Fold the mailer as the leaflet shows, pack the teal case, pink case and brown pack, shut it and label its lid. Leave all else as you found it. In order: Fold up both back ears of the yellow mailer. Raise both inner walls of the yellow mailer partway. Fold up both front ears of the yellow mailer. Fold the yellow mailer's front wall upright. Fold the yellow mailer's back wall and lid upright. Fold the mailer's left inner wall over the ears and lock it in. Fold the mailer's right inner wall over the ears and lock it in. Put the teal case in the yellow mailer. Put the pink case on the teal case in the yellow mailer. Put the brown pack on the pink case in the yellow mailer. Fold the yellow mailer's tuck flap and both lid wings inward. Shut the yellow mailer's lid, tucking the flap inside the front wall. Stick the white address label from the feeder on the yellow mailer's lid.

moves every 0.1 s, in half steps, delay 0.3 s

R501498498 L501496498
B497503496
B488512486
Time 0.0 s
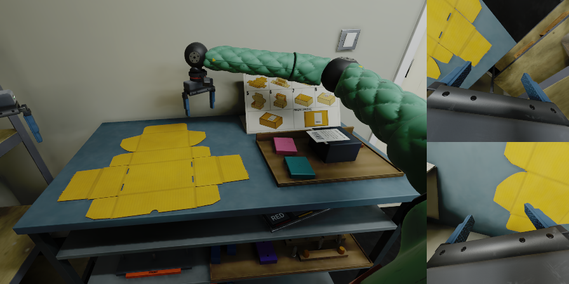C532 R483588453500600500419500441110e607548428 L373568357500600500419500441110e362531232

B476523472
R504488490 B468532462
L503492488 B462538456
B461540454
B465535458
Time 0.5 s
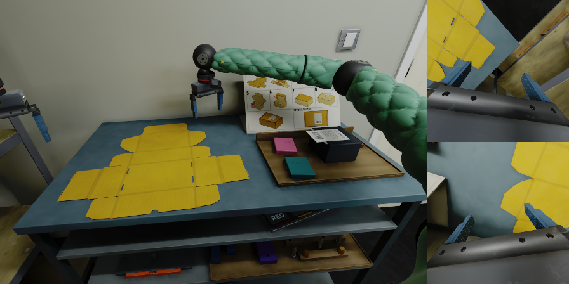C532 R494589449500600500416500446110e614548418 L379568359500600499416500445110e361531233

B472528466
B482517479
hold
hold
hold
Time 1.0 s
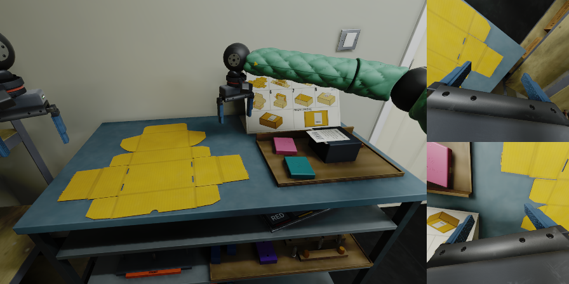C532 R518588429500600500409500458110e634548383 L391567357500600500409500458110e357532237

hold
hold
hold
hold
hold
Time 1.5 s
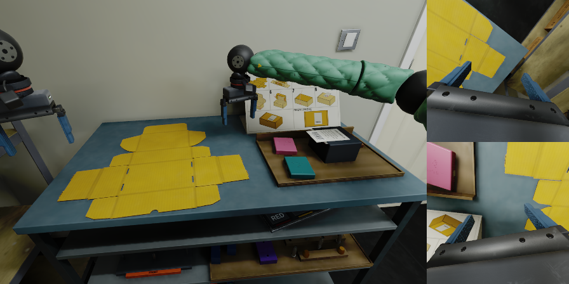C532 R520589430500600500409500459110e636548379 L393568358500600500409500459110e357531237

hold
hold
R484502485500506500460 L505518532500506500460
R467508476499514502460 L506540565501514498460
R457514472499516502460 L507554585501516498460
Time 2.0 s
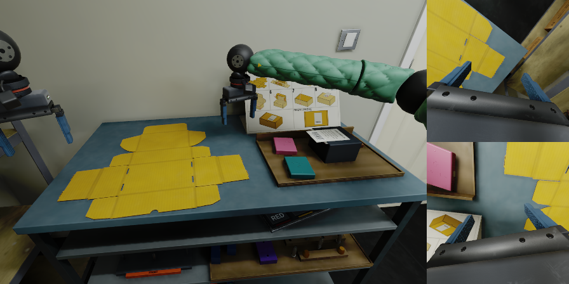C532 R520588429500600500409500459110e636548379 L393568358500600500409500459110e357531237

R459516473499516502500 L507552585501516498460e531518585
R460512471501516503500 L511548582503516499460
R462510470501516503460 L509546579503516499460
R459510469499516502460 L509548581503516499477
R457512472499516502460 L508550583503516499500
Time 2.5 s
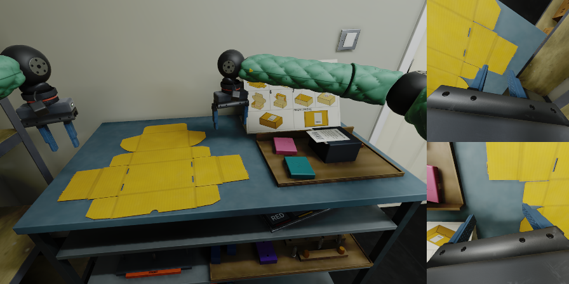C532 R511592424499600499405499470091e631549380 L394579376502600499405502470032e361535251

R459516473499516502460 L509554581502516501500
R465522475499514502500 L509556570502514501500e545532581
R471544480499510502500 L511564548502510501500e536534562
R483558489 L509568521e522540541
R491546494 L506548507502502501500e514534525
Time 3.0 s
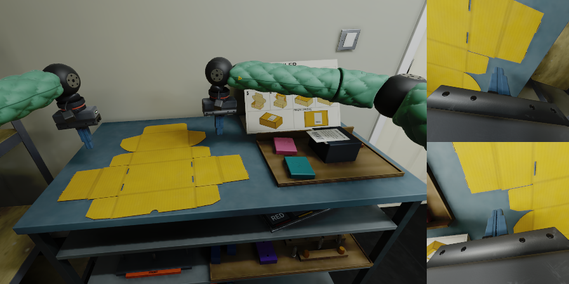C532 R500596417497600499401497484000e624551382 L396594397503600500401503484000e369542270

R495518496 L504520501e513520522
hold
R501498496
L501496498
hold
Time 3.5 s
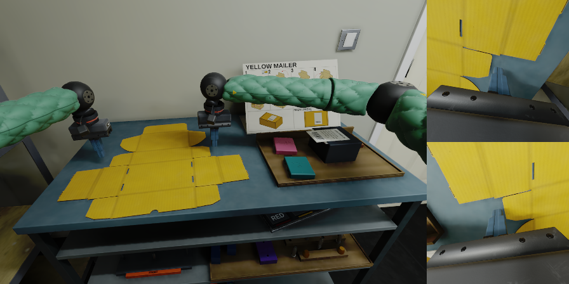C532 R496606415497600499401497487000e621556383 L398606402503600500401503487000e373547276

hold
hold
L501494496
R501494496
L501494496
hold
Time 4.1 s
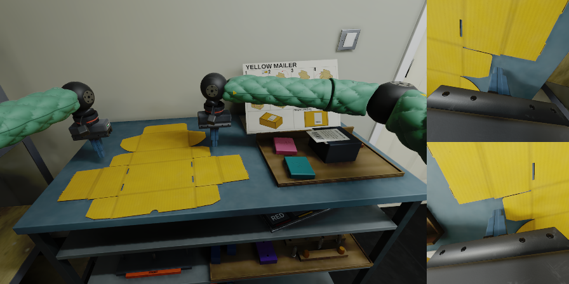C532 R496606415497600499401497487000e621556383 L398606402503600501401503487000e373547276

hold
hold
R501520503 L503520503499500497500
R500538506502500501500 L506540507
R498542506 L506544507
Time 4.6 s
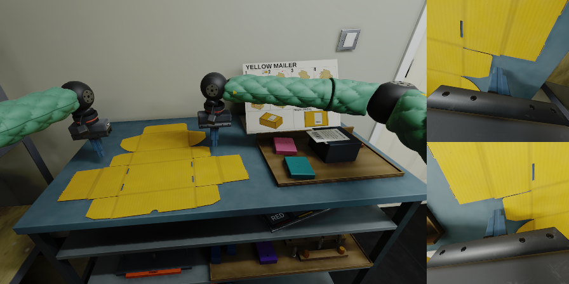C532 R496606415497600499401497487000e621556383 L398605402503600501401503487000e373547276

R497526501 L506526502
R497514497 L505514498
R497504497 L506504496
R493500497e481500503 L507500499
R493498497e479504504 L509496499e515504523
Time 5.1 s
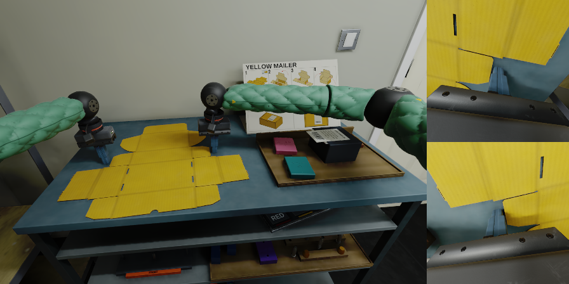C532 R496614416497600500401497487000e621560383 L399614404504600500401504487000e374551278

R493494497e481502503 L508492501
R496488499e481504503 L504488500
R496480499e481502503 L505482498
R496474499 L505474498
R494468498 L510470497
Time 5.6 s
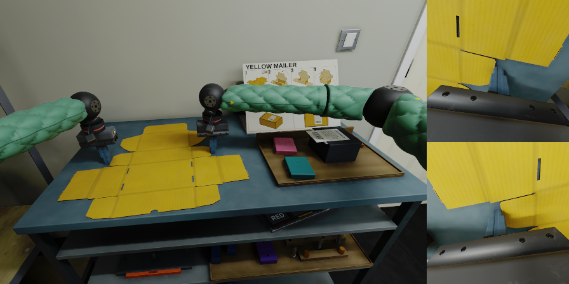C532 R494614416497600500401497487000e619559383 L400614404504600500401504487000e374551278

R491464496 L513466499
R483460495 L520462499
R478460496 L525460501
R472462495 L530464501
R474472494 L527472502e518494524
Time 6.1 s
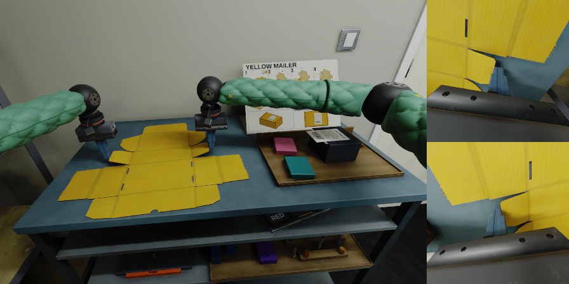C532 R493608415497600500401497487000e618557383 L401608404504600500401504487000e374549278

R503498499 L496500499e510506513
R533528503 L468528494e502522505
R542556504499500504500 L460556493501500498500e500540506
R527560502 L474560494501500496500e500544504
R509538499 L495538496
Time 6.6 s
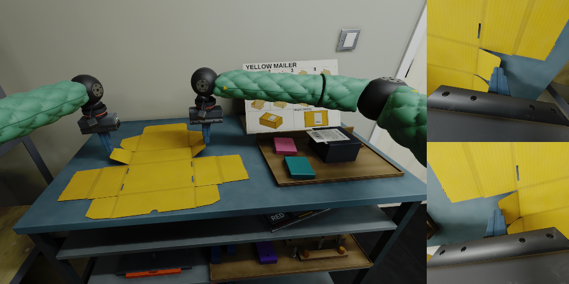C532 R490603415497600500401497487000e614554384 L404603404504600500401504487000e375545280

R491502496501500503500 L510504497
R481470494 L522472500501500498500
R479460494500500504500 L524460499501500496500
R473456493 L532456502500500496500
R464458492498500506500 L537458504500500496500
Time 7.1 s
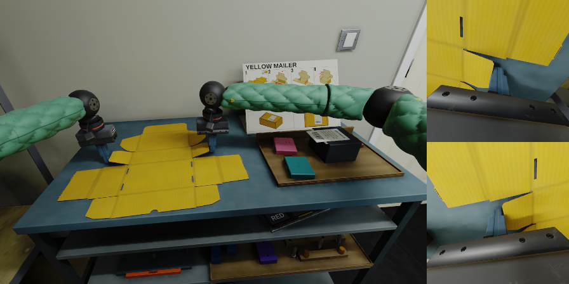C532 R493612416494600500401494487000e620559383 L401612404506600500401506487000e374551278

R455466493498500506500 L545466505500500494500e520494525
R449474493500500506500 L552472505502500494500
R447480492500500504500 L553480506502500494500
R450488491500500504500 L552490504500500494500
R452498492500500506500 L552498504
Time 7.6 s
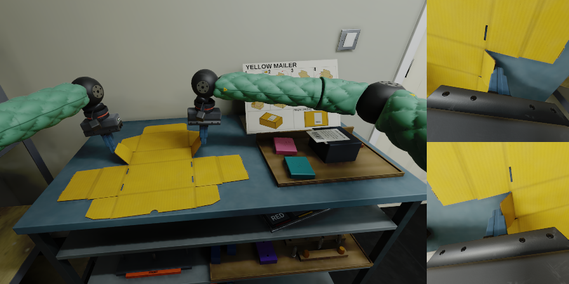C532 R484602414490600499401490487000e614556384 L410602405510599501401510487000e375547280

R454508490500500506500e455512504 L548506504500500496500
R460516493500500506500 L543514504500500494500
R462522493500500506500 L540522503500500494500
R468528494500500506500 L536528501502500494500
R476530495 L528530500501500496500e514524519
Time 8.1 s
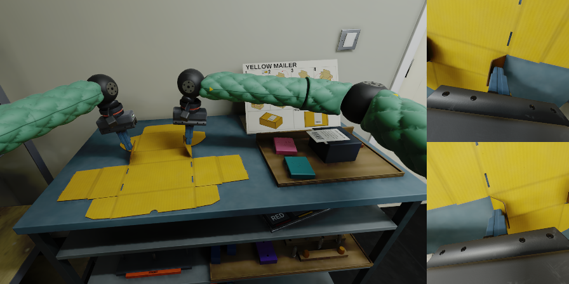C532 R473602413486599499402486488000e604556385 L422602406514599501402514487000e378548283

R483528495 L520528499
R489526496 L513524501
R494520498 L507520498
R499512497 L503512497
R501504498 L501506498
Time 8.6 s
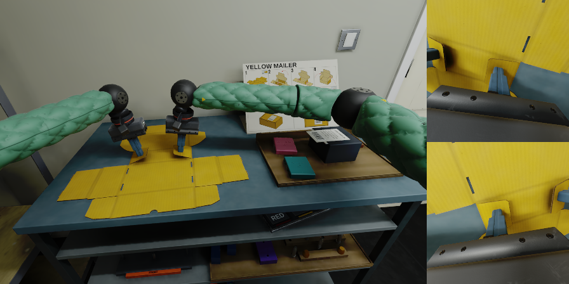C532 R465610412483598498402483488000e598560385 L430610407518598502402518487000e379552285

R503498499 L499496497
R511478500 L493476497
R521456502 L482454497
R536442501501500496500 L466444493500500504500e504480506
R551446501500500494500 L452446490499500508500e503474499
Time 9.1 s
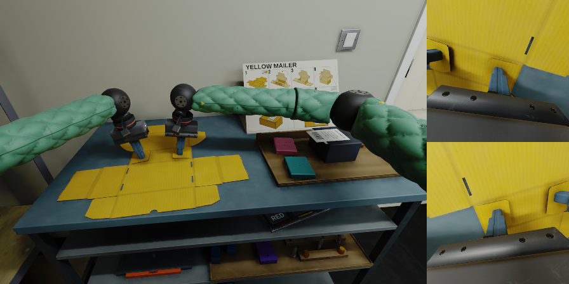C532 R464612412483598498402482487000e597562385 L430612407518598502402518488000e380554286

R572452503500500489500 L432452486498500510500e499474493
R588466501500500489500 L418466478498500510500
R592476489501500492500 L414476468499500508500
R594494475501500492500 L417494454499500508500
R589504465500500494500 L423504444500500506500e470506456
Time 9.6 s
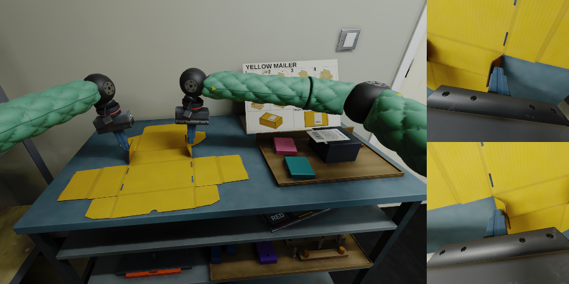C532 R477600413488599499402488487000e606556385 L417600405512599501402512487000e377547282

R588512457500500496500e571506485 L424512436e467510453
R589516454500500496500 L425516434499500504500e469512449
R589516454500500496500 L427516434499500504500
R589518456500500496500 L427516434500500504500
R585520459500500496500 L430520438500500504500
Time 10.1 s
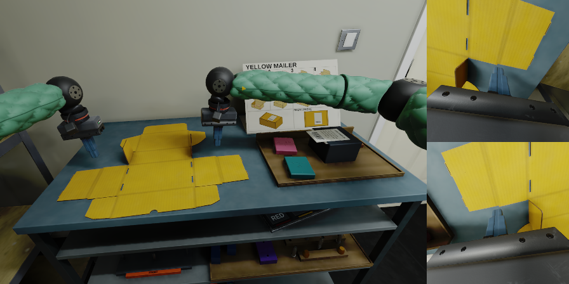C532 R501600405493600500401493487000e627554381 L396600392507600501401507487000e368545268

R578538462 L434538444e481522462
R565552468 L447552455e487522473
R537548482 L470546473e495522491
R513530494 L492532488e502518507
R497516497 L506514500e506516517
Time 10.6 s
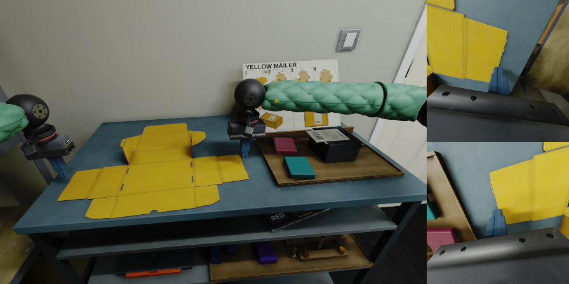C532 R523608395496600500401496487000e648557374 L378608376504600501401504487000e359549251

R493506497 L511506500
R491500496 L513500499
R488498497 L512496498
R490494498 L509492499
R494488498 L504486500
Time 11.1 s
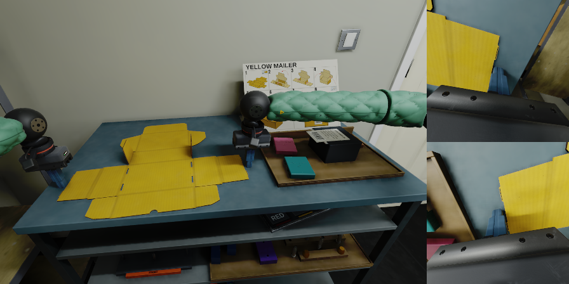C532 R525614393496600500401496487000e652560373 L376615374504600501401504487000e358552248

R496480499 L504480500
R496472499 L507472499
R493464497 L513464501
R487458495e478484511 L517458500
R478454496 L525454501
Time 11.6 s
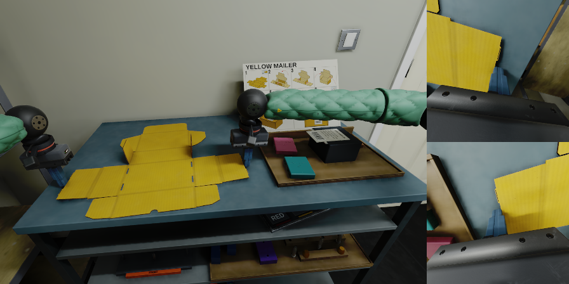C532 R523612393497600500401497487000e650560373 L377612375504600500401504487000e358551248

R470452494 L531452504
R462456493 L539454505e512484529
R464468494 L537466504
R499498497 L504496500
R540534503 L464532494
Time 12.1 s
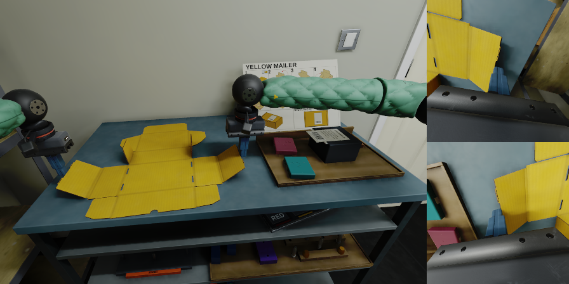C532 R519601392497600500401497488000e646555375 L382601375503600500401503487000e358547249

R550566505 L453566494
R535572503500500504500 L468572494500500496500e501538509
R520550499 L483550493e503524510
R509518499 L495516496
hold
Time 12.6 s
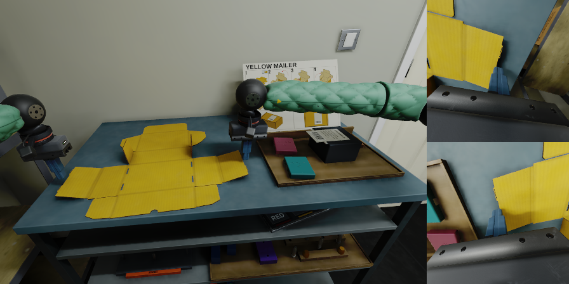C532 R523608393496600500401496488000e649557374 L378608375504600500401504487000e358549249

L501498498
hold
R496498499 L506498502
R490496498 L512496503
R488482497499500502500 L514482501
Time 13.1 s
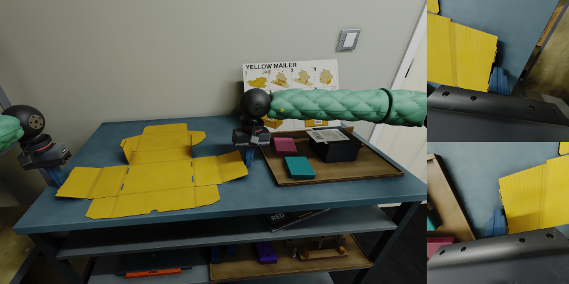C532 R524613393495600500401495488000e652560373 L376612374506600500401506487000e358551248

R486464497 L517466500501500498500
R481454494500500504500e474484511 L523454501501502496500
R470452494500500504500 L533450503501502496500
R458454492500500504500 L544450503501500496500
R447458492500500506500 L554456504500500494500e512488529
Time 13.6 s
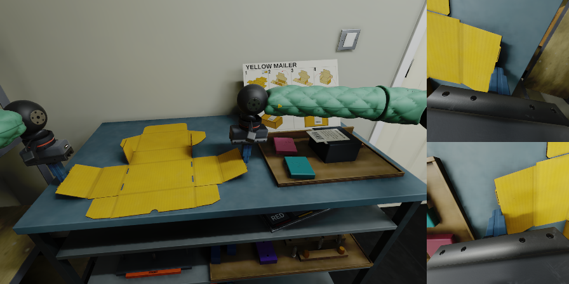C532 R521608393494600500401494488000e650559373 L379609375506600500401506487000e358550249

R439468491 L562468507500500494500e513494531
R435478489498500506500 L566478507500500494500e513500531
R437486490500500506500 L566488507500500494500e513502531
R447500492500500506500 L556498505500500494500
R474524494499500514500 L530522501503500486500
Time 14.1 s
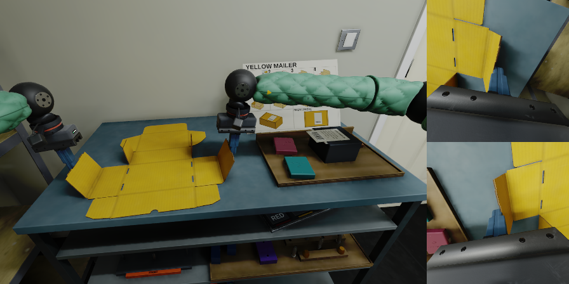C532 R509598391490600499401490488000e641555377 L392598377510599501401510488000e359546251

R505550498499500519500 L499548497503500482500
R532562502500500506500 L473562493500500494500
R540558503501500487500 L464558494497500512500
R526546504503500477500 L475548497497500525500
R506534500503500475500 L496536499498500527500e513496531
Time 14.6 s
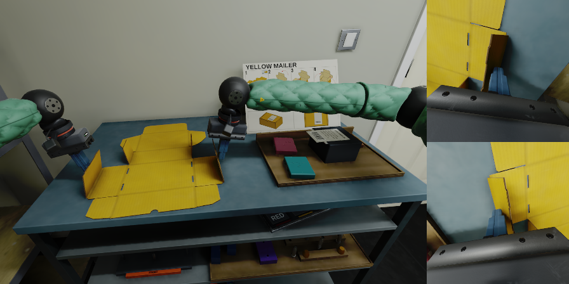C532 R502604390480598498403480488000e638559378 L399604378520598502403520488000e360550252

R486520497503500482500 L515518500499500519500e513494527
R477506493e456498513 L524502499e512496524
R481496494 L523494501e511504526
R483488495 L521486502
R489482496 L517482500
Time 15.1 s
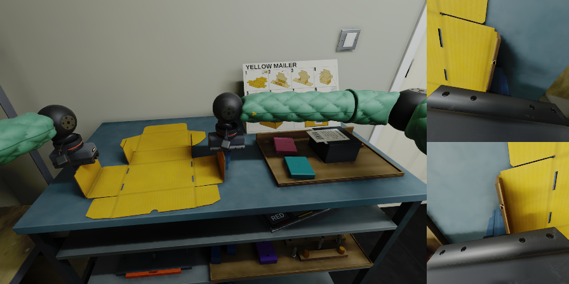C532 R505614391497600500401497488000e634561380 L396615377504600500401504487000e360551254

R487468495 L517470500
R483460495 L522462500
R476454495 L525456501
R470452494 L533454503
R464452492 L539452505
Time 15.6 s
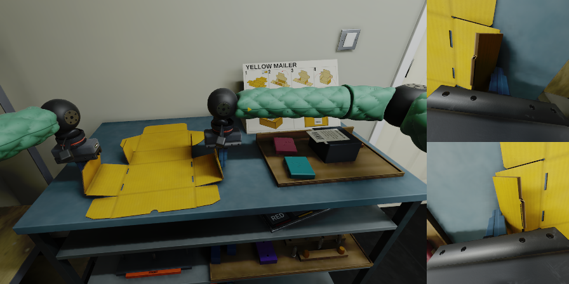C532 R503610391498600500401498487000e630558381 L398610378503600500401503487000e361549255

R460460493 L542460504e515486527
R458466492 L542466504
R466478493 L535476503
R483490495 L519486501
R513500499 L491498496
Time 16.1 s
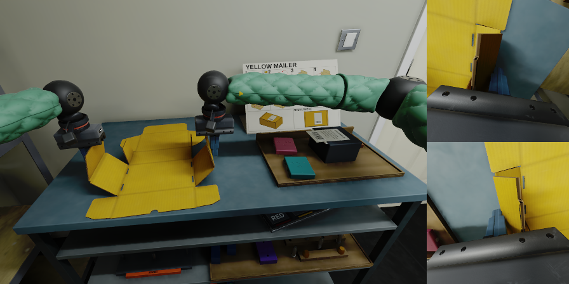C532 R495598390498600500401498487000e623553382 L405598378503600500401503487000e362544258

R545510501e535506492 L461508489
R578516494 L432516475e486520475
R594516479 L418518457e479516460
R575512446 L442512430e472512435
R543512414 L481512406e471516426
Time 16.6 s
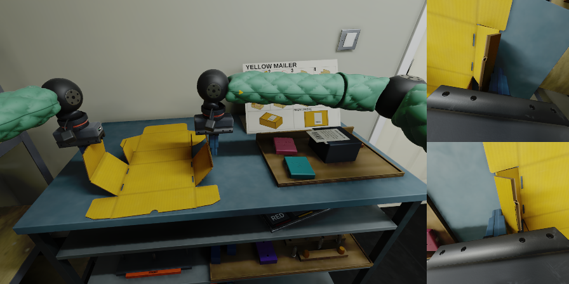C532 R498599390497600500401497488000e624552382 L403598378504600500401504488000e362544257

R518512395 L505512395e473516422
R503518396 L521518399e478518431
R476542413 L546540423e488520461
R458560438 L560558451
R465554469 L547552478
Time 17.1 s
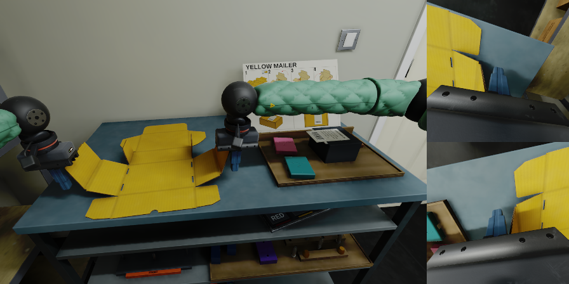C532 R511602371496600500401496488000e639553378 L394602356503600501401504487000e354546237

R485534490 L522532494
R494514498 L513514499
R491504494 L516502498
R487500495 L520498499
R484500496 L516498502
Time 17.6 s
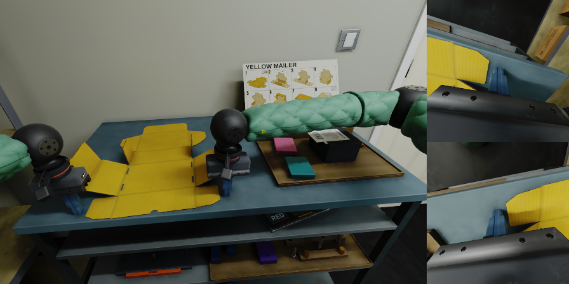C532 R504614360497600500401497488000e631559380 L404614348504600500401504487000e352551231

R490500498 L510498502
R496500500 L504498500
hold
hold
R498496499 L504492500
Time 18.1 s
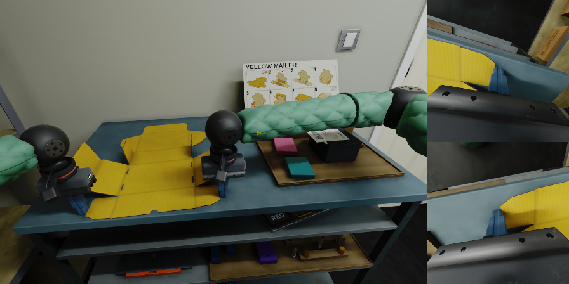C532 R501614359497600500401497487000e627560381 L407615348504600500401504487000e353551232

R498490499 L504486500
R498482499 L506480500
R496474499 L509476499
R494468498 L513468499
R490464498 L515464500e505484515
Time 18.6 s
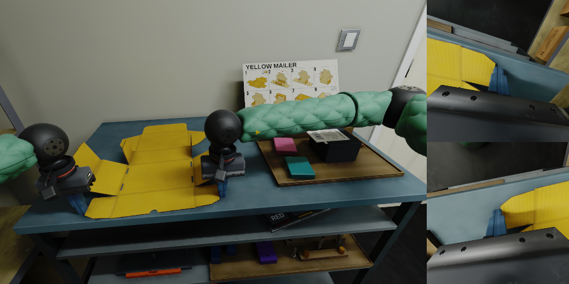C532 R501614360497600500401497488000e627559382 L407613348503600500401503487000e353551232

R484462496 L522462500
R478462496 L525462501
R474464496 L531464504
R476474495 L527474502
R504500500 L501500498
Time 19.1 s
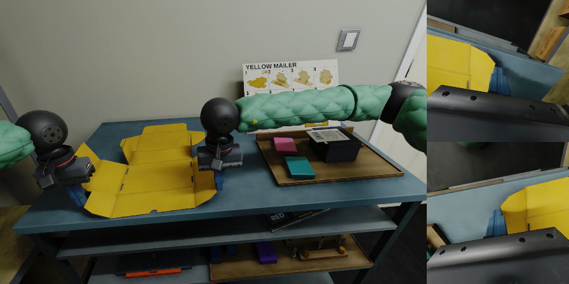C532 R499606359497600500401497488000e624556382 L409605348503600500401503487000e353547233

R533528503 L472528495
R542554504500500504500 L465554495501500496500
R529562503 L476562495
R509540499499500504500 L493538497501500498500
R492502499 L511502500
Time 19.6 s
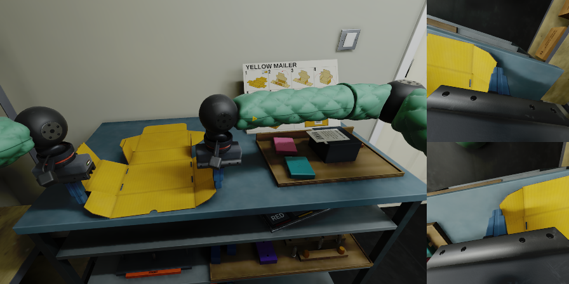C532 R500606359497600500401497488000e624556382 L408606348504600500401504488000e353547234

R484474496501500503500e483488506 L522472500501500498500e505490519
R481462494500500504500 L525460501500500496500e505486519
R474456494500500504500 L533456503e507486524
R465460495500500504500 L540460503500500496500
R457464494500500506500 L550466505500500494500
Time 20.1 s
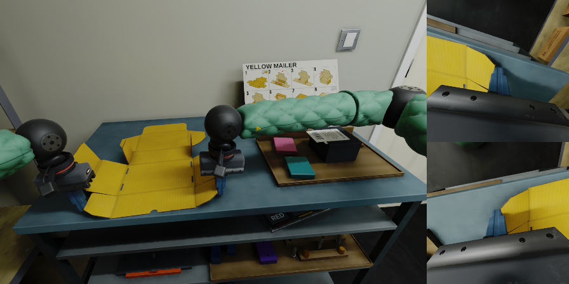C532 R499610359494600500401494488000e627559381 L408610348506600501401506487000e353550232

R449470493500500506500 L555472507500502494500
R449482493500500506500 L556482505502502494500
R449490493500500506500e450502508 L556488505502500494500
R454498492500500506500e457506506 L552498504500498494500
R456506491500500506500e459508505 L550504505500500494500
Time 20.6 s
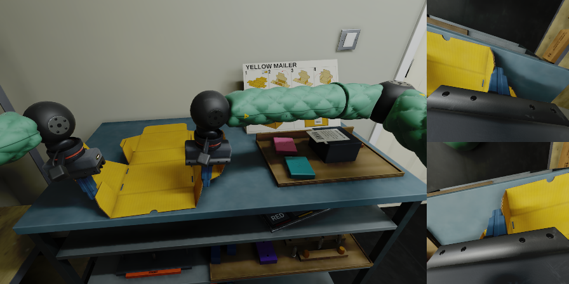C532 R488601358490599499401490488000e619556383 L419601350511599501401511488000e354547236

R460518493500500506500e462522504 L546516503e506514524
R463522496500500506500 L541520505502500494500e510516530
R472528495498500506500 L535526503e506526524
R476530495 L529530503500500496500e505528521
R484528496501500503500 L522530500e504520517
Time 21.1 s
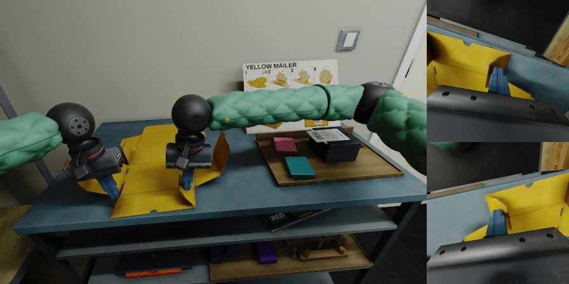C532 R476604357485599499402485488000e608557385 L432603351515599502402515488000e356547242

R490524498 L515524500
R496518499 L509516499
R499512497 L506512500
R501506498 L503506499
R503500499 L501498498
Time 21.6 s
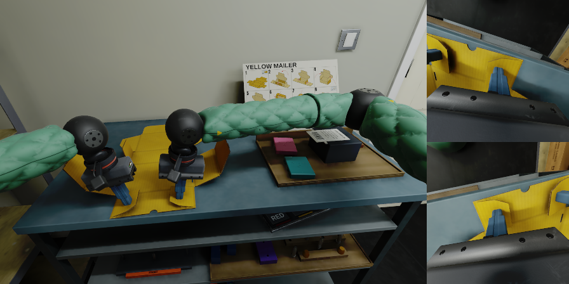C532 R471611356483598498402483488000e603561385 L437611352518598502402518488000e357551246

R511480500 L493476497
R522458500 L482454497
R538444502500500496500 L467444496500500504500
R552444504500504494500 L455444493499504508500
R566440502497522492500 L446440496503520510500e497474486
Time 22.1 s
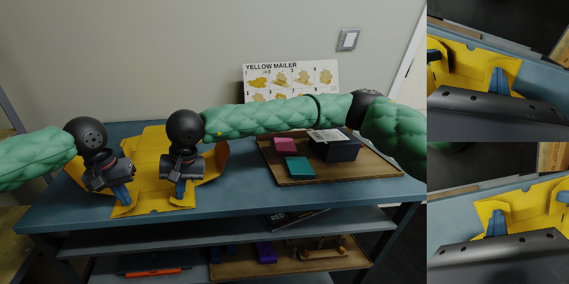C532 R472610356483598498402483488000e603562385 L436610351518598502402518488000e357552245

R570438502495542491500 L444436501504538510500
R556448501495552491500 L457446515504548510500
R532466502496554494500 L477460536503552508500
R509486504498554495500 L497478557504552506500
R498496506498554495540e482490502 L509488570505552504500e527500573
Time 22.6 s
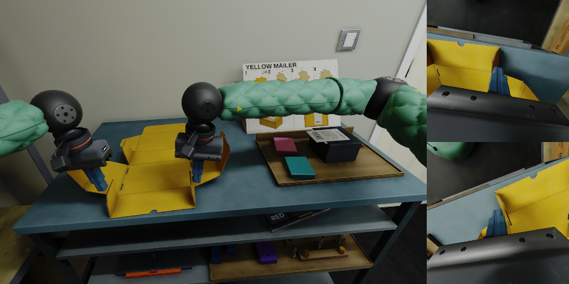C532 R486595357488599499401488508000e614553384 L423595351511599501401511506000e355545240

R492498503497552497540 L519496570505550504500e532500577
R490496503497554497540 L525502568506550502500e532506575
R493498502497552497540 L531516558506550502500e531514568
R491498501499554497540 L538528552506552500540
R490498503500554496540 L542540547506550500540
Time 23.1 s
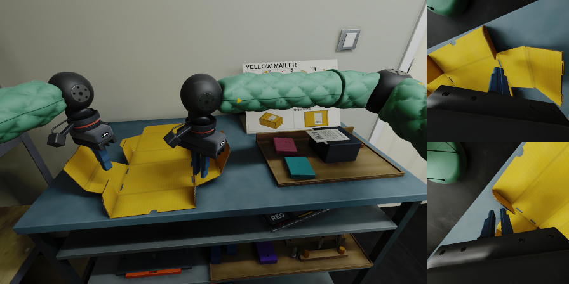C532 R487593358493600501416493554023e614549384 L423591367508600500414506551000e360543253

R492496503498552495526 L542542545508550501540
R492498503497552497500e478496502 L543544543508550501540
R491498501499552497500 L542540540506546500540
R491496501499552497500 L526524526504530500540
R493500502499548497500 L510508506503512499525
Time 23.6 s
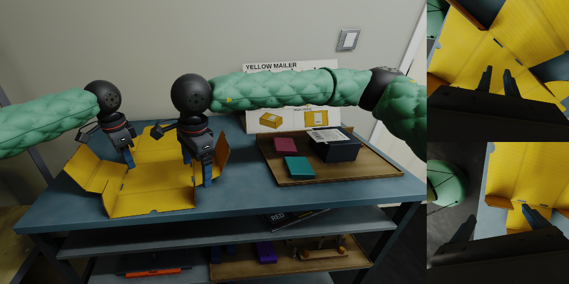C532 R484593359497600501447497585100e609547384 L432600380508600502443503582026e367548267

R496498500499532497500
R499496497500512500500
hold
R503498499500500500500
hold
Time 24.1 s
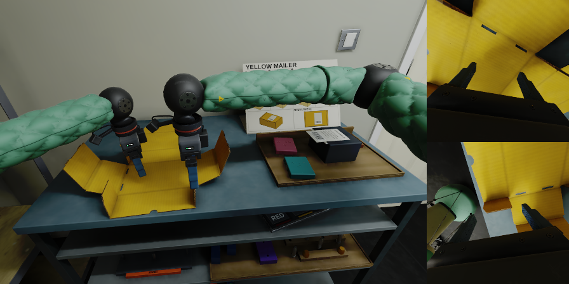C532 R482593360500600500487500599100e605545384 L437606385509600503463500593090e370551273

hold
R501526498 L503516499
R501554498 L503534499501498503500
R500564504 L501538498
R499552508e499528502 L501526498500500500500
R500532504e497520501 L501516498e505510509
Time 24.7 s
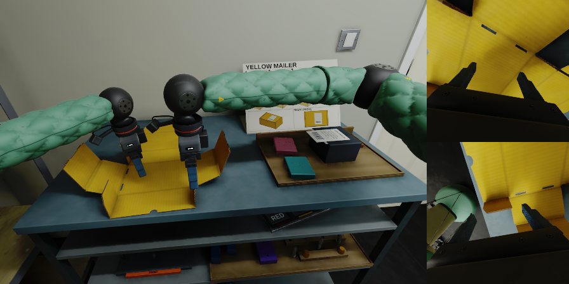C532 R482595360500600501488499599100e605546385 L437607385509600503463500593090e370552273

Re497512501 L503512499
L503514499
R502496501 L503522499
R499490508
R498484516 L503522499
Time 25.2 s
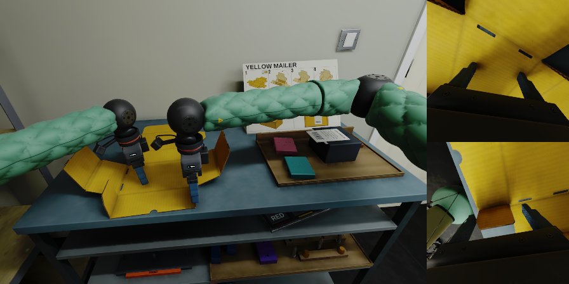C532 R482607361500600500488500599100e605551385 L437614385508600504462500593090e370554273

R498476521
R499468523
R497464529
R497466535
R497470544
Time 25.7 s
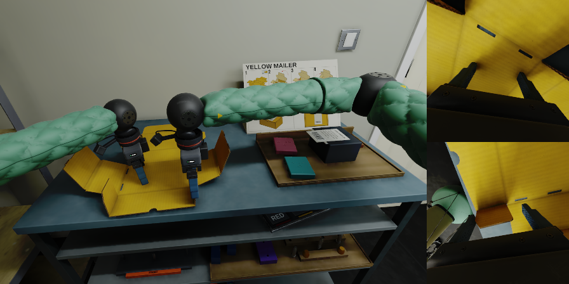C532 R481604363500600500488500599100e605550385 L437614385508600503462500593090e371555273

R497474551
R496480554
R495488556
R495496556
R496504554
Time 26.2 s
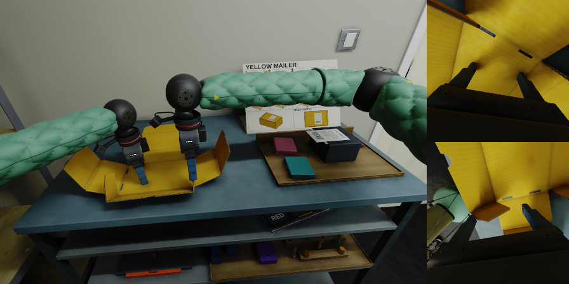C532 R480595372500600499487501599100e605547385 L437614385508600503462500593090e371555274

R497510546
R496512537
R497512523
R499510513
R500508504
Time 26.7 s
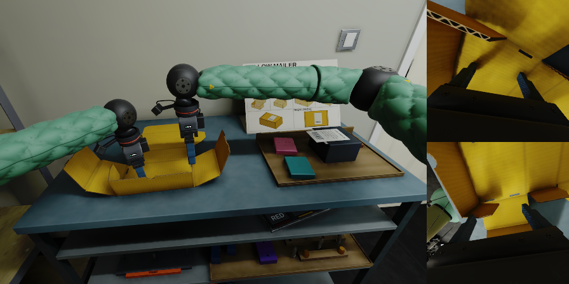C532 R479593385500600498488502599100e604547385 L437614385508600503462500593090e371555274

hold
hold
L503482499
L503440499
L503400499e506462507
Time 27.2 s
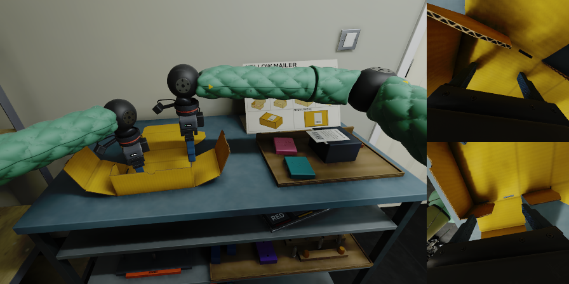C532 R478594389500600499488501599100e604547385 L437614385508600503462500593090e371555274

R502504494 L504392491e508454507
Re494502500 L506404479e501462498
L507432460e496478490
L508464436e482490469
L509498424
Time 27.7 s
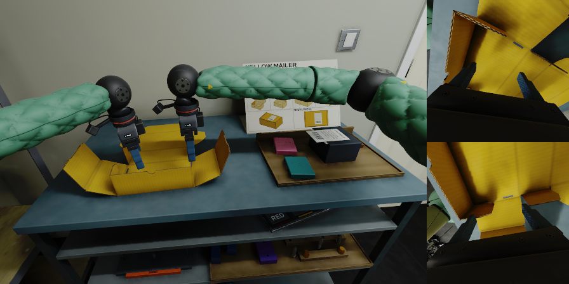C532 R478594389500600499488501599100e604547385 L437596385508600504462500593090e370547273

L505540448
L502578484
L500598511e507550520
L502594518e510548523
L502566512e511534522
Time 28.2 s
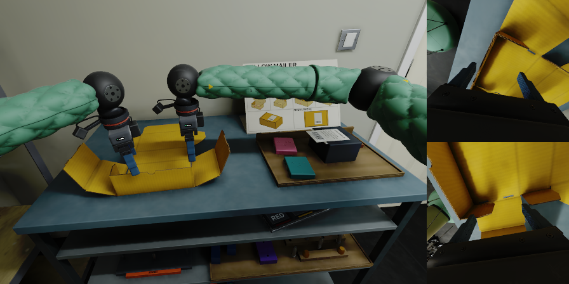C532 R478594389500600499488501599100e604547385 L439595371508600504462499593090e365545264

L501540503
L500522500
R501502498 L500516500
R499486513 L502518501
R498472532 L503524499
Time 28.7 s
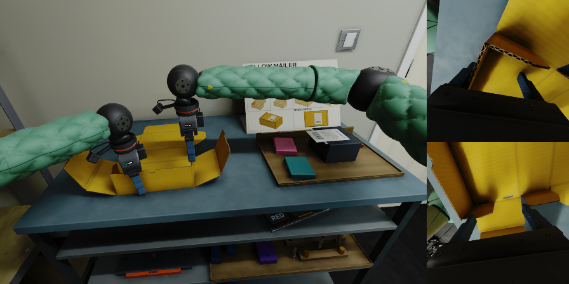C532 R478594389500600499488501599100e604547385 L439613374509600503462500593091e366554265

R493476560 L503524499
R491492582
R490500591e469506503
R492504590e471504502
R495528562
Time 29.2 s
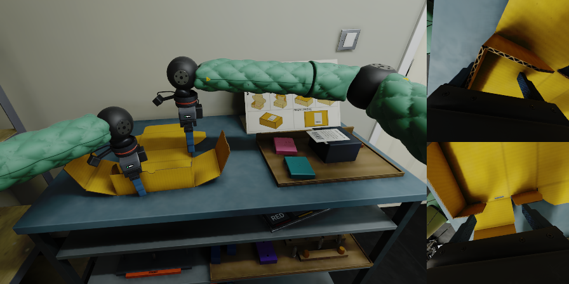C532 R477590398500600500488500599100e603545385 L438614374508600506462497593091e366555265

R498556532
R499576508
R502572494
R504540484
R506498481
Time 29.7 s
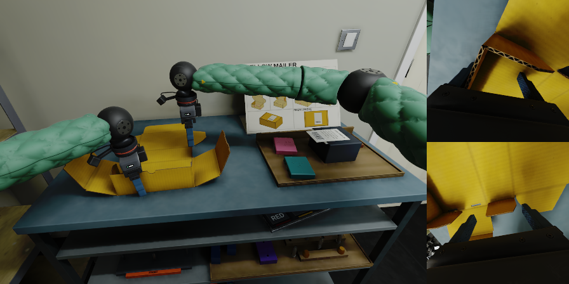C532 R475599414500600500488500599100e598548385 L438614374507600506462497593091e366554265

R504476478
R502468473
R503466467
R503466460
R506470453
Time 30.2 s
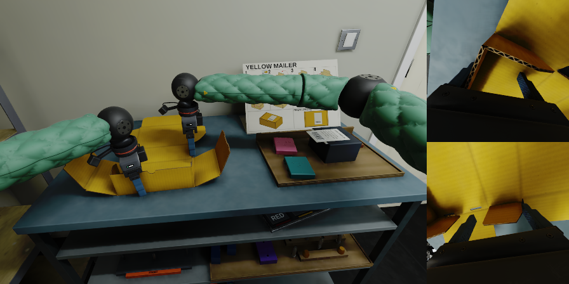C532 R476604411500600502488498599101e600552385 L438614374507600506462497593090e365554265

R506474447
R507480445
R508488443
R510496444e500500500
R507502445
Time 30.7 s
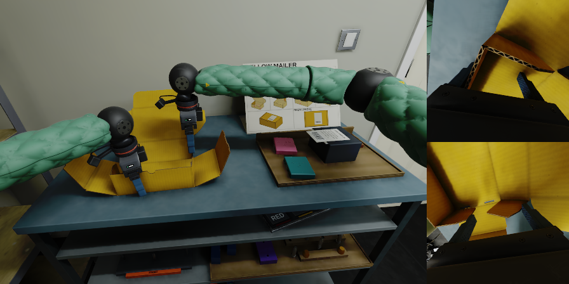C532 R477595402499600503488497599100e602548385 L438614374507600506462497593090e365554265

R507508449
R506512453494500500485
R506514470
R501514486496500499500
hold
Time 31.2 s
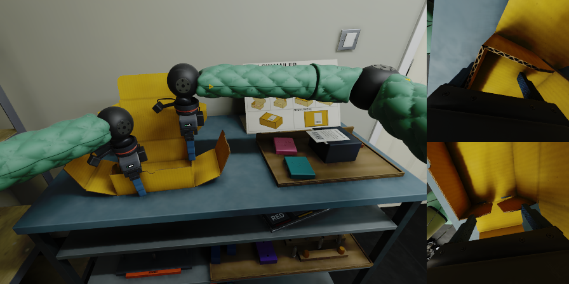C532 R478594389499600502488497599100e604546385 L438614374507600506462497593090e366555265

R501512498
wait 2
R501514496498500499491
R502518494
hold
R501516498
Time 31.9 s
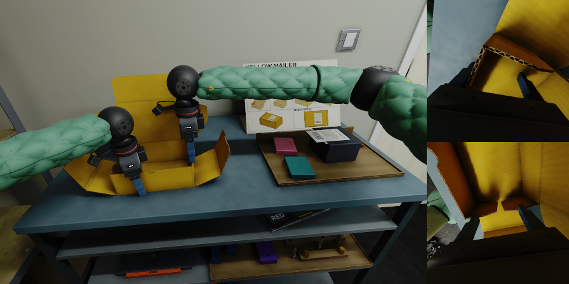C532 R479594386500600501488499599085e604547385 L438614374507600506462498593090e366555265

R496516499
R492516499 L503514497
R486516497 L503476493
R484516496 L503430488
R489516496 L503390488e505456504
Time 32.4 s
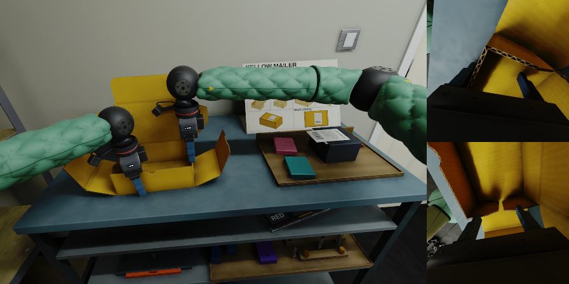C532 R478594386500600500488500599076e604547385 L438614374507600506462497593090e366554266

R497516497 L503376493e508448507
L505378498e511448511
L498386499500496500500
L468418500501480498500
L435454502500462494470
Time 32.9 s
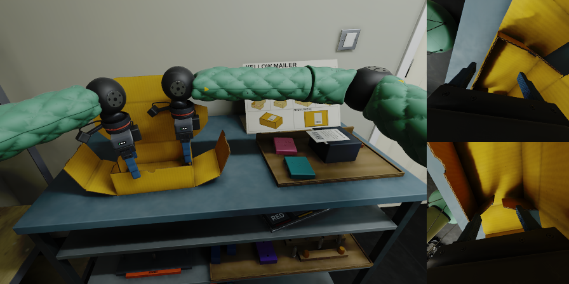C532 R476594386500600500488500599076e602547385 L439596373508600504462499593090e366546264

L410478503502450490500
L406488503504446491500e478506457
L402492504504442491500
L405490505504442491500
L406496508504442491500
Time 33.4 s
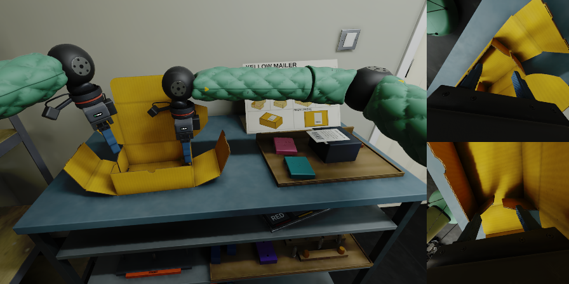C532 R476594385500600500488500599076e602547385 L424578373512599508438501578060e363540258

L410502509503444493500e489510474
L411504508503444493500e491508479
L413502508504444491500e492510482
L413504508504444491500e493512484
L415512509503444493500e494514487
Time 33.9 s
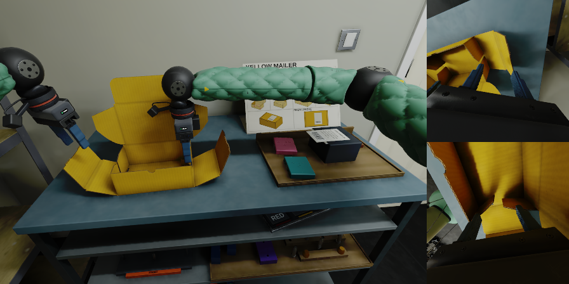C532 R476594385500600500488500599076e602547385 L399577375513598517407506536060e358542246

L445538508502460494500e497520497
L481570505501478496500
L509590504
L521592502
L517562500
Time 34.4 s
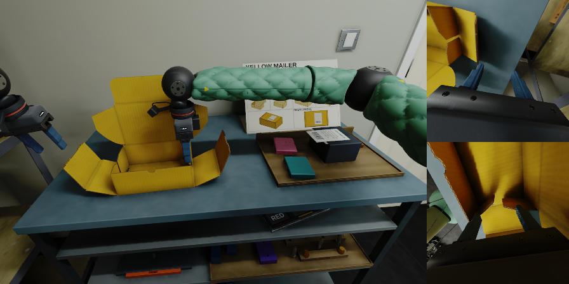C532 R476594385500600500488500599076e602547385 L380584378511596525401513494060e355544239

L509528499
hold
hold
hold
hold
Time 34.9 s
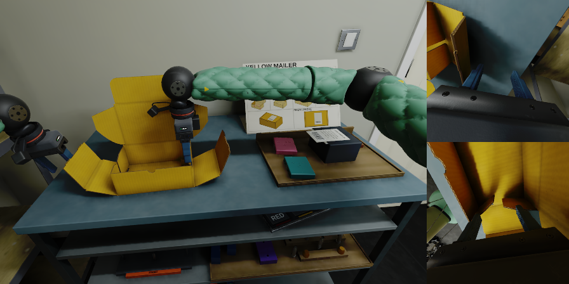C532 R476594385500600500488500599076e602547385 L382600378511596525401514492060e355552239

hold
L504498501
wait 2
L503496499
hold
L509494499
L533484504e507492520
L559472508e511488532
L570462508501500498500e512488535
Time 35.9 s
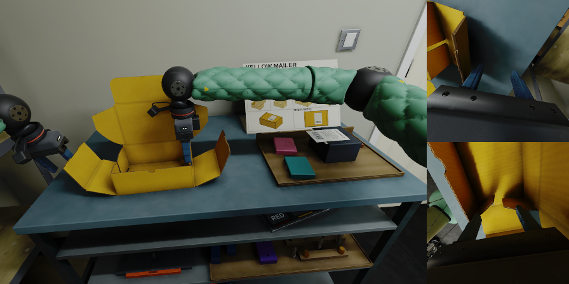C532 R476594385500600500488500599076e602547385 L382600378511596525401514492060e355552239

L568460508500500496500e512490530
L568466508501502492500e510496528
L570474508501504487500
L570486508502504484500
L570496508503504482500
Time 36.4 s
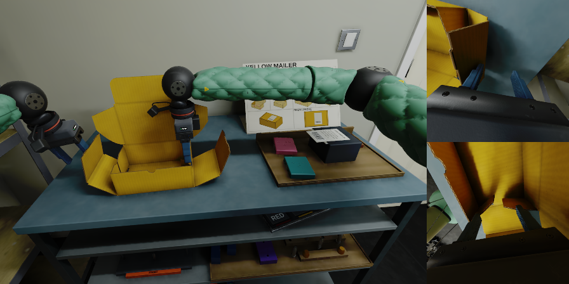C532 R476594385500600500488500599077e602547385 L397592380513596526402516492060e356548243

L565506509504504480500
L559510508502506479500e508524523
Re493512501 L545514505501506481500
L539514505503504488492e505524515
L543512500500498504500
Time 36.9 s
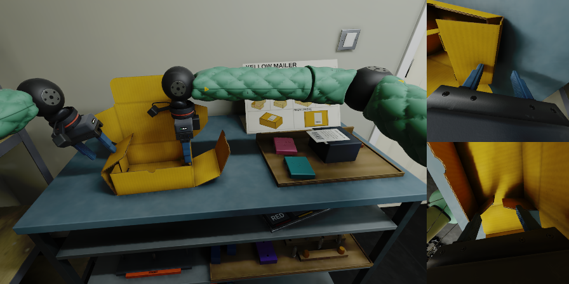C532 R476594385500600500488500599076e602547385 L414591383529592527405531496060e358551248

L550516494497494518488
L538512496497494525500
L518512498497496525500
L504510500497496523500
L502512501497494523490
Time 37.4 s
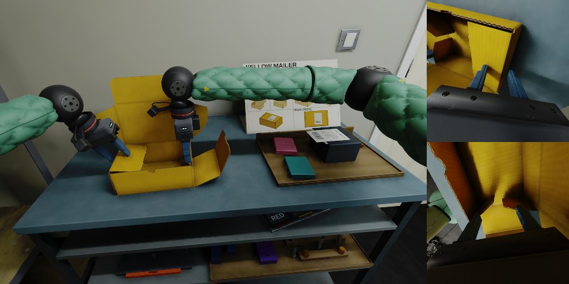C532 R476594385500600500488500599076e602547385 L426595383528592527405531496044e359552252

L497518501497494525500
L500526500495494528490
L497534501497494523500e516492530
L502540501497498512500
L500544500499500504500
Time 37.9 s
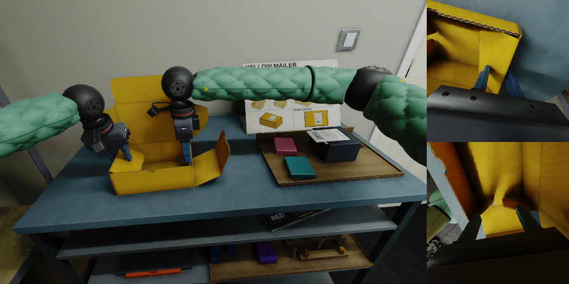C532 R475594385500600500488500599076e602547385 L425597383509596526401511491035e362547257

L501546498
L501556498
L500562500
L500562500
L498558499496500499490
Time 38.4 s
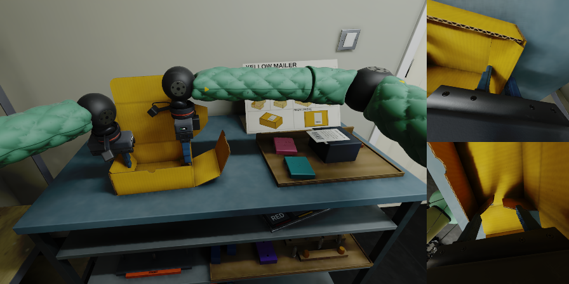C532 R475594385500600500488500599076e601547385 L424604383497597525401500488027e363545260

L496550499497500501473
L494542498
L494542498497500501500
L494542498
L496540499
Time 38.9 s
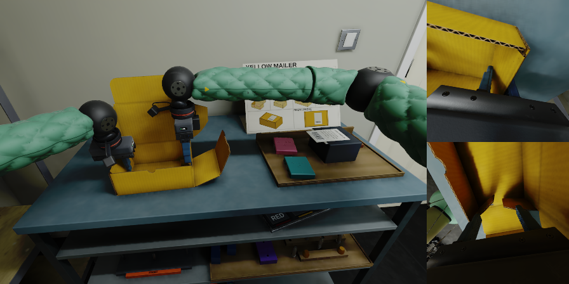C532 R475594385500600500488500599075e601547385 L424608383497597525401500488021e363548260

hold
hold
hold
hold
R503514499502500501500
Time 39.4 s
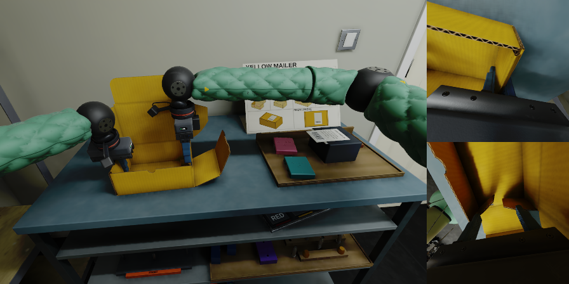C532 R475595385500600500488500599075e601547385 L422608383497597525401500488012e363549259

hold
hold
L504534500
hold
hold
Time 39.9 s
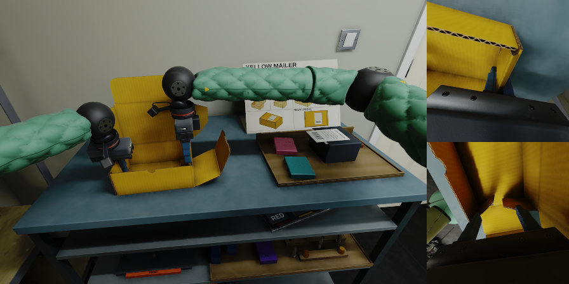C532 R475595385499600500488500599075e601547385 L422609383497597525401500488008e363549259

hold
hold
hold
L504526500
L504518500e504504510
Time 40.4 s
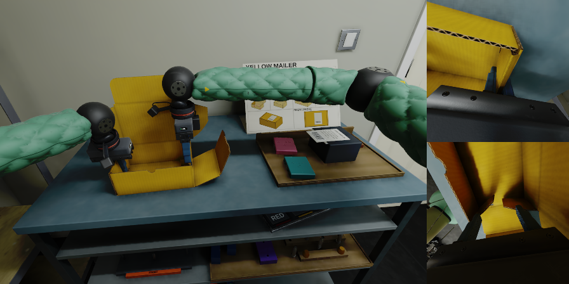C532 R475595385499600500488500599075e601547385 L422609383497597525401500488008e363549259

L504510500
L504504500
L505502498
hold
hold
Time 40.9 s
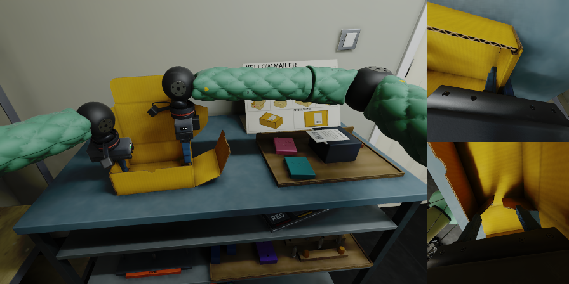C532 R475594385500600500488500599075e602547385 L422609383497597525401500488008e363548259

L504506500498500499509
L504512500
L504518500
L504522500498500499509
L504528500
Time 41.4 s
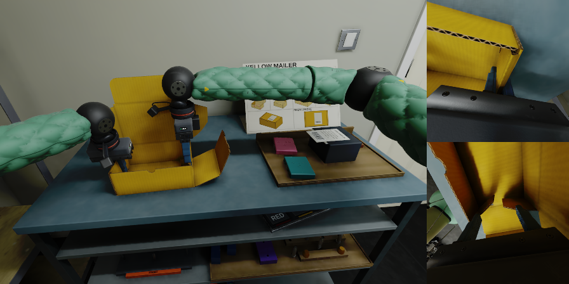C532 R475594385500600500488500599075e602547385 L422609383497597525401500488008e363548259

L504534500498500499509
L504536500
L504528500498500499509
L504526500
L504528500
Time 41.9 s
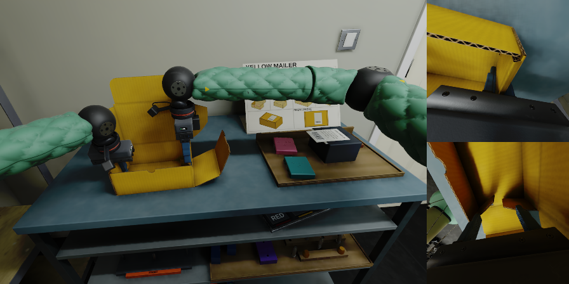C532 R475595385499600500488500599075e602547385 L422611383497597524401500488010e363549259

L504532500
L504532500
hold
R503506499
R503468499
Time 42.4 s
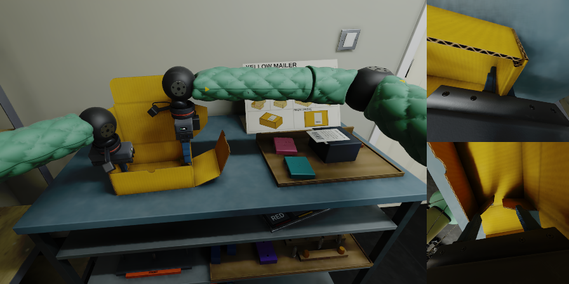C532 R475594385499600500488500599075e602547385 L422612383497597524401500488010e363550260

R503426497503498499500 L504530501
R510410496504488500500
R521432496504476500500
R534462496507462498500 L504526501
R544482498510450497497e534492496 L506520502
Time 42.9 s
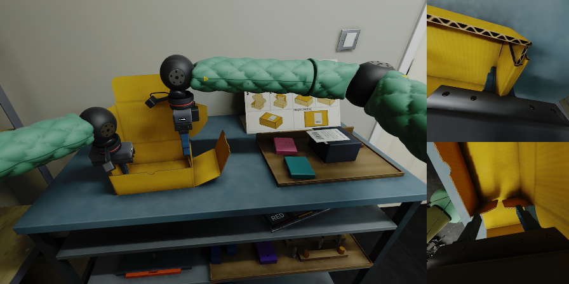C532 R476585385500600501486499599076e601544385 L422613383497597523401500488010e363550260

R547492495512446498500e543496495 L506516502
R547490495512446498500e543500495 L504512501
R551492497512444498497e545504494
R553494502510444497500 L504512501
R559498508510444497497
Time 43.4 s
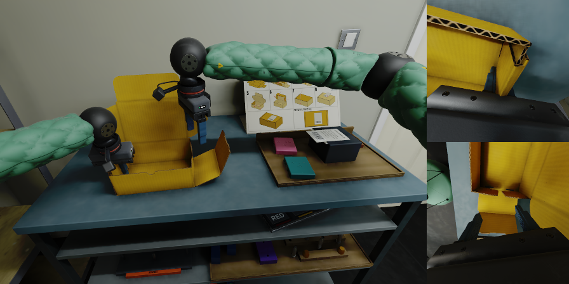C532 R485578384499600509449492585073e609538383 L422613383497597523401500488010e363550260

R563500514510446497500
R567504520510446497497
R570504524512444498500
R572504524512444498497
R570504524510444497500
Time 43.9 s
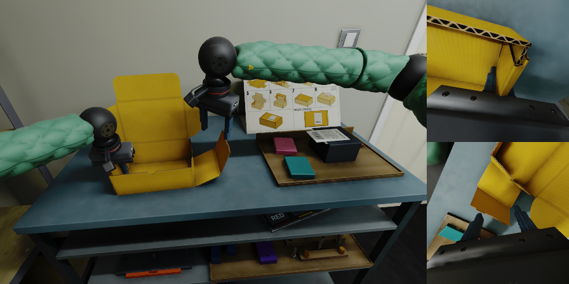C532 R500577386495598517414487549064e626539381 L422613383497597523401500488010e363550260

R568504523510446497497e576516472
R561510520509448499500e572514471
R536538512507464499500e541528484
R509572506504482500500e512542498
R487592499e488544508
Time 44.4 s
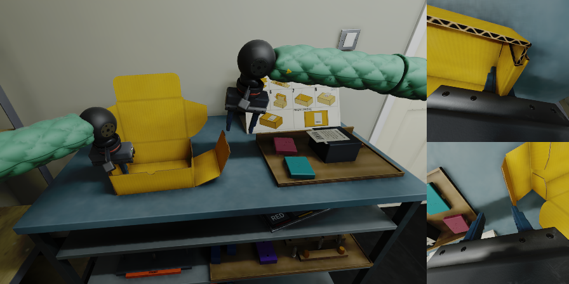C532 R518579393486597522401486499058e648544374 L422613383497597523401500488010e363550259

R482592497500498500500e483540510
R486560497500498500503 Le503508508
R494528498500500500500
R499502497
R499500497500500500497
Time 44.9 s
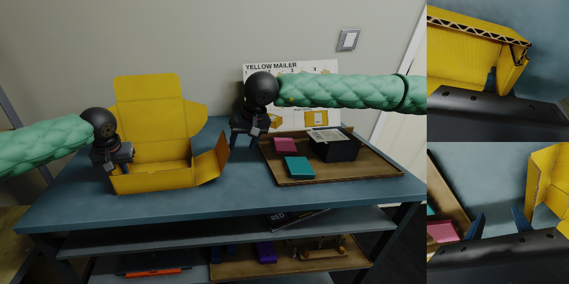C532 R518599394483596522402486485058e653552372 L422613383497597523401500488010e363550260

hold
R501496498
hold
hold
hold
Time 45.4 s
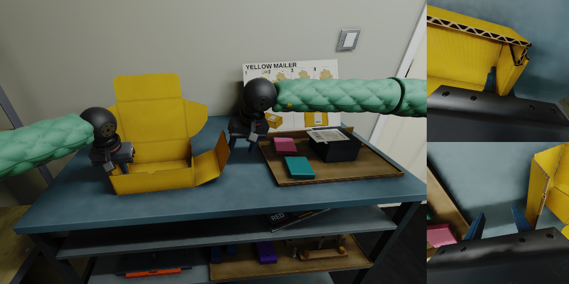C532 R518600394483596522402486485058e653553372 L422613383497597523401500488010e363549260

R500498500500500500503 L504520501
L504526501
L504532501
R501500498500500500497 L504536501
hold
L504536501504500500509
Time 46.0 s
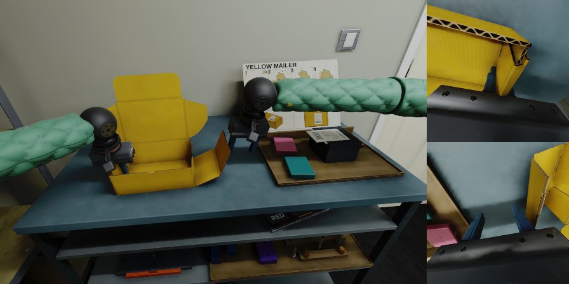C532 R518600394483596522402486485061e653553372 L422613383497597523401500488010e363550260

L504536501
hold
hold
hold
R498496499500500500503
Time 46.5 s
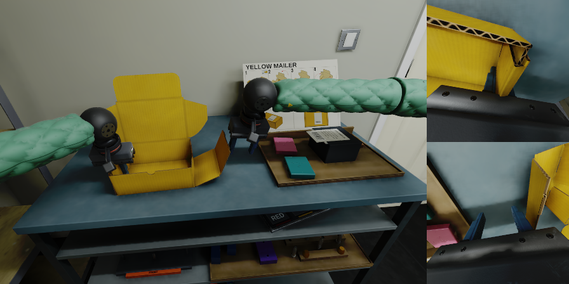C532 R518600394483596522402486485058e653553372 L422613383497597522401500488010e363550260

hold
R500498500
R501498498500500500497
R501498498 L504528501504500500490
L504516501
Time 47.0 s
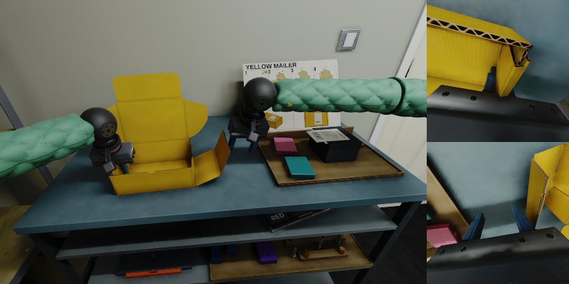C532 R518600394483596522402486485061e652553372 L422613383497597523401500488010e363550260

L504508501
L504502501
L504500501
hold
R501496496502500501503
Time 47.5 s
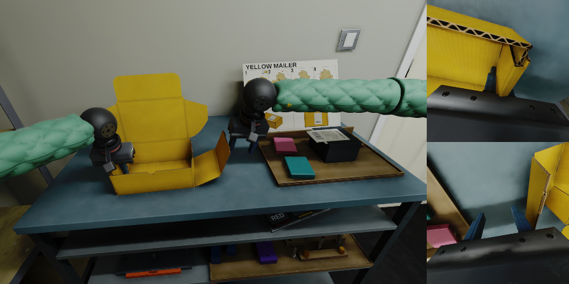C532 R518601394483596522402486485058e653553372 L422613383497597523401500488009e363550260

L501500498502500501500
hold
R499498497500500500497
hold
hold
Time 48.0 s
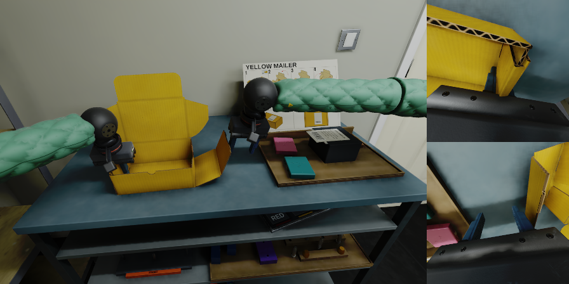C532 R518600394483596523402486485061e653553372 L422613383497597523401500489009e363550260

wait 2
L503502497502500501509
hold
R501498498500500500503 L503508497
L503514499502498501509e503508508
L503520499
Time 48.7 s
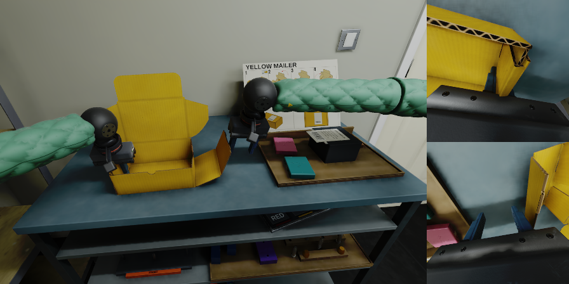C532 R518600394483596523402486485058e653553372 L423613383497597523401500489009e363550260

R501498498500500500497 L503524499504498501509
L503528499
L503530499
hold
L503532499
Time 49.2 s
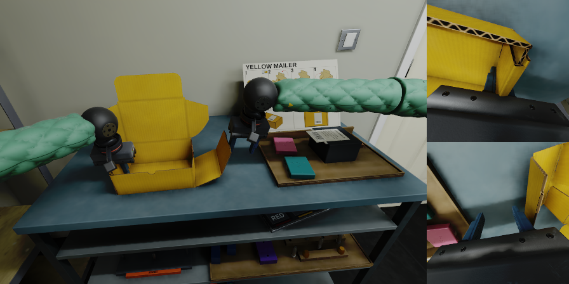C532 R518600394483596523402486485061e653553372 L423613383497597522401500489010e363549260

R498498499
hold
R498498499500500500503
hold
L503530499
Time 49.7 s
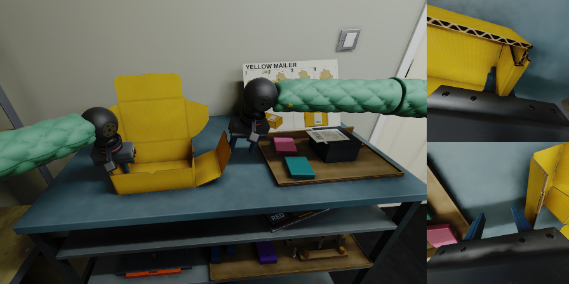C532 R518600394483596523402486485058e653553372 L423613383497597522401500489010e363550260

R501498498500500500497
hold
hold
R500496500
hold
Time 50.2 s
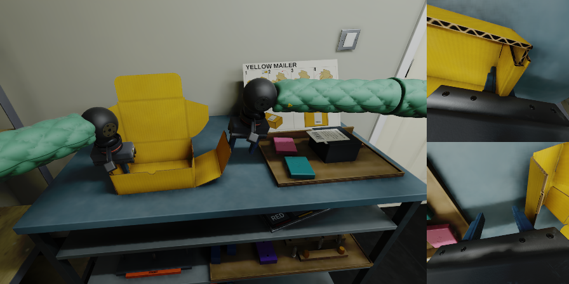C532 R518600394483596522402486485058e653553372 L423613383497598522401500489010e363550260

L503530499506500500500
R499498497500500500503 L501530503510500502500
L500530506514500501500
R499498497500500500497 L500532506516500502509
L499536504514500501509
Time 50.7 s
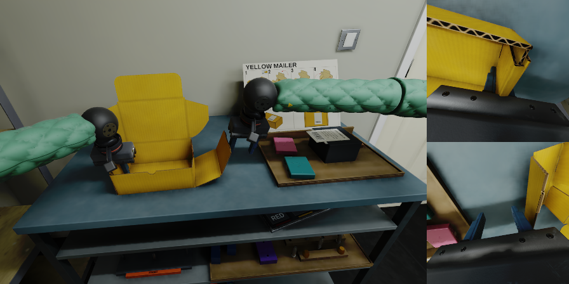C532 R518600394483596522402486485058e653553372 L423613383497598522401500489010e363550260

R500498500 L499538504
L499540502
hold
hold
L499540502
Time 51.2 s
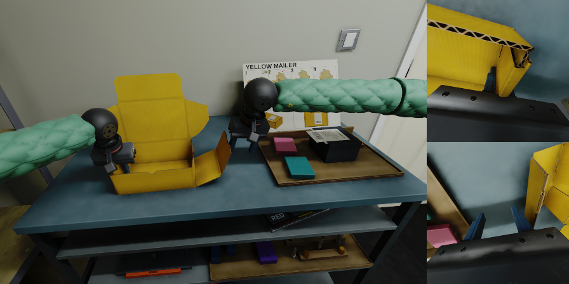C532 R518600394483596522402486485058e653553372 L423613384497597524401500489010e363550260

R498498499501500498503
hold
R499496497500500500497
R499496497
R484492496 L499536502510498502490
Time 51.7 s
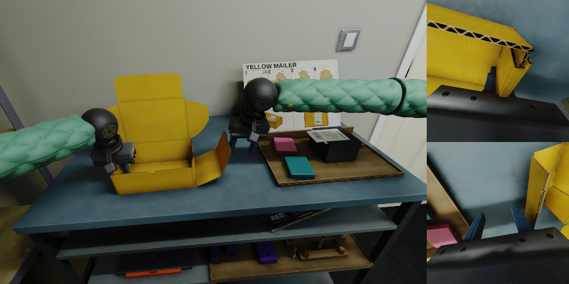C532 R518600394483596522402486485061e652553372 L423613384497597525401500489010e363550260

R461482491500502500500 L499530502
R442468488499504502500 L499524502
R435458489499502504500 L497518501
R435458491500498506500 L499514502
R433464490500496511503
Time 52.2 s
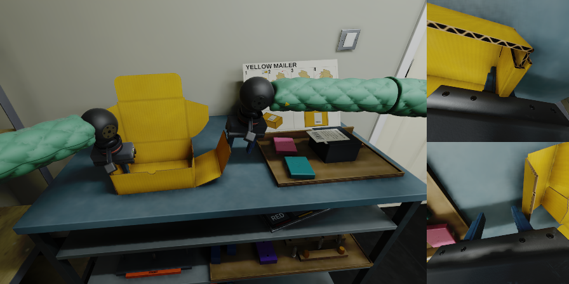C532 R515599393483596522402486486058e649553374 L423613384497597525401500489009e363550260

R431476490500496515503
R432490492499496519500e458512513
R434500493499496519500e465518512
R440508493498494521500e468524509
R447514494497494518500e475534509 Le501512503
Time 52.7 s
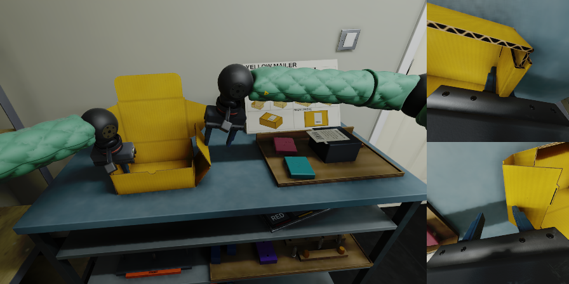C532 R497590392476595521403479485061e636551379 L423613384497597525401500489009e363550260

R459516495498496516500e484536507
R462514492500498506491e467520508
R457516485502502490500
R458516486503506477492
R474514490503506475500
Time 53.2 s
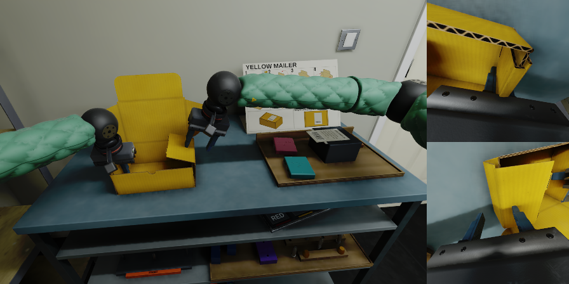C532 R482592390460590518409463482061e629556381 L423613384497597525401500488009e363550260

R493510495503504477500
R501510498503504477500
R504514501503506475490
R508522501503508471500
R508530501502508473490
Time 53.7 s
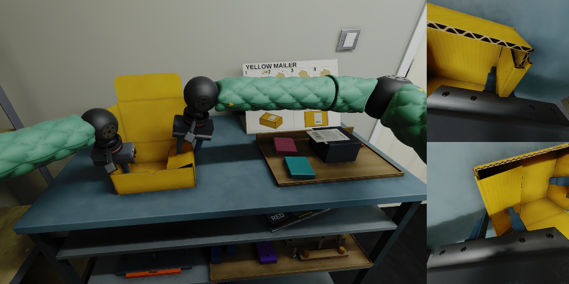C532 R474596388474594521404477485044e615552384 L423613384497597525401500488009e363550260

R511534500501504481491 L500514500
R506544500501502492500
R506554500
R506562500499500497500
R506568500
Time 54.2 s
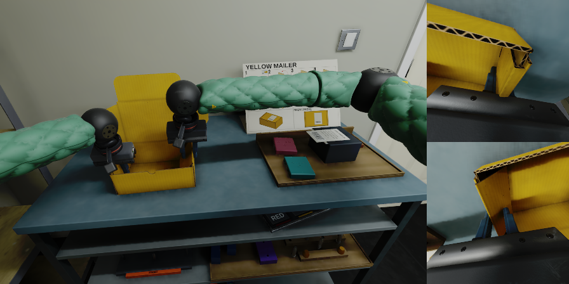C532 R476599389496597524401498490025e604548385 L422613384497597525401500488009e363550260

R510562502499500497473
R516546502
R520530504
R516522504
R514520503
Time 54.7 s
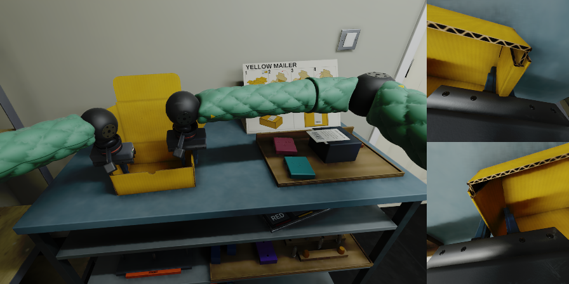C532 R476606388496597525401498490027e604551385 L422613383497597523401499488009e363550260

hold
hold
hold
hold
hold
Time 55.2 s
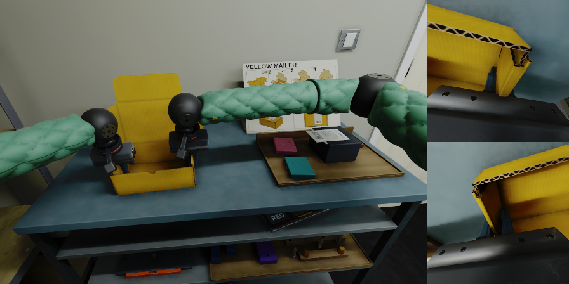C532 R477607389496597524401499489015e605552385 L422613383497597524401500488009e363550260

hold
R505516504504502500497
R504518506510502502500
R503524508510504502500
R503532508
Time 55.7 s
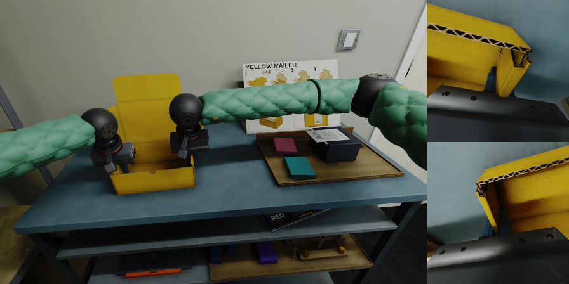C532 R478607389497597524401500489008e605552385 L422613383497597524401500488009e363550260

R503538508
R504544506
R504546506508502501500
hold
hold
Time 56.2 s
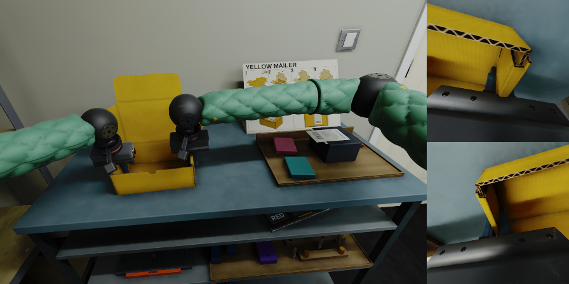C532 R478607389497597526401500489008e605552385 L422613383496597525401499488009e363550260

R504542506
R504538506
R504536506
hold
hold
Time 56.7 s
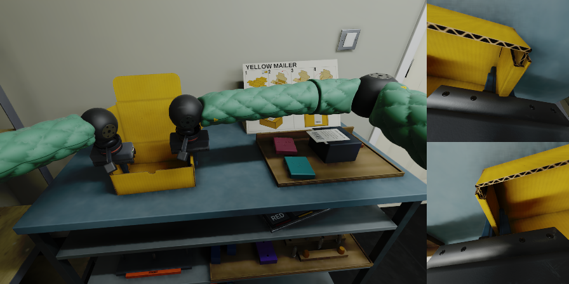C532 R478607389497596527401500489008e605552385 L422613383497597524401499488009e363550260

R503526503
R504516501
R504510501e496502500
R504504501e496500500
Re496504500
hold
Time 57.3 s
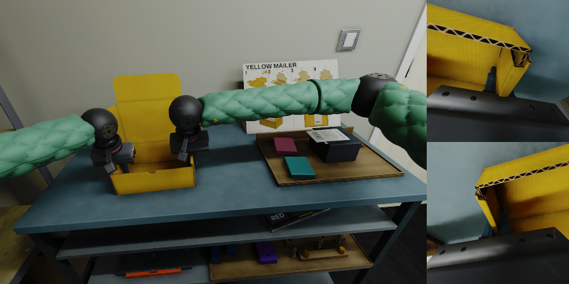C532 R478607389497596528401500489008e605551385 L422613383496597525401500488009e363550260

hold
hold
R504508501
R503512503
R503518503
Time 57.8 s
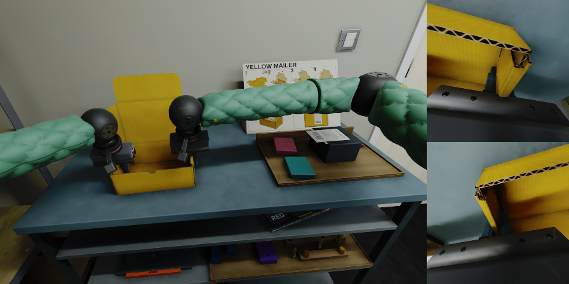C532 R478607389497596528401500489008e605550385 L422613384496597525401499488009e363550260

R503526503
R503532503
R503538503
R503540503
hold
hold
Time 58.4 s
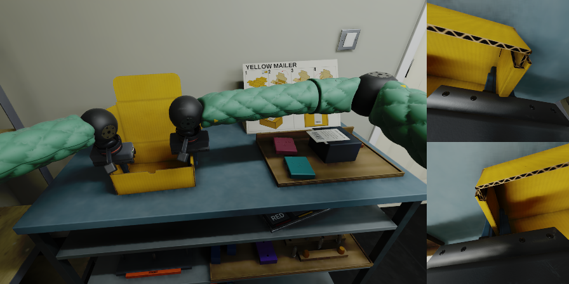C532 R478607389497596529401500489008e605551385 L422613384496597525401500488009e363550260

R503536503500502500504
R503532503
R503534503
R501518503 L502516501508500501500
R504510500 L502514501
R504512500500502500497
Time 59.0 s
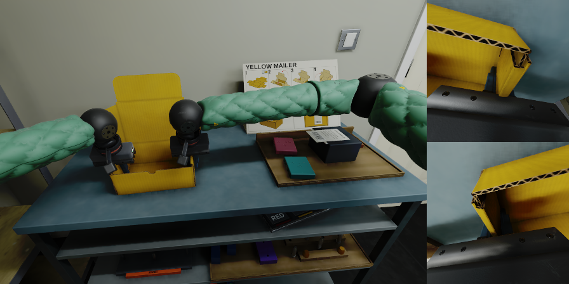C532 R478611390497596529401500489012e605552385 L422613384497597525401500488009e363550260

hold
R504510501
hold
hold
hold
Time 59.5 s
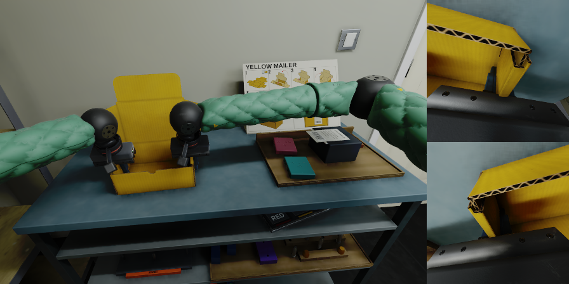C532 R478612390497596527400500490010e605553385 L422613384496597525401500488009e363550260

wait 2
R501516503
R503522503
R503530503
R503534503
R503538503
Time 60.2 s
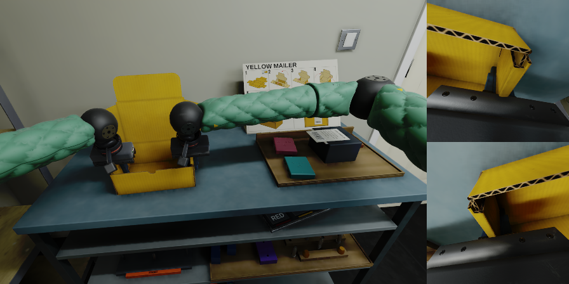C532 R478612390497596527400500490010e605553385 L422613384496597525401500488009e363550260

R503542503
R503544503
R503544503506500500500
hold
hold
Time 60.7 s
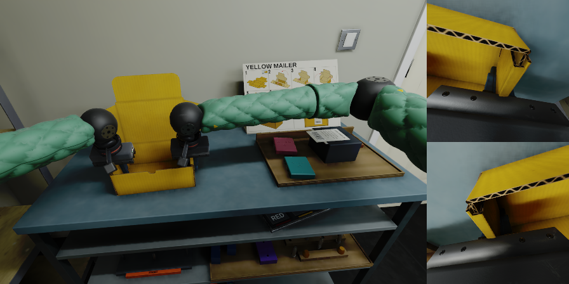C532 R478613389497596526401499490010e605554385 L422613383496597525401500487009e363550260

hold
hold
hold
hold
hold
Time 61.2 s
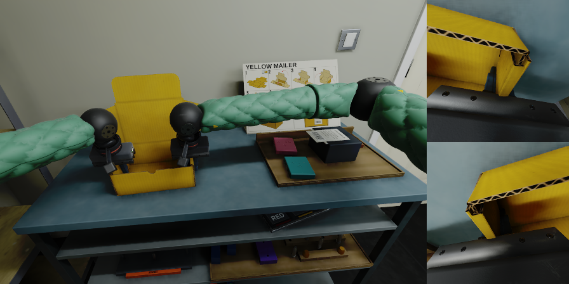C532 R478613389497597526401500490010e605554385 L422613383496597524401500487009e363550260

R505528504508500501522 L505506504511502500523
R503512503508498501500 L506498502
R504498501 L507490499
R504478500510496502500 L507480494508498501500
R505444493 L505444487
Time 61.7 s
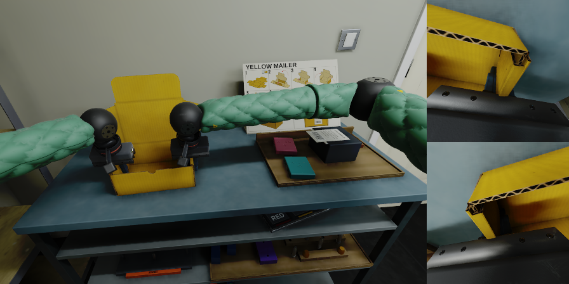C532 R478613389497597525401500489010e605554385 L422613383497597524401500487013e363550260

R506406485 L506402481506500502500e499462491
R506388481e495446496 L504382478e498452488
R510396480 L504390480503506503500e502460494
R531418487498502499500 L493408486503522508500e499472491
R558448491494504500500 L483428489505538515533e497478486
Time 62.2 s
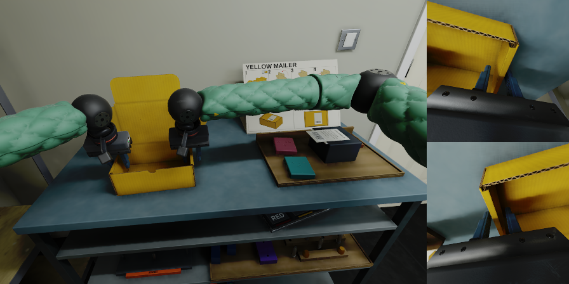C532 R478600388496596529401500487032e606548385 L423599381496596528401500487032e362545256

R590474495489506500500 L478434491507548520500
R616494495487508499540 L477432489508552523500
R627504494487508499540 L479432487508550523500
R627504495487508499540 L478434489508550523500
R627506495487510499539 L477436499510550523500e499484487
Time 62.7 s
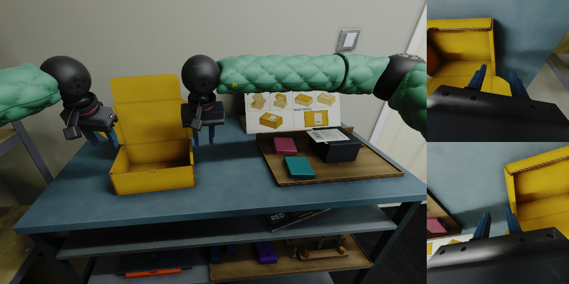C532 R492584385497597524400499490032e617539382 L419577377494594535402488515060e360535250

R623506495487510499500e611518460 L480442512511548526500
R627506495487508499500e612516452 L483442526512546530500
R627504495487508499500e609518447 L487442533513544531500
R624504496486508499500e599522445 L489444539515542532500
R621504494486508499500e599522440 L488444541515542532500
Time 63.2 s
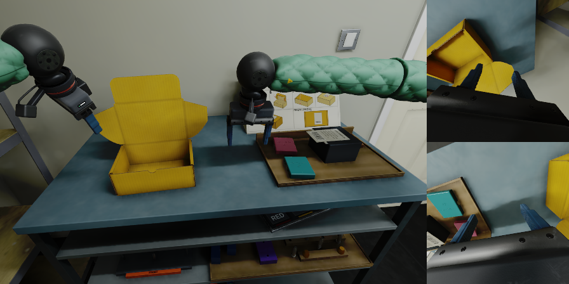C532 R525586384498599514400499498095e648544374 L413561378492589546423465554065e358531242

R621504494487508499500e592520436 L488444541515542532500
R614502494490508498500e586518435 L488444541517542533500
R571500494492504499500e545510462 L490448537515540532500
R526498495496502499500 L489450534514538529500
L489468522510526519500
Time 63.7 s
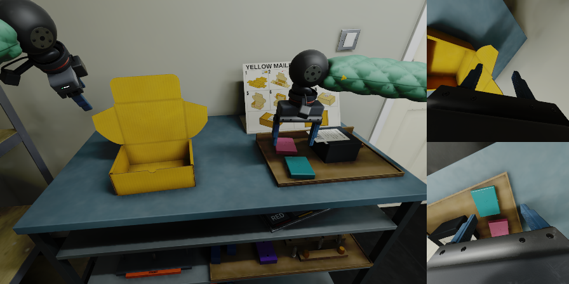C532 R558587383499600502400499506095e678548356 L410546389488578561462440570065e360526244

L492486510
hold
hold
hold
hold
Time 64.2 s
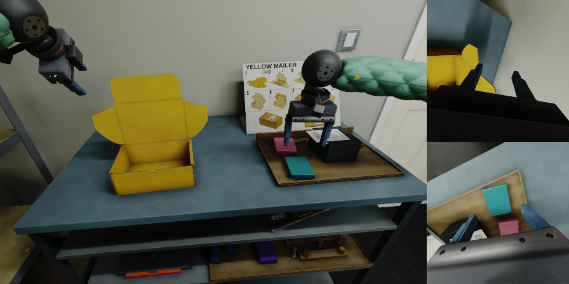C532 R564588383500600500400500507095e685549350 L408538396490571570491430570065e361525245

hold
R498498499
L498498495
R498498499 L494498493
R496498499
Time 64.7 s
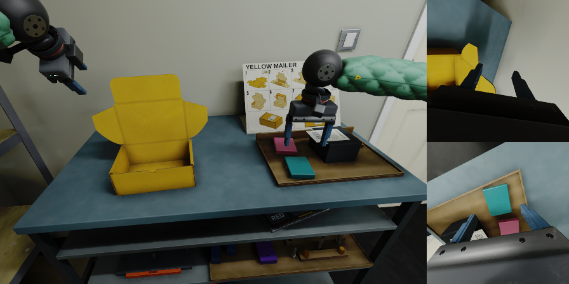C532 R564587383500600500400500507095e685549350 L408538395490571570490430570065e361525245

hold
hold
hold
R501534498
R501570498
R501588498
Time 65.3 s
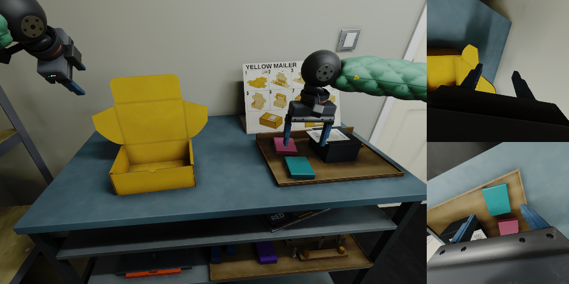C532 R564588383500600500400500507095e685549351 L408538395490571570490430570065e360525244

R501584498 L499498497
R501560496
R500534496
hold
R499500497
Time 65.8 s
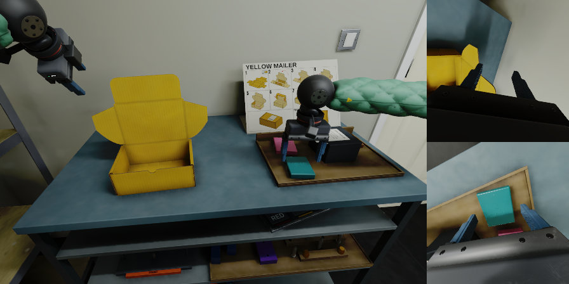C532 R564604383500600500400500507095e686555350 L408538395490571570490430570065e360525244

hold
R501498498500500500497
R501498498500500500496
R499496497501500498497
hold
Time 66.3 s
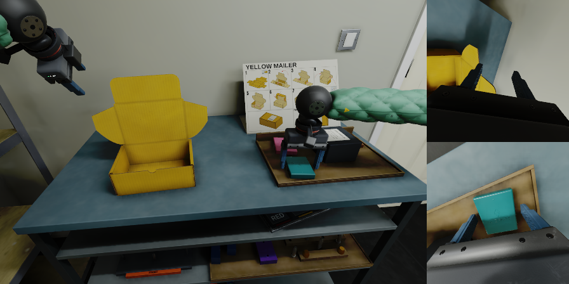C532 R564609383500600500400500507095e686556350 L408538395490571570490429570065e360525244

R499496497500500500497
hold
R499498497500500500497
hold
R499496497500500500497
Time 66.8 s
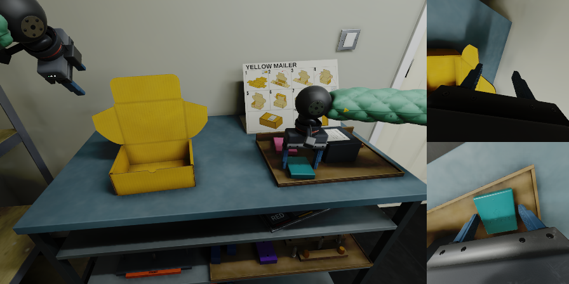C532 R564609383500600500400500507086e686556350 L408538395490571570490430570065e360525244

hold
R501496498500500500497
hold
R499498497502500501497
hold
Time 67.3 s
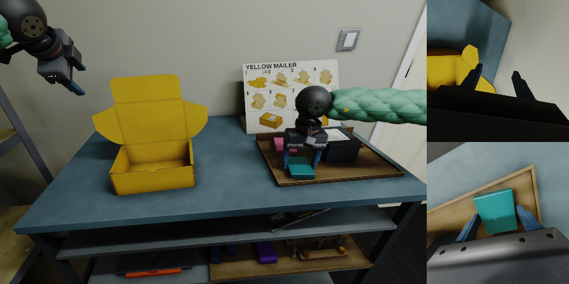C532 R564609383500600500400500507080e686556350 L408538395490571570490430570065e360525244

R499496497500500500497
Re491494507
hold
hold
hold
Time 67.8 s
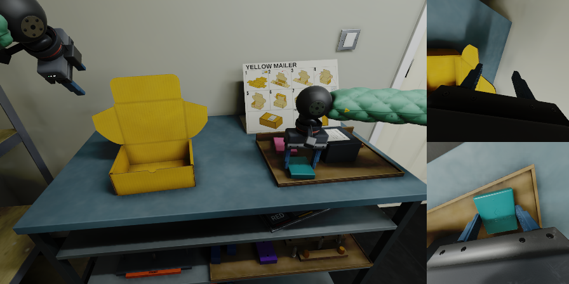C532 R564609383500600500400500507073e686557350 L408538395490571570490430570065e360525244

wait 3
R500496496
hold
R500496496
hold
hold
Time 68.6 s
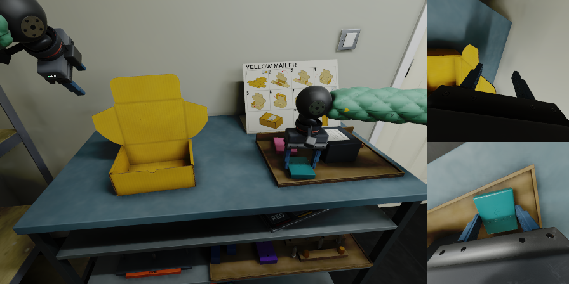C532 R564609383500600500400500507073e686556350 L408538395490571570490430570065e360525244

hold
R499452497
R498408499
R496388499
R490394498
R461420500501498498500e452472539
R429452500501496498500e428474557 L499498497500502500500
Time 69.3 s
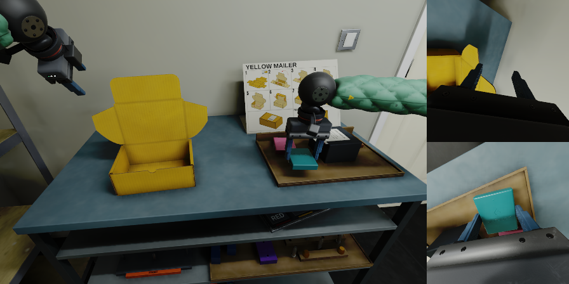C532 R564597383500600500400500507073e686553350 L408538395490571570490430570065e360525244

R397476500500494500500e403478571
R380490499500494500500e388486576
R371496500500494500500e375486575
R375498500500494500500
R371496498502492501500
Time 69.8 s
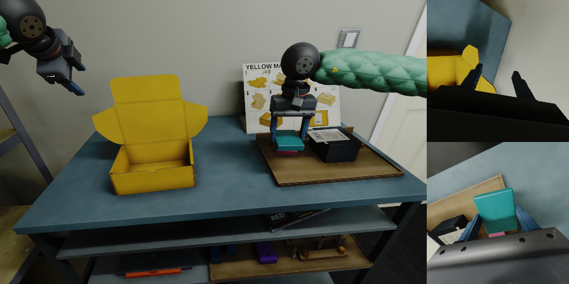C532 R547583383500600500400500504073e673546360 L407538395491571570491430570065e360525244

R373496499502492501500
R373496499502494501500e368492546
R375498500499494502500e373494538
R373498501501492503500e371500533
R374498502502492501500e371502526
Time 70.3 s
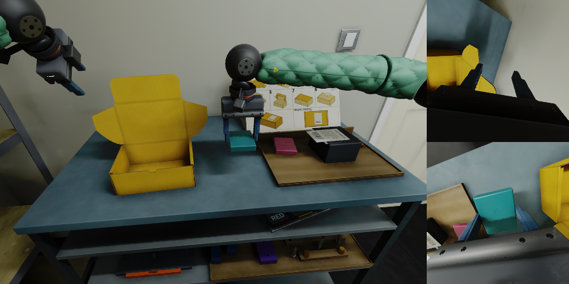C532 R514583384501600500400501498073e641543376 L407538395491571570491430570065e360525244

R377498501502494501500e370502519
R379498501500494500500e368500512
R377498501499494502500
R379498501501494503500
R388508501502494501500
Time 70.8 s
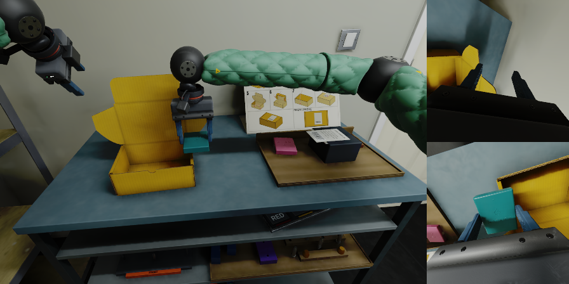C532 R480583385501600500400501492073e609541384 L407538395491571570491430570065e360525244

R411524501502494501500
R450556502
R486586503
R506602502
R506602500e490558503
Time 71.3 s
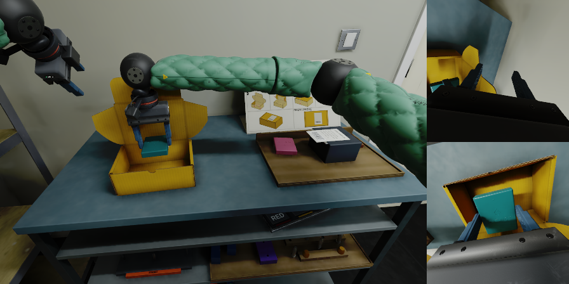C532 R451587385501600500401501486073e578541383 L407538395491571570491430570065e360525244

R503572499e491542501
R501538498e487528499
R503512499e492514499
R504502500
hold
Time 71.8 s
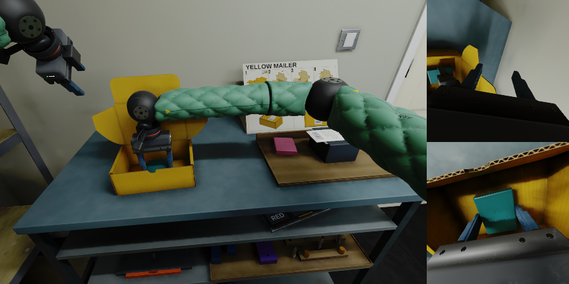C532 R450610385500600500401500486073e576552384 L407538395491571570491430570065e360525244

hold
R503498499500500500515
hold
hold
hold
R503490499
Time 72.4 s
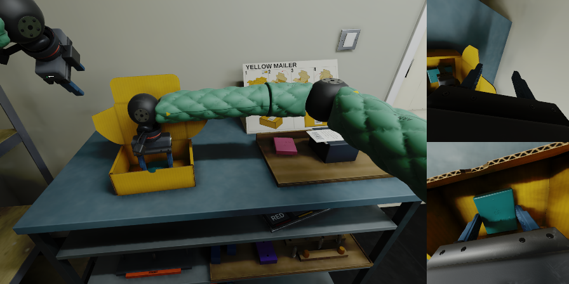C532 R450611385500600500401500486073e577553384 L407538395491571570491430570065e360525244

R503452499
R503412499
R503390499
R510392497
R539414498500502500500
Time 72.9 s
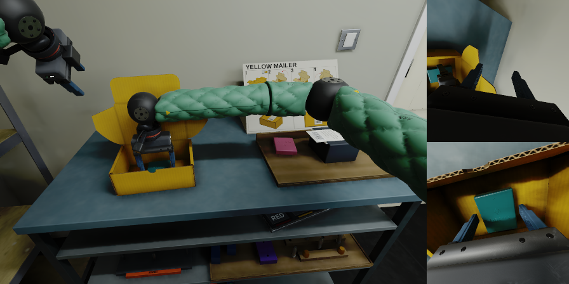C532 R450608385500600500401500486088e577552384 L407538395491571570491430570065e360525244

R575446502500504500500
R607472506500506500500
R624486506500508500500
R633494507498510499500e617506499
R628494508498510499500
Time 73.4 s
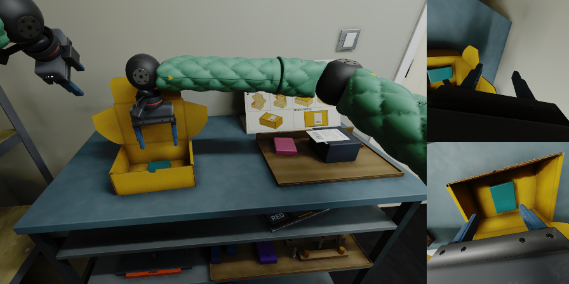C532 R457585385500600501401500488088e584541384 L407538395491571570491429570065e360525244

R631494511500508500500
R628496514500508500500
R629498523498510499500
R626500531498510499500e605512473
R624502539498508499500e601512469
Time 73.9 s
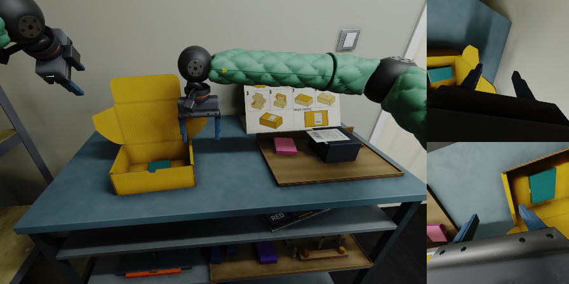C532 R487583388500600501400500495088e616541383 L407538395491571570491429570065e360525244

R620502544500508500500e598514466
R620506550501508498500
R616506550501508498500
R615508552500508500500
R615506552500510500500e572512460
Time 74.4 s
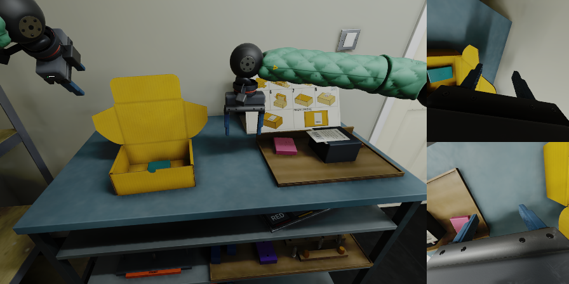C532 R523584397499600500400499504088e647544374 L407538395491571570491430570065e360525244

R615506552501510498500
R598504545501506498500
R567502531500504500500
R526498510500502500500
hold
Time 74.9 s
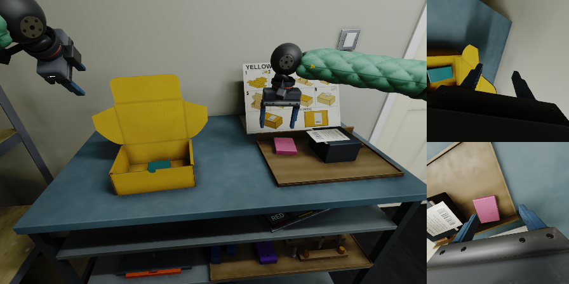C532 R553586411500600500401500511088e669547362 L408538395491571570491430570065e360526244

hold
hold
R501498498
R501504498
R499534497
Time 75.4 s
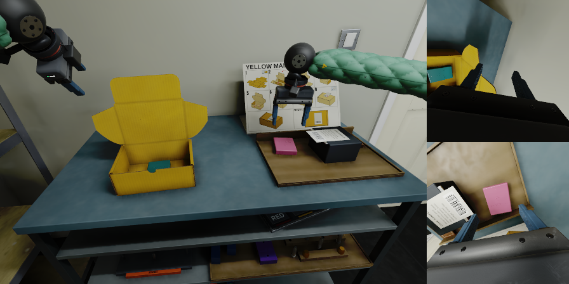C532 R562587415500600500401500513088e675549359 L407538395491571570491430570065e360526244

R497568497500502500500
R497588497e496526505
R497586497
R499560497
R499532497
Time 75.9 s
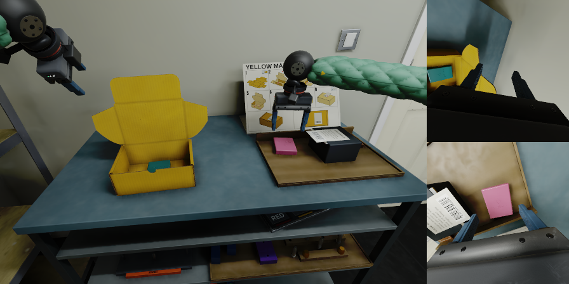C532 R562595415500600500401500514088e675552359 L408538395491571570491430570065e360526244

R499510497
hold
hold
R501496498500500500497
hold
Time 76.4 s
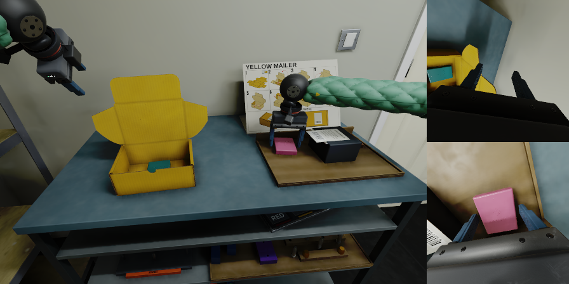C532 R562609415500600500401500514088e675555359 L408538395491571570491430570065e360526244

hold
hold
R499496497500500500496
R499496497500500500497
hold
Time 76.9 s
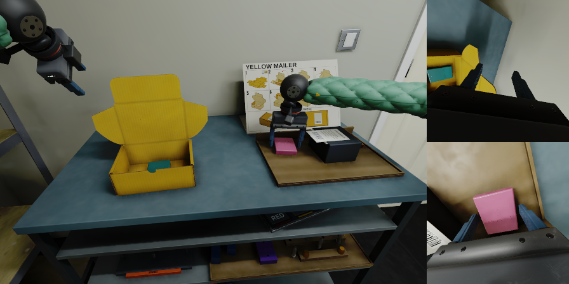C532 R562609415500600500401500514086e676556358 L408538395491571570491430570065e360526244

R499496497503500499497
hold
R499496497500500500497
hold
R499496497500500500497
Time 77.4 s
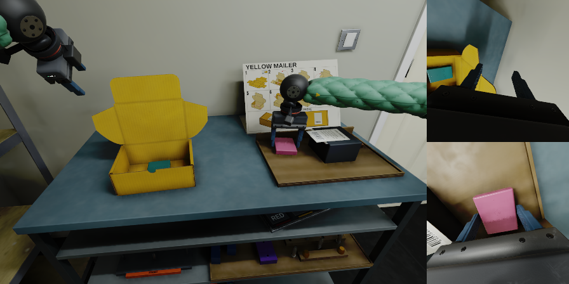C532 R562609415500600501401500514079e676556358 L408538395491571570491430570065e360526244

hold
R499496497500500500497
hold
hold
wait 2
R499450497
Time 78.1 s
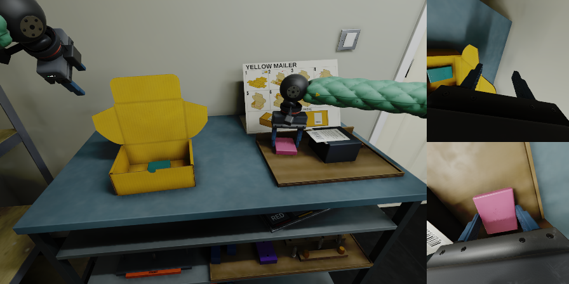C532 R562609415500600500401500514073e675556359 L408538395491571570491430570065e360526244

R499404497
R497378497e486464509
R488390491e480464513
R455418478500496500500e457470528
R419450461500494500500
R391476450501492498500
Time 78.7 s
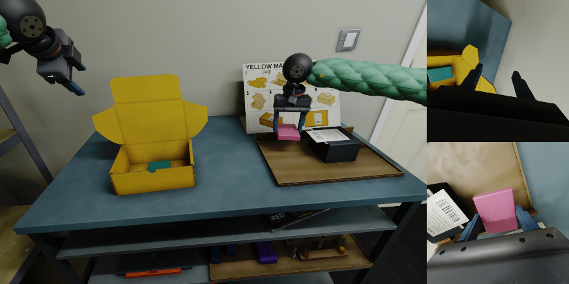C532 R562591415500600500401500514073e675551359 L408538395491571570491430570065e360526244

R380484446500490500500
R377490442500490500500e397486554
R378490443500492500500
R374490443500490500500
R377494447500490500500
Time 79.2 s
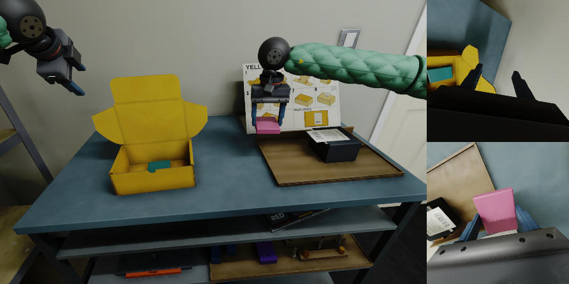C532 R538582405500600500400500508073e660545368 L407538395491571570491430570065e360526244

R373494452499490502500e377490539
R372496460499492502500
R367500467502492501500
R372504475502492501500
R370504481499490502500
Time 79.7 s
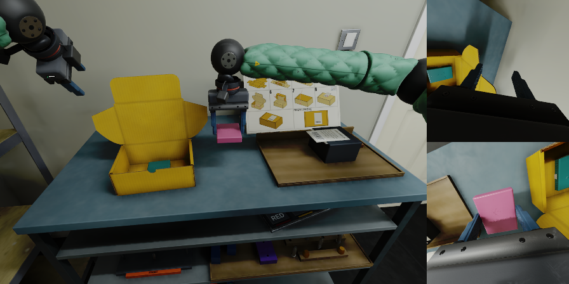C532 R504580391500600500400500499073e632541379 L407538395491571570491430570065e360525244

R370504487499490502500e361502509
R366506490500490500500e357498501
R374510493502492501500
R405534496501494503500
R444564499501496503500
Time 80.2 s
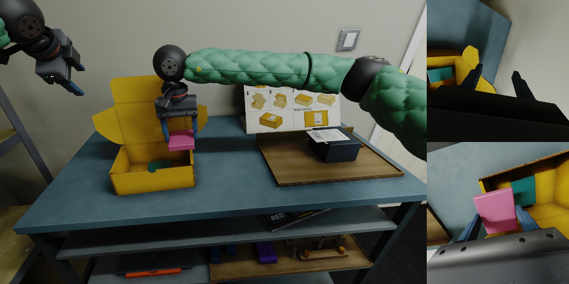C532 R469582386501600500400501491073e598540384 L407538395491571570491430570065e360525244

R478592502
R496600500
R504576500
R504538500
R503512499
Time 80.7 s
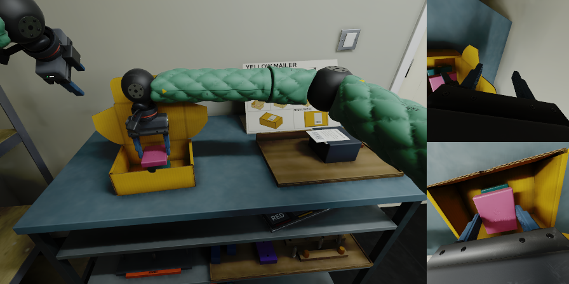C532 R450598385501600500401501487073e577545384 L407538395491571570491430570065e360525244

hold
R503500499500500500496
R503500499500500500508
hold
hold
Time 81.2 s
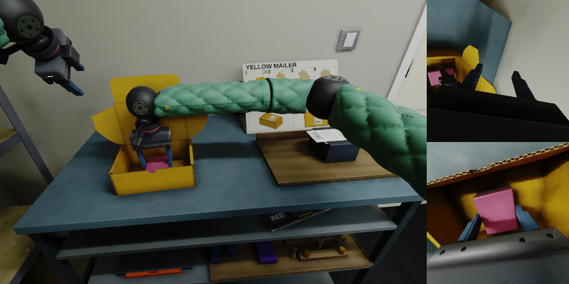C532 R450606385500600500401500487073e577551384 L407538394491571570491429570065e360525244

hold
hold
R503496499
hold
hold
hold
R503498499500500500516
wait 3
R503480499
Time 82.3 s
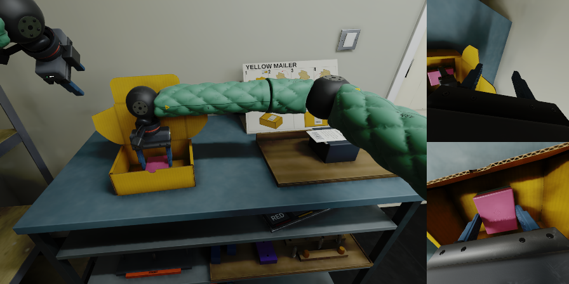C532 R450606385500600500401500487073e577551384 L407538395491571570491430570065e360525244

R504440500
R509406499
R518398498
R541418499
R582454505
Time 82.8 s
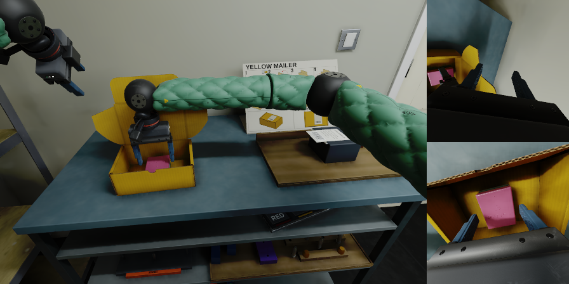C532 R450599386500600500401500487089e577549384 L407538395491571570491430570065e360525244

R617482508500502500497
R634496510
R630498509e611506497
R629498511498502499497
R630498515
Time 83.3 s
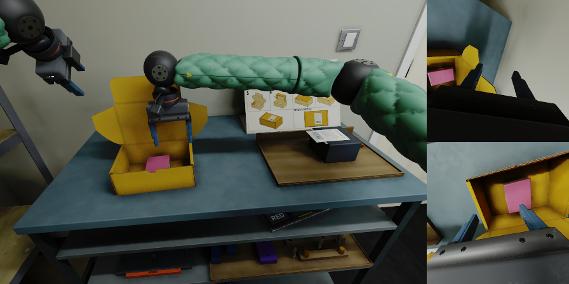C532 R466585386500600501401500487089e592542384 L407538395491571570491430570065e360525244

R630500519498502499497
R630500524
R632500527500502500497e611514469
R630498526e605508464
R631498528501502498497e604512460
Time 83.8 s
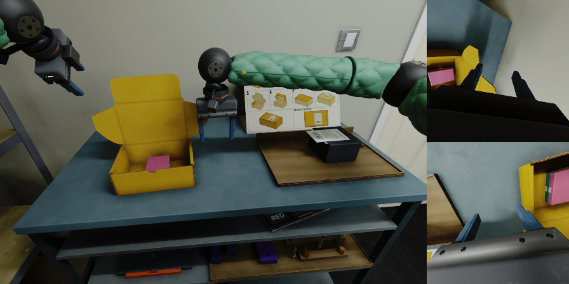C532 R503585391500600500401500489080e625544381 L407538395491571570491429570065e360525244

R627500531e599518457
R627500531498502499497e594518453
R625498532e588516451
R625500532501502498500e583514449
R625500532501502498500e580508446
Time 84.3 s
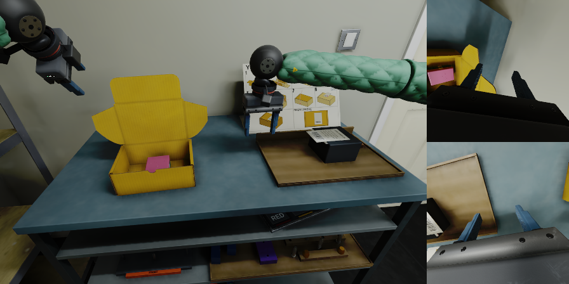C532 R537586399500600500400500490071e656546370 L407538395491571570491429570065e360525244

R626500531
R623496532500502500500
R623500532
R623500532501502498500
R626498531501502498500
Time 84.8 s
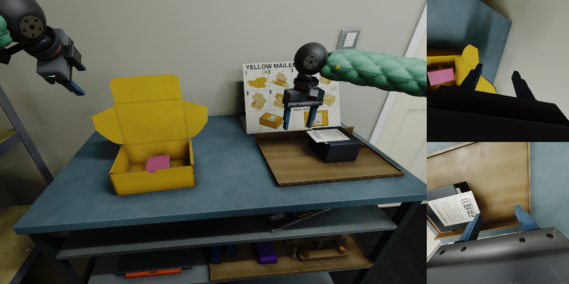C532 R567586407500600500400500491071e681549354 L408538395491571570491430570065e360525244

R624498530
R623498532500502500500e541502452
R621498531
R621498531501502498500
R600500525501502498500
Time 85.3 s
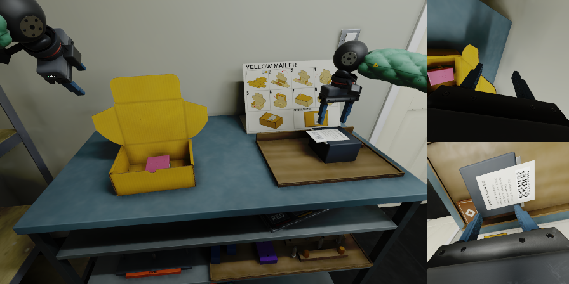C532 R603587417500600500400500493071e698553338 L408538395491571570491430570065e360525244

R559498515
R518496503 L499498497
hold
R499496497
hold
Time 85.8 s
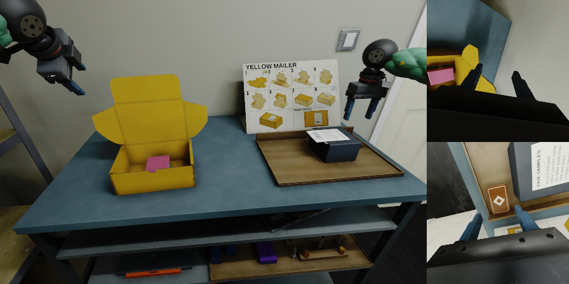C532 R627587423500600500400500494071e706554327 L408538395491571570491430570065e360526244

hold
R496532509500504500500
R492568520500506500500
R491590516
R496590505502502501500
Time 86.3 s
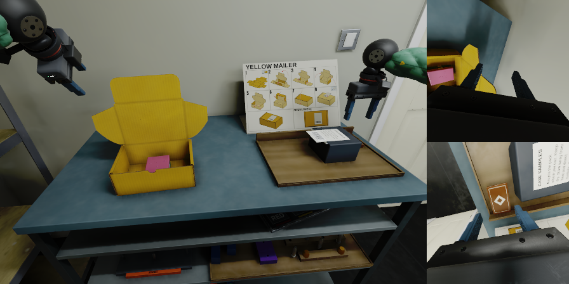C532 R627588424500600500400500495071e706554326 L408538395491571570491430570065e360525244

R499564497
R500534496
R500510496
hold
hold
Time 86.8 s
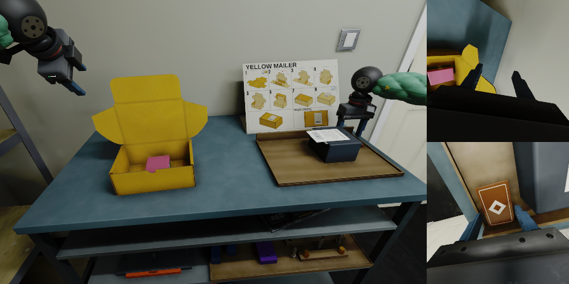C532 R626609427500600500400500498071e706557327 L408538395491571570491430570065e360525244

R498496499500500500497
R499496497500500500496
hold
R499496497500500500497
R499496497
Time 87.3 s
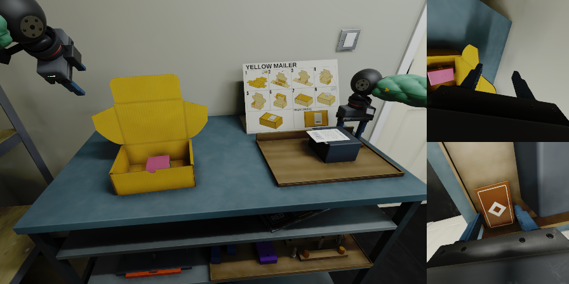C532 R626610427500600500400500498067e706557327 L408538395491571570491430570065e360526244

R499496497500500500497
hold
R499496497501500498497
hold
R499496497500500500500
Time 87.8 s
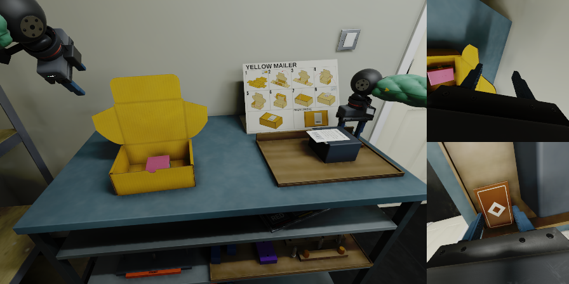C532 R626610427500600500400500498062e706557327 L408538395491571570491430570065e360525244

hold
hold
R501450498
R499402497
R497378497e486478518 Le504502512
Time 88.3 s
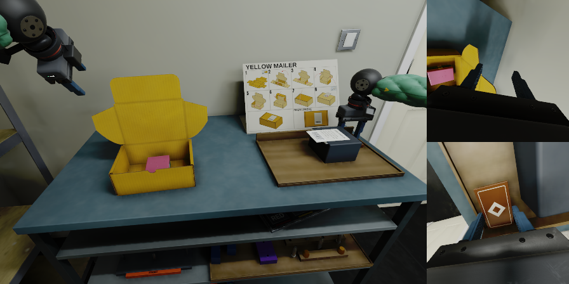C532 R626610427500600500400500498060e706557327 L408538395491571570491430570065e360525244

R488384493
R455414484
R415454475500498500500
R387480466
R374490460500498500500
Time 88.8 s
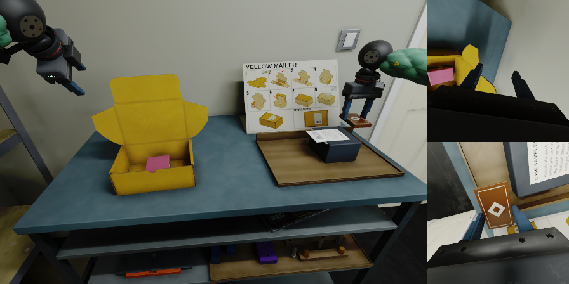C532 R625586426500600500400500498060e705554329 L408538395491571570491430570065e360525244

R368494458500498500500e442488565
R364494457500496500500e437484567
R368494458
R371494457500498500500
R370494459500498500500
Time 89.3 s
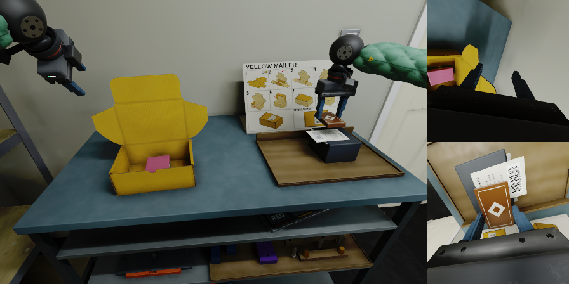C532 R594583417500600500400500496060e695551341 L408538395491571570491430570065e360525244

R366494458500496500500e411490572
R368496458e406484568
R370494459499498502500
R368496458499498502500
R367492460
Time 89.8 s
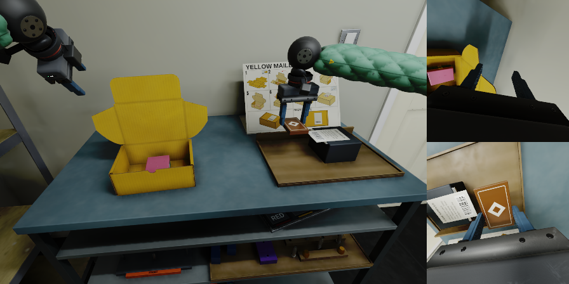C532 R559582407501600500400501493060e676548358 L408538395491571570491430570065e360525244

R367494460500496500500e382490559
R367494460e375488554
R372496464502498501500e376490546
R365498466e369498543
R367496473499498502500e363496536
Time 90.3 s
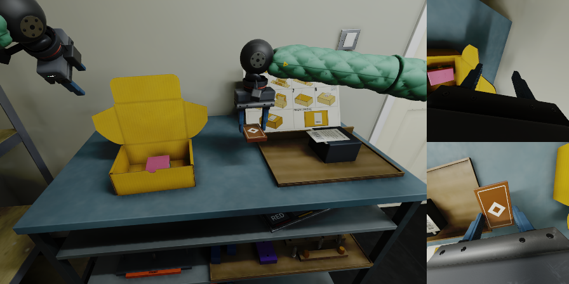C532 R524582397501600500400501491060e650545373 L408538395491571570491430570065e360525244

R369500478499496502500e366500528
R366500481e360500522
R364500485502498501500e354500515
R367500488500498500500e357502508
R373502490499496502500e366506501
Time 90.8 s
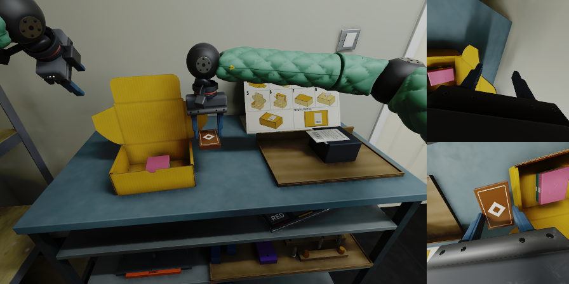C532 R489582390500600500401500489060e617542383 L407538395491571570491430570065e360525244

R384514493
R405532496502498501500
R446566500
R485590500
R507574503
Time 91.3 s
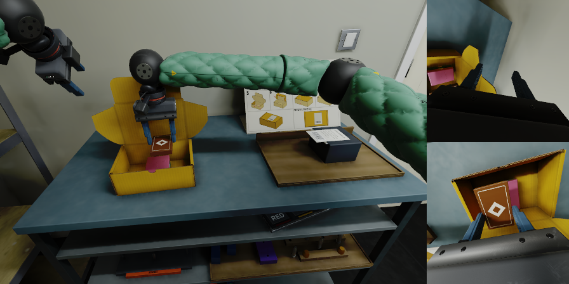C532 R454585387501600500401501487060e583541384 L407538395491571570491430570065e360525244

R508542501
R504512500
hold
hold
R503500499
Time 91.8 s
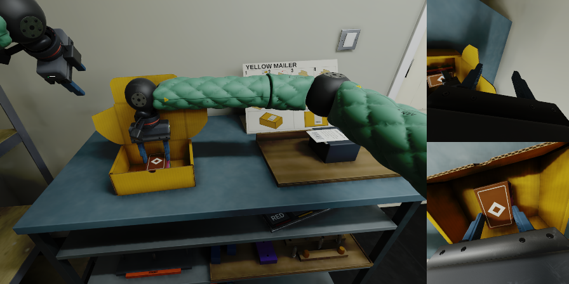C532 R450602387500600500401501486061e576549384 L407538395491571570491430570065e360525244

R503500499500500500518
hold
hold
hold
R503488497
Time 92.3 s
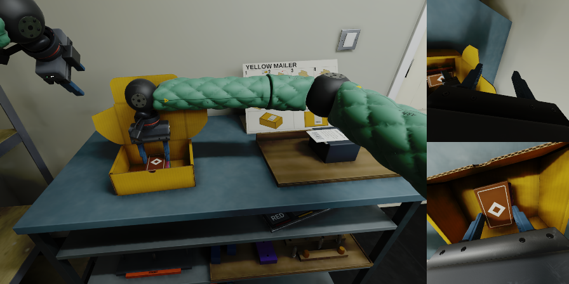C532 R450602387500600500401500486065e576550384 L407538395491571570491430570065e360525244

R506452485506500502500
R514418475511504504500
R537414476504520506500
R562432484491536507472
R580450493481546510500e579504506
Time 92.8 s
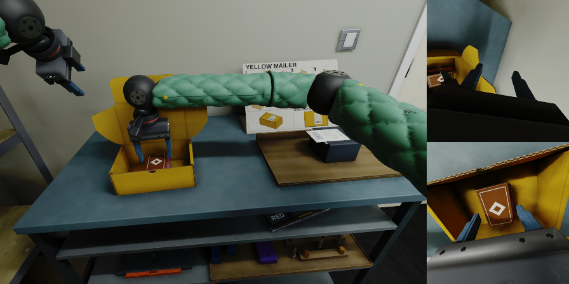C532 R450596385499600503401500487078e577548384 L407538395491571570491430570065e360525244

R587456498478550513500e591510504
R587454498478552513500e597510500
R585454497478554513500
R577452501478552513500
R567454510478552511500 L507496499
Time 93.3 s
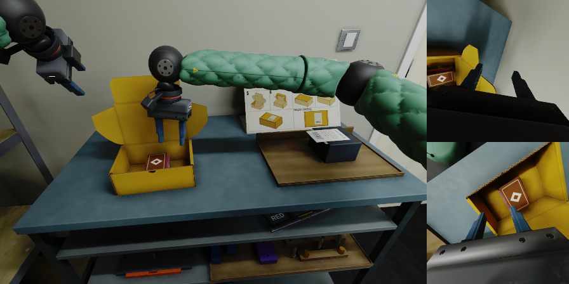C532 R468581383491599494403492523050e595543385 L407538395491571570491430570065e360525244

R555452524480554512500 L536500506
R544450537482554512500 L567502516500498500500
R540446546482554512500e549500490 L586502521
R537448549482554512500e543494489 L589502520
R529450550482554512500 L586500517
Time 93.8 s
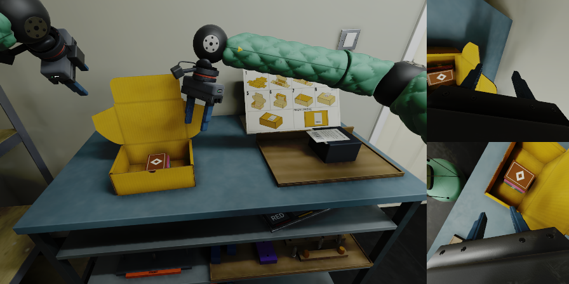C532 R485569386474595484426491567050e620544382 L412539395491571570491429570065e361525245

R523458556485552511500 L578500514e531490558
R508472572485552511500 L550500509
R495490582485550511500 L517500505
R479522554489532506500 L496512511
R466546515 L494524521
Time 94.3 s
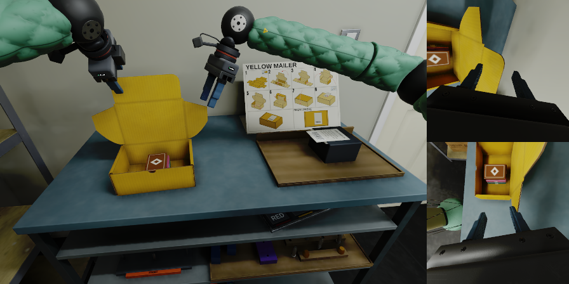C532 R492558398458590486463497593050e634542379 L431540400490571570490430570065e367521258

R462560492502502501500 L493530527
R468554487502500501460e470520510 L494526526502498501500
R480532490502500501460e476514507 L498516516
R493508495500500500460 L501506503502500501460
R501496496500500500460 L503508482504500500460
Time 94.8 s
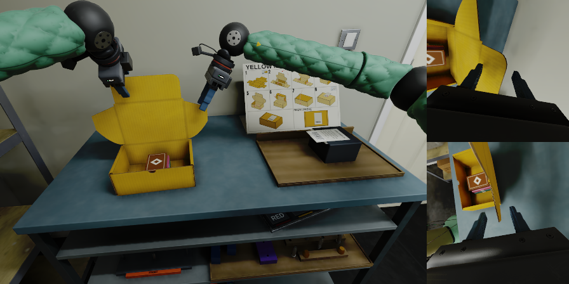C532 R486567409451587490486504599050e632546380 L433545406490571570490430570065e369523263

R501496496500500500473 L504518467508500501460e486518486
R499496497 L505524461508500501469e484518481
L504538469511500500500
R495496507494500500500 L500534489525500503500
R494498509487498499500 L499520508541500505500
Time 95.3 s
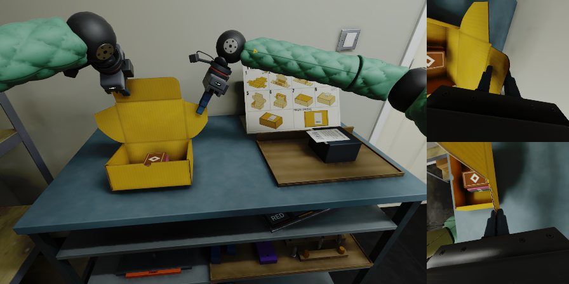C532 R485570409451587490487504599002e631547380 L433547404489568572490427568026e368525261

R496498511484498498500 L499514514547500506500
R496500509482500497500 L499510513549500507500
R496500509484500498500 L497508512551500507500
R497502507484500498500 L499510513551502507500
R496502509484500498500 L499512513551502507500
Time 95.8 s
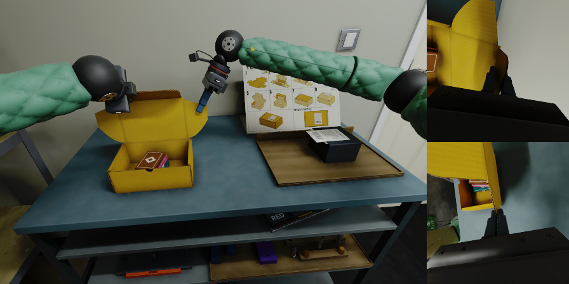C532 R484570411452586482486512598002e628548381 L433553403487543589494410543013e363535255

R495502507486500497500e472512506 L499510508543500506533e501590509
R497500497496500499500 L500502500508500501500
R499498487508500501500 L501490492472500495500
R499496480514498501500 L502482484451500493500
R502496479516498502500 L503486482445500493500e516398513
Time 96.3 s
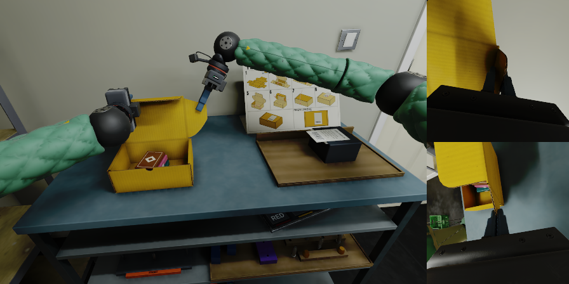C532 R484570414453584473487524596002e624550382 L433556406486507599499400507013e360556254

R501496481514500501500 L503488482445500491500
R501496486514500501500 L504482478445500491500
R500496489 L505460455457500494500
L508436432470500494500
R498496495500500500500 L498436428473502491500
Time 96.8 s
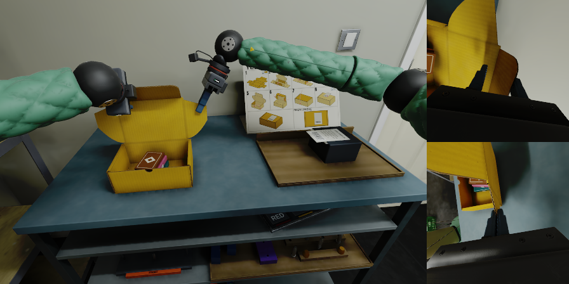C532 R484570411452586483487512598002e628548381 L433554403487543589494410543046e362535255

L479448440471504486500e497472475
L449474460466506478500
L427494477460508471500
L415506486459510469500
L418506491458512466500
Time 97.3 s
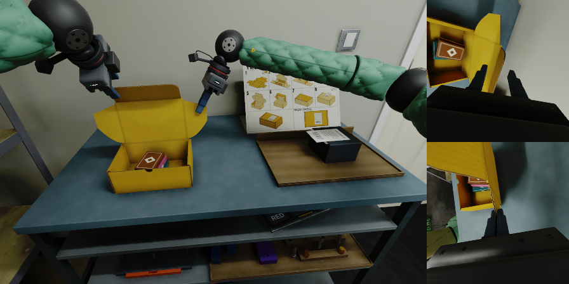C532 R484570410451586487487507599002e629548381 L431540388495572569488431571046e363522249

L435518506457512468500e512526546
L454532525457510468500e526524575
L469546541457510468500e538528599
L475550548459510469505e547534614
L481550548462510472500e554536612
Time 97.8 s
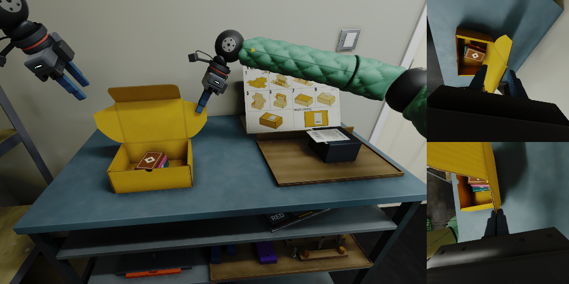C532 R484570410452586487487508599002e629548381 L411544387524590536481468593046e362526248

R501496496 L486552542465508473500
L505552526478504485500
L523554507
L532552496e506530517
L530548495502500501460e506528517
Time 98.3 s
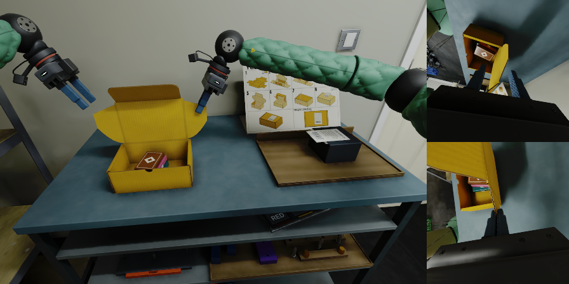C532 R484570410451586487487508599002e629548381 L405558399550587501486507599051e372533271

L519530497500500500460e509524516
L507510499500500500460e510514517
L502498501500500500460
L503496499500500500477
hold
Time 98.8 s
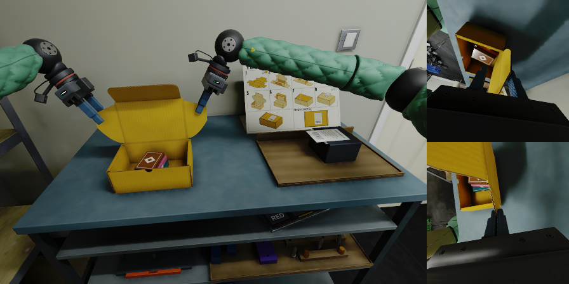C532 R484570410452586487487508599002e629547380 L412570400550586500486508599034e372540274

hold
hold
hold
hold
hold
R503498499 L503494499
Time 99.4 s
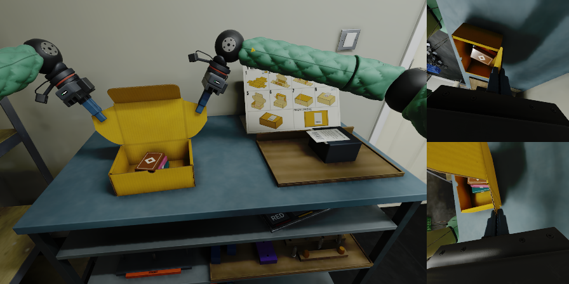C532 R484570410452586486487508599002e629548380 L412570400550586500486508599002e372540274

hold
L503494497
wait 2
R497496490501518498500 L506494491502480501500
R498496482501538496500 L509494484502462501500
R497494475503546497500 L511494478501454503500e478498463
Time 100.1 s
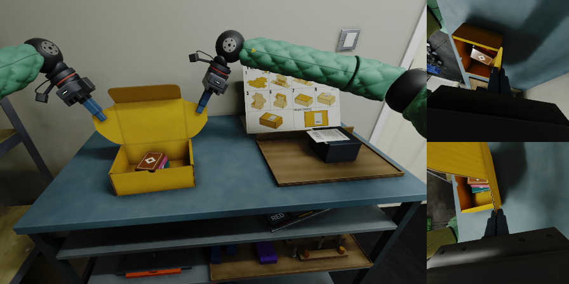C532 R484570410451586486486508599002e630548380 L412569400550587500486508599002e372539274

R494494476501546496500 L512494481501454503500e482494465
R494496478501546496500 L512496481501454503500e484494470
R494498478501546496500 L513498484501452503500e486492471
R493498480501546496500 L515496484501454503500e490488477
R491496479501546496500 L517496485501454503500e493486480
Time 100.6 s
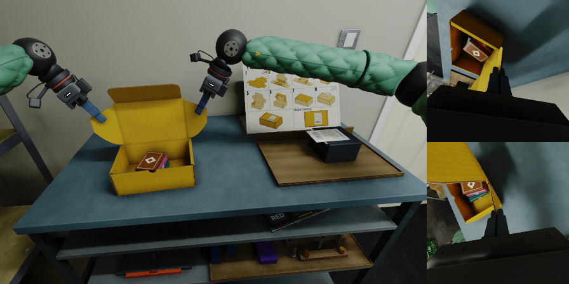C532 R484569406452587505521506598002e633543379 L413569396545588518453506588002e366538263

R490496481501546496500 L517496485501454503500e497482486
R490498481501546496500 L519498486501454503500e499480487
R488500482503546497500 L519498486501454503500e501480492
R488498482503544497500 L520498488502454501500e503480497
R487498484503544497500 L520498488504456501500
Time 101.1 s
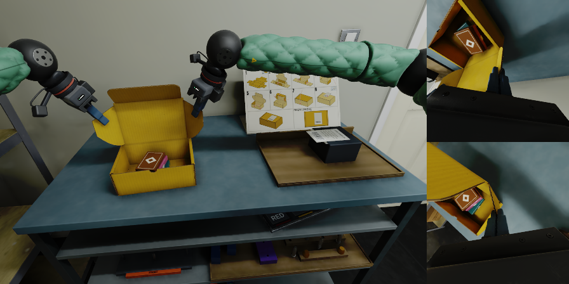C532 R482569402460588526560503580002e630536379 L416569393531588536420503560002e362533253

R487500484505546498500 L522498489504456501500
R487502484506546500500 L522498487506456502500
R486502481508544501500e439480506 L522500487508456501500
R487502480512542503500 L522500487511456500500
R487502478514540501500 L521502485515458500500
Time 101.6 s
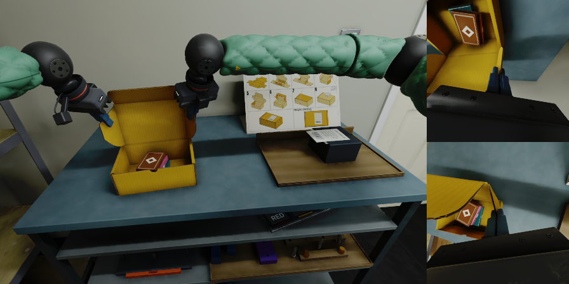C532 R479569398476587543588500548002e619529380 L420569390511587548402500522002e362526248

R491510475524534505500 L519508480523466501500e499500497
R493516469534526507500 L517516474533474503500
R499518465540516507500 L516520472540480503500
R501522464543508506500 L514524471541486505500
R503526467545502505500 L510528474543492506500
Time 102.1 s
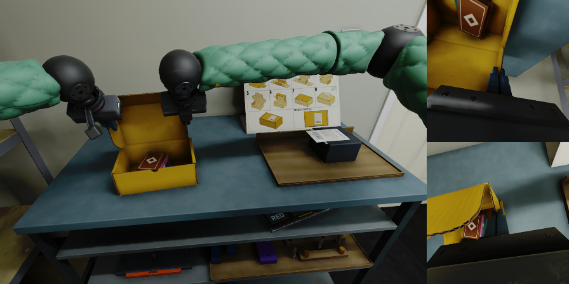C532 R476571394491580559599500516002e606523381 L424570386493580560401500489002e362522245

R503530467546500503500e451498500 L508534473545494507500e480572481
R502532468546498503500e439470491 L508536475545494507500e483580484
R501534470548498504500e423444482 L507538477545494507500e487588490
R502534473548498504500e404434475 L507538481544494509500
R503532477544498503500e397442472 L507536483540494507500
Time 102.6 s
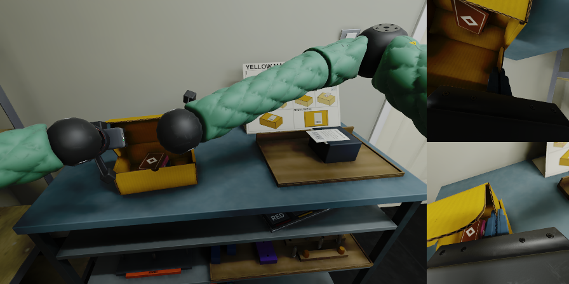C532 R476579386492547588600505507002e597523381 L426578379486546588402504482002e355536234

R501520486530498501500e425464479 L506524490525494503500
R501506492 L506512496
hold
hold
L506500500497496501523
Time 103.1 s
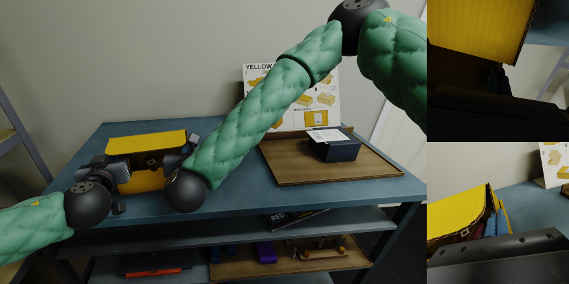C532 R477586382490516598599506509002e577509375 L426586375485513598402506484002e352556229

hold
hold
hold
L504498500497496501500
L508494469
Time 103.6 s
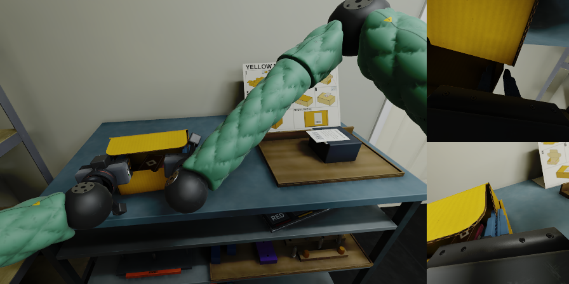C532 R477586382490516598599506509002e577509375 L427586374484514598402506483025e352557229

L510488433496498500500
Re489502500 L478484435487504495500e488480426
L438482462475512486500e489458408
L433478490469516481500e494444424
L454476508465518480500
L479472520467518480500
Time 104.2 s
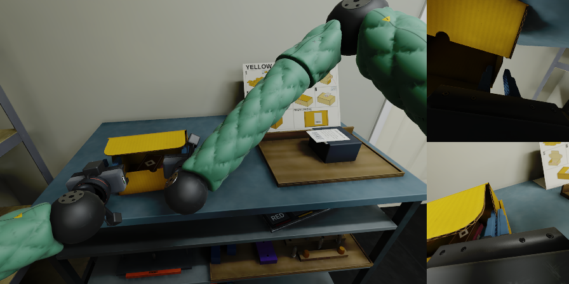C532 R476586381490515598599505510002e576508375 L426584365485519597402507484025e350555219

L494474521469518479500
L500474522471516480500
L501472520471516482500
L503472520471516482500
L503472520472514483500e511470543
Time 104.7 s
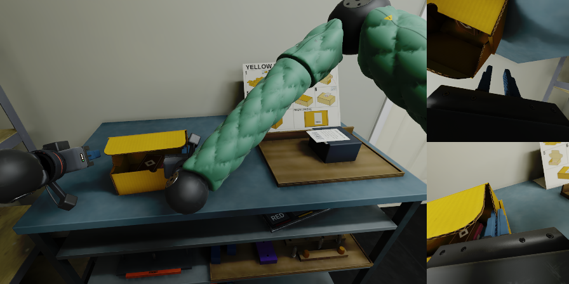C532 R477586381489516598599505510002e577508375 L415579366506546588403522495025e350539209

L508478523469516481500e505508553
L519482527462520476500e503530572
L535492531459524473500
L552504531460524471540
L563512531459524473540
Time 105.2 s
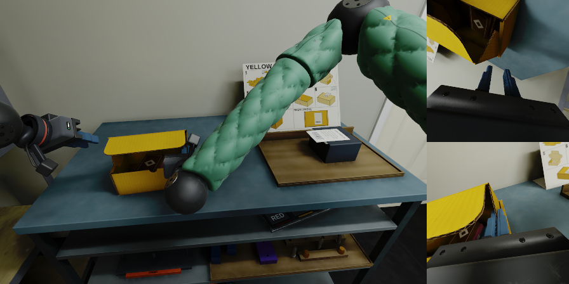C532 R477586381489516598599505510002e576508375 L415573372526564572407537501025e353529216

L565514532459524473540
L558520527465522475540e531526607
L545536522471516480531e527532588
L530538512481510488500e521528562
L514532503
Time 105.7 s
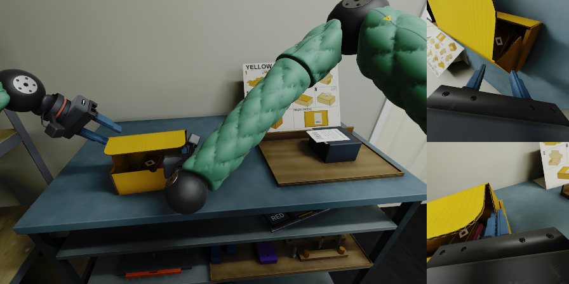C532 R477586381489516598599505510002e576508375 L427574381556575536420560502064e357534241

L504520500
L503516497
L504514500
L504516500
L504516500
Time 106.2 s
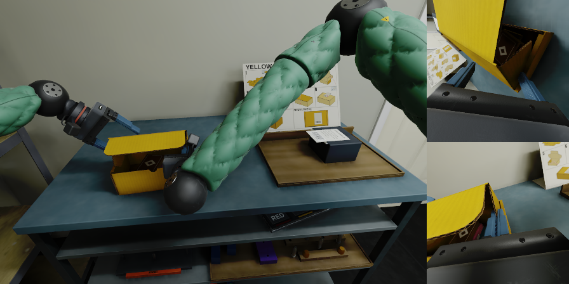C532 R477586381490516598599505509002e576508375 L433583385566573520426567499095e360539252

hold
hold
R503496499504498501523
hold
L503512499
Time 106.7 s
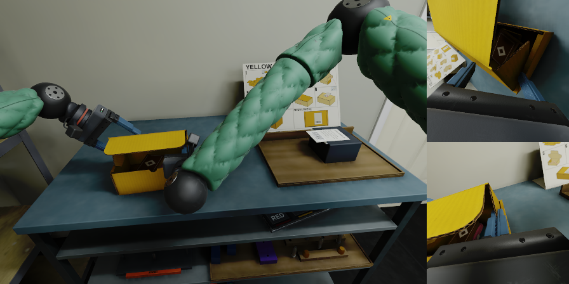C532 R477586381490516598599505509002e576508375 L433584385565573520425567499094e360539252

hold
R502496490500500500500e488498497
R506492453497500501500e460458476
R510488420491500501500e447428460
R511486423472496500500e498444473
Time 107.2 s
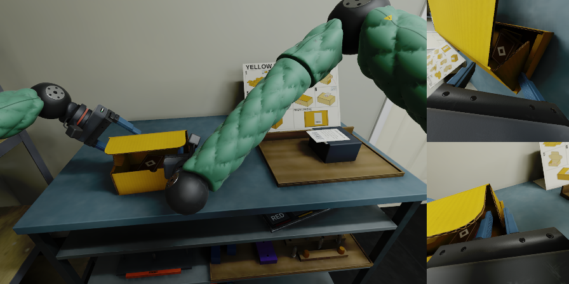C532 R477586381489515598599505510025e576508375 L433584385565573520426567499094e361539252

R513490445453494499475e562480501
R516492459442492501500e595506516
R513490462442492501500e594514518
R502488462442490500500e584520516
R493490465442490500500e573528516
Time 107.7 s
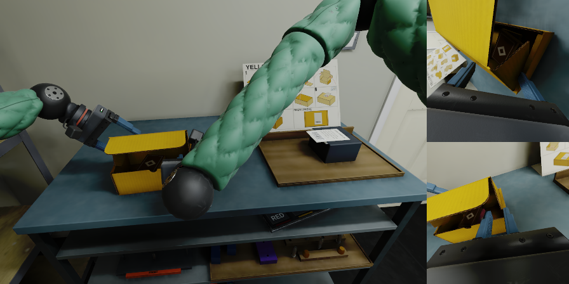C532 R479584365486538592599507512025e576496369 L433584385566573520426567499094e361540253

R480488468442490500500
R472486472440490500500
R468486477442492500500
R463484479442492500500
R463482479442490499500e507552520
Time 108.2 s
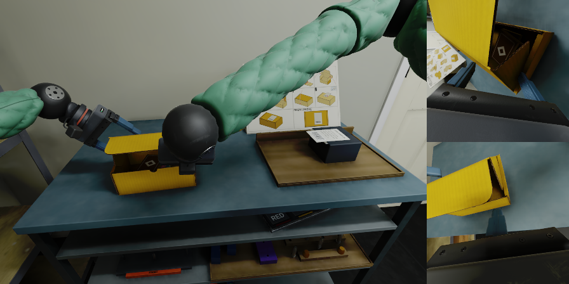C532 R477582356480578559598514515000e596500373 L433584385565573520426567499094e360540252

R464480477442490500500e498556521
R464480477444490501500
R469482481450492502500
R483488489470496501500
R494492493485498500500
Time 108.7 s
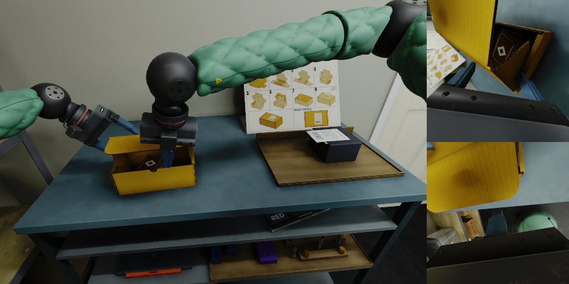C532 R467578350478597509597521513000e600511377 L433584385566573520426567499094e360540252

L503512499
hold
hold
hold
hold
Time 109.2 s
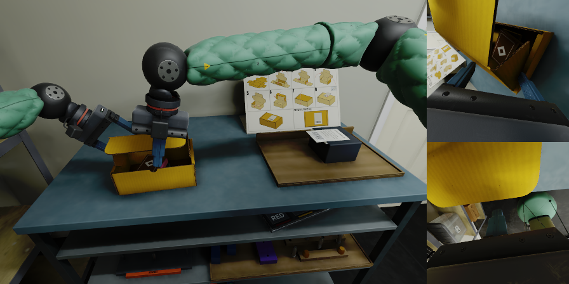C532 R463576348478597489596524512000e599519380 L433584385565573520426567499094e360539252

hold
R504498501
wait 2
R502496501
R502488518496500499500
R499480534494502500500
R499484534
R500498522
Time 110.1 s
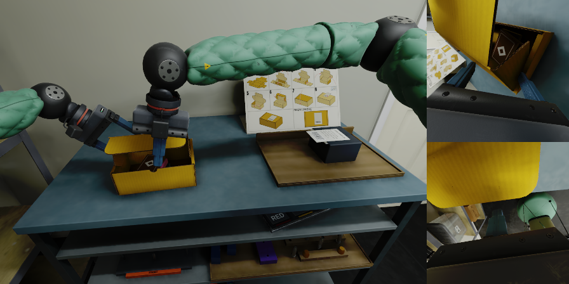C532 R463576349478597489596524512000e599519380 L433584385565573520426567499094e360539252

R502512512
R502524505502500501500
R502534505504500500500
R501538509504500500500
R500542515504500501500
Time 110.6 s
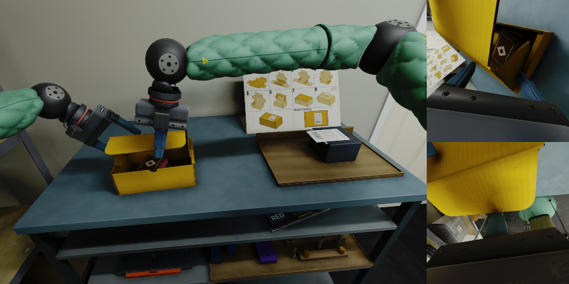C532 R463575355478597487597524510000e600521380 L433584385565573520426567499094e360539252

R500544522506500502500e496522505
R500540528506500500500
R497530533506500500500
R496520542510500502500
R496508543512500503500
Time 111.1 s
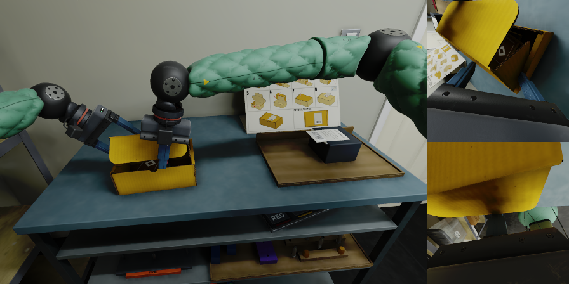C532 R462587359477597491596524512000e600525382 L433584385565573520426567499094e360539252

R498498532510500502500
hold
hold
hold
R502490501502500501500 L507520499499502514500
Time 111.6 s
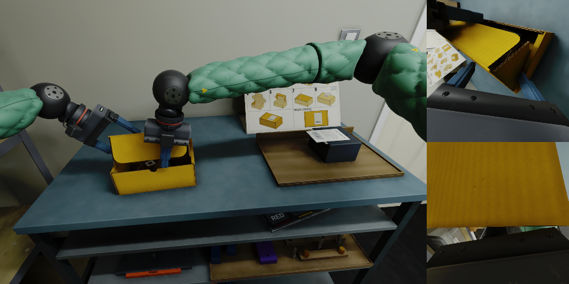C532 R461591367477597498596523514000e599527382 L433584385566572520427568498095e360540252

R503490499504500501500 L511526500498500527500
R504492500506500502500 L514530501497498535500e525454536
R502492501506500500500 L514530501497498540500e529446540
R502492501 L513530501496498542500
R501494498 L513532501495498539500
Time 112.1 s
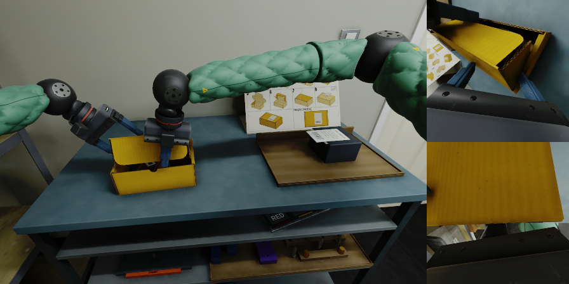C532 R461591367476597499596524514000e600526382 L434585385557580520419559496094e362536254

R504498495 L510530502495496535500
R509496488504500501500 L510530502496496533500
R535480477510500502500 L508524501498496527500
R566462468518500503500 L506520500498498521500
R590452473518500503500e579466484 L506520500499496519500e526484532
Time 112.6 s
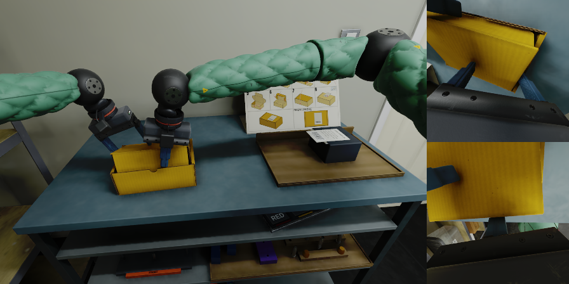C532 R461590366476597501596523515000e599525382 L436589386527595517405528490095e369521261

R598454485516498502500e589474482 L508520501499496519500
R591462493513490501500e586488483 L507522503498496521500
R575472495511480500500e572502486 L506522502497496523500
R557484497509472499500e558510489 L506522502498494521500
R546488497508466497500 L506520502500494517500
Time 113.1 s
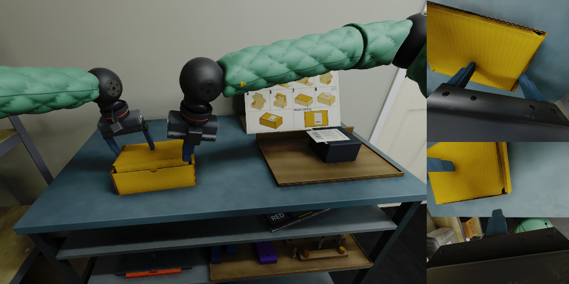C532 R481581361474595515595523519000e616518378 L436592386508599515401510488095e375513266

R542490497508462497500 L504516501500496511500
R540490497508462497500 L504508501501498503500
R541494495508462497500 L512476509500500494500
R543492495508462497500 L525438519500500485500
R543490495508462497500 L552424536496500477500e523506535
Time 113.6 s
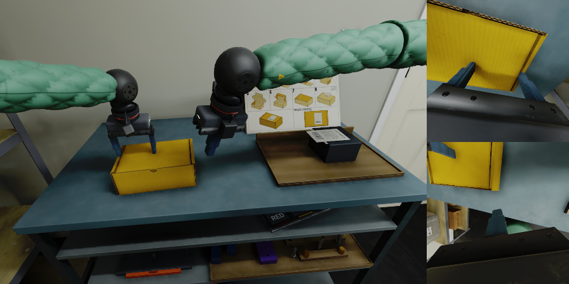C532 R494577361471594515586519547000e633518374 L436593386495599513401497486094e381507271

R544488492508462497500 L575434549492502471460e537516560
R543490494508462497500 L586452554492506471460e542530573
R541492495508464497500 L585464546499512476460e539532565
R539492494508462497500 L583478531511522487460e530524549
R540490492510462497500 L580490515522534498472e523516535
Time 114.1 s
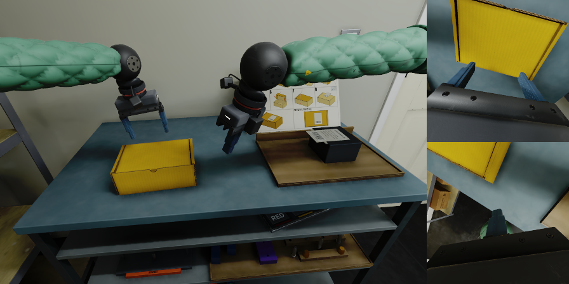C532 R506575360469594511565512575000e646522370 L449580396514599508402515488091e384508277

R540490492510462497500 L578500503531540508500e516510524
R542492493508462497500 L579504497536544512500e515508521
R541492495508462497500 L581506496536544512500e514506519
R539492494508462497500 L579506497536544512500e515508521
R539492494508462497500 L579508497536544512500e515510521
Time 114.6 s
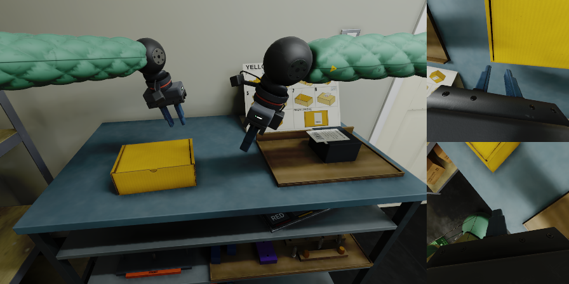C532 R515574359468594508539505592000e658526365 L468577402521596515403519512030e390510285

R541490495508462497500 L579506497538546513500e515512521
R541490495508462497500 L579504495536544512500e518512524
R541490495508464497500 L581504496536544512500e519514527
R541492495510462497500 L584504495536544512500e520516530
R542492493508462497500 L582506494536544512500e520520530
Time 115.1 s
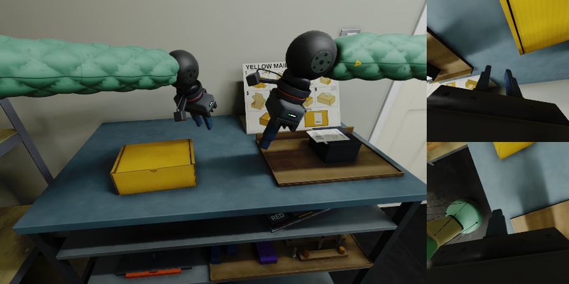C532 R527572358468595504504497600000e669530360 L490579402521590538416497554030e393509288

R539490494508462497500 L582504494536544512500e521516528
R541490495508462497500 L585504493536546512500e526520532
R541492495508464497500 L581502491536544512500e524522531
R542492493510462497500 L585504491536544512500e525524534
R542490493510462496500 L585504491536546512500
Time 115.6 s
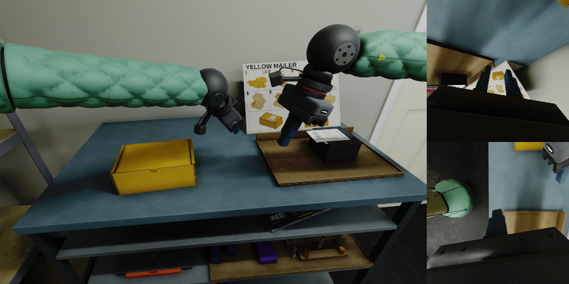C532 R539570357470595500467489594000e679534353 L514581401532576557449463578030e398510294

R541490495508462497500 L583502492536544512500
R541492495508462497500 L582504489536544512500
R541492495508462497500 L584506488536544512500
R541490495508464497500 L584502488536544512500
R541490495508462497500e525508475 L584504488536544512500
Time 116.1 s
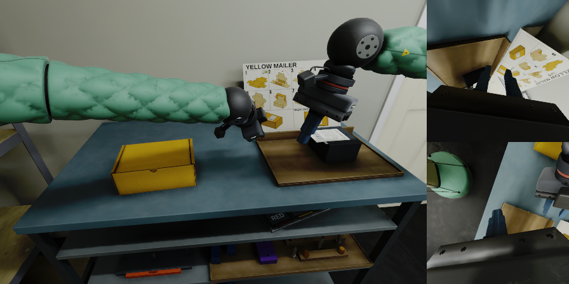C532 R550569357473596498437484576000e687538347 L537582399549561563487434574030e405515301

R542490493508462497500 L585504486536546512500
R541490495510462497500 L585504486536546512500
R541490495510462496500 L583504486536544512500
R541490495509462495500 L579504486534540511500
R541490495508462497500 L550502488521528506500
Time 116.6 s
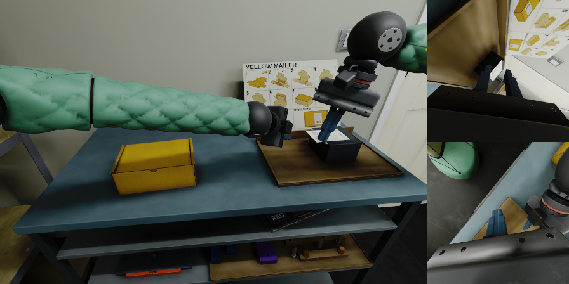C532 R562567356476597496415481548000e695541340 L560584397567548556522414547030e414520309

R541490495508464497500
R541490495508464497500 L497496497
R538490496508462497500
R540492497508464497500
R538492496508468497500
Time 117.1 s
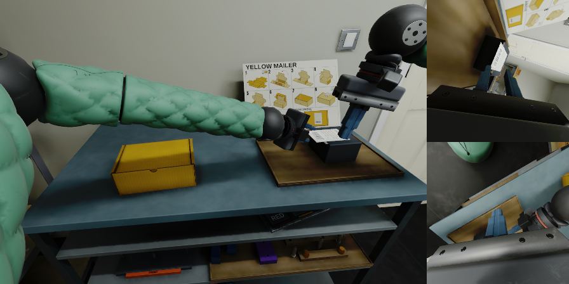C532 R573565355480598497403481514000e701544332 L573586395577543547536409522030e424520315

R525494497505478498500
R510494497
hold
R497496497500500500500
hold
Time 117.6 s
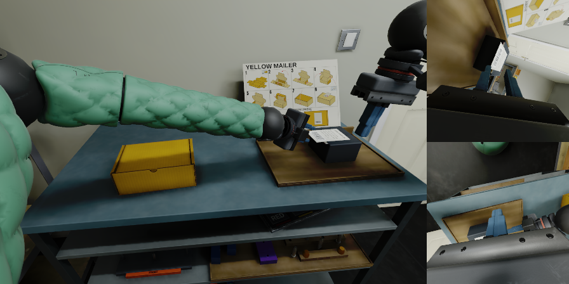C532 R582564355483599498402483487000e706547326 L573586395577542547536409523030e424520315

L501496496502500501500
hold
hold
L497498497
hold
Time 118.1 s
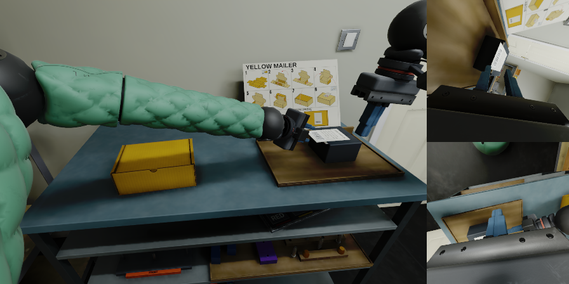C532 R582564355483599497402483487000e706547326 L573585395577542548536409522030e424520315

R497496497 L497498497
R495496496 L497498497
L497498497
hold
hold
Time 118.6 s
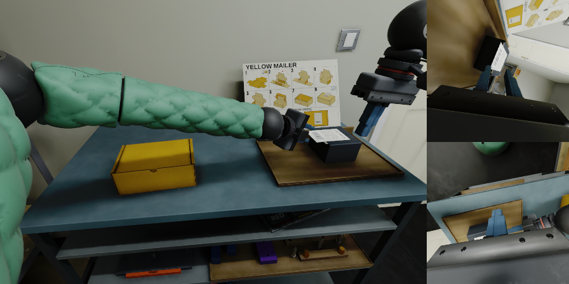C532 R582564355483599497402483487000e706547326 L573586395577542548536409522030e423520315

L510508502506502490500e493570517
L519518507510506480500
L521530513512506475500
L525526514516506472500e490692515
L528522516513504477500e510658513
Re500500500 L535510516e530586516
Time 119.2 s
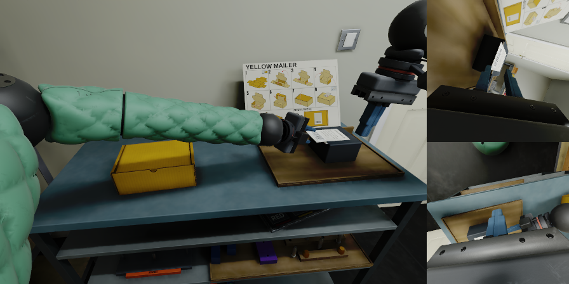C532 R582564355483598497402483487000e706547326 L575588396580536548531407518030e420533317

L532490513503500497470e535526516
Re499492502 L517464505e521484513
L501472498501500498500e510478506
L494484498e507486505
Re497496503 Le507492505
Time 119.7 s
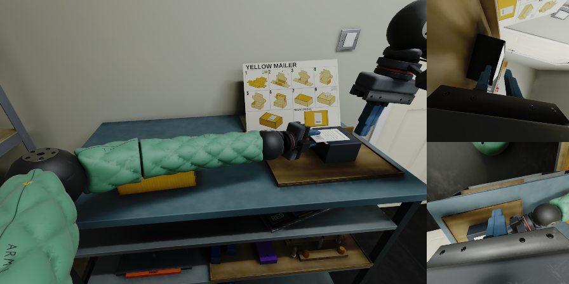C532 R581563355483598497402483487000e706546325 L582591401586520547517402510030e422562320

hold
hold
hold
hold
hold
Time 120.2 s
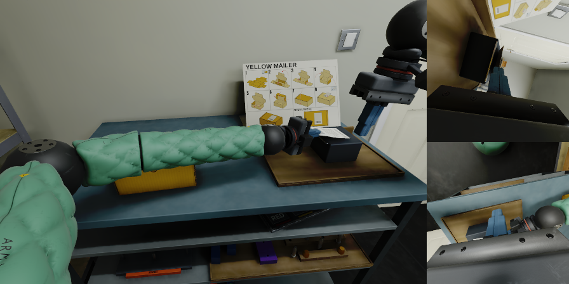C532 R581564355483599497402483487000e706546326 L583588401586519547517402509000e423558320

L499496497
hold
hold
L501494498
hold
L501496496
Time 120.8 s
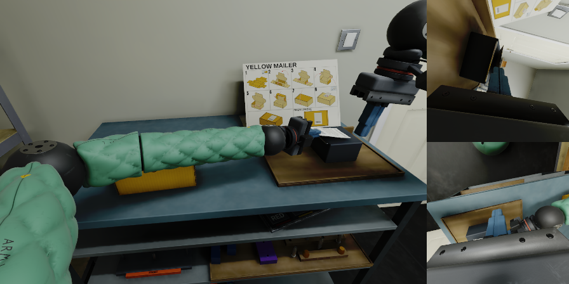C532 R581564355483599497402483487000e706547326 L583588401586519547516402509000e423559320

hold
hold
L495462496
L485428494500498500500
L461426491502488501500
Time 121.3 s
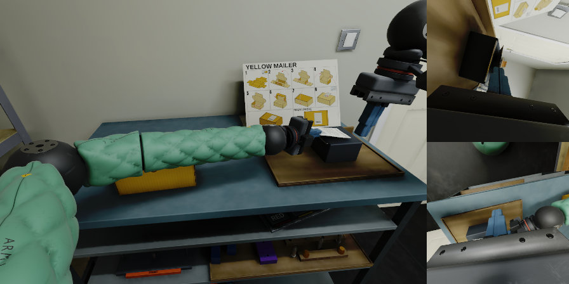C532 R581564355483599497402483487000e706547326 L583588401586519547516402509000e423559320

L435448485500478500500e455494473
R497496497e497502503 L408474483500466500500e437538464
L389490482500458500500e430560459
L381494479502454501500e434564454
Re501500498 L384504478500454500500
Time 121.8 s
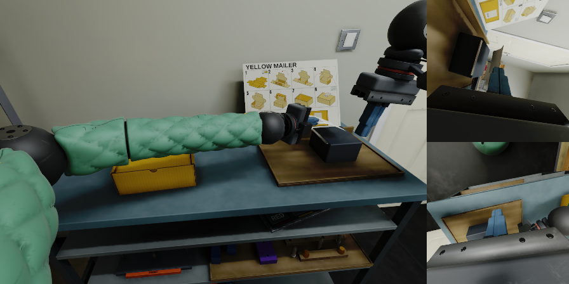C532 R581564355483598498402483487000e706547326 L576576399582519554516402511000e416550317

L384498478500452500500
L384504478500454500500
L381496479502454501500e456528459
Re496502505 L378500477500452500500e458524460
L379500474500452500500e463518464
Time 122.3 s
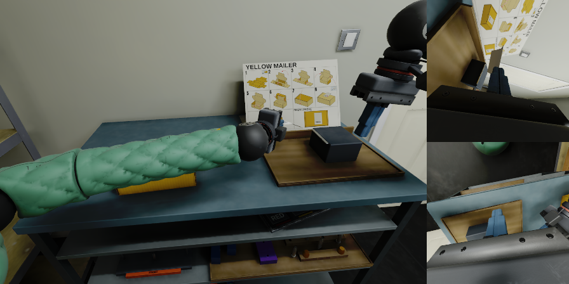C532 R581564355483599497402483487000e707547325 L545575394554520582511402516000e398564304

R492498499 L379504474500454500500e466516465
R456498513501500498500 L381498474502454501500e471508469
R417504525501500496500 L377500473500452500500e471508469
R394504533502500494500 L377500473500454500500e474508468
R390504534502500494500 L376500472500452500500e477508471
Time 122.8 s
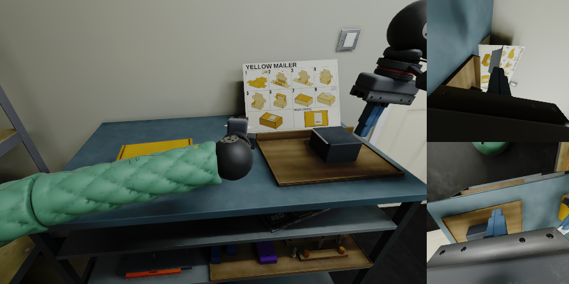C532 R581564355483598497402483487000e706547326 L514575388517520597504402519000e387569293

R392506533501500496500 L379498469502452501500e477510471
R398506530501500496500 L381500468502452501500e479510472
R397502532501500496500 L382496466500452500500e479504472
R396506530501500496500 L390500467500456500500e479508472
R392506533501500496500 L429500478500472500500e491504486
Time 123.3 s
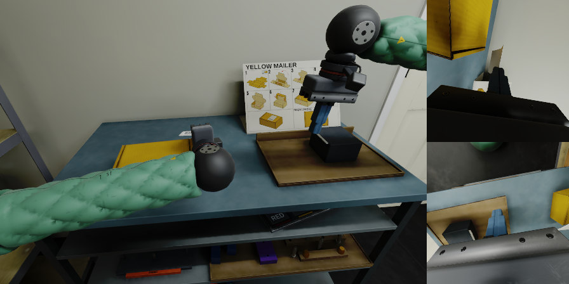C532 R556566364487599498402487487000e685537349 L482576381476519595496402519000e378570284

R394502533501500496500 Le499502497
R395504531501500496500 L498498499
R395504531501500496500 L503496499500498500500
R395506531501500496500e386488543
R392504533501500496500e382484537
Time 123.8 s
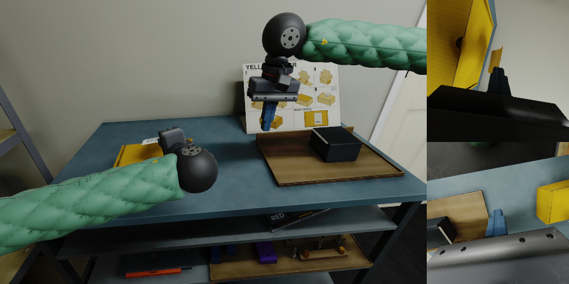C532 R528568373492600498401492487000e657530367 L460576375449519584490402517000e374570278

R395502531503500497500
R394504533504500495500 L499496497
R397506532502500494500
R395504531501500496500
R399504531501500496500e385500512
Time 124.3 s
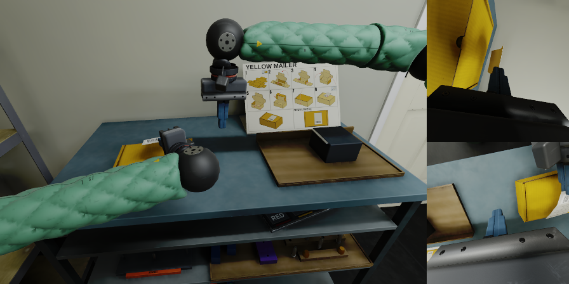C532 R500570382496600499401496487000e628525377 L460576376449519584490402517000e375570278

R409502528
R439500517
R476500507502500501500
hold
R504496500
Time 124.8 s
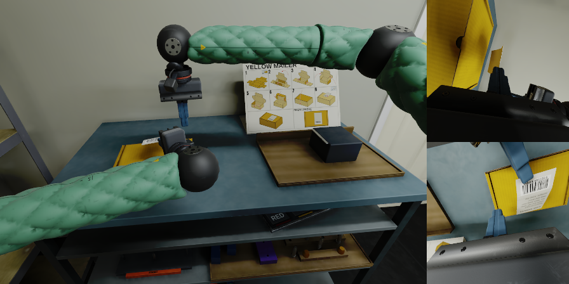C532 R473572391500600499401500487000e599523381 L460576376449519584490402517000e375570278

hold
hold
hold
hold
R503496499
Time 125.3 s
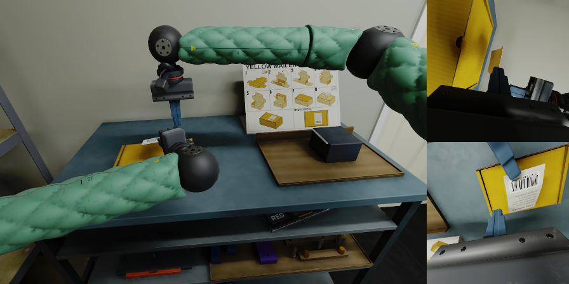C532 R470572392500600500401500487000e595523381 L460576376449519584490402517000e375570278

R504496500 L503498499
hold
hold
hold
L508526490500504500500
L513552484500506500500
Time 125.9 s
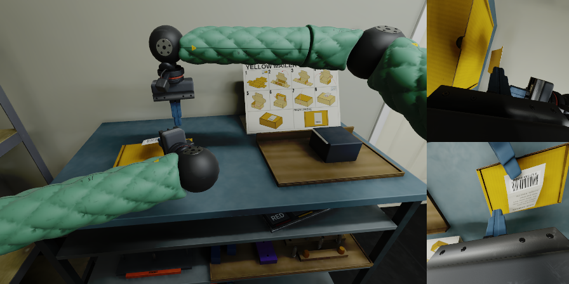C532 R470572393500600500401500487000e596523381 L460576376449519584490402517000e375570278

L510556487
R496502499 L504536495502502501523e500524494
R466526504 L503518499e501510498
R432552508 L503502499500500500500
R412568510 L501498498
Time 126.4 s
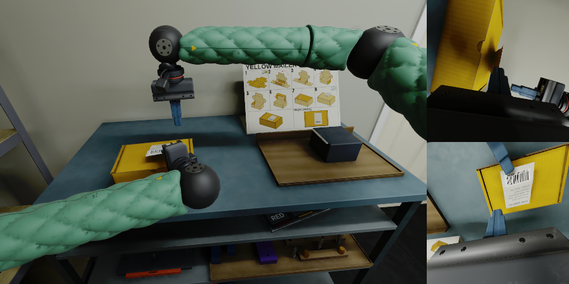C532 R470572393500600500401500487000e596524381 L462586374451519585491402517000e374576277

R415568509
R447560505
R483550500e469530503
R505530498
R507516498 L506496496
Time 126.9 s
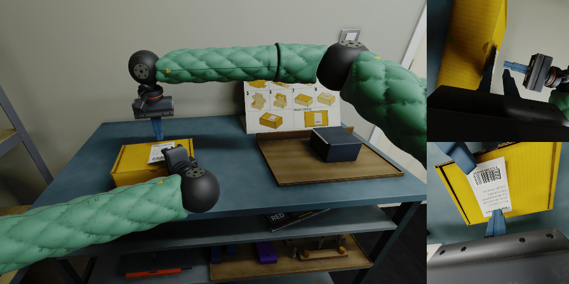C532 R452587395501600500401501487000e579530382 L462587374451519585490402517023e374576277

R503506499 L513496479
R503502497 L523492459
R510488480 L536482443
R520474461 L541474435500500500517e511500515
R528482451 L534472447e509492514
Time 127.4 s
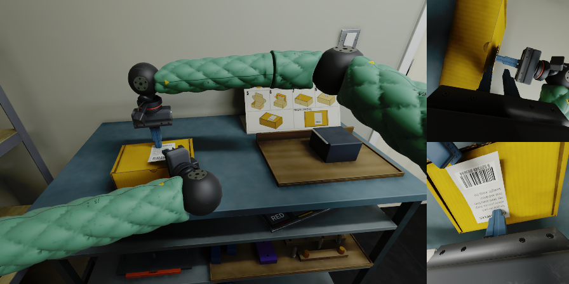C532 R451593395500600500401500487000e577533382 L463587371451519585491402517023e374576277

R527504453 L521474468
R517520472 L511480483
R507516488 L507484488
R504492480 L506490491
R505472461
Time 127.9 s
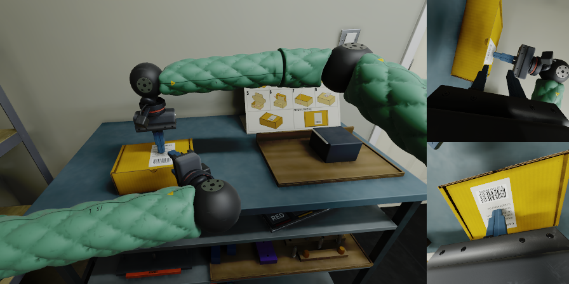C532 R456592385500600501401500487000e582532383 L471581359451519585491402517040e377575280

R507482451
R507508455
R504522474
R502520490
hold
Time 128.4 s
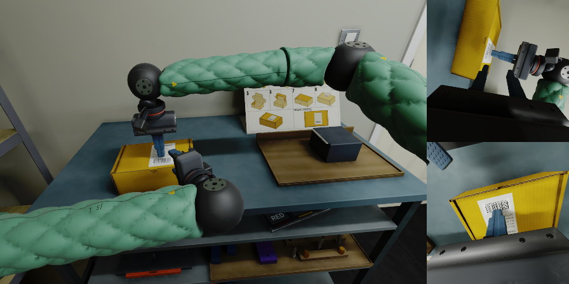C532 R457591378500600500401500487000e583531382 L471580357451519585490402517040e377574281

R503500499
R506470502e493488497
R511434504
R526414515
R542422525500500500540
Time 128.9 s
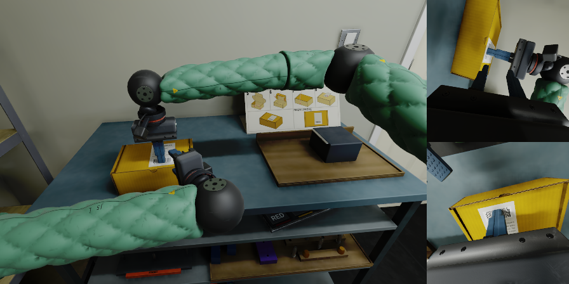C532 R457594376500600500401500487000e583533383 L471580357451519585490402517040e377574281

R549424534500502500540
R549430533500500500540
R549430533500500500540
R545436529500500500527e530480495
R531456519
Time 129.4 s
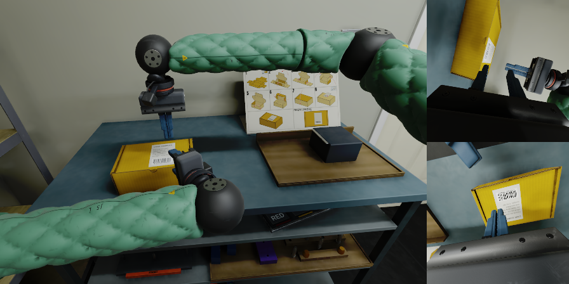C532 R466574382500600500401500487013e591524381 L471580357451519585491402517040e377574281

R514478508
hold
hold
hold
hold
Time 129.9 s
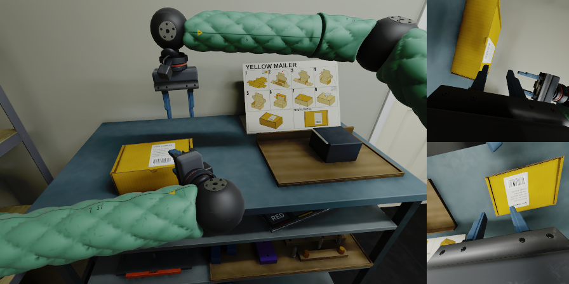C532 R474563387500600500401500487050e599519380 L471580357451519585491402517040e377574281

hold
hold
hold
hold
hold
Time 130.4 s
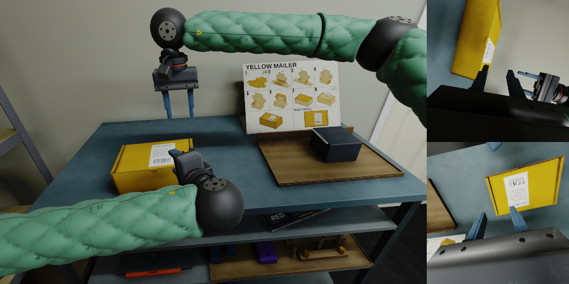C532 R474563387500600500401500487050e599519380 L471580358451519585491402517040e377574281

hold
hold
hold
hold
hold
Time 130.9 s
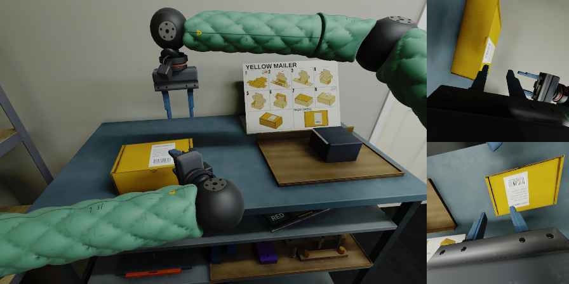C532 R474563387500600500401500487050e599519380 L471580358451519585491402517040e377574281

done
